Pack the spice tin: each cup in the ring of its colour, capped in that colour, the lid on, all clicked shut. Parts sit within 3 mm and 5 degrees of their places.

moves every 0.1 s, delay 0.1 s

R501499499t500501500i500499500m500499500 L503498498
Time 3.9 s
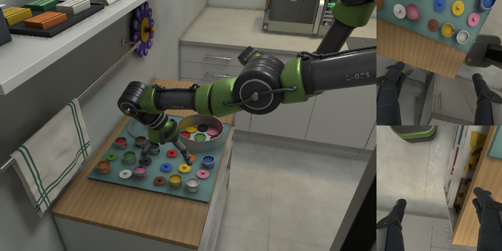C536 R584695573500600500400500500126t500425646i512574647m488574647e606632497 L481663429500600500600500500126t500575645i512426647m488426647e539579397

R494497494499496501500t500509500i500491500m500491500 L499506493501500503500
R483495486498490502500t500512500i500488500m500488500 L495518485503500508500
R472492477497483503500t500511500i500489500m500489500 L493530475505499514500
R464489470497477504500t500510499i500490499m500490499 L495534466507499518500
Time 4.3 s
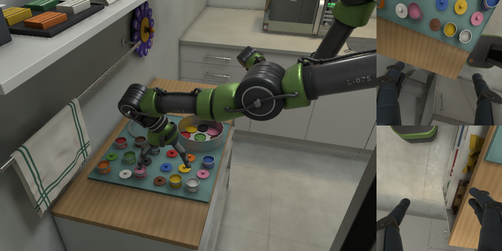C536 R580694571499600498400499492109t500436646i512562647m488562647e606632495 L480667427494600502600506500126t500575645i512426647m488426647e543588393

R461487466496474504500t500511500i500489500m500489500 L500532460507499521500
R459486462495471504500t500511500i500489500m500489500 L509524454507499523500
R459485460495470504500t500512500i500488500m500488500 L517515451506498525500
R458484457495467504500t500511500i500489500m500489500 L526503446506498527500
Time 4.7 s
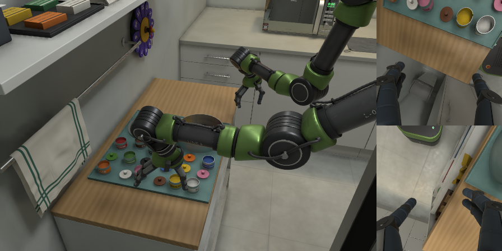C536 R566690558496600492408493461080t500451646i512548647m488548647e606633489 L481677412469595509595531503126t500575645i512426647m488426647e561613382

R457483454495464504500t500511500i500489500m500489500 L534490443505497529500
R454481451496460504500t500511500i500488500m500488500 L540476439504497531500
R452479448497457503500t500512500i500488500m500488500 L545460436503496533500
R450477446498454503500t500512500i500488500m500488500 L544446436502496535500
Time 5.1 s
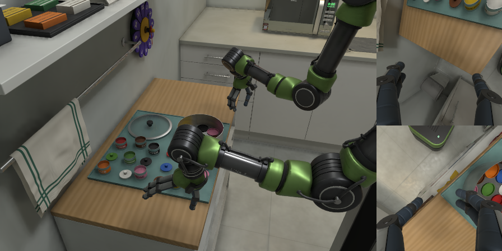C536 R552684544497599487432489427053t500464646i512534647m488534647e607634483 L491670394441580512581559508126t500575645i512426647m488426647e589631369

R449476446499452503500t500512500i500488500m500488500 L541435438501495536500
R448476447500451503500t500513500i500488500m500488500 L533428443499495537500
R447476449501451504500t500507500i500495500m500495500 L525424446497494536500
R447476451503452504500t500505499i500496499m500496499 L516424450495494535500
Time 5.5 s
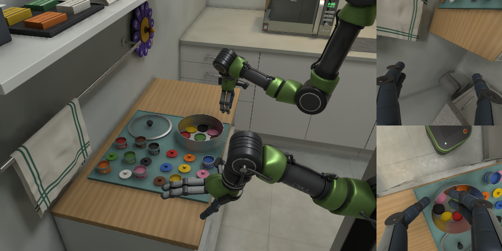C536 R538678530501599486471487405030t500476646i512523647m488523647e606634479 L500652379418556509557581511126t500575645i512426647m488426647e616635363

R448476453504453504500t500504500i500496500m500496500 L508426453494494534500
R450477454505456504500t500503499i500498499m500498499 L503431457493494532500
R452478456506459504500t500505498i500496499m500496499 L500435460492494530500
R456479458507462504500t500501500i500499500m500499500 L499441464492495528500
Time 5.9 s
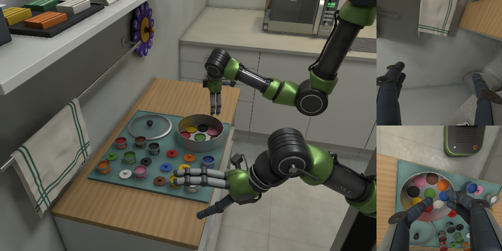C536 R522671516503600492518492402023t500480645i512520646m488520646e604634477 L501630365404527501527596508126t500575645i512426647m488426647e629635362

R460480460507466504500t500503500i500498500m500498500 L499446468492495525500
R469483467506473504500t500500501 L500458475493496520500
R481489478503483503500t500501500 L501473484
Rt500504498i500496499m500496499 L502486492
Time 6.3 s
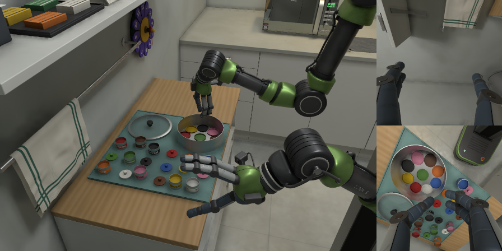C536 R511666505501600500548500412020t500482645i512519646m488519646e601634476 L501616357400504496504600501126t500575645i512426647m488426647e633634363

Rt500501500i500500501m500500501
Rt500503499i500498499m500498499
R501499500t500505499i500496499m500496499
Rt500497501i500500501m500500501
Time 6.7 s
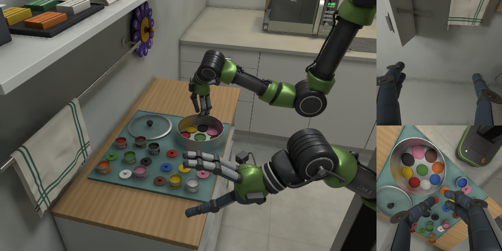C536 R510666504500600500550500413012t500486644i512515646m488515646e601634476 L501614356400502495502600500126t500575645i512426647m488426647e633634363

Ri500501501m500501501
hold
R502498500t500498501
hold
hold
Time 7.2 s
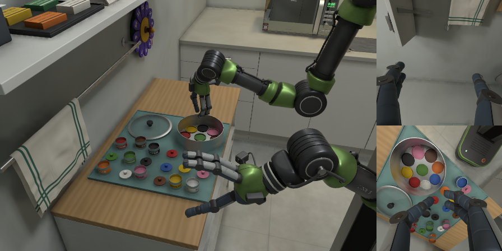C536 R510665504500600500550500413019t500481645i512517647m488517647e601634476 L501614356400502495502600500126t500575645i512426647m488426647e633634363

hold
L502499499 B501500501
B508498505
B521494512
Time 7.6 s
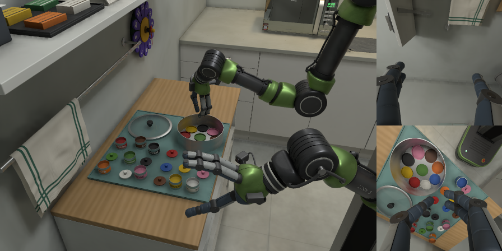C536 R509665504500600500551500414019t500481646i512517647m488517647e600634476 L501614355400502494502600500126t500575645i512426647m488426647e633634363

B535490519
B543488523
B543488523
B536489520
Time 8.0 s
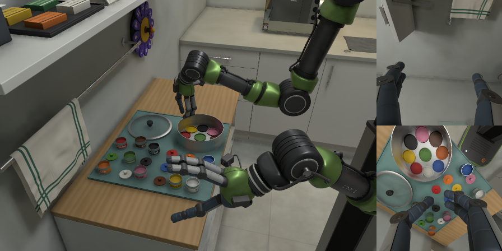C536 R488665501500600500555500417019t500481646i512517647m488517647e581634478 L488614352401502489502600500126t500575645i512426647m488426647e620634367

L503499500 B523493513
hold
hold
hold
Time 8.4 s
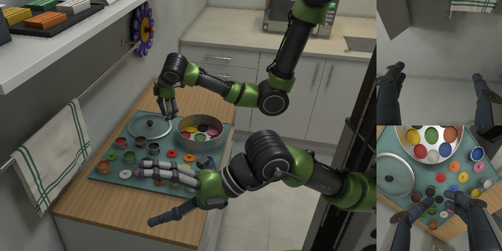C536 R482665499500600500557500418019t500481646i512517647m488517647e575634478 L485614350401502486502600500126t500575645i512426647m488426647e617634369

hold
hold
hold
hold
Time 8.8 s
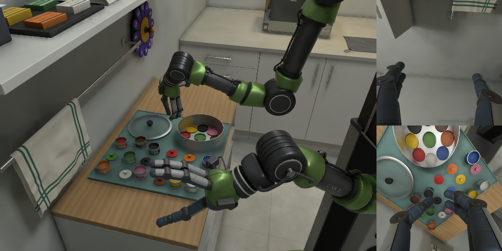C536 R481665499500600500557500418019t500481646i512517647m488517647e574634478 L484614350401502486502600500126t500575645i512426647m488426647e616634369

hold
hold
hold
hold
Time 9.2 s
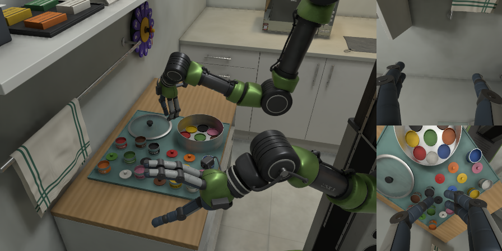C536 R482665499500600500557500418019t500481646i512517647m488517647e574634478 L485614350401502486502600500126t500575645i512426647m488426647e616634369

R500500500
hold
hold
R501500500 L502500500
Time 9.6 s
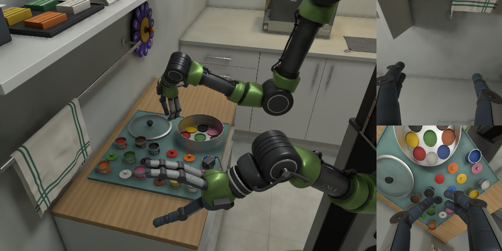C536 R481665499500600500557500418019t500481646i512517647m488517647e574634478 L484614350401502486502600500126t500575645i512426647m488426647e616634369

R503504500e500505500 L503504500e501505500
R503511500e500512500 L503511500e500512500
R502520500e500520500 L502520500e499521500
R501528500e500526500 L501528500e500526500
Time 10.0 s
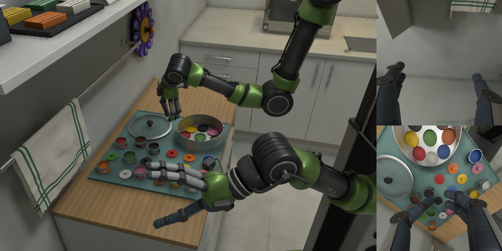C536 R482668499500600500557500418019t500481646i512517647m488517647e574636478 L485617350401502486502600500126t500575645i512426647m488426647e616637369

R500534500e501529500 L500534500e502529500
R500533500e500530500 L500534500e502530500
R501531500e500530500 L501532500e501530500
R501529500e500530500 L502529500e500530500
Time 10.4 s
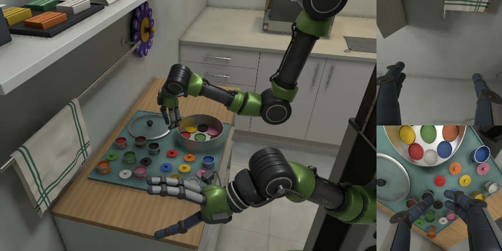C536 R481679499500600500557500418019t500481646i512517647m488517647e574645478 L485628350401502486502600500126t500575645i512426647m488426647e617645369

R501529500e500530500 L502528500e499530500
R501530500e500530500 L502529500e500530500
R501529500e499530500 L501529500e499530500
R501529500e500530500 L501530500e499530500
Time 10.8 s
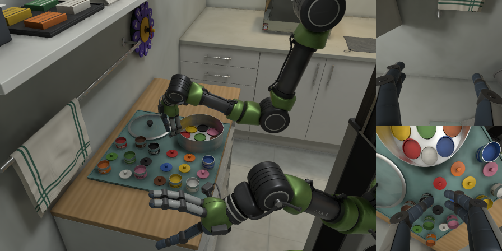C536 R481689499500600500557500418019t500481646i512517647m488517647e574654478 L485637350401502486502600500126t500575645i512426647m488426647e617654369

R501529500e500530500 L501530500e499530500
R501529500e500530500 L501529499e499530500
R501527500e499530500 L502527499e499530500
R501523500e498529500 L501522499e496531500
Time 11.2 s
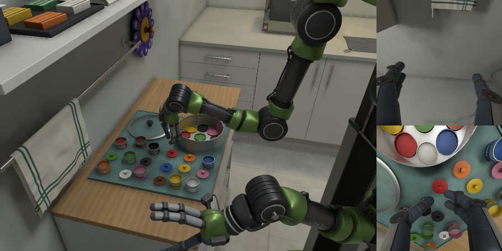C536 R481697499500600500557500418019t500481646i512517647m488517647e574663478 L485646350401502486502600500126t500575645i512426647m488426647e617664369

R501515499e498522500 L501515500e496523499
hold
hold
hold
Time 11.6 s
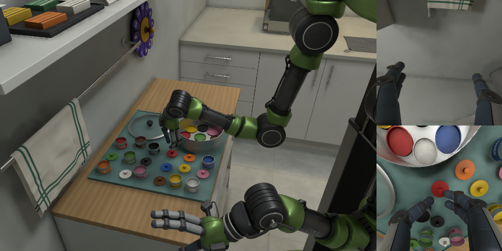C536 R481700499500600500557500418019t500481646i512517647m488517647e574669478 L485649350401502486502600500126t500575645i512426647m488426647e616669369

hold
R502509501
R503518502
R503524502
R502524502
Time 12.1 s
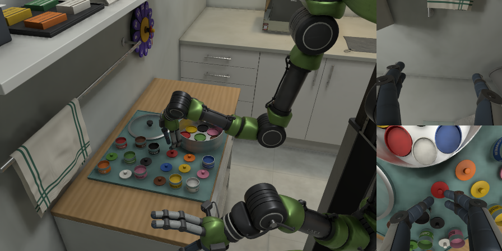C536 R482703499500600500557500418019t500481646i512517647m488517647e575669478 L485649350401502486502600500126t500575645i512426647m488426647e616669369

R502520501
R501515501
R501511500
R501508500
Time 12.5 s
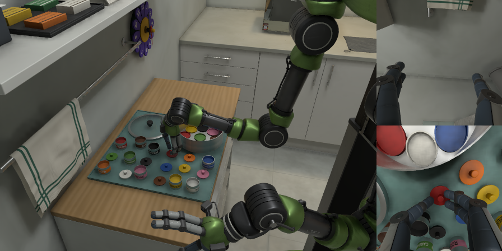C536 R482709499500600500557500418019t500481646i512517647m488517647e576669478 L485649350401502486502600500126t500575645i512426647m488426647e616669369

R501506500
hold
hold
hold
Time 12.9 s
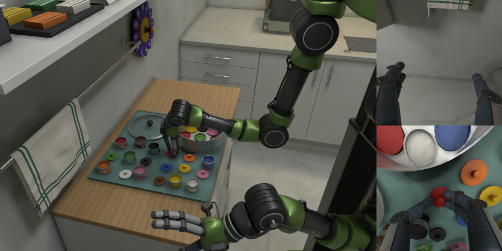C536 R482710499500600500557500418019t500481646i512517646m488517646e576669478 L485649350401502486502600500126t500575645i512426647m488426647e616669369

R501502500
R501500500i500497501m500497501
Ri500496500m500496500
Ri500495500m500495500
Ri500494500m500494500
R501500500i500495500m500495500
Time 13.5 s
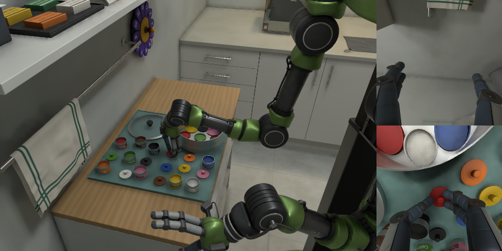C536 R482710499500600500557500418015t500481646i512513647m488513647e576669478 L485649350401502486502600500126t500575645i512426647m488426647e616669369

Ri500495500m500495500
Ri500495500m500495500
Ri500495500m500499500
Ri500494500
Rt500505499i500498499m500497499
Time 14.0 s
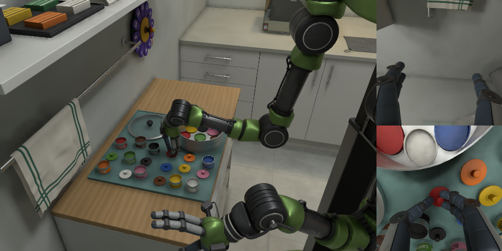C536 R482710499500600500557500418012t500480646i512508647m488510647e576669478 L485649350401502486502600500126t500575645i512426647m488426647e616669369

R500498501t500507498i500496498m500495498
R499486501t500508498i500496498m500494498
R495471502t500506498i500495498m500494498
R483456504t500506498i500495498
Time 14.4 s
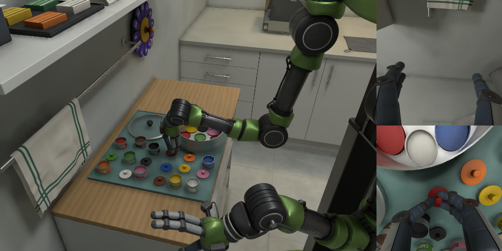C536 R481707500500600500557500418004t500486645i512506646m488507646e575669478 L485649350401502486502600500126t500575645i512426647m488426647e616669369

R467450507m500494498
R449457511500501500500t500506498
R435471514i500495498
R427484516500502500500
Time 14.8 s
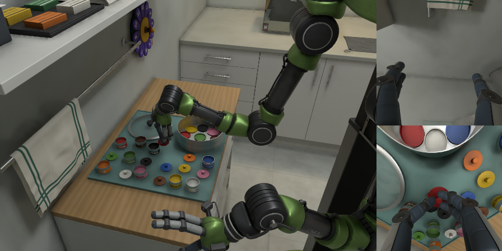C536 R469694502500600500557500418003t500486645i512505646m488506646e560665480 L485649350401502486502600500126t500575645i512426647m488426647e616669369

R423492517
R423496517t500507498m500494498
R424498517500501501500
R430500515i500495498
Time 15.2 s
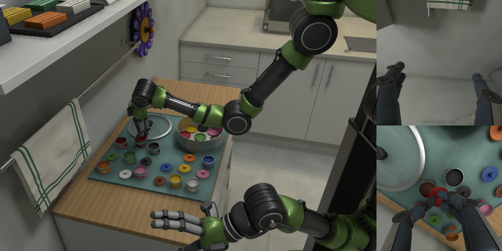C536 R442693508501600499555499417002t500486645i512505646m488506646e539654483 L485649350401502486502600500126t500575645i512426647m488426647e616669369

R438502513t500507497m500493497
R453505510
R467507507
R482506504
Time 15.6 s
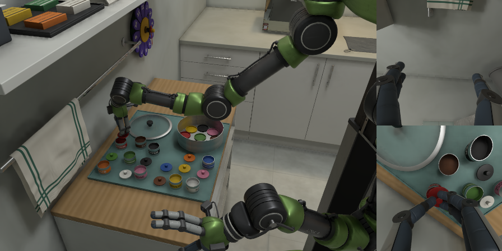C536 R427695511501600499555499417002t500486645i512505646m488506646e523641485 L485649350401502486502600500126t500575645i512426647m488426647e616669369

R492505501
R498502500
hold
hold
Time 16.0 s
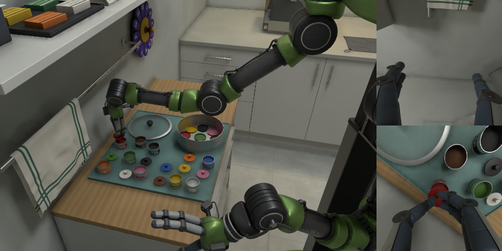C536 R426696511500600500555500417002t500486645i512505646m488506646e521639486 L485649350401502486502600500126t500575645i512426647m488426647e616669369

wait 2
R504506500
R506511500
R506515500
R504513500
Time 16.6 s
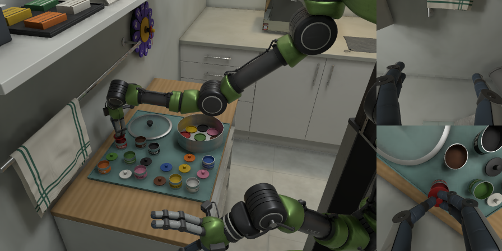C536 R426698511500600500555500417002t500486645i512505646m488506646e522640486 L485649350401502486502600500126t500575645i512426647m488426647e616669369

R502512500
R502510500
R501512500
R502514500
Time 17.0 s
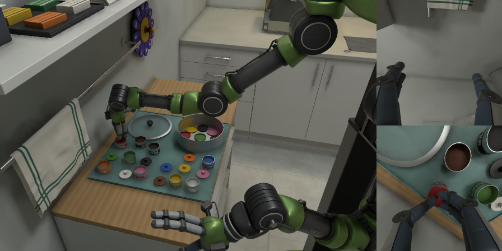C536 R427701511500600500555500417002t500486645i512505646m488506646e522640486 L485649350401502486502600500126t500575645i512426647m488426647e616669369

R502516499
R502521499
R502521499
R502519500
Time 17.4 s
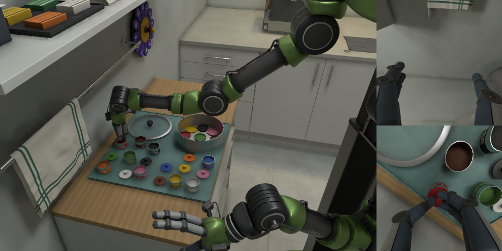C536 R427702511499600500555501417002t500486644i512505645m488506645e522639486 L486649350401502486502600500126t500575645i512426647m488426647e616669369

R502513500
R502506500
R502500500
R502494500
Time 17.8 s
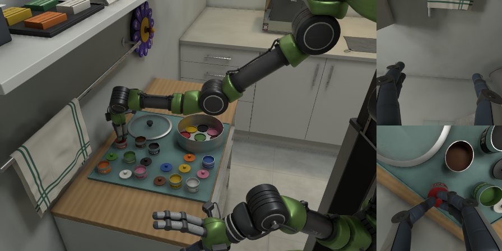C536 R427702511499600500555501417002t500486644i512504645m488506645e522639486 L485649350401502486502600500126t500575645i512426647m488426647e616669369

R503482500
R505468500500501500500
R513451502500502500500
R523443505500504500500
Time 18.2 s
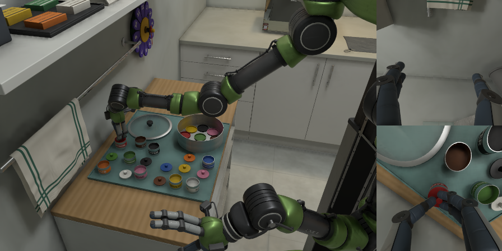C536 R427696512500600500555500416002t500486644i512505646m488506646e523641486 L484649350401502486502600500126t500575645i512426647m488426647e616669369

R539447509500506500500
R552457513500508500500
R564473516500510500500
R570485519500512499500
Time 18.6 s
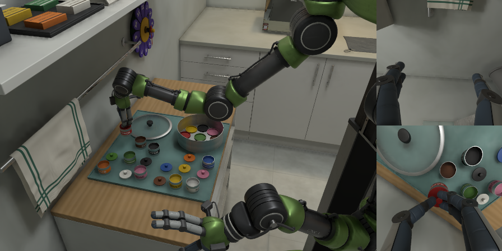C536 R438682514499600500550500413002t500486644i512505646m488506646e532649486 L485649350401502486502600500126t500575645i512426647m488426647e616669369

R574494520500513499500
R575498519500513499500
R576499520500512499500
R576500519500511499500
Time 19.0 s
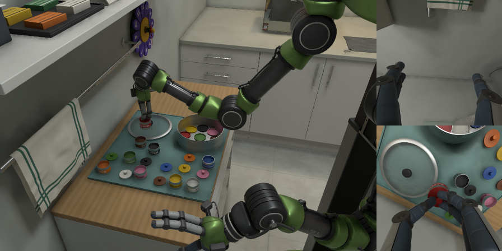C536 R459680520499600500538500408002t500486644i512505646m488506646e546658487 L485649350401502486502600500126t500575645i512426647m488426647e616669369

R576500520500509499500
R574501519500508499500
R566502517
R556504514
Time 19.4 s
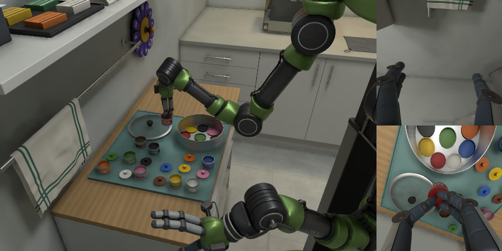C536 R482680527499600500529500404002t500486644i512505646m488506646e562665486 L485649350401502486502600500126t500575645i512426647m488426647e616669369

R541506510
R528507507
R516506504
R509505502
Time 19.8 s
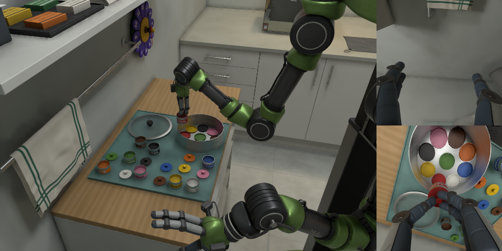C536 R495682530500600500527500404002t500486644i512505646m488506646e570668485 L485649350401502486502600500126t500575645i512426647m488426647e616669369

hold
hold
hold
hold
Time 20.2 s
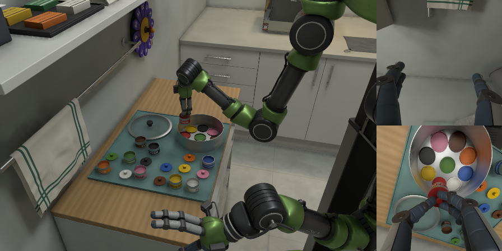C536 R495683530500600500527500404002t500486644i512505646m488506646e571668485 L485649350401502486502600500126t500575645i512426647m488426647e616669369

hold
R500515499
R500530499
R500544499
R501546499
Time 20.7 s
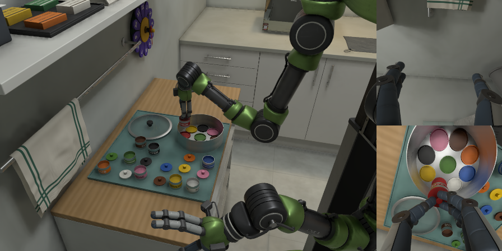C536 R495690530500600500527500404002t500486644i512505646m488506646e573668484 L485649350401502486502600500126t500575645i512426647m488426647e616669369

R501537499
R502526499
R501515499
R501510500
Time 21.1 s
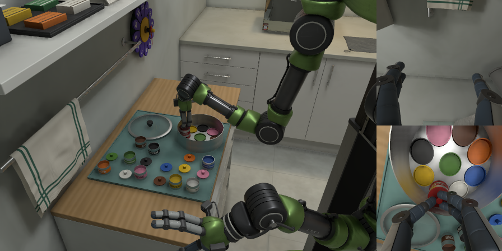C536 R495700530500600500527500404002t500486644i512505646m488506646e577669482 L485649350401502486502600500126t500575645i512426647m488426647e616669369

hold
R501503500
hold
hold
Rt500506498i500496498m500495498
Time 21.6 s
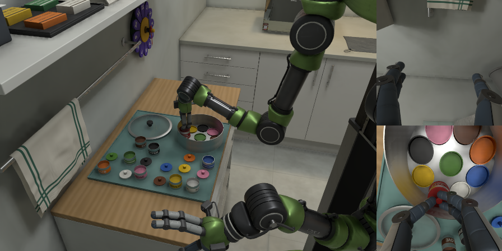C536 R495701530500600500527500404003t500486644i512506646m488507646e577669482 L485649350401502486502600500126t500575645i512426647m488426647e616669369

Rt500503499i500502499m500501499
Rt500499501i500508501m500507501
Rt500498501i500510501m500509501
Rt500497501i500510501m500509501
Rt500497501i500508501m500508501
Rt500497501i500507501m500507501
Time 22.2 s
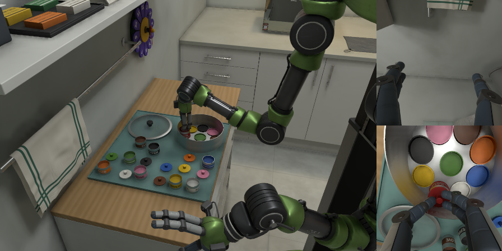C536 R495701530500600500527500404012t500485645i512514646m488514646e577669482 L485649350401502486502600500126t500575645i512426647m488426647e616669369

Rt500497501
R501494499t500494501i500507500m500507500
R501482499
R494472492500499500500t500495501i500503500m500504500
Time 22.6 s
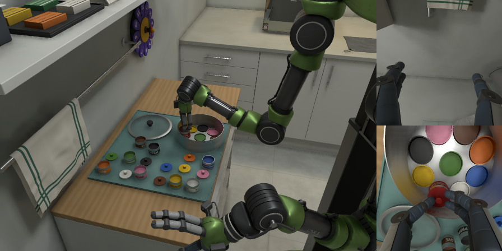C536 R495700530500600500527500404023t500480646i512521646m488520646e577669482 L485649350401502486502600500126t500575645i512426647m488426647e616669369

R481467479t500499500i500498500m500498500
R468473464500497500500t500502499i500496500m500496500
R457482453500496500500
R452491447500495500500t500502500
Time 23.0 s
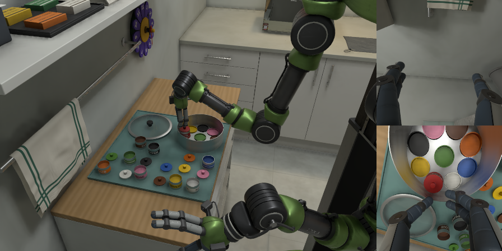C536 R486691520500600500530500405020t500481645i512518646m488518646e570668483 L485649350401502486502600500126t500575645i512426647m488426647e616669369

R449496444500494500500
R449498443499493500500
R449498443499492501500
R449498443499492501500
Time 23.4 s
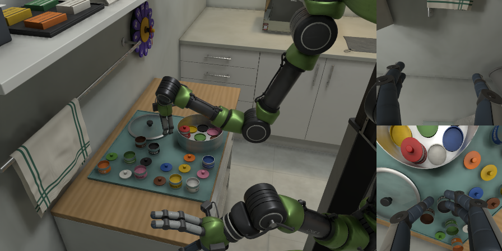C536 R470691503500600500537500407019t500481646i512518646m488518646e559665480 L485649350401502486502600500126t500575645i512426647m488426647e616669369

R449498443500492501500
R449499443500493500500
R449499443500493500500
R449502444499494500500
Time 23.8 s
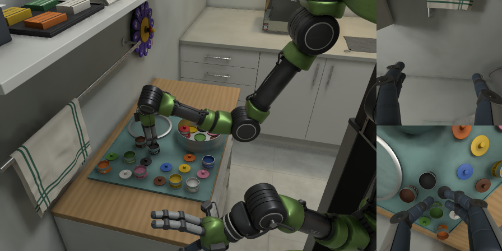C536 R456691488501600500543500410019t500481646i512518646m488518646e546659475 L485649350401502486502600500126t500575645i512426647m488426647e616669369

R450505445499495501500
R456512450
R465520459
R476524472
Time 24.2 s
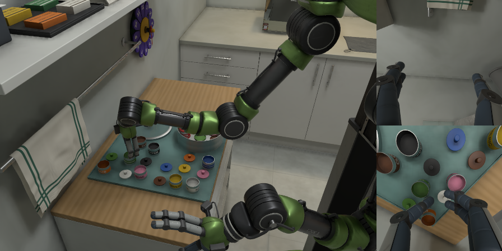C536 R442694472501600500547500412019t500481646i512518646m488518646e534651469 L485649350401502486502600500126t500575645i512426647m488426647e616669369

R487524484
R494518492
R498512497
R500506500
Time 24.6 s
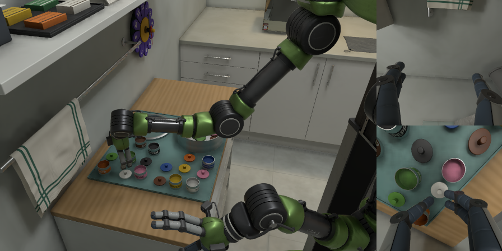C536 R438701468500600500547500412019t500481646i512518646m488518646e532649467 L485649350401502486502600500126t500575645i512426647m488426647e616669369

hold
hold
hold
hold
hold
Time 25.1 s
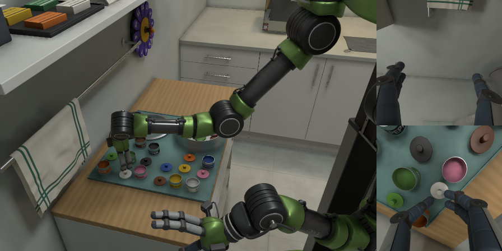C536 R438701468500600500547500412019t500481646i512518646m488518646e532649467 L485649350401502486502600500126t500575645i512426647m488426647e616669369

R501506501
R501514502
R501521502
R501523502
R501519501
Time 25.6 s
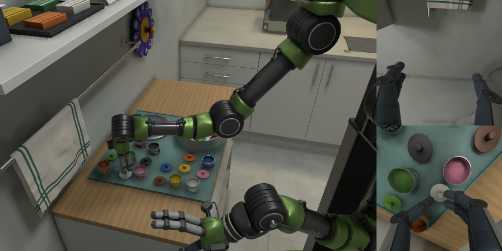C536 R438707469500600500547500412019t500481646i512518646m488518646e532649467 L485649350401502486502600500126t500575645i512426647m488426647e616669369

R501514501
R501508500
hold
R501501500
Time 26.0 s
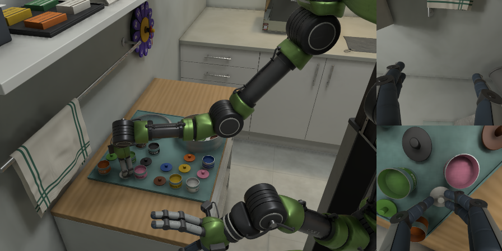C536 R438710469500600500547500412019t500481646i512518646m488518646e532649467 L485649350401502486502600500126t500575645i512426647m488426647e616669369

Rt500501500i500496500m500496500
hold
Ri500496500m500495500
Ri500495500m500495500
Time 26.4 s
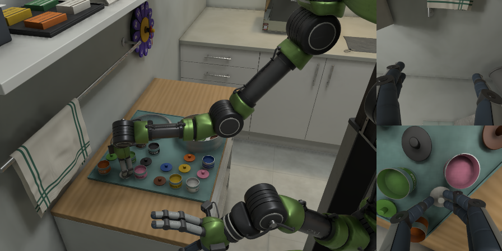C536 R438710469500600500547500412014t500482646i512513646m488513646e532649467 L485649350401502486502600500126t500575645i512426647m488426647e616669369

Rm500495500
Ri500495500m500495500
Ri500495500m500495500
Ri500498500m500501500
Rt500505499i500498499m500498499
Rt500507498i500497498m500496498
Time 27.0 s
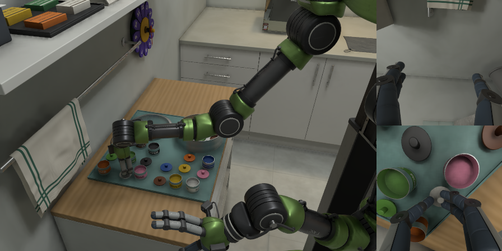C536 R438710469500600500547500412012t500481646i512510647m488510647e532649467 L485649350401502486502600500126t500575645i512426647m488426647e616669369

R501498501
R501487500500499500500
R503473500t500505498i500497499m500496499
R511458497500495500500i500496499
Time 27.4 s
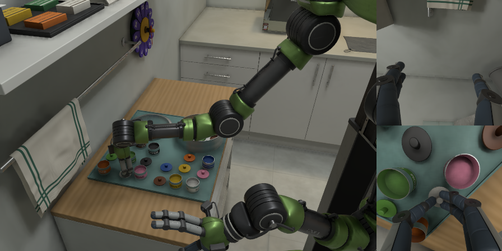C536 R438709469500600500547500412005t500486645i512508646m488508646e532649467 L485649350401502486502600500126t500575645i512426647m488426647e616669369

R522450494500491500500t500505498i500495498m500495498
R539457488500485500500t500506498i500495498m500495498
R553469485500481500500
R562483482500478500500
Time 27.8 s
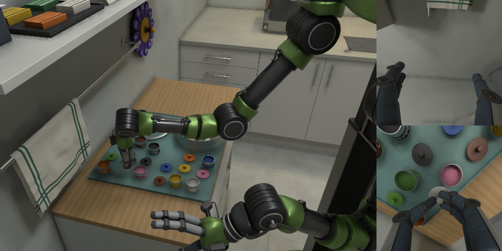C536 R444695467500600500555500417003t500487644i512507645m488507646e541655467 L485649350401502486502600500126t500575645i512426647m488426647e616669369

R565491481500476500500m500495498
R565496481500476499500
R564499481500475499500
R566499481500476499500
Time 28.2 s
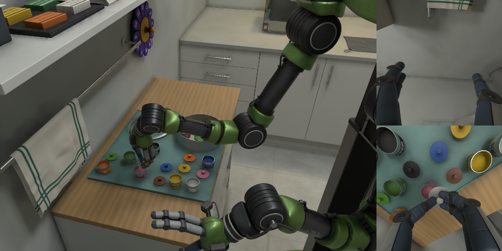C536 R466692460500600500576500435003t500487644i512507645m488507646e559664469 L485649350401502486502600500126t500575645i512426647m488426647e616669369

R568500480500476500500
R571500480500479500500
R570501480500483500500
R564502482500489499500
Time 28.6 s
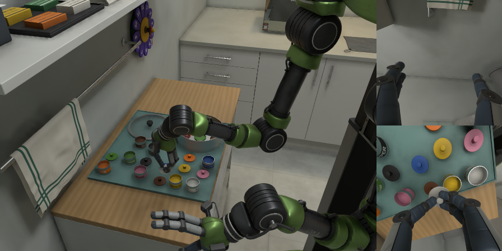C536 R486693454499600500589501454003t500487644i512507645m488507646e578669472 L485649350401502486502600500126t500575645i512426647m488426647e616669369

R554504485500493499500
R540506490
R527507493
R515506496
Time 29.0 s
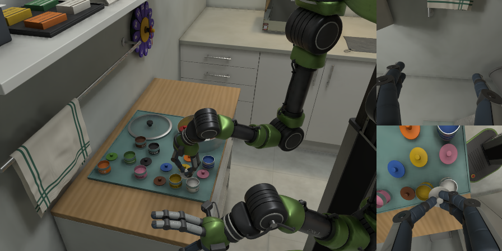C536 R501694450500600500592500460003t500487644i512507645m488507646e590670476 L485649350401502486502600500126t500575645i512426647m488426647e616669369

R508504498
hold
hold
hold
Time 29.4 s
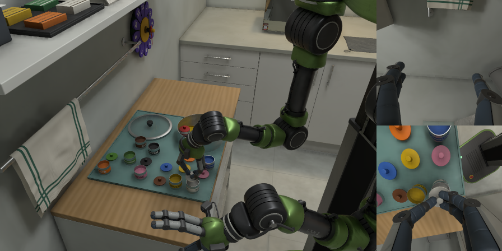C536 R502695450500600500592500460003t500487644i512507645m488507646e592670477 L485649350401502486502600500126t500575645i512426647m488426647e616669369

hold
hold
R503506501
R505512502
R505515502
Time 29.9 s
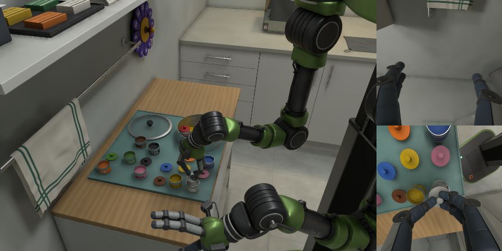C536 R503697450500600500592500460003t500487644i512507645m488507646e592670477 L485649350401502486502600500126t500575645i512426647m488426647e616669369

R504514501
R502512500
R501511500
R501513500
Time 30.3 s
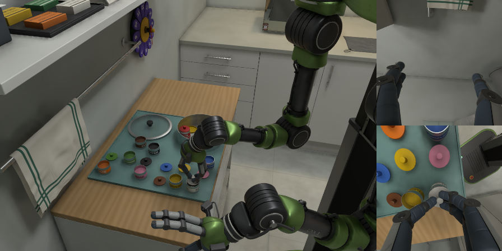C536 R503701450500600500592500460003t500487644i512507645m488507646e594670478 L485649350401502486502600500126t500575645i512426647m488426647e616669369

R501515500
R501518501
R502520501
R502520501
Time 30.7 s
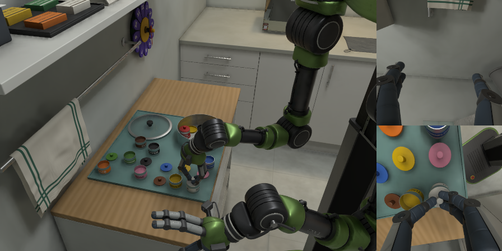C536 R503702450499600500592501460002t500487644i512507645m488507645e595670478 L485649350401502486502600500126t500575645i512426647m488426647e616669369

R502519501
R501512501
R501505501
R501500501
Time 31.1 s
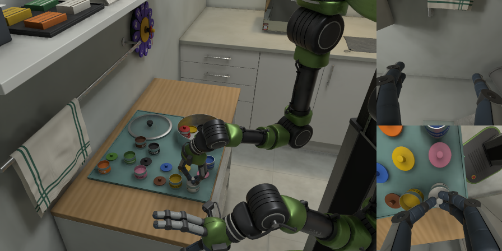C536 R503703450498600500592502460002t500487643i512507644m488507645e595670478 L485649350401502486502600500126t500575645i512426647m488426647e616669369

R501494501
R502482501
R501469503500502500500
R500452510500505500500
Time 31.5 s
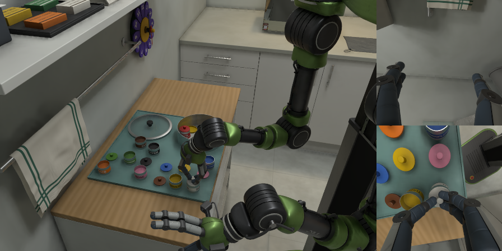C536 R503699450500600500592500460002t500487644i512507645m488507646e594671478 L484649350401502486502600500126t500575645i512426647m488426647e616669369

R500444521500508500500
R499448537500513500500
R497458551500517500500
R497473561500521500500
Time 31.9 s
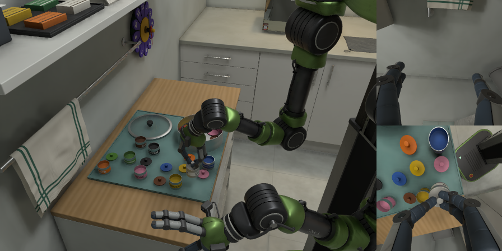C536 R502683461500600500585500447002t500488644i512507645m488507646e589670476 L485649350401502486502600500126t500575645i512426647m488426647e616669369

R496485566500523500500
R497493568500524500500
R496497569501525500500
R496499571501524500500
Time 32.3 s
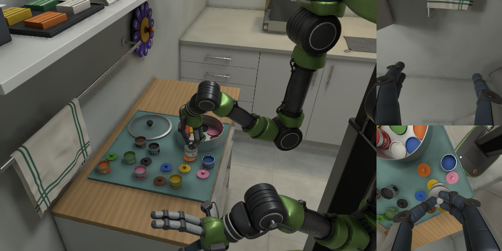C536 R501680479500600499572499430002t500488644i512507645m488507646e586670476 L485649350401502486502600500126t500575645i512426647m488426647e616669369

R495500572501523500500
R496501573501520500500
R496501572501516500500
R496502565501511500500
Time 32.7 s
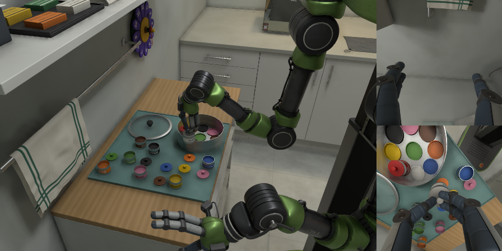C536 R499680503500600499553499415002t500487644i512507645m488507646e582670478 L485649350401502486502600500126t500575645i512426647m488426647e616669369

R497504555
R498506540
R499507527
R500506515
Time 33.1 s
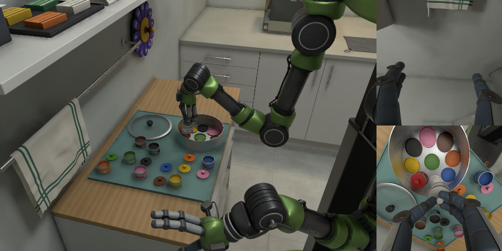C536 R498682516500600500550499413002t500487644i512507645m488507646e579670480 L485649350401502486502600500126t500575645i512426647m488426647e616669369

R500504507
hold
hold
hold
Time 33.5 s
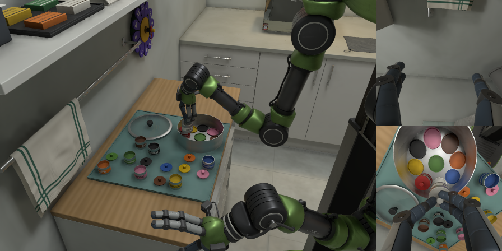C536 R498683517500600500550500413002t500488644i512507645m488507646e579670480 L485649350401502486502600500126t500575645i512426647m488426647e616669369

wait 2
R501508500
R501517500
R501530500
R500537499
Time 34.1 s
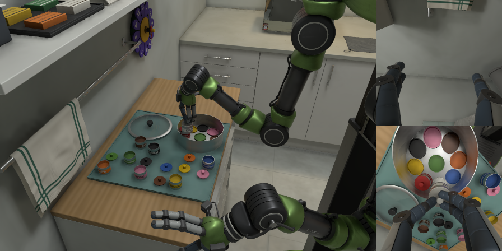C536 R498687517500600500550500413002t500488644i512507645m488507646e581670480 L485649350401502486502600500126t500575645i512426647m488426647e616669369

R500537499
R500533499
R500524500
R500517500
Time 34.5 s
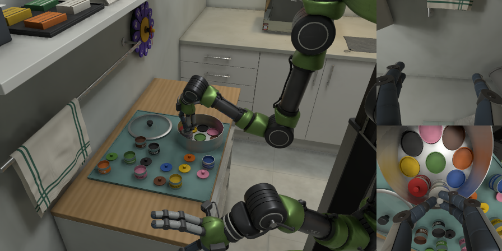C536 R497698517500600500550500413002t500488644i512507645m488507646e584670479 L485649350401502486502600500126t500575645i512426647m488426647e616669369

R501511500
R501509500
hold
hold
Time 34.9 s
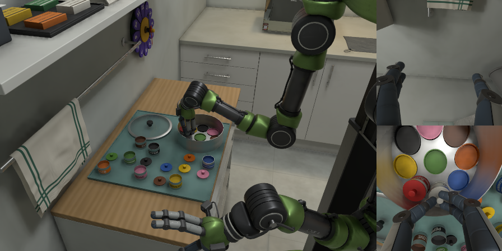C536 R497701517500600500550500413002t500488644i512507645m488507646e585670478 L485649350401502486502600500126t500575645i512426647m488426647e616669369

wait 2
R501501500t500504498i500497499
Rt500501500i500499500m500498500
Rt500499500i500501500m500501500
Rt500498500i500502500m500502500
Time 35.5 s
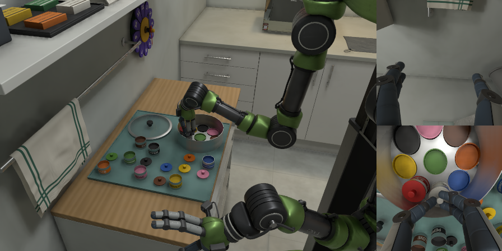C536 R497701517500600500550500413004t500487644i512508645m488508645e585670478 L485649350401502486502600500126t500575645i512426647m488426647e616669369

Rt500497500i500503500m500503500
Ri500502500
R501498500t500495500i500504500m500505500
R501487499t500495501i500505501m500505501
R500474496t500495501m500505501
R492467481t500499501i500505501m500505501
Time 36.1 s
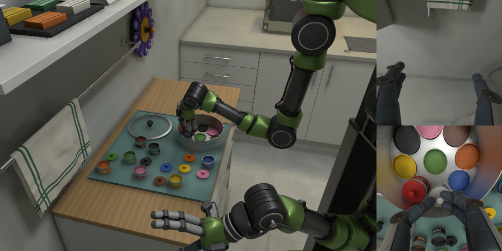C536 R497699517500600500550500413014t500482644i512513646m488513646e585670478 L485649350401502486502600500126t500575645i512426647m488426647e616669369

R484469463500501500500
R476478446500502500500
R472488436500503500500i500502500m500502500
R470494431499503500500
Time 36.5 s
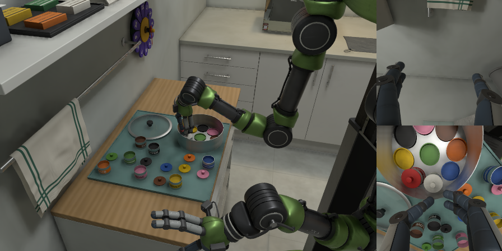C536 R491691504500600500549501413017t500482645i512516646m488516646e579670478 L485649350401502486502600500126t500575645i512426647m488426647e616669369

R470498429499503500500
R470498428499504500500
R470500428
R470503429500503500500
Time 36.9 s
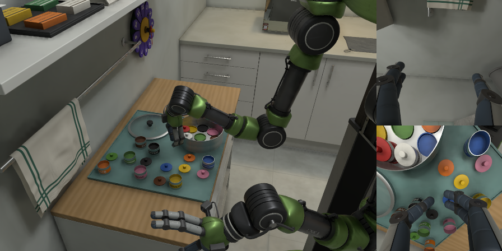C536 R483691485500600500546500411018t500482645i512517646m488517646e569668474 L485649350401502486502600500126t500575645i512426647m488426647e616669369

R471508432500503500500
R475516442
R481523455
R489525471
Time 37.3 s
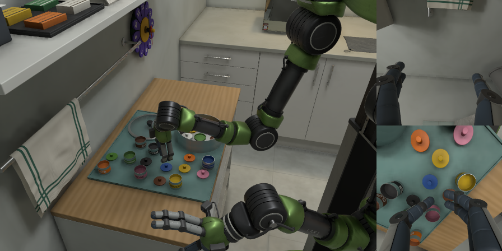C536 R474695464501600501543500410018t500482645i512517646m488517646e561665469 L485649350401502486502600500126t500575645i512426647m488426647e616669369

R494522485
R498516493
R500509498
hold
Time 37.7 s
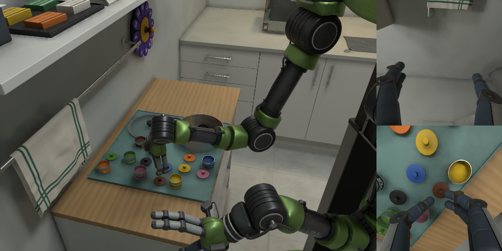C536 R472701460501600500543500410018t500482645i512517646m488517646e560665467 L485649350401502486502600500126t500575645i512426647m488426647e616669369

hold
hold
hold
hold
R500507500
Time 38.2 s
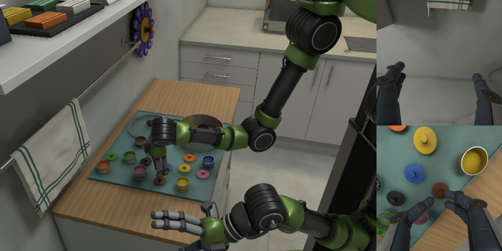C536 R472701460500600500543500410018t500482645i512517646m488517646e560665467 L485649350401502486502600500126t500575645i512426647m488426647e616669369

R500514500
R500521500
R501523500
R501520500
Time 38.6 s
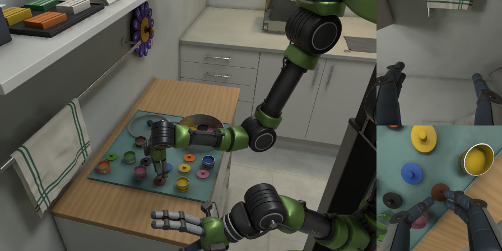C536 R472706460500600500543500410018t500482645i512517646m488517646e561665468 L485649350401502486502600500126t500575645i512426647m488426647e616669369

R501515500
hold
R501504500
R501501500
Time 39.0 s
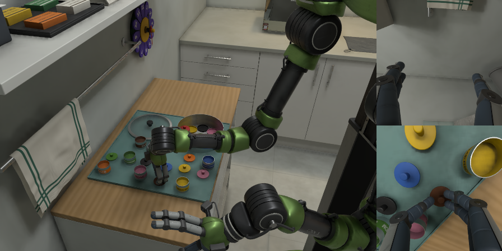C536 R472710460500600500543500410018t500482645i512517646m488517646e561665468 L485649350401502486502600500126t500575645i512426647m488426647e616669369

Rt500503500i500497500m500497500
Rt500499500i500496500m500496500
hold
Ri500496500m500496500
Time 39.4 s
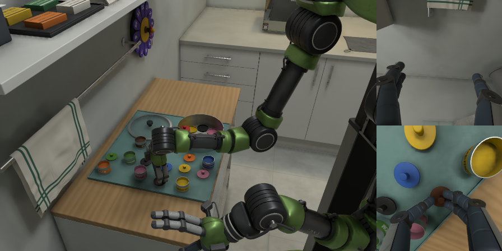C536 R472710460500600500543500410014t500481645i512512646m488513646e562665468 L485649350401502486502600500126t500575645i512426647m488426647e616669369

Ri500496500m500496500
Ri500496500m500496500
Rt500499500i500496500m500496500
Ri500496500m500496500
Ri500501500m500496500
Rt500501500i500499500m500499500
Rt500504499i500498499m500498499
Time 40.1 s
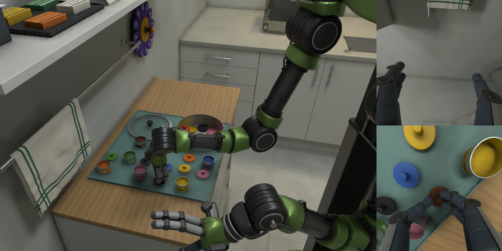C536 R472710459500600500543500410012t500480645i512510646m488509647e562665468 L485649350401502486502600500126t500575645i512426647m488426647e616669369

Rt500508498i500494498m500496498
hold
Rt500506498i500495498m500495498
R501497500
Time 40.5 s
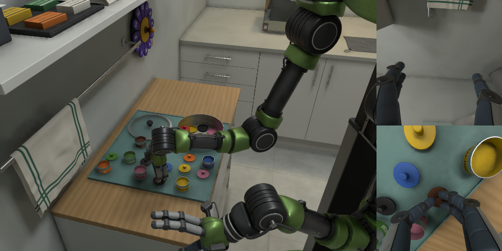C536 R472710460500600500543500410004t500485644i512506645m488507645e562665468 L485649350401502486502600500126t500575645i512426647m488426647e616669369

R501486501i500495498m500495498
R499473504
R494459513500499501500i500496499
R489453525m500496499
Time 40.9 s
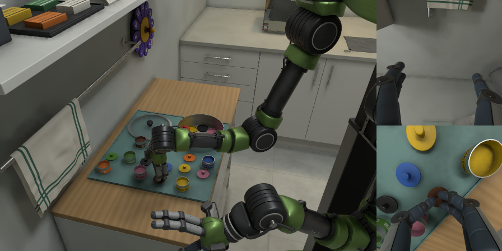C536 R472706460500600500543500410003t500485644i512506645m488506645e561665468 L485649350401502486502600500126t500575645i512426647m488426647e616669369

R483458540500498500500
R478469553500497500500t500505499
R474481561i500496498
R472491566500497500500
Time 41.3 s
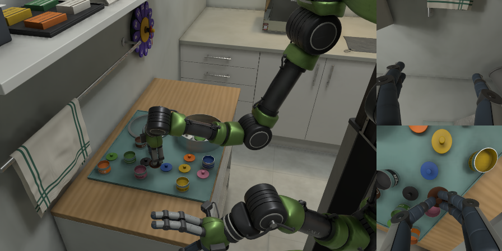C536 R465694474500600500546500411003t500486644i512506646m488506646e555663471 L485649350401502486502600500126t500575645i512426647m488426647e616669369

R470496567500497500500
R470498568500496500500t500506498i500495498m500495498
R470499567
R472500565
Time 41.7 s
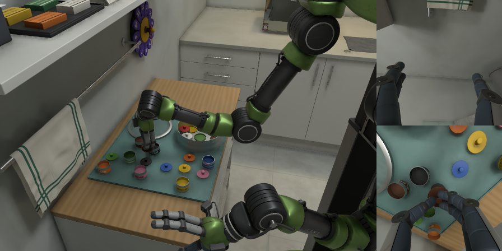C536 R457693492501600499548499412003t500486644i512506645m488506646e547659477 L485649350401502486502600500126t500575645i512426647m488426647e616669369

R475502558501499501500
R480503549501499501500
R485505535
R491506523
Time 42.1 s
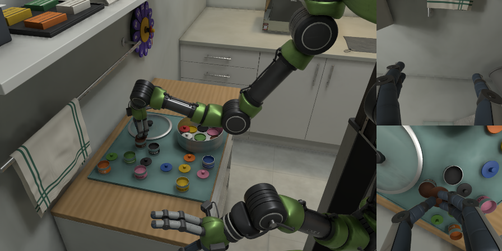C536 R449694509501600500550499413003t500486644i512506646m488506646e541655484 L485649350401502486502600500126t500575645i512426647m488426647e616669369

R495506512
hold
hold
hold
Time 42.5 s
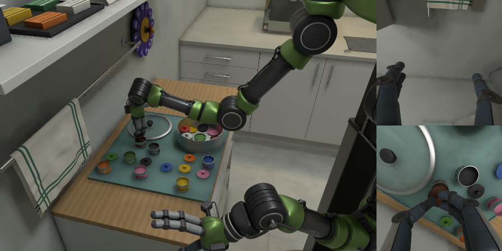C536 R447696514500600500550500413003t500486644i512506646m488506646e540655485 L485649350401502486502600500126t500575645i512426647m488426647e616669369

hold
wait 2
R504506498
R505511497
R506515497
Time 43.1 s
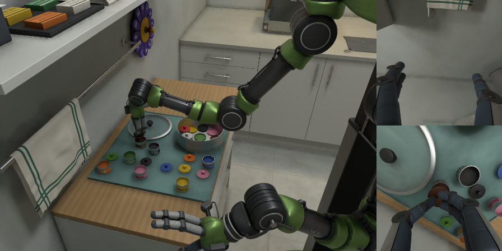C536 R447698513500600500550500413003t500486644i512506646m488506646e540655485 L485649350401502486502600500126t500575645i512426647m488426647e616669369

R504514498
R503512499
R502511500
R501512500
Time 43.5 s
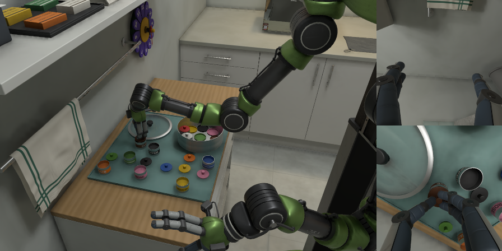C536 R448702513500600500550500413003t500486644i512506646m488506646e542656484 L485649350401502486502600500126t500575645i512426647m488426647e616669369

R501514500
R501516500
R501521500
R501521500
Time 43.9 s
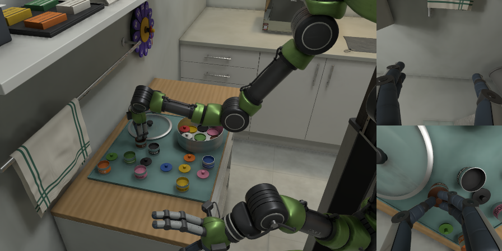C536 R448702513499600501550501413002t500486644i512505645m488505645e541656484 L485649350401502486502600500126t500575645i512426647m488426647e616669369

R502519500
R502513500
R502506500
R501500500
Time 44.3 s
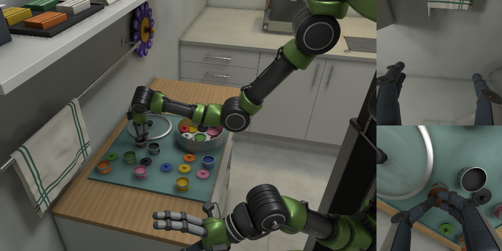C536 R448702513499600501550501413002t500486644i512505645m488505645e542656484 L485649350401502486502600500126t500575645i512426647m488426647e616669369

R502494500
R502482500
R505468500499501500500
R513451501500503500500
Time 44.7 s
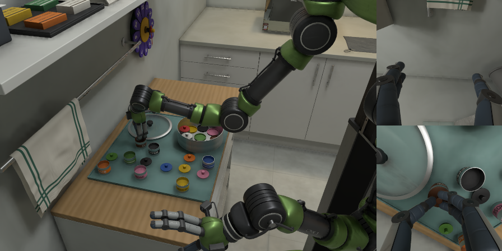C536 R448699513500600500550500413002t500486644i512506646m488506646e541656484 L484649350401502486502600500126t500575645i512426647m488426647e616669369

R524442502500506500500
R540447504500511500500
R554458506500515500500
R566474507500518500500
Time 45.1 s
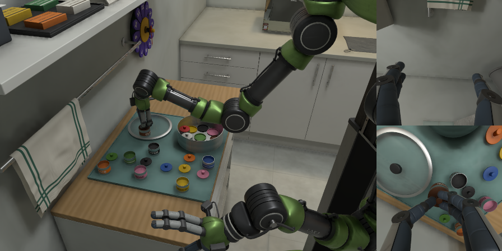C536 R459682514499600500540501408002t500486644i512506646m488506646e545658484 L485649350401502486502600500126t500575645i512426647m488426647e616669369

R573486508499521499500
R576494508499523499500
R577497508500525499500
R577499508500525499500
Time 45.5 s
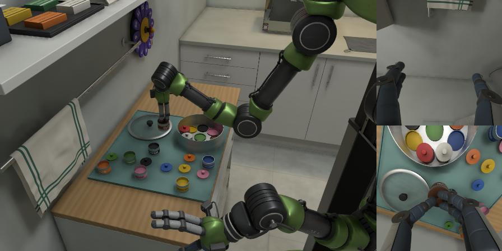C536 R482680517499600500517500402002t500486644i512506646m488506646e558664484 L485649350401502486502600500126t500575645i512426647m488426647e616669369

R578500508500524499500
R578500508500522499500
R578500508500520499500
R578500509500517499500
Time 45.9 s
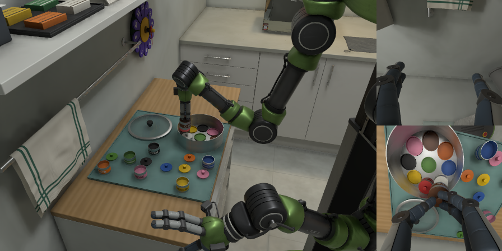C536 R505680520499600500495500400002t500486644i512506646m488506646e573668482 L485649350401502486502600500126t500575645i512426647m488426647e616669369

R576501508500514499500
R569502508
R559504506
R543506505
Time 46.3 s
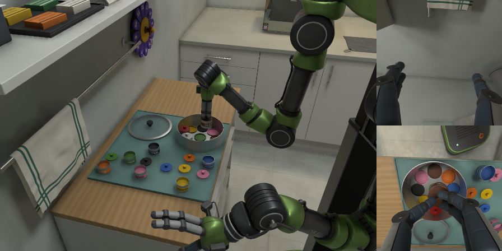C536 R523681522500600500485500401002t500486644i512506646m488506646e589670478 L485649350401502486502600500126t500575645i512426647m488426647e616669369

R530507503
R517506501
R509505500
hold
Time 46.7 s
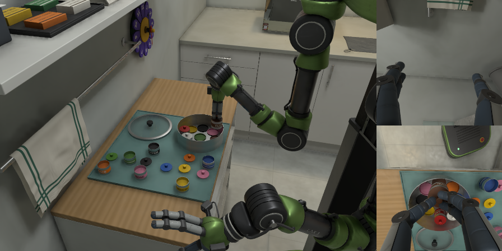C536 R530683523500600500485500401002t500486644i512506646m488506646e595670475 L485649350401502486502600500126t500575645i512426647m488426647e616669369

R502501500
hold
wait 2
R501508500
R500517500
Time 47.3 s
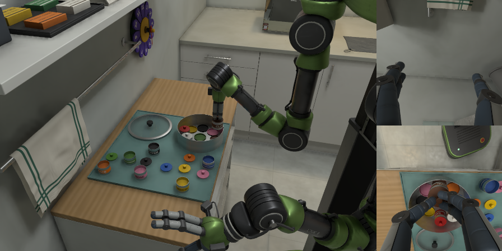C536 R530683523500600500485500401002t500486644i512506646m488506646e596670474 L485649350401502486502600500126t500575645i512426647m488426647e616669369

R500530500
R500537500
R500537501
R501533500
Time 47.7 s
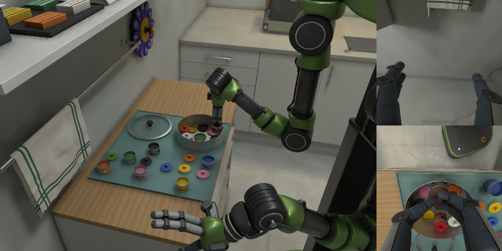C536 R530692523501600500485500401002t500486644i512506646m488506646e600670473 L485649350401502486502600500126t500575645i512426647m488426647e616669369

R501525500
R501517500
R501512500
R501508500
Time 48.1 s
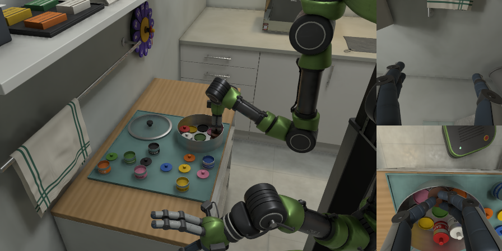C536 R530700523500600500485500401002t500486644i512506646m488506646e602670472 L485649350401502486502600500126t500575645i512426647m488426647e616669369

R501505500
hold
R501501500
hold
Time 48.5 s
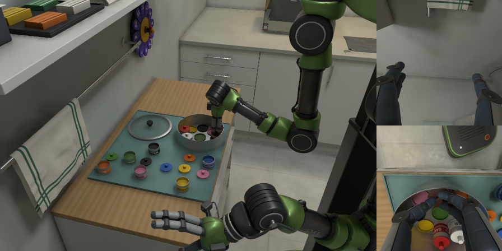C536 R530701523500600500485500401003t500486644i512506646m488506646e603670471 L485649350401502486502600500126t500575645i512426647m488426647e616669369

hold
Rt500502499i500497499m500497499
Rt500500501i500499500m500499500
Rt500498500i500502500m500502500
Rt500497500i500503500m500503500
Rm500503500
hold
R501494500t500495501i500505501m500505501
R501481500500499500500i500505501m500505501
R498472492500495500500m500505501
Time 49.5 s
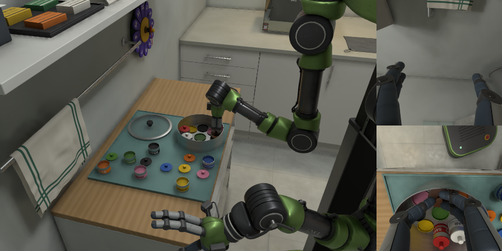C536 R530700523500600500485500401012t500481644i512510646m488510646e602670472 L485649350401502486502600500126t500575645i512426647m488426647e616669369

R494468478500489500500t500500501i500506500m500506500
R490474466500483500500t500502500i500505500m500505500
R488482459500479500500t500502500i500505500m500504500
R489490458500477500500t500501500
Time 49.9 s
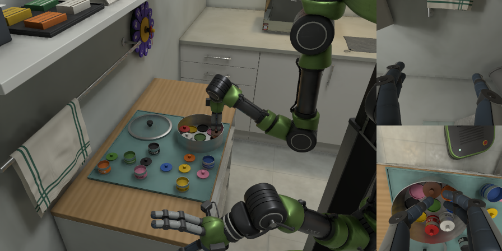C536 R527692515500600500499500400017t500482645i512516646m488516646e603670473 L485649350401502486502600500126t500575645i512426647m488426647e616669369

R489496460499476500500
R490498463499476501500m500501500
R490499465499475501500
R490500466499475501500
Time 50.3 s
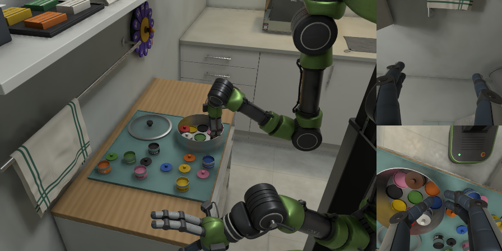C536 R524691502500600500527500404018t500482645i512517646m488517646e606669474 L485649350401502486502600500126t500575645i512426647m488426647e616669369

R490499466500475500500
R490499466500476500500
R490499465500476500500
R490500464499476500500
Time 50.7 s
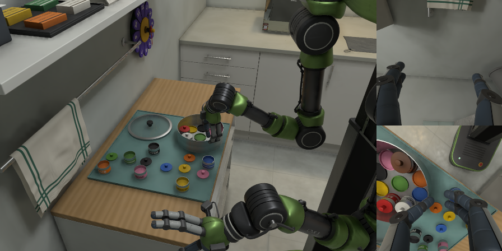C536 R520691492500600501551500414018t500482645i512517646m488517646e608669476 L485649350401502486502600500126t500575645i512426647m488426647e616669369

R489501461499476500500
R488503457499476500500
R486507452499477500500
R486514452499480501500
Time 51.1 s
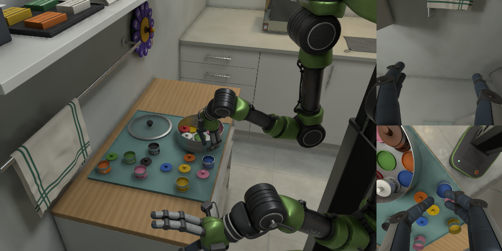C536 R516692479501600500570500429018t500482645i512517646m488517646e607669479 L485649350401502486502600500126t500575645i512426647m488426647e616669369

R488522459499486501500
R492525470
R496523482
R498517491
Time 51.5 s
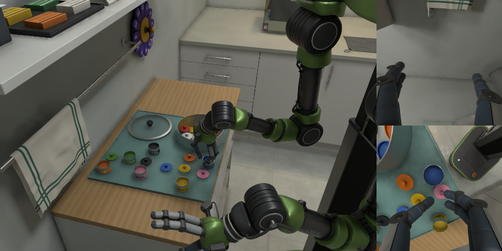C536 R513698470500600500577500436018t500482645i512517646m488517646e606669481 L485649350401502486502600500126t500575645i512426647m488426647e616669369

R500511496500499500500
R501506499
hold
hold
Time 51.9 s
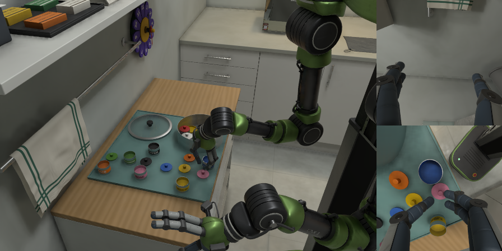C536 R513701469500600500577500436018t500482645i512517646m488517646e606669481 L485649350401502486502600500126t500575645i512426647m488426647e616669369

hold
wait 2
R500507499
R499514499
R499521498
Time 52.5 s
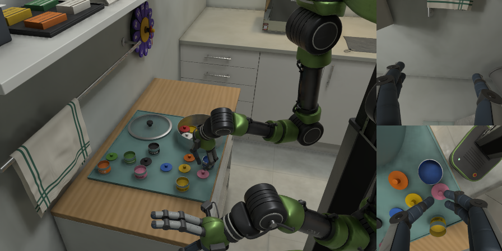C536 R513703469500600500577500436018t500482645i512517646m488517646e607669481 L485649350401502486502600500126t500575645i512426647m488426647e616669369

R499523499
R500520499
R501515500
R501509500
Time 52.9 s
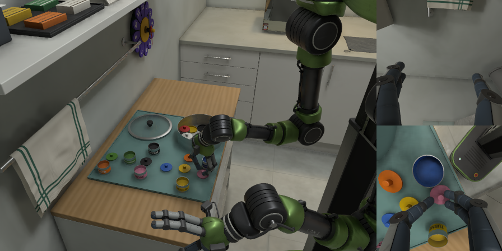C536 R513709468500600500577500436018t500482645i512517646m488517646e607669481 L485649350401502486502600500126t500575645i512426647m488426647e616669369

hold
hold
Rt500503500i500497500m500497500
Rt500504500i500496500m500496500
hold
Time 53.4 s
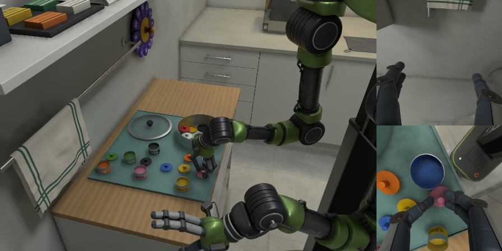C536 R513710468500600500577500436015t500484645i512516646m488516646e608669481 L485649350401502486502600500126t500575645i512426647m488426647e616669369

Rt500504500i500496500m500496500
Rt500504500i500496500m500496500
Ri500496500m500496500
Rt500504500i500496500m500496500
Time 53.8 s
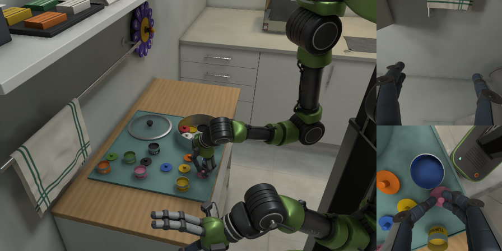C536 R513710468500600500577500436008t500487645i512512646m488512646e608669481 L485649350401502486502600500126t500575645i512426647m488426647e616669369

Rt500504500i500501500m500496500
Rt500499500m500498500
Rt500502499i500497499m500498499
Rt500505497i500494498m500496498
Rt500508496i500492497m500494497
R501498501i500494498
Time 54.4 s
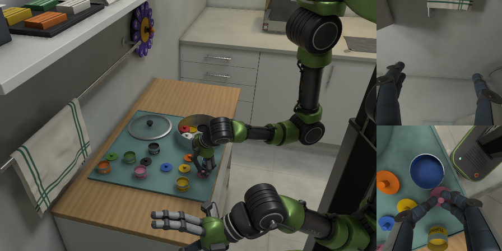C536 R513710468500600500577500436003t500490644i512510646m488509646e608669481 L485649350401502486502600500126t500575645i512426647m488426647e616669369

R501486501t500507497
R499472500t500506498
R490458500
R478451499
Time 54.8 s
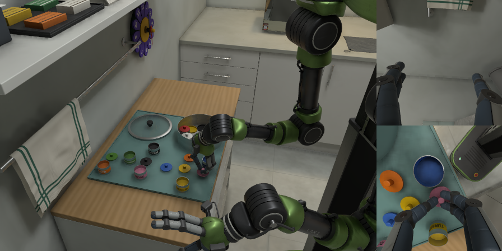C536 R511702469500600500577500436002t500490644i512510646m488509646e606669481 L485649350401502486502600500126t500575645i512426647m488426647e616669369

R459458498
R444469498
R433483498
R427491498
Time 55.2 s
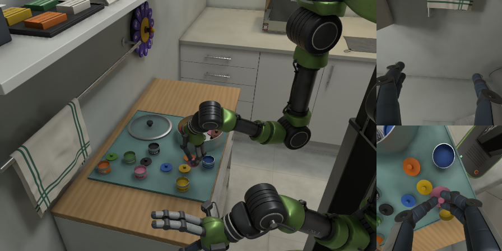C536 R498693468500600500577500436002t500490644i512510646m488509646e589670476 L485649350401502486502600500126t500575645i512426647m488426647e616669369

R425496498
R425498497
R426499498
R427500497
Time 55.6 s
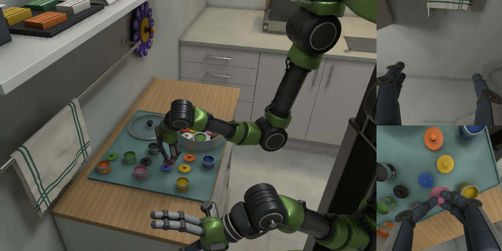C536 R472693467501600500577499436002t500490644i512510646m488509646e567667472 L485649350401502486502600500126t500575645i512426647m488426647e616669369

R434501498
R444503498
R460505499
R473506499
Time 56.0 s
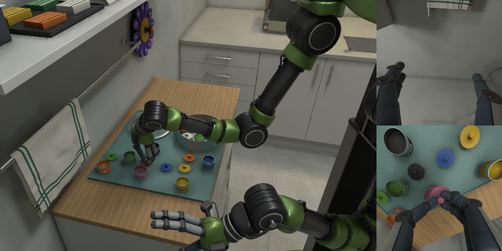C536 R456694466501600500577499436002t500490644i512510646m488509646e551661469 L485649350401502486502600500126t500575645i512426647m488426647e616669369

R486505500
R494504500
hold
R500501500
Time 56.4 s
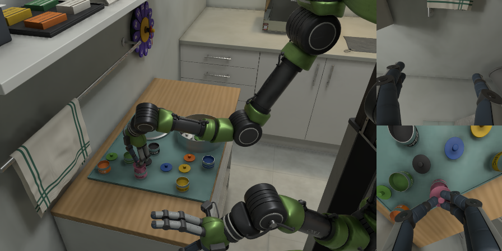C536 R452696466500600500577500436002t500490644i512510646m488509646e549660469 L485649350401502486502600500126t500575645i512426647m488426647e616669369

hold
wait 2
R502506502
R502511504
R502515505
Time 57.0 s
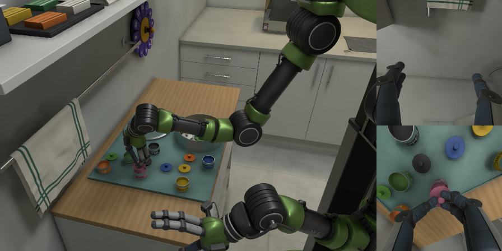C536 R453698467500600500577500436002t500490644i512510646m488509646e549660469 L485649350401502486502600500126t500575645i512426647m488426647e616669369

R501514503
R501512502
R501511501
R501511500
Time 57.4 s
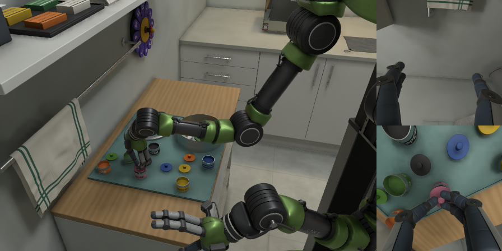C536 R453702467500600500577500436002t500490644i512510646m488509646e550661470 L485649350401502486502600500126t500575645i512426647m488426647e616669369

R501514500
R501517500
R502521500
R501521500
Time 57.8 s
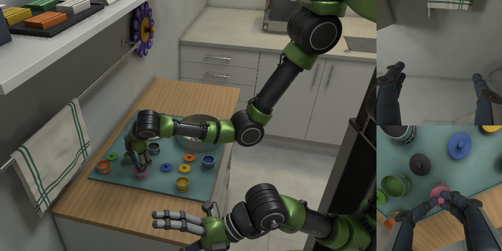C536 R452702467499600500577501436002t500490644i512510645m488509645e550660470 L486649350401502486502600500126t500575645i512426647m488426647e616669369

R501519500
R501513500
R501506500
R501501500
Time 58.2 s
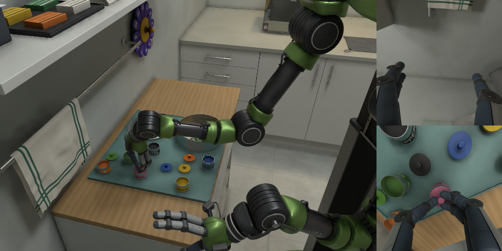C536 R452702467499600501577501436002t500490644i512510645m488509645e550661470 L485649350401502486502600500126t500575645i512426647m488426647e616669369

R502494500
R503481501
R504466503
R511449509500502501500
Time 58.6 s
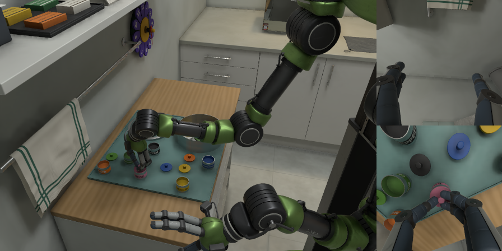C536 R452699467500600500577500436002t500490644i512510646m488509646e550661470 L484649350401502486502600500126t500575645i512426647m488426647e616669369

R521441517500505501500
R534447529500510500500
R545460540500514500500
R553476548500517499500
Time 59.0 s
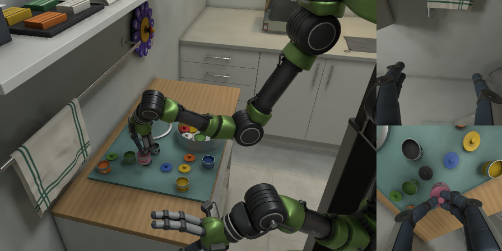C536 R460683474499600500572501431002t500490644i512510646m488509646e552662472 L485649350401502486502600500126t500575645i512426647m488426647e616669369

R558488553500520499500
R560495555500522499500
R562499555500524499500
R562500555500525499500
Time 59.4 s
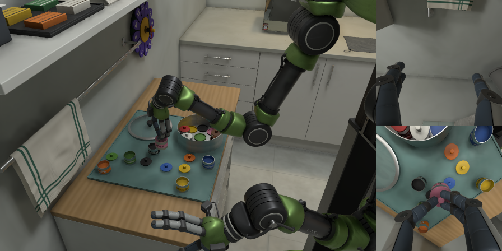C536 R480680493499600500553500415002t500490644i512510646m488509646e563666476 L485649350401502486502600500126t500575645i512426647m488426647e616669369

R562500555500526499500
R562500556500525499500
R562500556500524500500
R562500555500522500500
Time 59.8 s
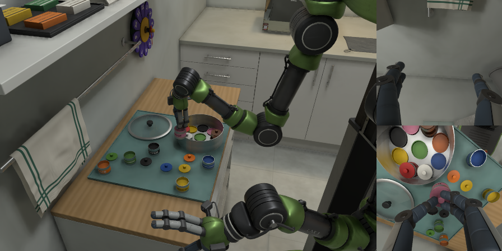C536 R498680509499600499530499404002t500490644i512510646m488509646e574669479 L485649350401502486502600500126t500575645i512426647m488426647e616669369

R561500555501520500500
R561500554501516499500
R560501554501512499500
R556502549501508499500
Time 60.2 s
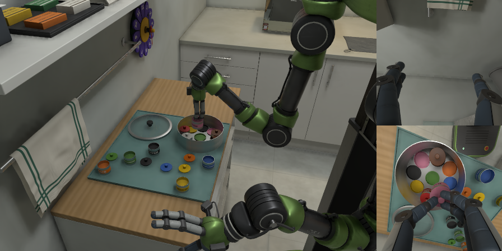C536 R515680526499600499513499401002t500490644i512510646m488509646e584670480 L485649350401502486502600500126t500575645i512426647m488426647e616669369

R549504543
R537506532
R526507522
R515507512
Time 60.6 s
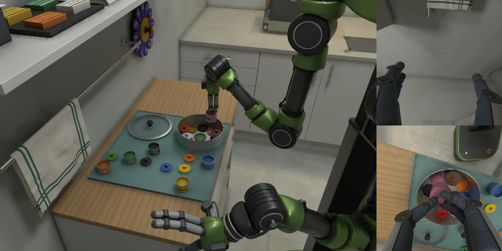C536 R526682536500600500510500401002t500490644i512510646m488509646e590670478 L485649350401502486502600500126t500575645i512426647m488426647e616669369

R508505506
hold
hold
hold
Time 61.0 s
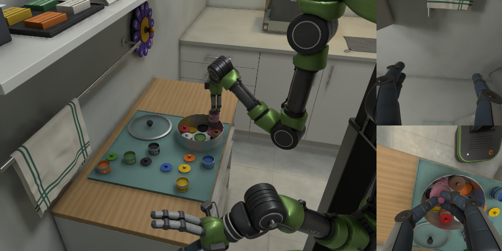C536 R528683537500600500510500401002t500490644i512510646m488509646e591670477 L485649350401502486502600500126t500575645i512426647m488426647e616669369

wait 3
R501508500
R501517499
R501529499
R501537499500499500500
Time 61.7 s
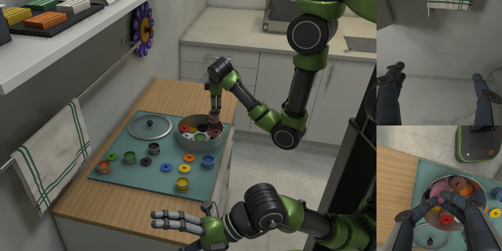C536 R528686537500600500510500401002t500490644i512510646m488509646e593670476 L485649350401502486502600500126t500575645i512426647m488426647e616669369

R501538499i500494498m500496499
R501533499
R500524500
R501517500
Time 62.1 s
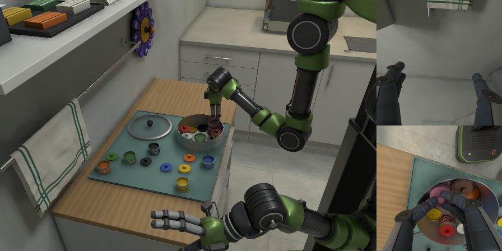C536 R527697537500600500511500401002t500490644i512510646m488509646e596670473 L485649350401502486502600500126t500575645i512426647m488426647e616669369

R501512500
R501508500
R501505500
hold
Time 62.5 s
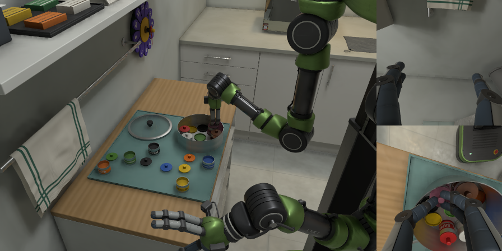C536 R527701537500600500511500401002t500490644i512510646m488509646e597670472 L485649350401502486502600500126t500575645i512426647m488426647e616669369

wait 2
Rt500503499i500497499m500498499
Rt500501500i500500501m500500501
Rt500498500i500502500m500502500
Rt500497500i500503500m500503500
R501502499t500497500i500504500m500504500
Rt500497500
hold
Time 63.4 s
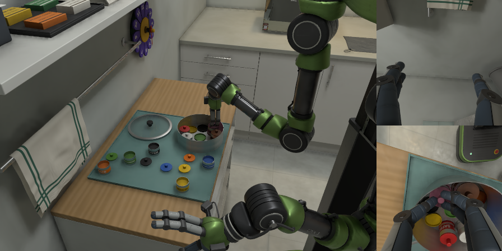C536 R527701537500600500511500401007t500487644i512512645m488511645e597670472 L485649350401502486502600500126t500575645i512426647m488426647e616669369

Rt500497501i500504501m500503501
R501495500t500493501i500507501m500508501
R501484500t500492501i500508501m500509501
R501470500t500492501i500507501m500509501
R501457500t500498501i500502501m500502501
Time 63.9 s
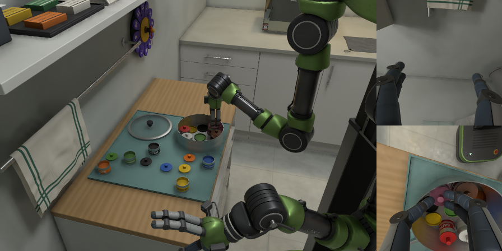C536 R527698537500600500511500401021t500480645i512519646m488519646e596670473 L485649350401502486502600500126t500575645i512426647m488426647e616669369

R492459495497504505500t500501500i500499500m500499500
R478473485492512512500t500502500
R462487476486521520500
R451496470482529525500
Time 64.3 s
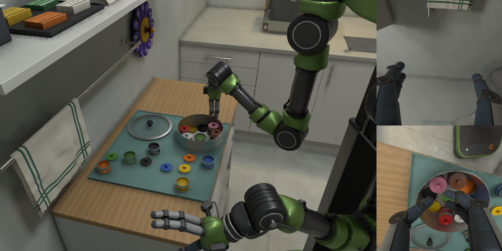C536 R522688534491599495503495400020t500481645i512518647m488518647e592670476 L485649350401502486502600500126t500575645i512426647m488426647e616669369

R444497468479535528500
R441495468476540529500
R440492470474544528500
R440489473472548527500
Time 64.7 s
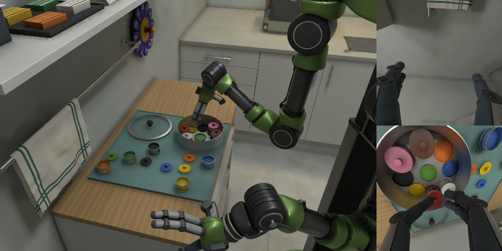C536 R501687523454587482466464413020t500481645i512518647m488518647e589670478 L485649350401502486502600500126t500575645i512426647m488426647e616669369

R442487477470552525500
R445486481469555522500
R450487486467558519500
R455489490467560516500
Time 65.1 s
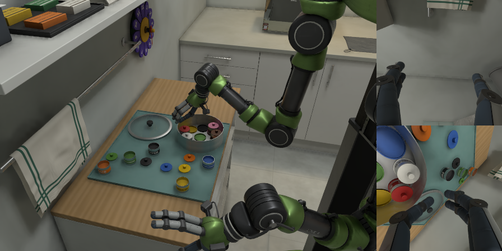C536 R485683517430570489442435451020t500481645i512518647m488518647e584670480 L485649350401502486502600500126t500575645i512426647m488426647e616669369

R462492493466562513500
R468495494466563510500
R476499493465563506500
R482503490465563503500
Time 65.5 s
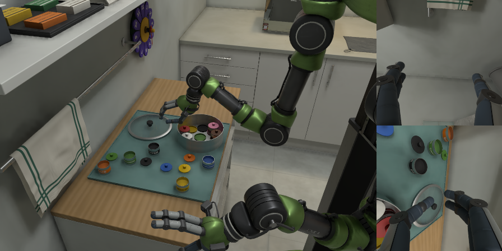C536 R474681516423562515441421517020t500481645i512518647m488518647e579670481 L485649350401502486502600500126t500575645i512426647m488426647e616669369

R489507486464562500500
R494509480464561497500
R499511474464559494500
R503511467464556491500
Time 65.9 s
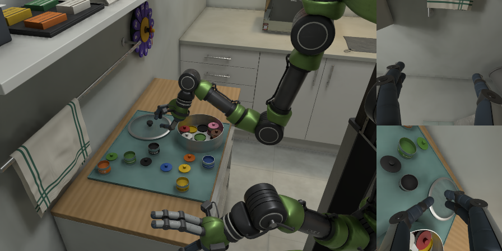C536 R471683511441572536470439574020t500481645i512518647m488518646e574669482 L485649350401502486502600500126t500575645i512426647m488426647e616669369

R506511460464553488500
R508510455465550486500
R509507450466547484500
R510504447467543483500
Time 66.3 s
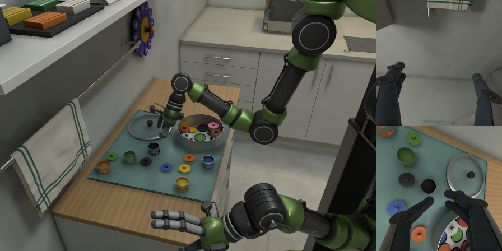C536 R473687499470591530512472595020t500481645i512518647m488518646e568667482 L485649350401502486502600500126t500575645i512426647m488426647e616669369

R510501445469539483500
R510498445471535482500
R508502454476530485500
R505513468484525490500
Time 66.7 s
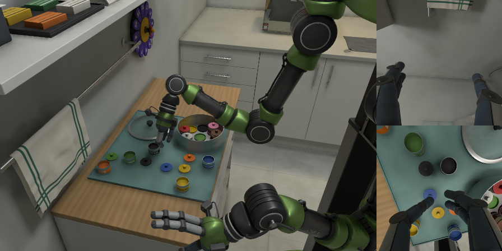C536 R476688482495600507545496589020t500481645i512518646m488518646e565667481 L485649350401502486502600500126t500575645i512426647m488426647e616669369

R503525482491521495500
R502532492496520498500
R501531498499516500500
R501526500500512501500
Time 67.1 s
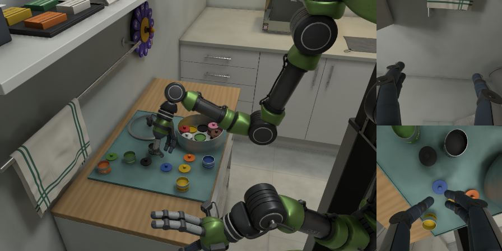C536 R477696477501600500564500577020t500481645i512518647m488518646e569668480 L485649350401502486502600500126t500575645i512426647m488426647e616669369

R501518500
R501511500
hold
hold
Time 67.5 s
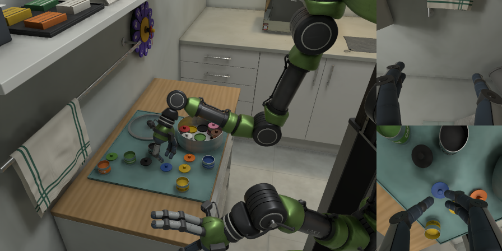C536 R477701477500600500568500573020t500481645i512518647m488518646e571668479 L485649350401502486502600500126t500575645i512426647m488426647e616669369

hold
hold
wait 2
R501507499
R501514499
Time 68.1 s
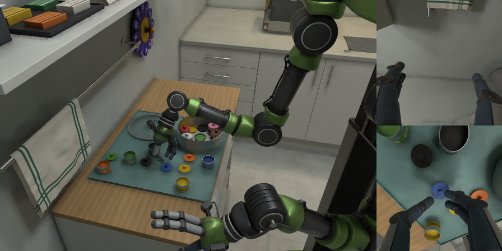C536 R477701477500600500568500573020t500481645i512518646m488518646e571668479 L485649350401502486502600500126t500575645i512426647m488426647e616669369

R501521498
R501523499
R501520499
R501515500
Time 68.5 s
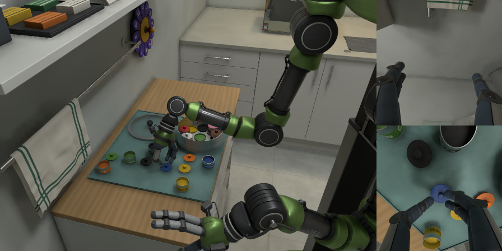C536 R477709477500600500568500573020t500481645i512518647m488518646e573669479 L485649350401502486502600500126t500575645i512426647m488426647e616669369

hold
hold
hold
Rt500504500i500496500m500496500
Ri500495500m500495500
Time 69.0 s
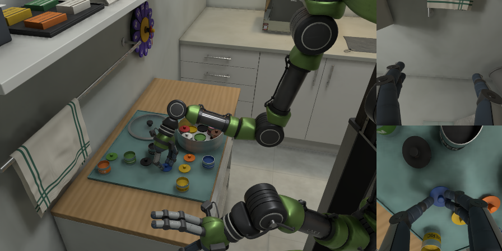C536 R477710477500600500568500573017t500482645i512517646m488517646e573669479 L485649350401502486502600500126t500575645i512426647m488426647e616669369

Rt500499500
Ri500495500m500495500
Rt500498500i500495500m500495500
hold
Ri500495500m500495500
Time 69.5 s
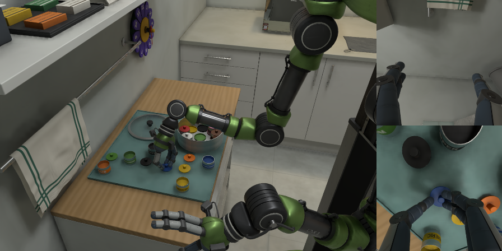C536 R477710477500600500568500573013t500481645i512511647m488511647e573669479 L485649350401502486502600500126t500575645i512426647m488426647e616669369

Ri500501500m500495500
Ri500501500m500495500
Rt500503499i500498499m500499499
Rt500506498i500495498m500497498
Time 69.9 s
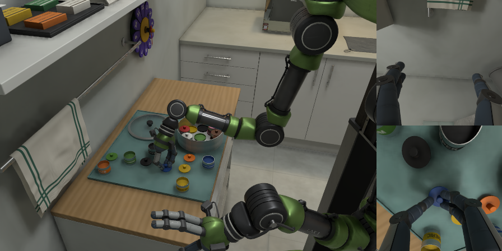C536 R477710477500600500568500573009t500482645i512510646m488507646e573669479 L485649350401502486502600500126t500575645i512426647m488426647e616669369

Rt500509497i500492497m500495497
Rt500506498i500495498m500496498
Rt500503499i500497499m500498499
R501497500
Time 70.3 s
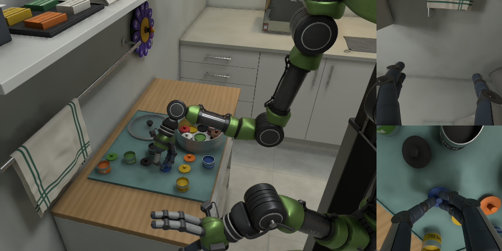C536 R477710477500600500568500574004t500486644i512507645m488506645e573669479 L485649350401502486502600500126t500575645i512426647m488426647e616669369

R503485500
R506471500
R518457501500502500500
R533451502500503500500
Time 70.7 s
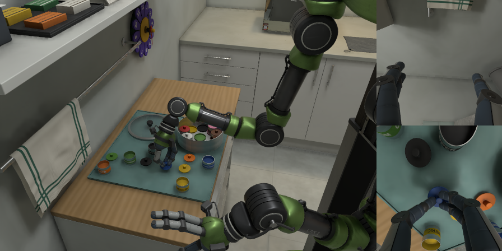C536 R478704477500600500568500573004t500486644i512507645m488506645e573669479 L485649350401502486502600500126t500575645i512426647m488426647e616669369

R551458503500504500500
R565470504500505500500t500503499i500496499m500497499
R574484505500506499500t500504499i500495499
R577493505500505499500i500495498m500496498
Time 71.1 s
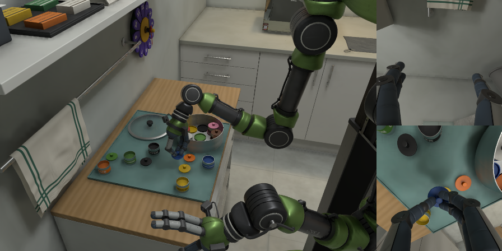C536 R498693479499600500572501569003t500486644i512507646m488505645e587670477 L485649350401502486502600500126t500575645i512426647m488426647e616669369

R571499504500504499500t500505498m500496499
R562503504i500495498
R546506502
R532507502t500504499i500496499m500498499
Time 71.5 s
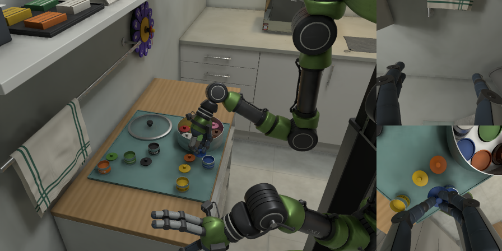C536 R514693480499600500574500567003t500486644i512507646m488505645e606669473 L485649350401502486502600500126t500575645i512426647m488426647e616669369

R519507501t500502500i500497499
R510505501
Rt500503499i500496498
Rt500504499i500496499m500499500
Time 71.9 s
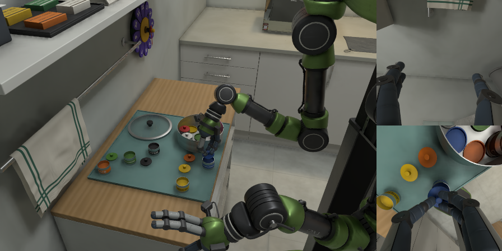C536 R519695480500600500574500567003t500485645i512507646m488505645e611668471 L485649350401502486502600500126t500575645i512426647m488426647e616669369

hold
hold
hold
R502506502i500495498m500497499
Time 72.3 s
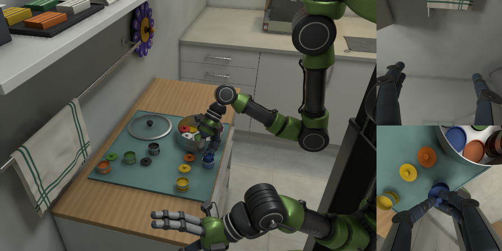C536 R519695480500600500574500567003t500486645i512507646m488505646e611668471 L485649350401502486502600500126t500575645i512426647m488426647e616669369

R502512504
R502515504
R501514503
R501512501
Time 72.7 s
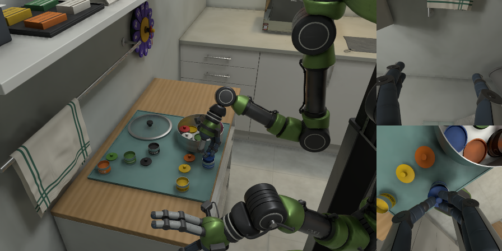C536 R519700481500600500574500567003t500486645i512507646m488505646e612668471 L485649350401502486502600500126t500575645i512426647m488426647e616669369

R501511500
R501512500
R501515500
R501517500
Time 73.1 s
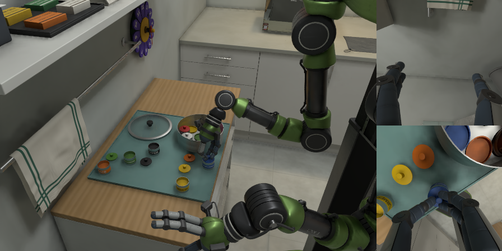C536 R519702481500600500574500567003t500486645i512506646m488505646e613668471 L485649350401502486502600500126t500575645i512426647m488426647e616669369

R502521500t500505498i500494498m500497499
R501521501t500506498m500496498
R501519501t500507498
R501513501m500496499
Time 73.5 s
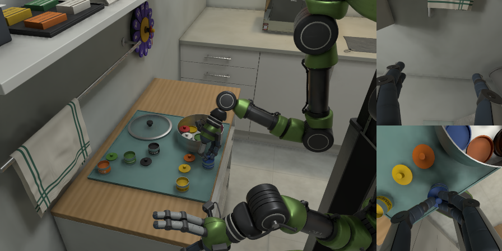C536 R519703481498600500574502567002t500485644i512506645m488504644e613667470 L486649350401502486502600500126t500575645i512426647m488426647e616669369

R501506501
R501500501
R501494501
R501482501500502499500
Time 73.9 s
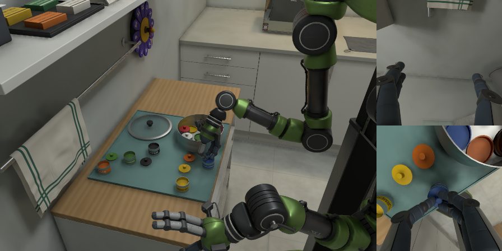C536 R519702481499600500574501567002t500486644i512506646m488504645e613668470 L485649350401502486502600500126t500575645i512426647m488426647e616669369

R500468503500504499500i500494498m500495498
R499453508500509500500t500504499i500495498m500497499
R496446515500515500500
R492450525500521500500
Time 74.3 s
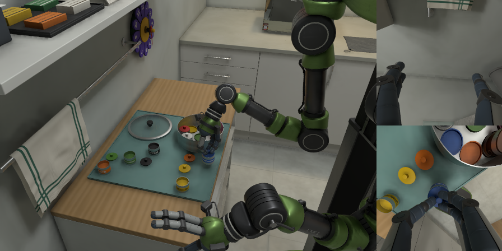C536 R519691483500600500579500562002t500486645i512506646m488504646e609669471 L485649350401502486502600500126t500575645i512426647m488426647e616669369

R489459534500524500500t500506498m500496498
R485473544500525500500i500494498
R483485551500524500500t500507497i500493497m500495498
R482495553501519500500
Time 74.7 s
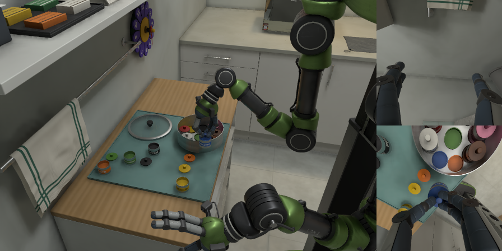C536 R514681496500600499593501538002t500486644i512506646m488504645e599670473 L485649350401502486502600500126t500575645i512426647m488426647e616669369

R484501549501513500500
R488505539501508500500t500506498
R492507527
R496506515t500505498i500494497m500496498
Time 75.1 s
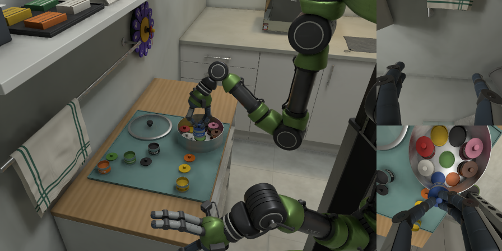C536 R509682508500600500596500529002t500486644i512506646m488504646e591670477 L485649350401502486502600500126t500575645i512426647m488426647e616669369

R498504507t500504499i500495498m500497499
hold
hold
R501500500
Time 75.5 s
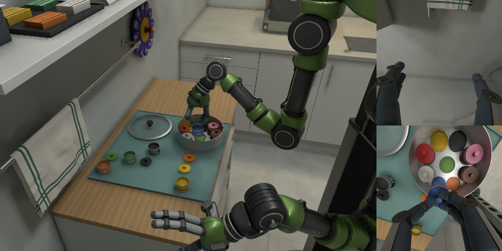C536 R509683509500600500596500529002t500486645i512506646m488504646e591670477 L485649350401502486502600500126t500575645i512426647m488426647e616669369

hold
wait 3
R501508499
R501517499
R500530499
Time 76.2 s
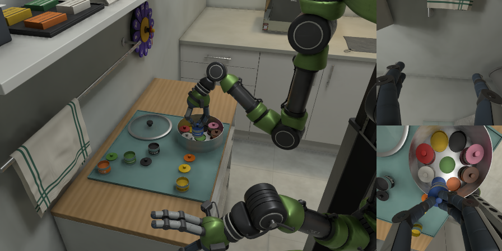C536 R509686509500600500596500529002t500486645i512506646m488504646e592670476 L485649350401502486502600500126t500575645i512426647m488426647e616669369

R500537499500499500500
R500537499
R501533499
R501524499
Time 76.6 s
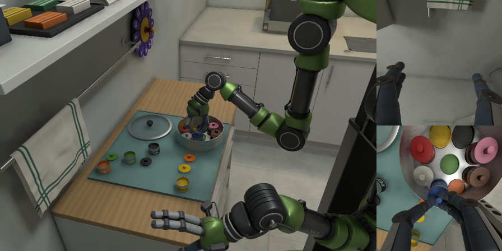C536 R509696509500600500596500529002t500486645i512506646m488504646e596670474 L485649350401502486502600500126t500575645i512426647m488426647e616669369

R501517499
R501512499
R501508500
R501505500
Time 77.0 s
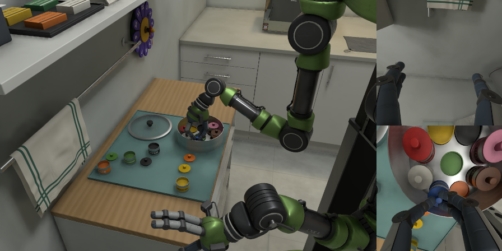C536 R509701509500600500596500530002t500486645i512506646m488504646e597670473 L485649350401502486502600500126t500575645i512426647m488426647e616669369

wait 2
Rt500506498
Ri500494497m500496498
Rt500507497m500495498
Rt500505498i500495498m500497498
Rt500502500i500498500m500499500
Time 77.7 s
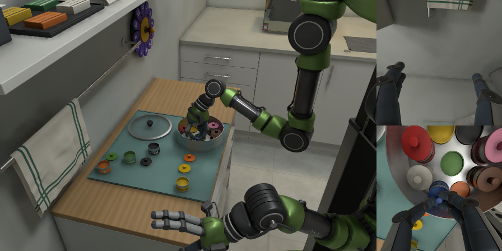C536 R509701509500600500596500529004t500485644i512507646m488505646e597670473 L485649350401502486502600500126t500575645i512426647m488426647e616669369

R501501500t500499500i500501500m500501500
Rt500497500i500502500m500502500
Rt500496500i500504500m500504500
hold
Rt500496501i500504501
Rm500503501
R501499500t500493501i500508501m500507501
R501490500t500492501i500512501m500513501
R500479498t500492501i500512501m500514501
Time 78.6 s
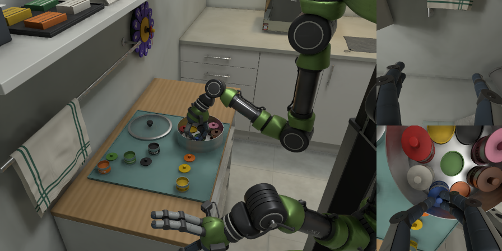C536 R509701509500600500596500530017t500479645i512514646m488512646e597670473 L485649350401502486502600500126t500575645i512426647m488426647e616669369

R493472485t500497501i500506501m500508501
R485473470t500503500i500501500m500501500
R479484457t500506500i500498500m500498500
R476497452
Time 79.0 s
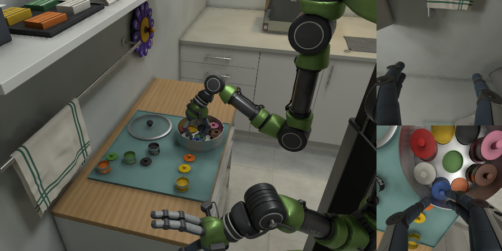C536 R505694502500600500596500530024t500479645i512520647m488519647e595670475 L485649350401502486502600500126t500575645i512426647m488426647e616669369

R480511460i500498500m500498500
R487520472
R494521485
R498518494
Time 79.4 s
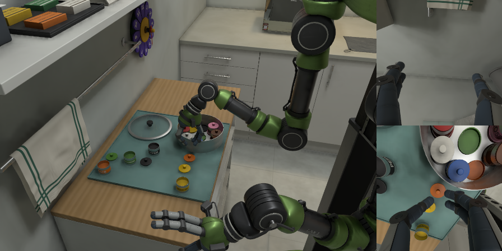C536 R500698492500600500596500530019t500481645i512518647m488518647e595670475 L485649350401502486502600500126t500575645i512426647m488426647e616669369

R500512498
hold
hold
R501501500
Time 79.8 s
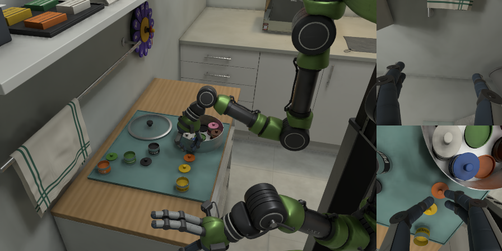C536 R500701492500600500596500529019t500481645i512518647m488517647e596670475 L485649350401502486502600500126t500575645i512426647m488426647e616669369

hold
hold
hold
R501507499
R501514499
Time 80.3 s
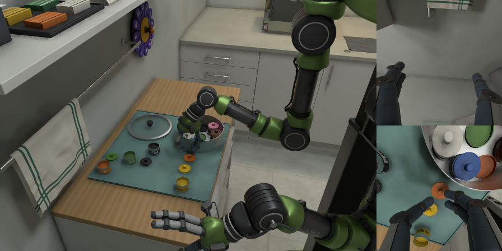C536 R500702492500600500596500530019t500481645i512518647m488517647e596670475 L485649350401502486502600500126t500575645i512426647m488426647e616669369

R502521499
R502523499
R502520499
R501515500
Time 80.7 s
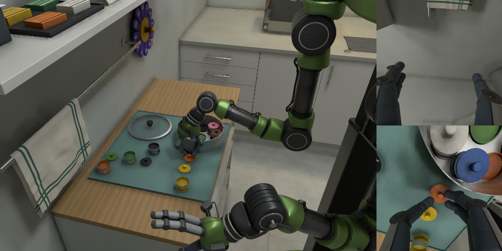C536 R500708491500600500596500530019t500481645i512518647m488517647e598670475 L485649350401502486502600500126t500575645i512426647m488426647e616669369

hold
hold
R501501500
Rt500504500i500496500m500496500
Ri500495500m500495500
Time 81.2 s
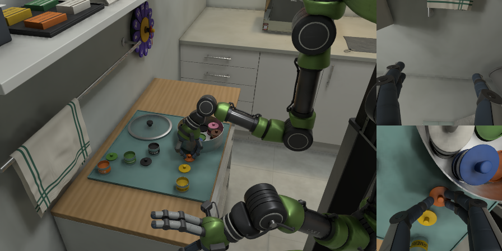C536 R500710491500600500596500530016t500483645i512517647m488516647e599670475 L485649350401502486502600500126t500575645i512426647m488426647e616669369

Rt500505500i500495500m500495500
Rt500505500i500494500m500495500
Rt500505500i500495500m500495500
Rt500505500i500495500m500495500
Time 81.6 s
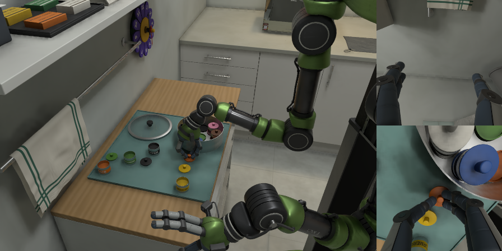C536 R500710491500600500596500530006t500488646i512511647m488510647e599670475 L485649350401502486502600500126t500575645i512426647m488426647e616669369

Rt500499500i500494500m500495500
Rt500499500i500499500m500494500
Rt500504499i500497499m500498499
Rt500509497i500496498m500497498
R500499500t500512495i500494497m500496497
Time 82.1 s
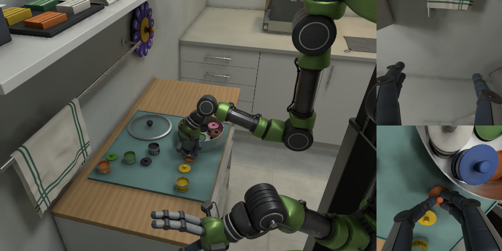C536 R500710491500600500596500530004t500487646i512510647m488507647e599670475 L485649350401502486502600500126t500575645i512426647m488426647e616669369

R501487500t500510496i500493497
R499472499i500492497m500495498
R490457498500498500500i500491497
R477450495500497500500
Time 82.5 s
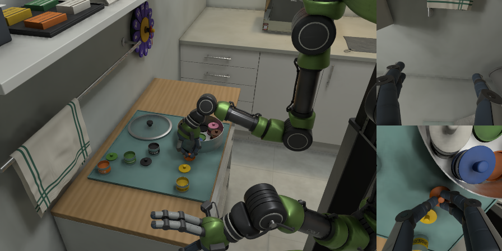C536 R500706491500600500596500530001t500490645i512510647m488507646e597670475 L485649350401502486502600500126t500575645i512426647m488426647e616669369

R459457491500494500500
R443470487500493500500
R433484485500491500500
R428492484500489500500
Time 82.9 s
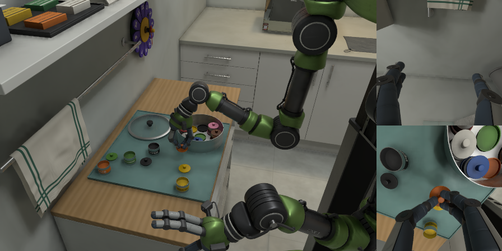C536 R487694489500600500594500535001t500490645i512510647m488507646e580670479 L485649350401502486502600500126t500575645i512426647m488426647e616669369

R426496483500488500500
R426497483499487500500
R425498483499487501500
R425498483499487501500
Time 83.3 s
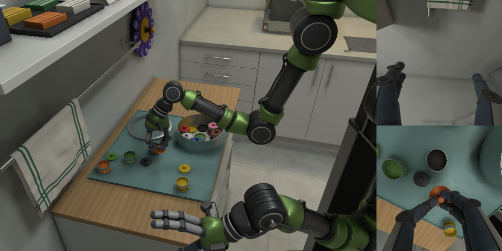C536 R462693483501600500588499548001t500490645i512510647m488507646e558664481 L485649350401502486502600500126t500575645i512426647m488426647e616669369

R425498483500488501500
R425498483500490501500
R426499483500492501500
R428500483500493501500
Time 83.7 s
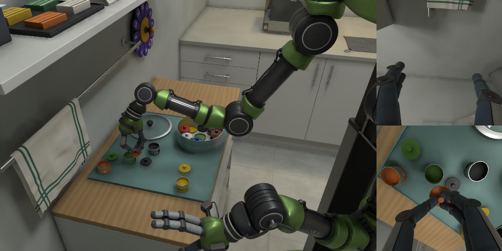C536 R439693478501600500582499558001t500490645i512510647m488507646e537653481 L485649350401502486502600500126t500575645i512426647m488426647e616669369

R435501485
R444503487
R459505491
R472506494
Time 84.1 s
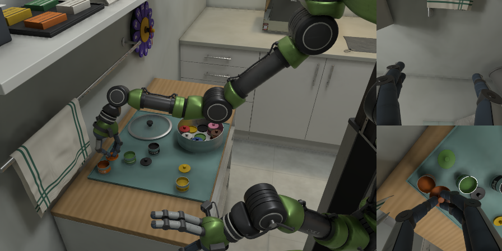C536 R420694473501600500579499561001t500490645i512510647m488507646e520638480 L485649350401502486502600500126t500575645i512426647m488426647e616669369

R485506497
hold
hold
R501501500500500501500
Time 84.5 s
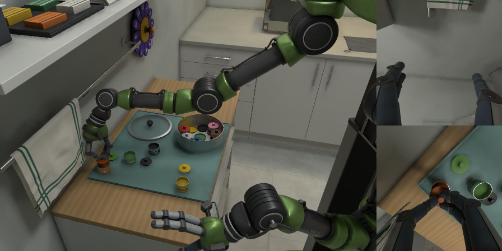C536 R416695473501600500579499561001t500490645i512510647m488507646e516633480 L485649350401502486502600500126t500575645i512426647m488426647e616669369

hold
hold
hold
R501505501
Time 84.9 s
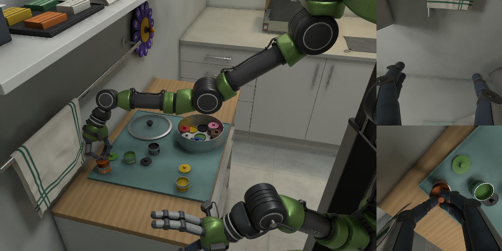C536 R416696473500600500579500561001t500490645i512510647m488507646e516633480 L485649350401502486502600500126t500575645i512426647m488426647e616669369

R501511502
R501514502
R502514501
R502511500
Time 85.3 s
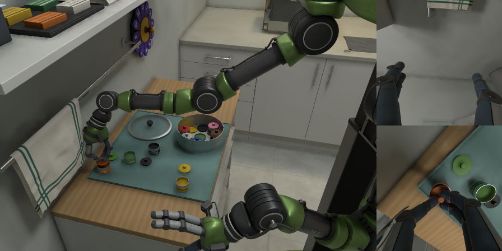C536 R416699473500600500579500561001t500490645i512510647m488507646e516633480 L485649350401502486502600500126t500575645i512426647m488426647e616669369

R502510500
R501511500
R501513500
R502517500
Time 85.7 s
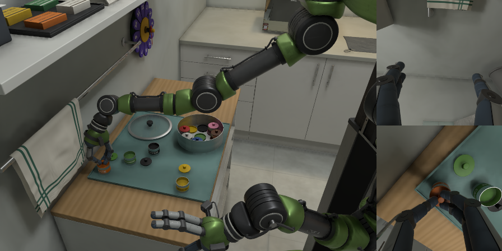C536 R416702473500600500579500561001t500490645i512510647m488507646e515631480 L485649350401502486502600500126t500575645i512426647m488426647e616669369

R502521500
R502521500
R502520500
R502514500
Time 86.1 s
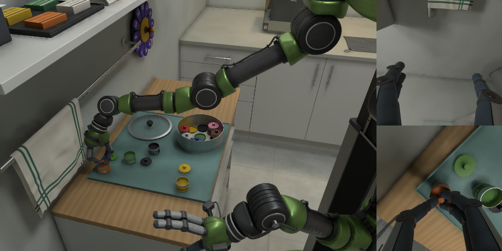C536 R416702473499600500579501561001t500491645i512511646m488507646e513629480 L486649350401502486502600500126t500575645i512426647m488426647e616669369

R502507501
R503501501
R503495501
R503482501
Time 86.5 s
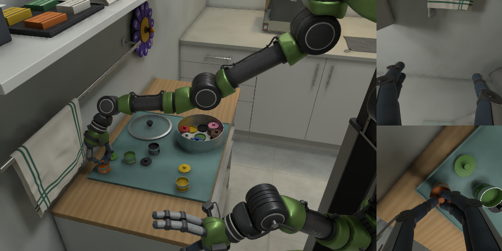C536 R416702473500600500579500561001t500491645i512511647m488507646e515631480 L485649350401502486502600500126t500575645i512426647m488426647e616669369

R506468501
R514450504
R526441508
R542446514500501500500t500507497i500493497
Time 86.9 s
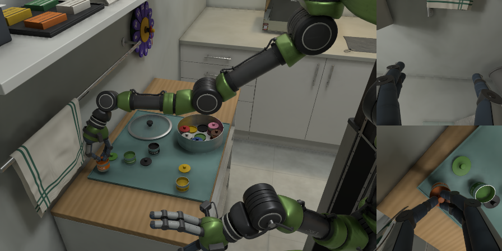C536 R417693474500600500579500561001t500490645i512510647m488507646e519637480 L484649350401502486502600500126t500575645i512426647m488426647e616669369

R556459519500502500500t500508497i500492497m500495498
R567475524
R573487526500502499500
R576495527500503499500
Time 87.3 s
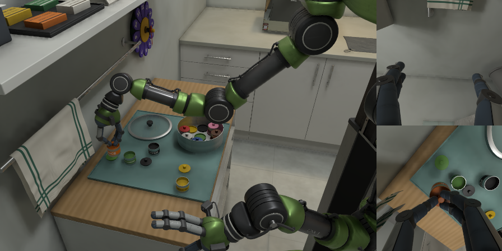C536 R436680480499600500580501560001t500490645i512510647m488507646e533650483 L485649350401502486502600500126t500575645i512426647m488426647e616669369

R577498527
R578500526500503499500
R577500526500503499500
R577500526500503499500
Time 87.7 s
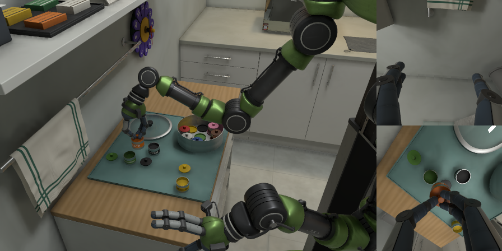C536 R458680489499600500582501557001t500490645i512510647m488507646e550661484 L485649350401502486502600500126t500575645i512426647m488426647e616669369

R577500527500503499500
R577500527
R577500527500502499500
R577500526500502499500
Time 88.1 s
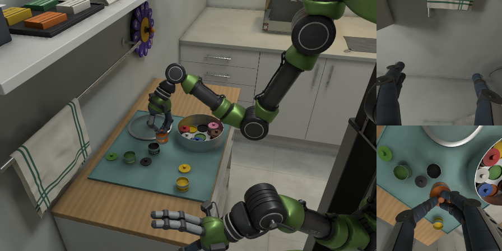C536 R481680497499600500584501555001t500490645i512510647m488507646e568667484 L485649350401502486502600500126t500575645i512426647m488426647e616669369

R577500526500502499500
R576500526
R575501526
R568502524500501499500
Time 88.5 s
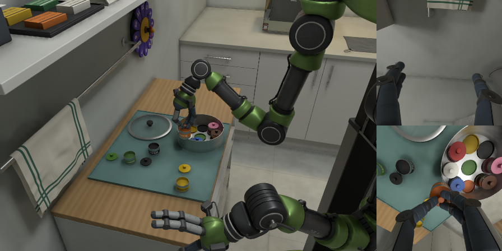C536 R504680505499600500584501553001t500490645i512510647m488507646e584670480 L485649350401502486502600500126t500575645i512426647m488426647e616669369

R560504520
R545506515
R531508510
R518507506
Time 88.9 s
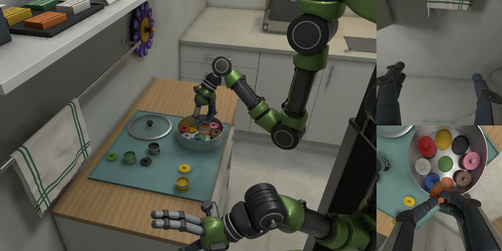C536 R519682510499600499585501553001t500490645i512510647m488507646e593670475 L485649350401502486502600500126t500575645i512426647m488426647e616669369

R509506503
hold
hold
hold
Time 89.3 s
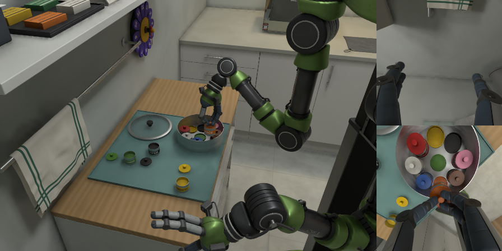C536 R521683511500600500585500553001t500490645i512510647m488507646e595670474 L485649350401502486502600500126t500575645i512426647m488426647e616669369

hold
hold
R502515500
R502530500
R503544500
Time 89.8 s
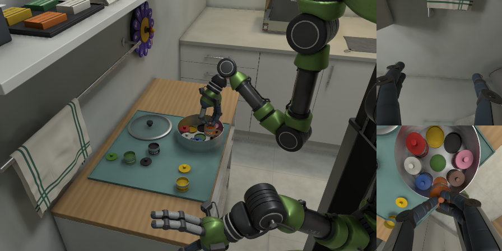C536 R521688511500600499585500553001t500490645i512510647m488507646e596670473 L485649350401502486502600500126t500575645i512426647m488426647e616669369

R503546500
R503537500501500500500
R502526500
R502516500
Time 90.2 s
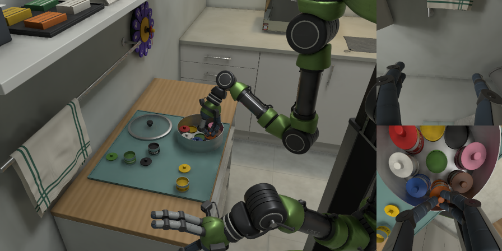C536 R522699511500600500585500553001t500490645i512510647m488507646e600670469 L485649350401502486502600500126t500575645i512426647m488426647e616669369

R501510500
hold
R501503500
hold
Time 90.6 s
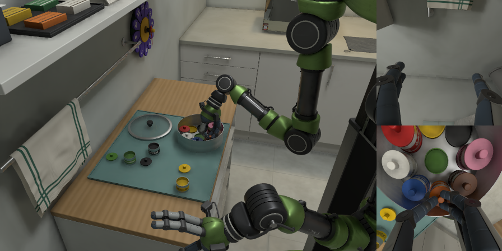C536 R522701511500600500585500553001t500490645i512510647m488507646e601670469 L485649350401502486502600500126t500575645i512426647m488426647e616669369

hold
R501502501t500506498i500494498m500497499
Rt500502499i500498499m500499499
Rt500499500i500501500m500501500
Rt500498500i500502500m500502500
Rt500496500i500504500m500504500
Rt500495500i500505500m500505500
Rt500494501i500506501m500508501
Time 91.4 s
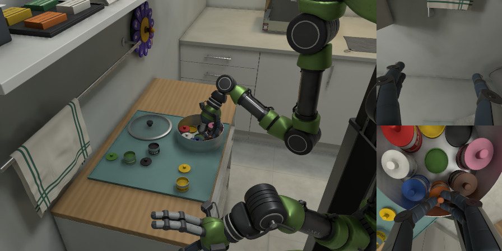C536 R522701511500600500585500553006t500487644i512512646m488510646e601670469 L485649350401502486502600500126t500575645i512426647m488426647e616669369

Rt500493501i500506501m500509501
R501499500t500491501i500509501m500511501
R501489500t500491501i500509501m500510501
R499477498500499500500t500492502i500508501m500508501
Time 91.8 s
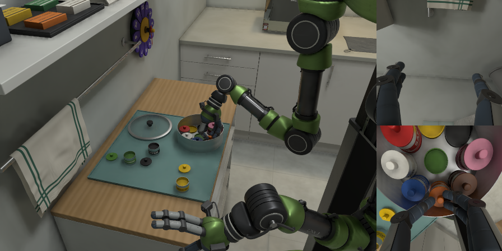C536 R522701511500600500585500553021t500480645i512518646m488519646e601670469 L485649350401502486502600500126t500575645i512426647m488426647e616669369

R490469486500497500500t500496501i500503501
R479469472500495500500t500504499i500496499m500496499
R469477457500492500500t500504500i500496500m500496500
R462485449500490500500t500504499i500498499m500498499
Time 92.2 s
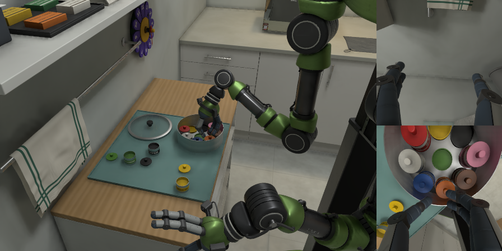C536 R516692503500600501582499557021t500480645i512518647m488519646e598670472 L485649350401502486502600500126t500575645i512426647m488426647e616669369

R459493444499489500500t500506498i500496499m500496499
R457498442499489500500t500501500i500499500m500499500
R458505442499490501500t500504499i500497499m500497499
R460511445499491501500t500498501i500501501m500500501
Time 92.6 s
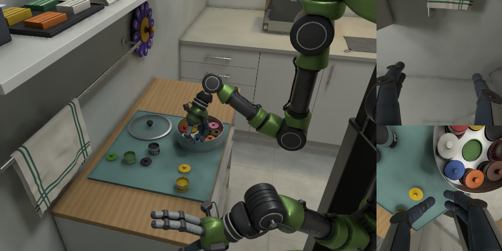C536 R504691488501600501576499565017t500483645i512517646m488517646e592670476 L485649350401502486502600500126t500575645i512426647m488426647e616669369

R468519455499493501500
R477524467m500501501
R487524480
R494520490
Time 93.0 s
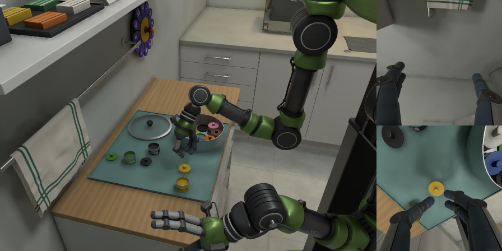C536 R495698476500600500572500570019t500482645i512518647m488517647e588670477 L485649350401502486502600500126t500575645i512426647m488426647e616669369

R498514496
hold
R500504499
hold
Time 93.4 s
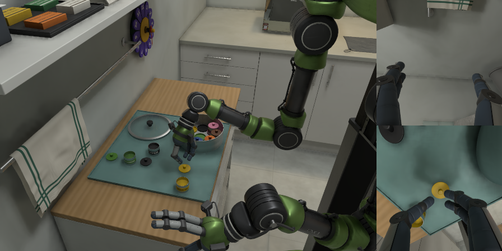C536 R495701475500600500572500570019t500482645i512518647m488517647e589670477 L485649350401502486502600500126t500575645i512426647m488426647e616669369

hold
hold
hold
R502507500
R502514500
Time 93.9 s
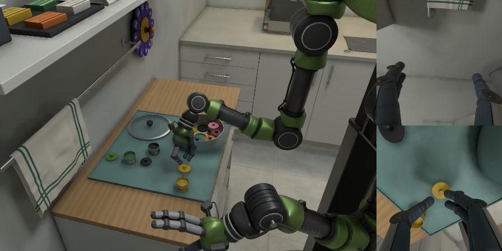C536 R495701475500600500572500570019t500482645i512518647m488517647e589670477 L485649350401502486502600500126t500575645i512426647m488426647e616669369

R502521500
R502523500
R501520500
R501515500
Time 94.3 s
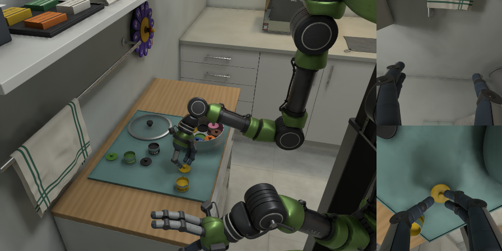C536 R495708475500600500571500570019t500482645i512518647m488517647e591670477 L485649350401502486502600500126t500575645i512426647m488426647e616669369

hold
hold
hold
Rt500504500i500495500m500496500
Rm500495500
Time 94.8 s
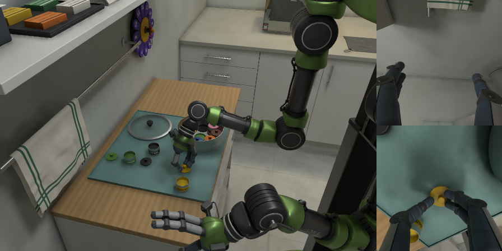C536 R495710475500600500572500570016t500483645i512517647m488516647e592670477 L485649350401502486502600500126t500575645i512426647m488426647e616669369

Rt500504500i500494500m500495500
Rt500504500i500494500m500495500
R501500500t500504500i500494500m500495500
Rt500504500i500495500m500495500
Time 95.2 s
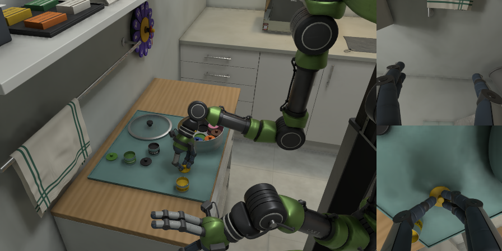C536 R495710475500600500572500570006t500488645i512511647m488511647e591670477 L485649350401502486502600500126t500575645i512426647m488426647e616669369

Rt500505500i500500499m500495500
Rt500499500m500494500
Rt500503499i500496499m500498499
Rt500506497i500493498m500495497
R501501500t500510495i500491497m500493496
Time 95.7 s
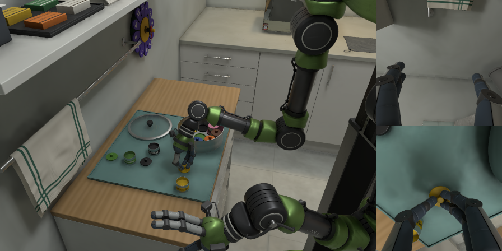C536 R495710475500600500571500570004t500488646i512510646m488509647e591670477 L485649350401502486502600500126t500575645i512426647m488426647e616669369

Rt500509496i500493497
R501498500
R501487499500499500500
R501473497500498500500
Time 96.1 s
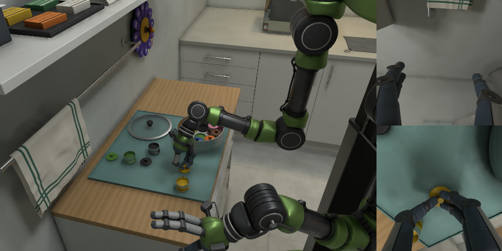C536 R495710475500600500571500570002t500489645i512509646m488508646e592670477 L485649350401502486502600500126t500575645i512426647m488426647e616669369

R500457487500493500500
R500450474500489500500
R499457457500485500500
R498470445500484500500
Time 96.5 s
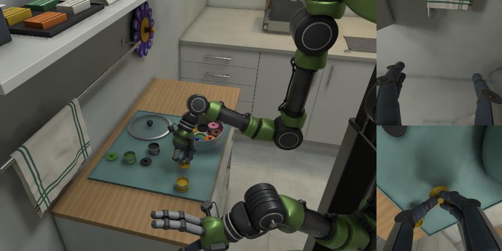C536 R495698471500600500566500575002t500489645i512509646m488508646e587670477 L485649350401502486502600500126t500575645i512426647m488426647e616669369

R499486442500486500500
R499496447500490500500
R500503460
R500506473
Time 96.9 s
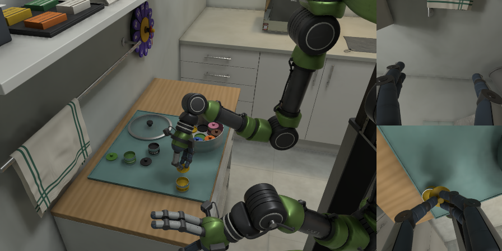C536 R494694453500600501555500584002t500489645i512509646m488508646e583670476 L485649350401502486502600500126t500575645i512426647m488426647e616669369

R500506485
R500505493
hold
hold
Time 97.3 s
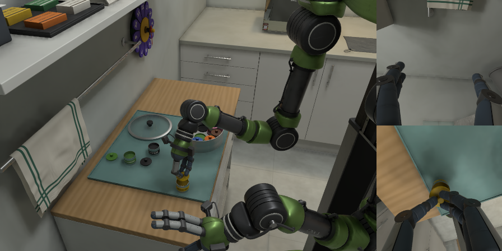C536 R494695449500600500554500584002t500489645i512509646m488508646e583670475 L485649350401502486502600500126t500575645i512426647m488426647e616669369

hold
hold
hold
R501506502
R500511503
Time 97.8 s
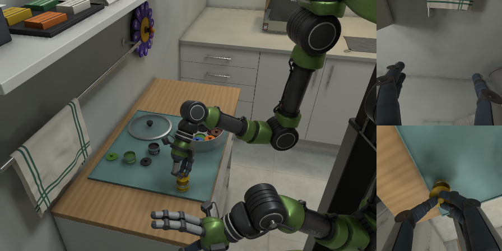C536 R494696449500600500554500584002t500489645i512509646m488508646e583670475 L485649350401502486502600500126t500575645i512426647m488426647e616669369

R500515503
R500514502
R501512501
R501511501
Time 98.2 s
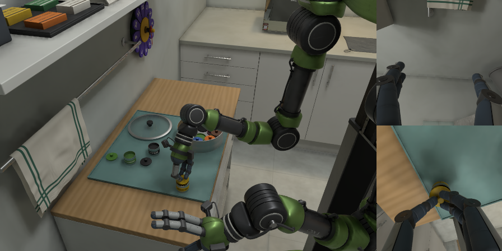C536 R493701450500600500554500584002t500489645i512509646m488508646e585670476 L485649350401502486502600500126t500575645i512426647m488426647e616669369

R501512500
R501514500
R501517500
R502521501
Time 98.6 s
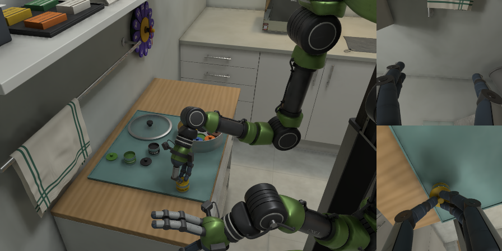C536 R493702450499600500554501584002t500490644i512509646m488508646e585670476 L485649350401502486502600500126t500575645i512426647m488426647e616669369

R502521501
R501519501
R501513501
R501506501
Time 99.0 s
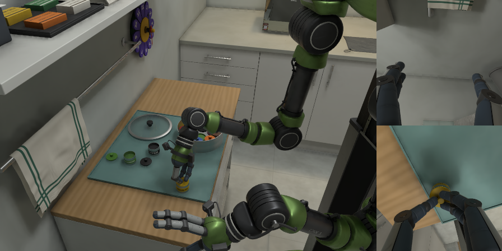C536 R493702450499600500554501584002t500490644i512509645m488508645e585670476 L486649350401502486502600500126t500575645i512426647m488426647e616669369

R501500501
R501494501
R502482502
R502468504
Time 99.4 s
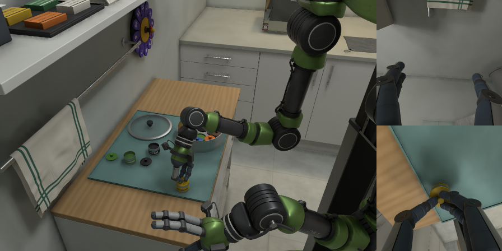C536 R493700450500600500554500584002t500490645i512509646m488508646e585670476 L484649350401502486502600500126t500575645i512426647m488426647e616669369

R503451512500503500500
R504443523500507500500
R505447540500513500500
R506459555500517500500
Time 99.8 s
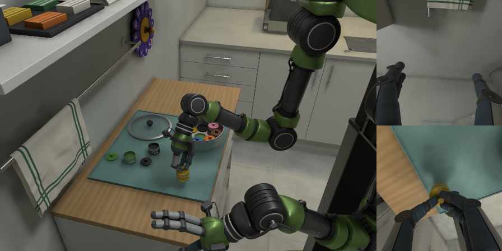C536 R494686455500600500559500581002t500489645i512509646m488508646e581670476 L485649350401502486502600500126t500575645i512426647m488426647e616669369

R507475565500521500500
R508487570500523500500
R508494569501525500500
R508498568501526499500
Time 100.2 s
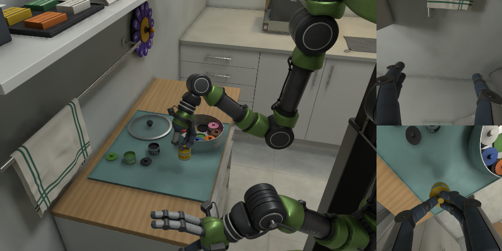C536 R496680478500600499578501563002t500490645i512509646m488508646e582670478 L485649350401502486502600500126t500575645i512426647m488426647e616669369

R508499566501526499500
R508500566501526500500
R508500567501526500500
R508500570501525500500
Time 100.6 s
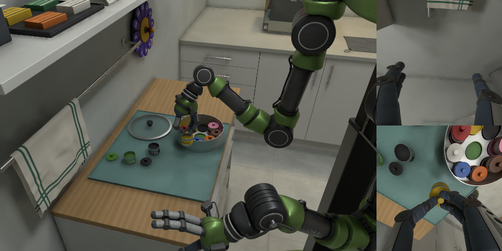C536 R498680496500600499590500543002t500490645i512509646m488508646e583670479 L485649350401502486502600500126t500575645i512426647m488426647e616669369

R509500573501524500500
R509499575501523500500
R509499577501519500500
R509500576501515500500
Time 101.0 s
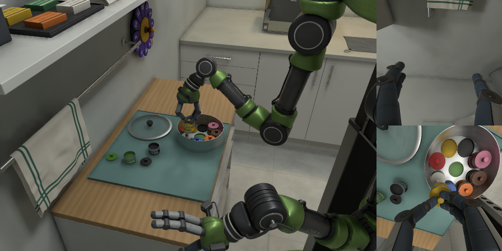C536 R500680518500600499598500520002t500490645i512509646m488508646e580670483 L485649350401502486502600500126t500575645i512426647m488426647e616669369

R508502570501510500500
R507504560
R506505544
R505506530
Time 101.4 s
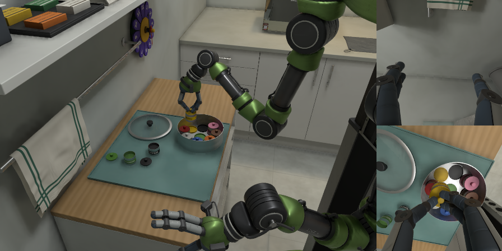C536 R502682539500600500599500511002t500490645i512509646m488508646e576668490 L485649350401502486502600500126t500575645i512426647m488426647e616669369

R503505516
R502504507
hold
hold
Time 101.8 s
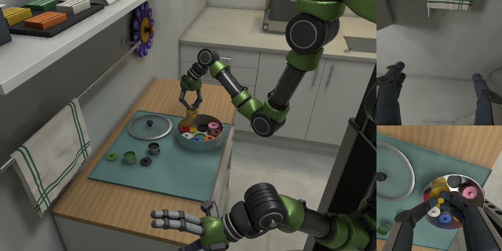C536 R502683542500600500599500511002t500490645i512509646m488508646e575668492 L485649350401502486502600500126t500575645i512426647m488426647e616669369

R501500500
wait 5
R501499499
R501499498
hold
hold
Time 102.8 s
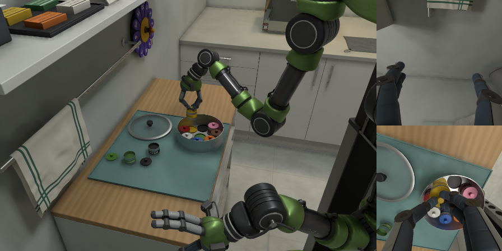C536 R502683542500600500599500511002t500490645i512509646m488508646e575668491 L485649350401502486502600500126t500575645i512426647m488426647e616669369

hold
hold
R501514499
R501530499
R501544498
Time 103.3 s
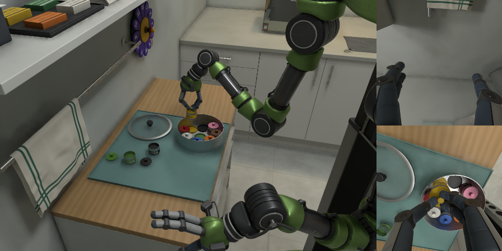C536 R502688541500600500599500511002t500490645i512509646m488508646e576668490 L485649350401502486502600500126t500575645i512426647m488426647e616669369

R501547498
R501537498
R501525498
R501515499
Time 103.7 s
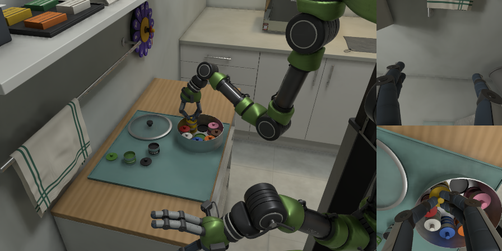C536 R502699541500600500599500511002t500490645i512509646m488508646e580669487 L485649350401502486502600500126t500575645i512426647m488426647e616669369

R501510499
hold
hold
hold
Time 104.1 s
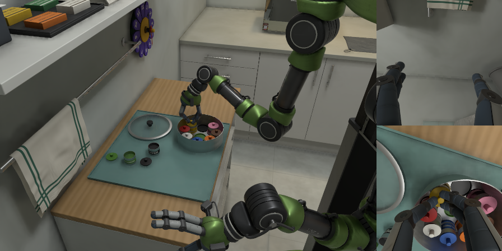C536 R502701541500600500599500511002t500490645i512509646m488508646e580669487 L485649350401502486502600500126t500575645i512426647m488426647e616669369

hold
Rt500506497i500494498m500495498
Rt500501499i500499499m500500499
Rt500496500i500505500m500505500
Rt500494501i500506501m500507501
Ri500507501m500507501
Rt500494502m500507502
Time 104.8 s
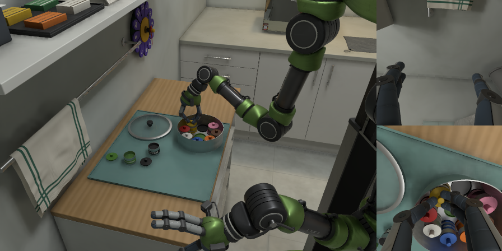C536 R502701541500600500599500511007t500487644i512512646m488511646e580669487 L485649350401502486502600500126t500575645i512426647m488426647e616669369

R502494500500499500500t500492502i500508501m500509501
R502482500t500492502i500508501m500509501
R494472492500498500500t500493501i500505501
R482467478500496500500t500499500i500499500m500501500
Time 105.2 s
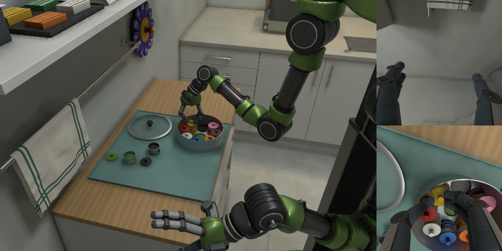C536 R502698541500600500599500512025t500479646i512520647m488521647e580669487 L485649350401502486502600500126t500575645i512426647m488426647e616669369

R469473462500493500500t500502499m500497500
R459481450500489500500
R454490444499487500500
R453495441499485500500t500501500
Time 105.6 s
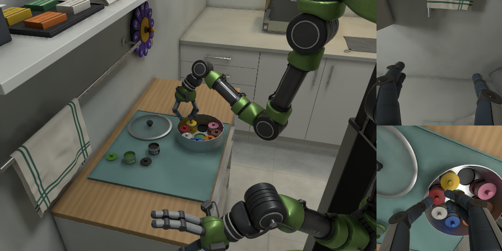C536 R493691531500600501598500519021t500480645i512518647m488518647e575668488 L485649350401502486502600500126t500575645i512426647m488426647e616669369

R452498441499483500500t500501500
R452499441500482501500
R452499441500482501500
R452499440500483501500
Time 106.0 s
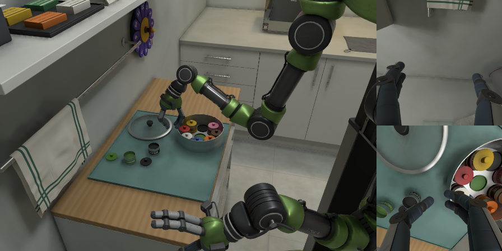C536 R478691513500600500593499536020t500481645i512518647m488518647e567667487 L485649350401502486502600500126t500575645i512426647m488426647e616669369

R452501441499486500500
R452505442499488500500
R457513448499491501500
R466521458
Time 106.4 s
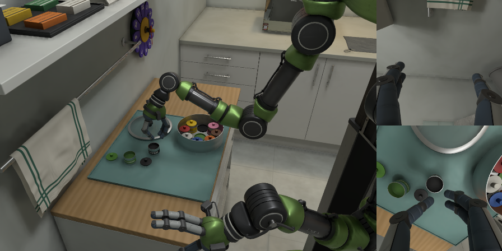C536 R461692493501600500586499550019t500481645i512518647m488518647e556663484 L485649350401502486502600500126t500575645i512426647m488426647e616669369

R477525470500497501500
R487523482
R495518491
R499512497
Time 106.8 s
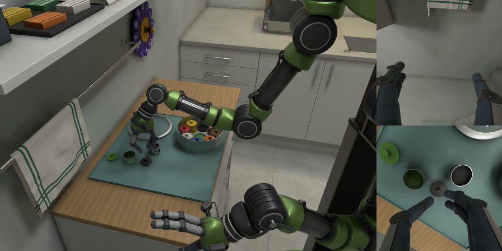C536 R455699486500600500585500553019t500481645i512518647m488518647e554662482 L485649350401502486502600500126t500575645i512426647m488426647e616669369

hold
hold
hold
hold
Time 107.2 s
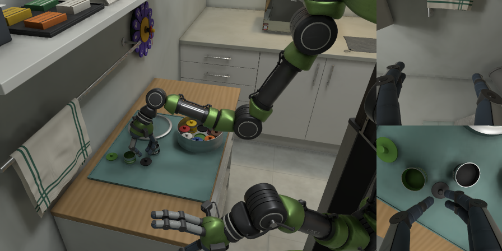C536 R455701486500600500585500553019t500481645i512518647m488518647e554663482 L485649350401502486502600500126t500575645i512426647m488426647e616669369

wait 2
R501506500
R502514500
R502521500
R502523500
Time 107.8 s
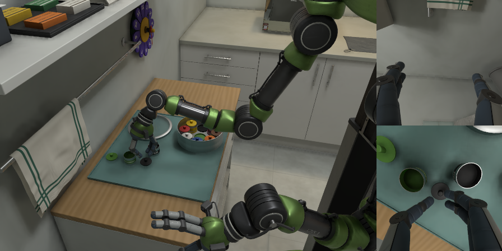C536 R456705486500600500585500553019t500481645i512518647m488518647e555663482 L485649350401502486502600500126t500575645i512426647m488426647e616669369

R501520500
R501514500
R501508500
hold
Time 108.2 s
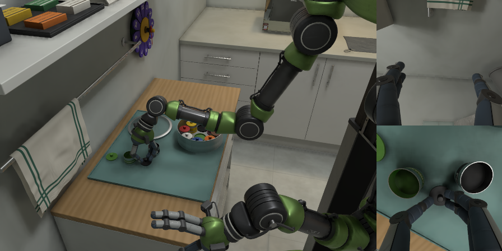C536 R456710486500600500585500553019t500481645i512518647m488518647e556663482 L485649350401502486502600500126t500575645i512426647m488426647e616669369

hold
Rt500504500i500496500m500495500
Rt500505500i500495500
Ri500495500m500494500
Rt500505500i500495500m500494500
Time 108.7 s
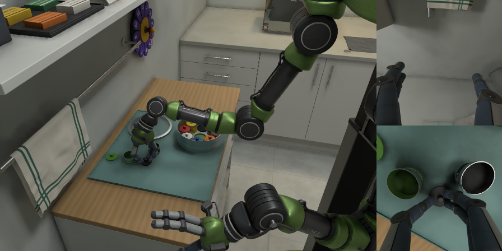C536 R456710486500600500585500553012t500485645i512514647m488514647e556663482 L485649350401502486502600500126t500575645i512426647m488426647e616669369

Rt500505500i500495500m500494500
Rt500505500i500495500m500494500
Rt500499500i500494500m500494500
Rt500502499i500498499m500498499
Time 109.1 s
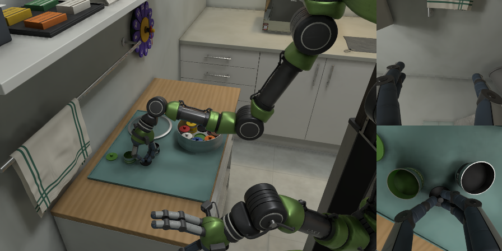C536 R456710486500600500585500553005t500488646i512510647m488509647e556663482 L485649350401502486502600500126t500575645i512426647m488426647e616669369

Rt500505498i500496498m500497498
Rt500510496i500495497m500496497
R501498499t500510496i500494497m500495497
R501486500500501500500i500493497m500495498
R502471503500503500500
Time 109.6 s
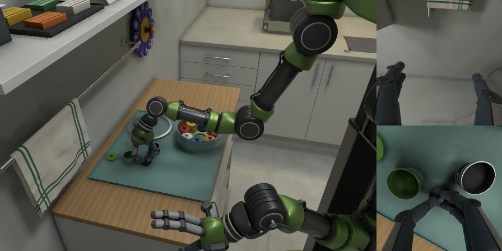C536 R456709486500600500585500553002t500490645i512510647m488508646e556663482 L485649350401502486502600500126t500575645i512426647m488426647e616669369

R506454512500508500500
R511446522500513500500
R517457533500514500500
R520475539500512500500
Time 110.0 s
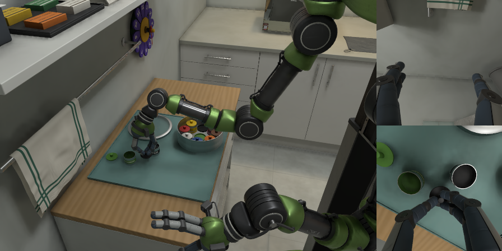C536 R457697489500600500589500545002t500490645i512510647m488508646e556663483 L485649350401502486502600500126t500575645i512426647m488426647e616669369

R519493535
R514504526500504500500
R509506515
R505505507
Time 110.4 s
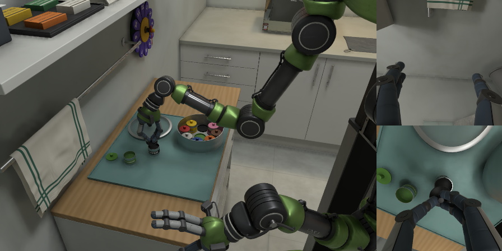C536 R462694499500600500593500538002t500490645i512510647m488508646e559664485 L485649350401502486502600500126t500575645i512426647m488426647e616669369

R502503502
hold
R501500500
hold
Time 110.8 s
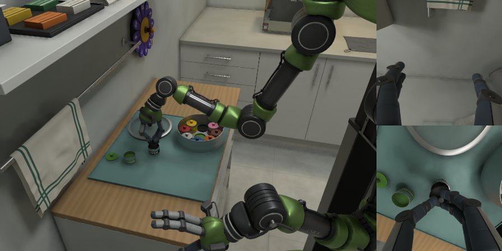C536 R463696501500600500593500538002t500490645i512510647m488508646e559664485 L485649350401502486502600500126t500575645i512426647m488426647e616669369

hold
R500505502
R500511503
R500515503
R500514502
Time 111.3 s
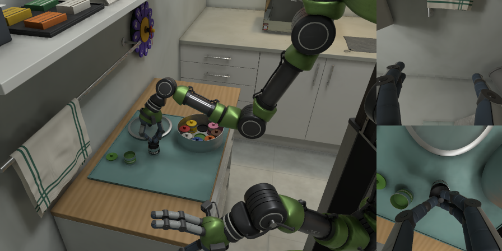C536 R462699501500600500593500537002t500490645i512510647m488508646e559664486 L485649350401502486502600500126t500575645i512426647m488426647e616669369

R501512501
R501511501
R501512500
R501514500
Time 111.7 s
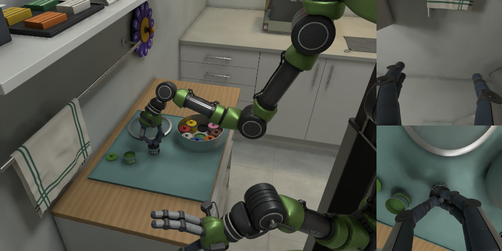C536 R462702502500600500593500538002t500490645i512510646m488508646e560665485 L485649350401502486502600500126t500575645i512426647m488426647e616669369

R502517500
R502521500
R501522500
R502520500
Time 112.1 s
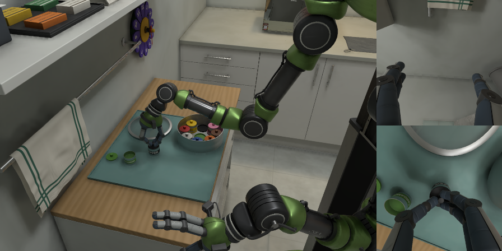C536 R462702502498600500593502537002t500490644i512510646m488508645e560664485 L486649349401502486502600500126t500575645i512426647m488426647e616669369

R501514501
R502507501
R502501501
R502495500
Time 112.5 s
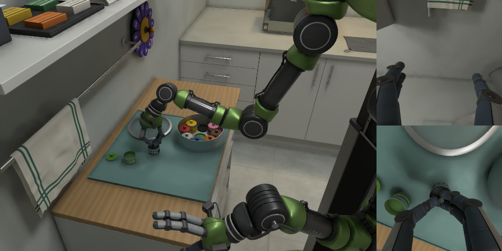C536 R462702502499600500593501538002t500490644i512510646m488508646e560665485 L485649350401502486502600500126t500575645i512426647m488426647e616669369

R502484501
R504470502500501500500
R509453506500504500500m500494498
R517444512500507500500
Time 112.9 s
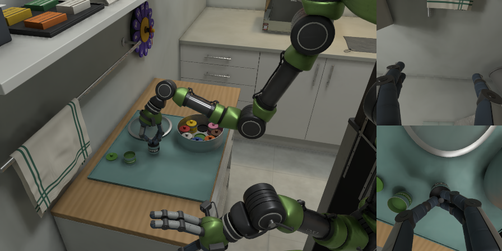C536 R463696502500600500593500537002t500490645i512510646m488508646e559664486 L484649350401502486502600500126t500575645i512426647m488426647e616669369

R529447521500512500500
R540457530500515500500
R550472538500519500500
R556484542500521500500
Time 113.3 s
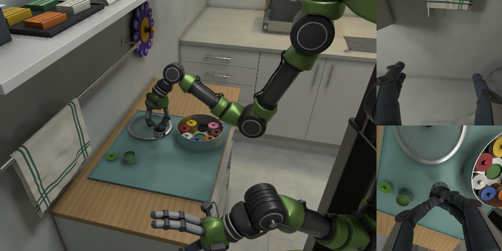C536 R473682510499600500597501523002t500490645i512510646m488507646e562665487 L485649350401502486502600500126t500575645i512426647m488426647e616669369

R559493544500522499500
R560497545500523499500
R560499545500522499500
R559499545500520499500
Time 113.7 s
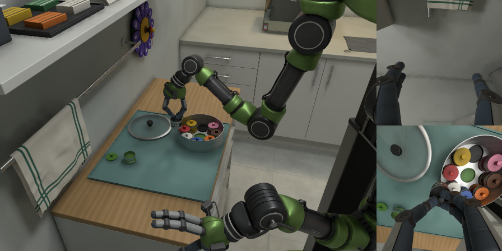C536 R490680524500600499600500500002t500490645i512510646m488507646e573668487 L485649350401502486502600500126t500575645i512426647m488426647e616669369

R559500545501517499500
R557501543501513499500
R552503538501509500500
R543504532
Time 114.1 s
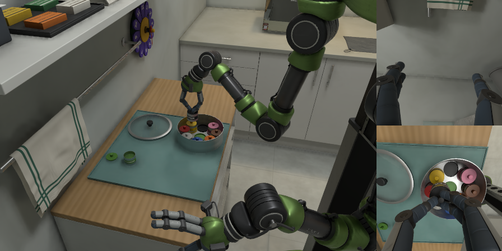C536 R509681539500600500599500484002t500490645i512510646m488507646e580669486 L485649350401502486502600500126t500575645i512426647m488426647e616669369

R532506523500502500500
R521506515
R512506508
hold
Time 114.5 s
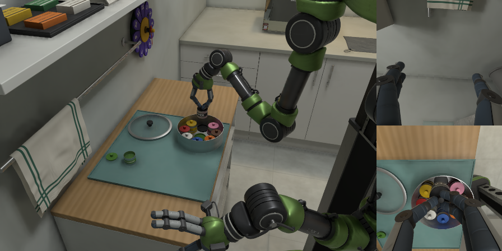C536 R515683543500600500598500483002t500490645i512510646m488507646e583670485 L485649350401502486502600500126t500575645i512426647m488426647e616669369

R503502501
hold
hold
hold
hold
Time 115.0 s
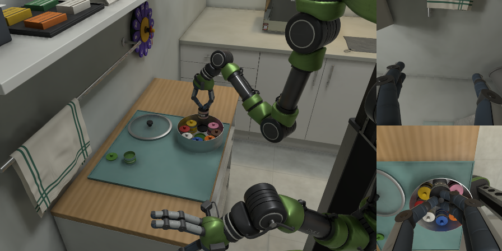C536 R516683544500600500598500483002t500490645i512510646m488507646e583670485 L485649350401502486502600500126t500575645i512426647m488426647e616669369

R501515500
R501530500
R502544500
R502546500
R502537500
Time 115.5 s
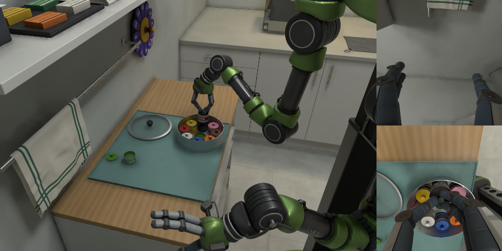C536 R516694544500600499598500483002t500490645i512510646m488507646e587670482 L485649350401502486502600500126t500575645i512426647m488426647e616669369

R501525500
R501515499
R501510499
hold
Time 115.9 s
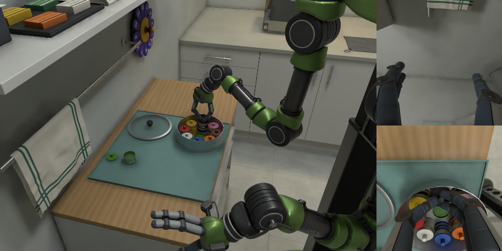C536 R516701544500600500598500483002t500490645i512510646m488507646e588670480 L485649350401502486502600500126t500575645i512426647m488426647e616669369

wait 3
R502502500t500504499i500496499m500497499
Rt500499500i500499500m500500501
Rt500498500i500502500m500502500
Rt500497500i500503500m500503500
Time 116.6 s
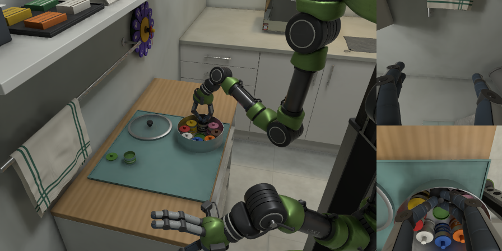C536 R516701544500600500598500483003t500488645i512510646m488508646e588670480 L485649350401502486502600500126t500575645i512426647m488426647e616669369

Rt500496500i500505500m500505500
hold
Ri500505501m500505501
Rt500496501i500505501m500505501
R501494500t500493501i500508501m500510501
R501481500t500491501i500508501m500511501
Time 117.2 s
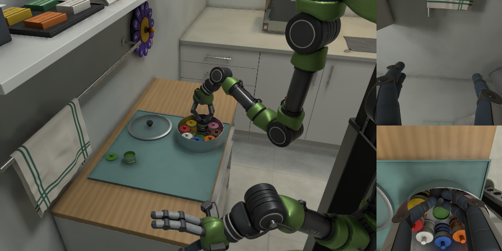C536 R516701544500600500598500483012t500485645i512515646m488513646e588670480 L485649350401502486502600500126t500575645i512426647m488426647e616669369

R491471495500499500500i500507501
R474467486500498500500t500499500i500501500m500502500
R456473476500495500500t500502500i500498500m500498500
R443482469500493500500t500503500
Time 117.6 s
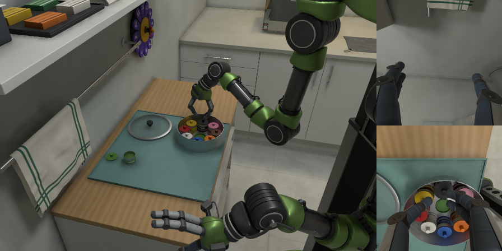C536 R508692540500600500599500485022t500480645i512519647m488519647e585670483 L485649350401502486502600500126t500575645i512426647m488426647e616669369

R436490466500490500500
R433496464500488500500
R432498463500486500500
R433499463500484501500
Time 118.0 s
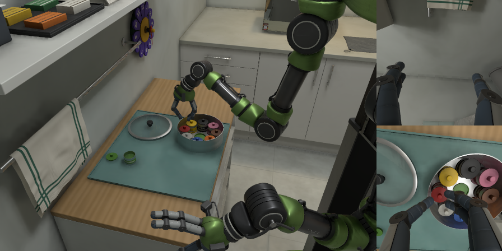C536 R487691530501600500600499498020t500481645i512518647m488518647e574668487 L485649350401502486502600500126t500575645i512426647m488426647e616669369

R433498463500483501500
R432499463500482501500
R432498463500482501500
R432499463499482501500
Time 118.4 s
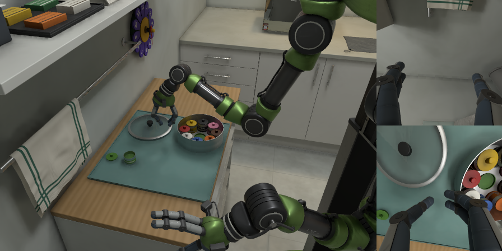C536 R467691519501600500599499516020t500481645i512518647m488518647e561664490 L485649350401502486502600500126t500575645i512426647m488426647e616669369

R432499463499483501500
R432498463499484501500
R433498464500485501500
R433498463500487501500
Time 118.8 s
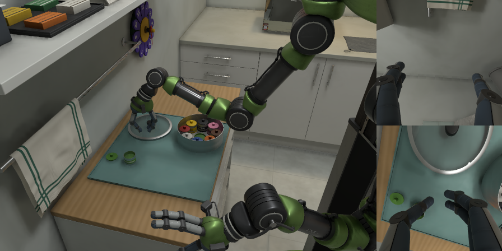C536 R446691508501600500594499533020t500481645i512518647m488518647e545657491 L485649350401502486502600500126t500575645i512426647m488426647e616669369

R433501464500489501500
R433504464500492501500
R440511468500494501500
R452520473
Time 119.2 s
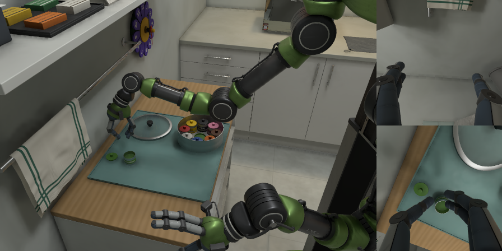C536 R428692498501600500591499541020t500481645i512518647m488518647e528645489 L485649350401502486502600500126t500575645i512426647m488426647e616669369

R467524481
R482524489
R492518495
R498512499
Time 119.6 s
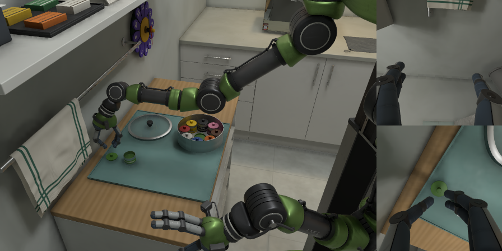C536 R419699493501600500591500542020t500481645i512518647m488518647e520637488 L485649350401502486502600500126t500575645i512426647m488426647e616669369

R500506500
hold
hold
hold
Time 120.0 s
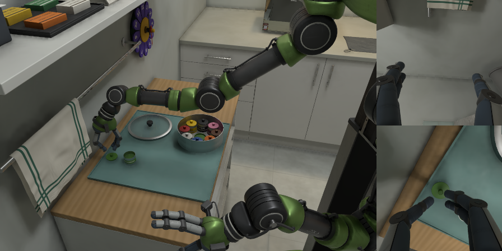C536 R419701493500600500591500542020t500481645i512518647m488518647e520637488 L485649350401502486502600500126t500575645i512426647m488426647e616669369

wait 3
R502506500
R502514500
R502521500
R502523500
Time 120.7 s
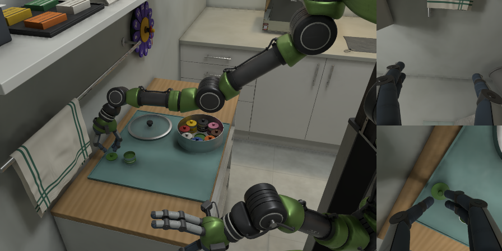C536 R419705493500600500591500542020t500481645i512518647m488518647e520637488 L485649350401502486502600500126t500575645i512426647m488426647e616669369

R502519500
R502514500
hold
hold
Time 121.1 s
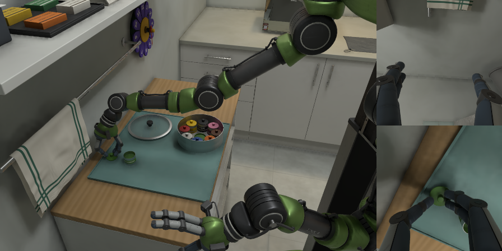C536 R419710494500600500591500542020t500481645i512518647m488518647e519635488 L485649350401502486502600500126t500575645i512426647m488426647e616669369

R501501499
Rt500504500i500496500m500496500
Ri500495500m500495500
Rt500502500
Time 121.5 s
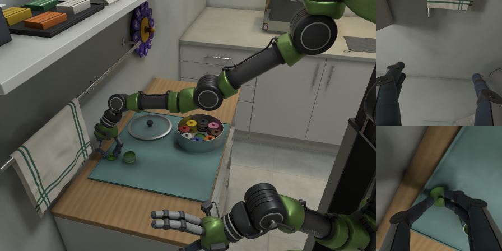C536 R419710493500600500591500542015t500483646i512515647m488515647e518635488 L485649350401502486502600500126t500575645i512426647m488426647e616669369

Rt500499500i500495500m500495500
Ri500495500m500495500
Ri500495500m500495500
Ri500495500m500495500
Ri500494500m500494500
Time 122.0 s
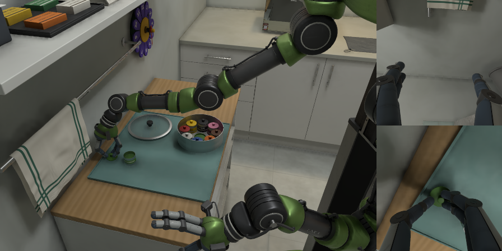C536 R419710494500600500591500542012t500481646i512510647m488510647e519635488 L485649350401502486502600500126t500575645i512426647m488426647e616669369

Rt500502499i500499499m500499499
Rt500505498i500497498m500497498
R501499499t500508498i500495498m500495498
R502488499
R504474499500499500500t500506498i500495498m500495498
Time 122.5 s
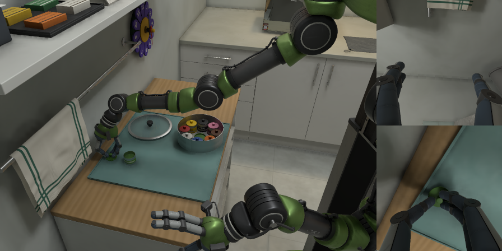C536 R419710494500600500591500542004t500486644i512507646m488507646e519635488 L485649350401502486502600500126t500575645i512426647m488426647e616669369

R511458497500497500500t500506498i500495498m500495498
R520450494500495500500i500494498m500495498
R535455488500494500500t500506498
R546468484500493500500
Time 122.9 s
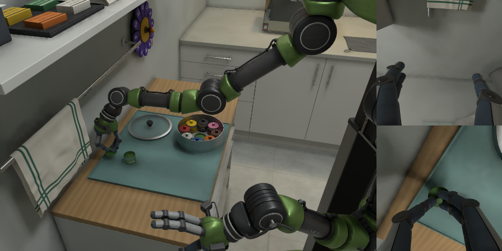C536 R423697492499600500589501545003t500486644i512506646m488506646e525642487 L485649350401502486502600500126t500575645i512426647m488426647e616669369

R550484483500494499500
R545496485m500495498
R533503489
R522507492
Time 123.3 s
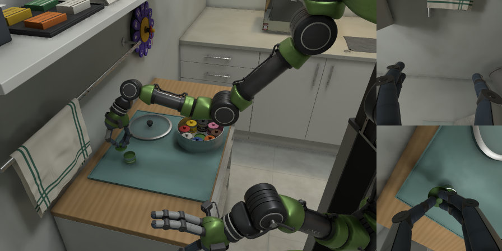C536 R435693488500600500587500550003t500486644i512506646m488506646e536652484 L485649350401502486502600500126t500575645i512426647m488426647e616669369

R512506496
R506505498
hold
hold
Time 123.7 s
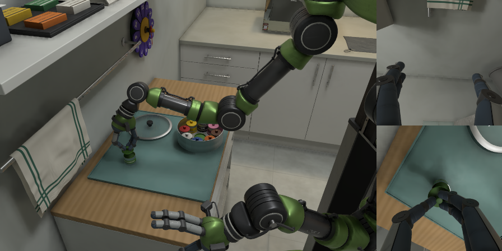C536 R439696487500600500587500550002t500486644i512506646m488506646e539654484 L485649350401502486502600500126t500575645i512426647m488426647e616669369

hold
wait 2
R502505502
R503511505
R503514505
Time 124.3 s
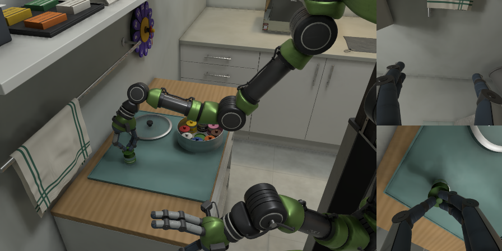C536 R439696487500600500587500550002t500486644i512506646m488506646e539654484 L485649350401502486502600500126t500575645i512426647m488426647e616669369

R503514504
R502512502
R501511501
R501511500
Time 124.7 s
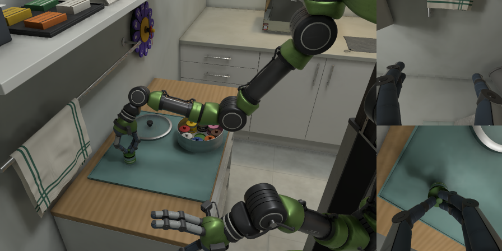C536 R440701488501600500587500550002t500486644i512506646m488506646e540655484 L485649350401502486502600500126t500575645i512426647m488426647e616669369

R501514500
R502516499
R502521499
R502521500
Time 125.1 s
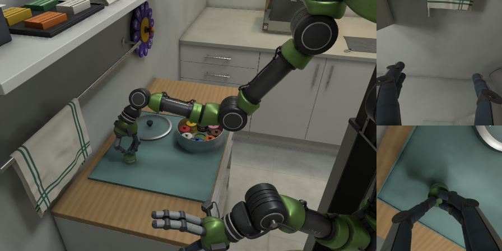C536 R440702488499600500587501550002t500486644i512506645m488506645e540655484 L485649350401502486502600500126t500575645i512426647m488426647e616669369

R501519500
R501513500
R501506500
R502501500
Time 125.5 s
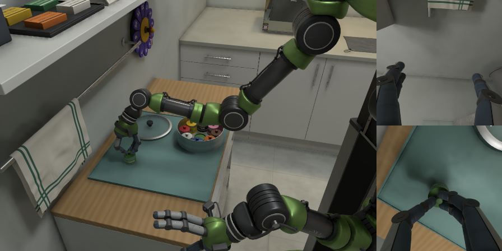C536 R440702488499600500587501550002t500486644i512506645m488506645e540655484 L486649350401502486502600500126t500575645i512426647m488426647e616669369

R502494500
R502482500
R504468501
R512451504500502501500
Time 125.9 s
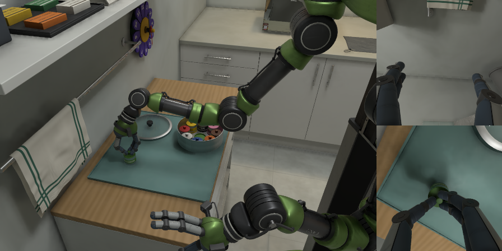C536 R440701488501600500587499550002t500486644i512506646m488506646e540655484 L484649350401502486502600500126t500575645i512426647m488426647e616669369

R521443510500505501500
R536447517500508500500
R548458524500511500500
R559474529500514499500
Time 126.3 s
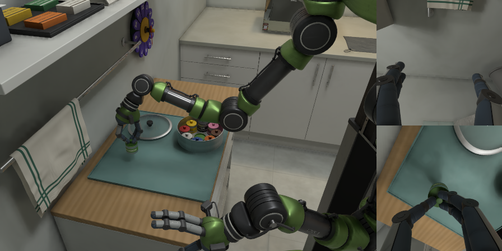C536 R446685491499600500589501546002t500486644i512506646m488506646e544657485 L485649350401502486502600500126t500575645i512426647m488426647e616669369

R565486533500516499500
R568494535500517499500
R569498535500518499500
R570499535500519499500
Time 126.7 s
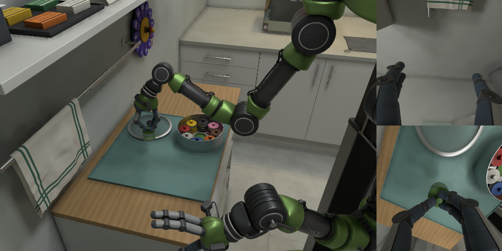C536 R465680501499600500595501531002t500486644i512506646m488506646e558664486 L485649350401502486502600500126t500575645i512426647m488426647e616669369

R570500535500518499500
R569500535500517499500
R569500535500515500500
R568500535500513500500
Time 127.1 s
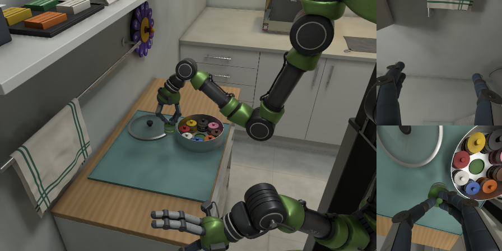C536 R485680512500600500599500513002t500486644i512506646m488506646e573668485 L485649350401502486502600500126t500575645i512426647m488426647e616669369

R567500533500510499500
R560502530501506499500
R551504525
R538506518
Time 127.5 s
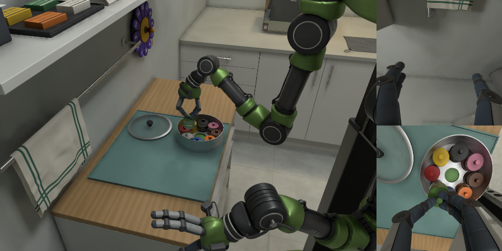C536 R505681522499600500600501502002t500486644i512506646m488506646e584670481 L485649350401502486502600500126t500575645i512426647m488426647e616669369

R526507512
R515506507
R508504504
hold
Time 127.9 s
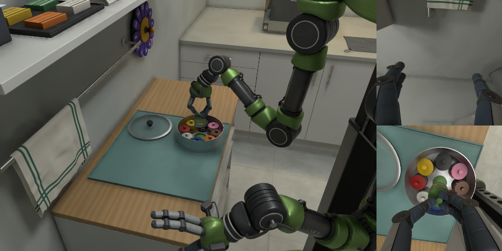C536 R513683526500600500600500502002t500486644i512506646m488506646e588670479 L485649350401502486502600500126t500575645i512426647m488426647e616669369

hold
hold
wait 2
R501508499
R501517499
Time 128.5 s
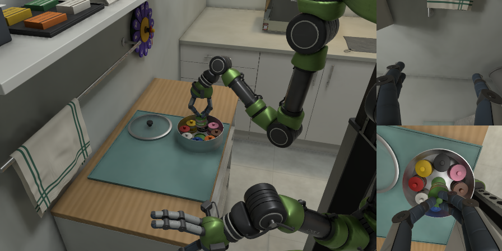C536 R513683527500600500600500502002t500486644i512506646m488506646e588670479 L485649350401502486502600500126t500575645i512426647m488426647e616669369

R501530499
R501537500
R501538500
R501533500
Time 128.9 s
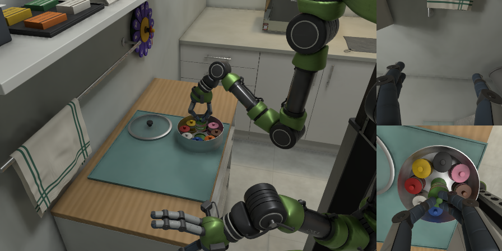C536 R513692527500600500600500502002t500486644i512506646m488506646e592670476 L485649350401502486502600500126t500575645i512426647m488426647e616669369

R501525500
R501516500
R501511499
R501508499
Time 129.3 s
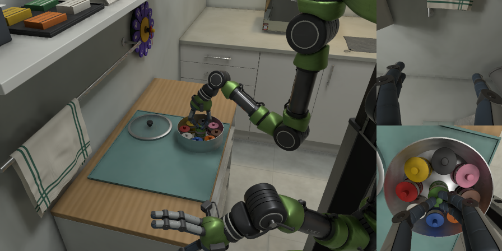C536 R513700527500600500600500502002t500486644i512506646m488506646e594670475 L485649350401502486502600500126t500575645i512426647m488426647e616669369

hold
R501503500
hold
hold
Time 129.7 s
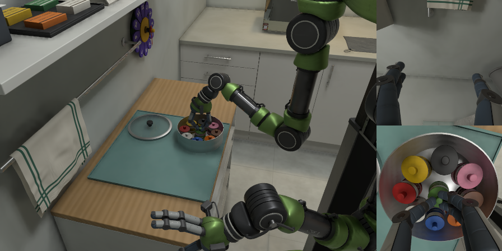C536 R513701527500600500600500502002t500486644i512506646m488506646e594670474 L485649350401502486502600500126t500575645i512426647m488426647e616669369

hold
Ri500497498m500497498
Rt500502500i500502500m500502500
Rt500499501i500507501m500508501
Rt500497501i500509501m500509501
Ri500509501m500509501
Rt500496501i500508501m500508501
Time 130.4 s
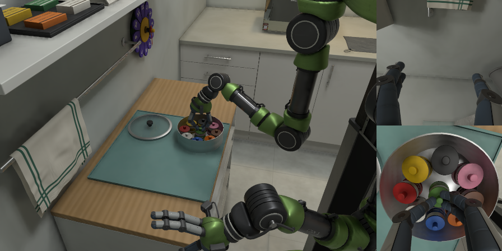C536 R512701527500600500600500502010t500486645i512512646m488512646e594670474 L485649350401502486502600500126t500575645i512426647m488426647e616669369

R501495500t500494502i500510501m500509501
R499483501t500494502m500508501
R487476505t500494501
R468476512t500499500i500499500m500499500
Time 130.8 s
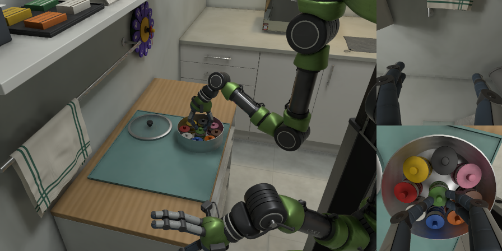C536 R511697527500600500600500502025t500479646i512521647m488521647e592670476 L485649350401502486502600500126t500575645i512426647m488426647e616669369

R451483518500499500500t500493499i500505500m500506500
R438490522t500493500i500506500
R433495524500498500500t500493500
R431497525500498501500
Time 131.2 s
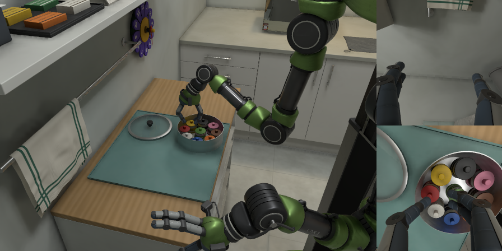C536 R493694534501600500600499503036t500473646i512526647m488526647e578669486 L485649350401502486502600500126t500575645i512426647m488426647e616669369

R431498525500498501500
R431498524500498501500
R431499524500498501500
R432501524
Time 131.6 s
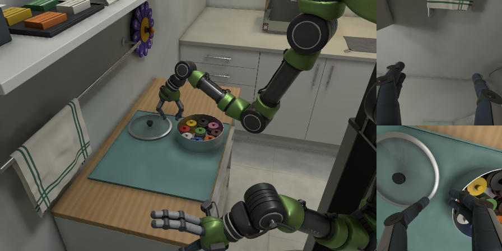C536 R472694541501600500600499505038t500472646i512527647m488527647e561663496 L485649350401502486502600500126t500575645i512426647m488426647e616669369

R438506522
R448512518
R463516513
R478517508
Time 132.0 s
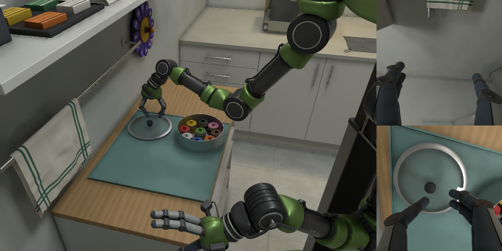C536 R456698547501600499600499506038t500472646i512527647m488527647e547655504 L485649350401502486502600500126t500575645i512426647m488426647e616669369

R490514504
R496509501
R499505500
hold
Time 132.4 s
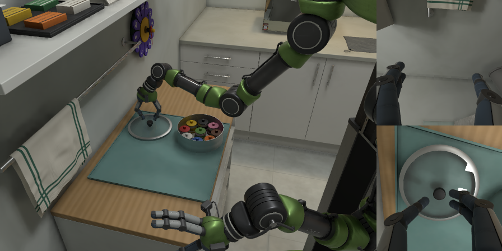C536 R454701548500600500600500506038t500472646i512527647m488527647e545653505 L485649350401502486502600500126t500575645i512426647m488426647e616669369

hold
hold
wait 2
R501506499
R501512499
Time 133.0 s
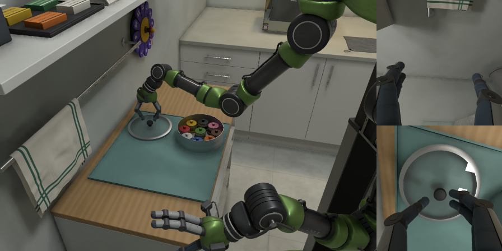C536 R454701548500600500600500506038t500472646i512527647m488527647e545653504 L485649350401502486502600500126t500575645i512426647m488426647e616669369

R501519499
R501520499
R501518499
R501513499
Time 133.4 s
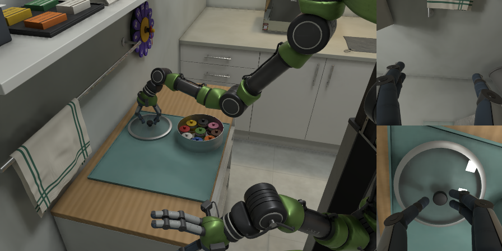C536 R453707548500600500600500506038t500472646i512527647m488527647e545654504 L485649350401502486502600500126t500575645i512426647m488426647e616669369

hold
hold
hold
Rt500505500i500495500m500495500
Rt500506500i500494500m500494500
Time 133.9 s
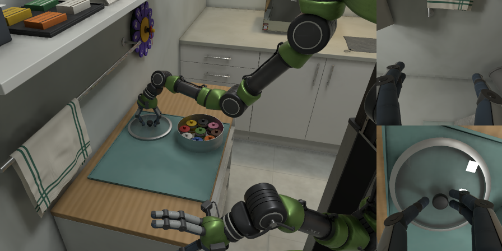C536 R453709548500600500600500506037t500472646i512527647m488526647e545654504 L485649350401502486502600500126t500575645i512426647m488426647e616669369

hold
Rt500506500i500494500m500494500
Rt500507500i500494500m500494500
Ri500494500m500499500
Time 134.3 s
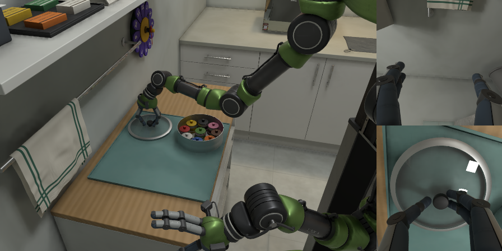C536 R453709548500600500600500506027t500477646i512521647m488521647e545654504 L485649350401502486502600500126t500575645i512426647m488426647e616669369

Rt500507499i500493499
Rt500506497i500496498m500495498
Rt500511496i500491497m500489497
Rt500516493i500487495m500485495
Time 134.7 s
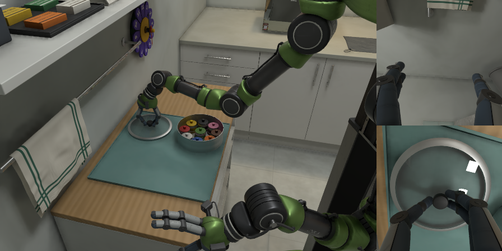C536 R453709548500600500600500506021t500481646i512519647m488519647e545654504 L485649350401502486502600500126t500575645i512426647m488426647e616669369

R502498499t500517493i500486495
R503486499
R504472499
R509455497
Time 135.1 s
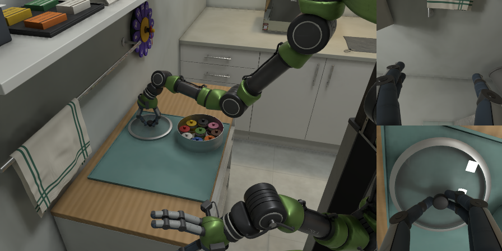C536 R454707548500600500600500506020t500481645i512519647m488519647e546654504 L485649350401502486502600500126t500575645i512426647m488426647e616669369

R516446494
R529448489
R540455485
R551469481
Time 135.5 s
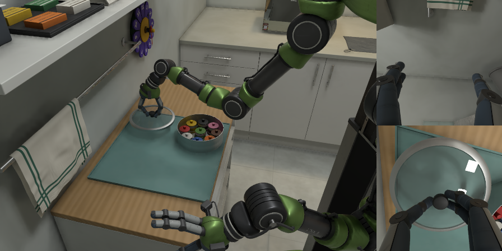C536 R462691545499600500600501506020t500481645i512519647m488519647e550657502 L485649350401502486502600500126t500575645i512426647m488426647e616669369

R557481479
R561490478
R562495477
R563498477
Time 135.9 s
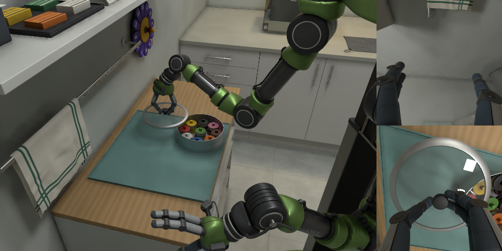C536 R477688539499600500600501506020t500481645i512519647m488519647e562664496 L485649350401502486502600500126t500575645i512426647m488426647e616669369

R563499476
R563500476
R562500477
R559501478
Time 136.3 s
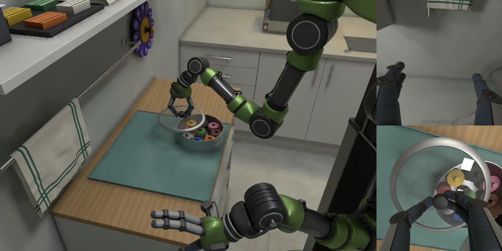C536 R498688532499600500600501506020t500481645i512519647m488519647e577669487 L485649350401502486502600500126t500575645i512426647m488426647e616669369

R554503480
R543505484
R531506489
R518506493
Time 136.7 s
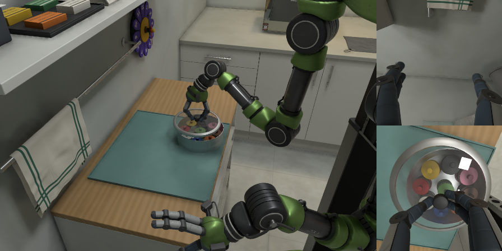C536 R511689527499600500600501506020t500481645i512519647m488519647e588670479 L485649350401502486502600500126t500575645i512426647m488426647e616669369

hold
R504502499
hold
hold
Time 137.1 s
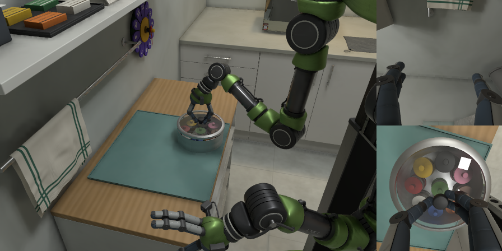C536 R512691527500600500600500506020t500481645i512519647m488519647e590670477 L485649350401502486502600500126t500575645i512426647m488426647e616669369

hold
R501499499
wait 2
R501502499
R501504499
R501506499
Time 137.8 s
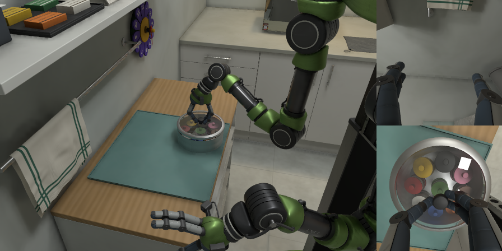C536 R512691526500600500600500506020t500481645i512519647m488519647e591670477 L485649350401502486502600500126t500575645i512426647m488426647e616669369

R501507499
R501507499
R501506500
R501506500
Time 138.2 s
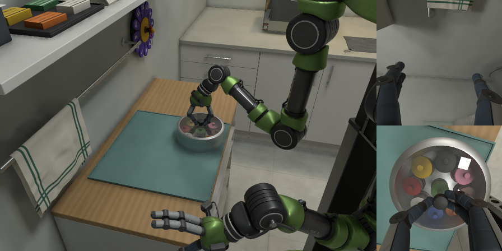C536 R512694526500600500600500506020t500481645i512518647m488518647e591670477 L485649350401502486502600500126t500575645i512426647m488426647e616669369

R501506500
R502509499
R502513499
R502518499
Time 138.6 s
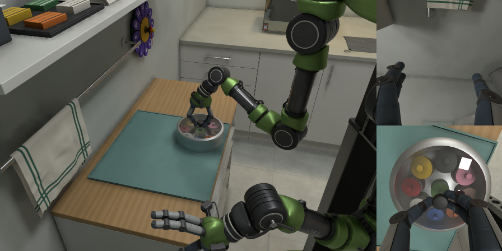C536 R512695526499600500600501506020t500481645i512518646m488518646e592670476 L485649350401502486502600500126t500575645i512426647m488426647e616669369

R502522500
R502522500
R502522500
hold
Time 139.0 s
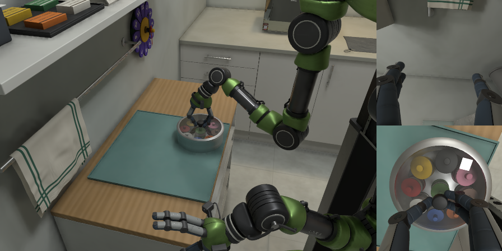C536 R512695526498600501600502506020t500481644i512518645m488518645e592670476 L486649349401502486502600501126t500575645i512426647m488426647e616669369

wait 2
R501513500
R501505500
R501501500
R502498499
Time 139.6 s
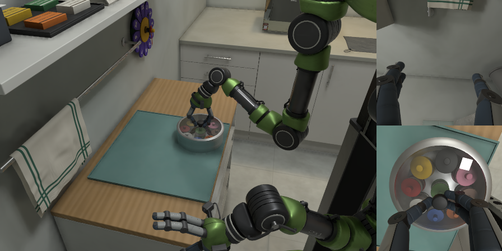C536 R512695526499600500600501506020t500481644i512518645m488518645e591671476 L485649350401502486502600500126t500575645i512426647m488426647e616669369

R502497499
R502496499
hold
hold
hold
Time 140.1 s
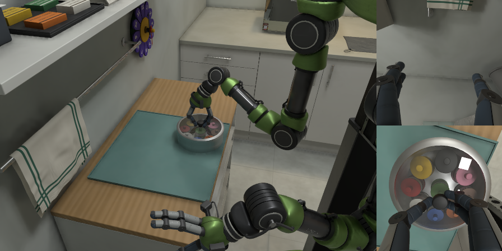C536 R512695526500600500600500506020t500481645i512518646m488518646e592671476 L485649350401502486502600500126t500575645i512426647m488426647e616669369

R502498499
R502500499t500513496i500491497m500491497
Rt500504499i500497499m500497499
Rt500499500i500501500m500501500
Rt500498500i500502500m500502500
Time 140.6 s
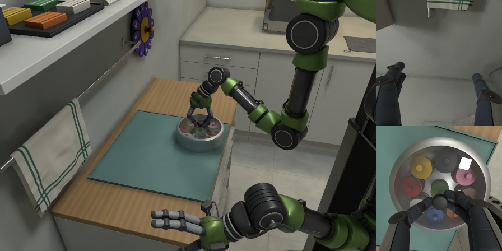C536 R512695526500600500600500506021t500480645i512518646m488518646e592670476 L485649350401502486502600500126t500575645i512426647m488426647e616669369

Rt500497500i500504500m500504500
Rt500496500i500505500m500505500
Rt500493500i500508500m500509500
Rt500492500i500508500
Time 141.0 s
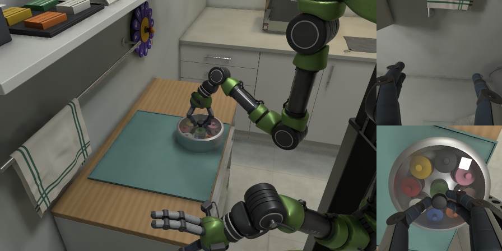C536 R512695526500600500600500506030t500476645i512523646m488523646e592670476 L485649350401502486502600500126t500575645i512426647m488426647e616669369

Rt500492500i500507500m500507500
Ri500505501m500505501
R501498501t500491500i500509500m500509500
R501485500t500486500i500518500m500519500
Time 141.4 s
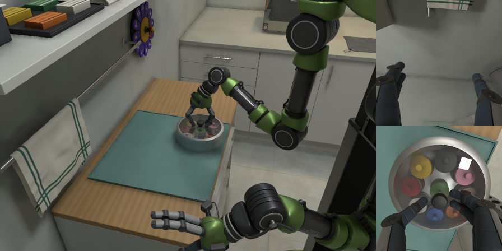C536 R512695526500600500600500506049t500465645i512531646m488531646e592670476 L485649350401502486502600500126t500575645i512426647m488426647e616669369

R501469500t500490500i500520499m500520499
R501448500i500509500m500509500
R501435500i500500501m500499500
R501431500i500496501
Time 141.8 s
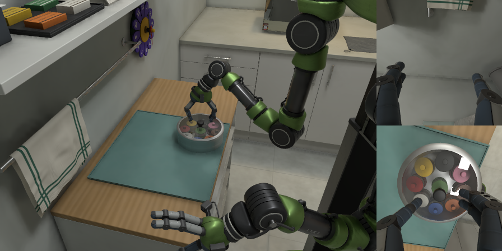C536 R512683526500600500600500506070t500458645i512544646m488544646e587670480 L485649350401502486502600500126t500575645i512426647m488426647e616669369

R501436500
R501449500
R502462500
R502476499
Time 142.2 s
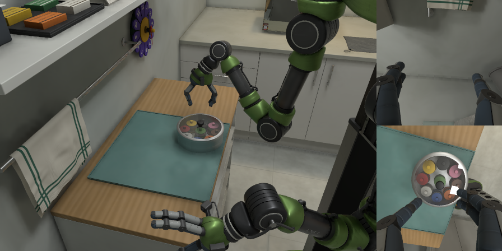C536 R512665527500600500600500506067t500458645i512542647m488541646e578669487 L485649350401502486502600500126t500575645i512426647m488426647e616669369

R502486499
hold
hold
hold
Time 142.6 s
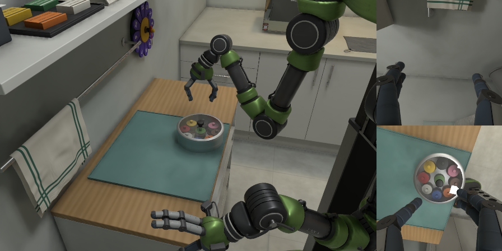C536 R512662526500600500600500506067t500458645i512542647m488541646e576668489 L485649350401502486502600500126t500575645i512426647m488426647e616669369

hold
hold
hold
hold
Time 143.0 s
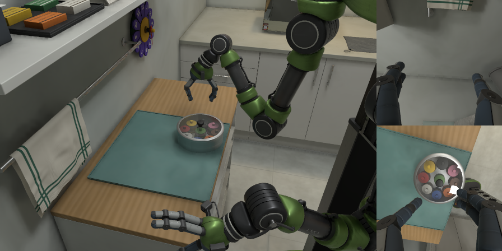C536 R512662526500600500600500506067t500458645i512542647m488541646e576668489 L485649350401502486502600500126t500575645i512426647m488426647e616669369

hold
hold
hold
hold
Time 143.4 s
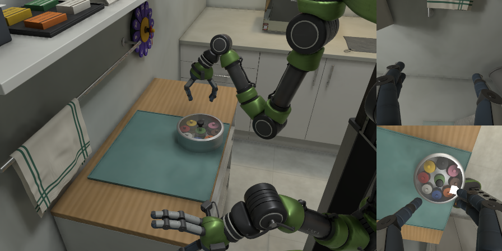C536 R512662526500600500600500506067t500458645i512542647m488541646e576668489 L485649350401502486502600500126t500575645i512426647m488426647e616669369

done
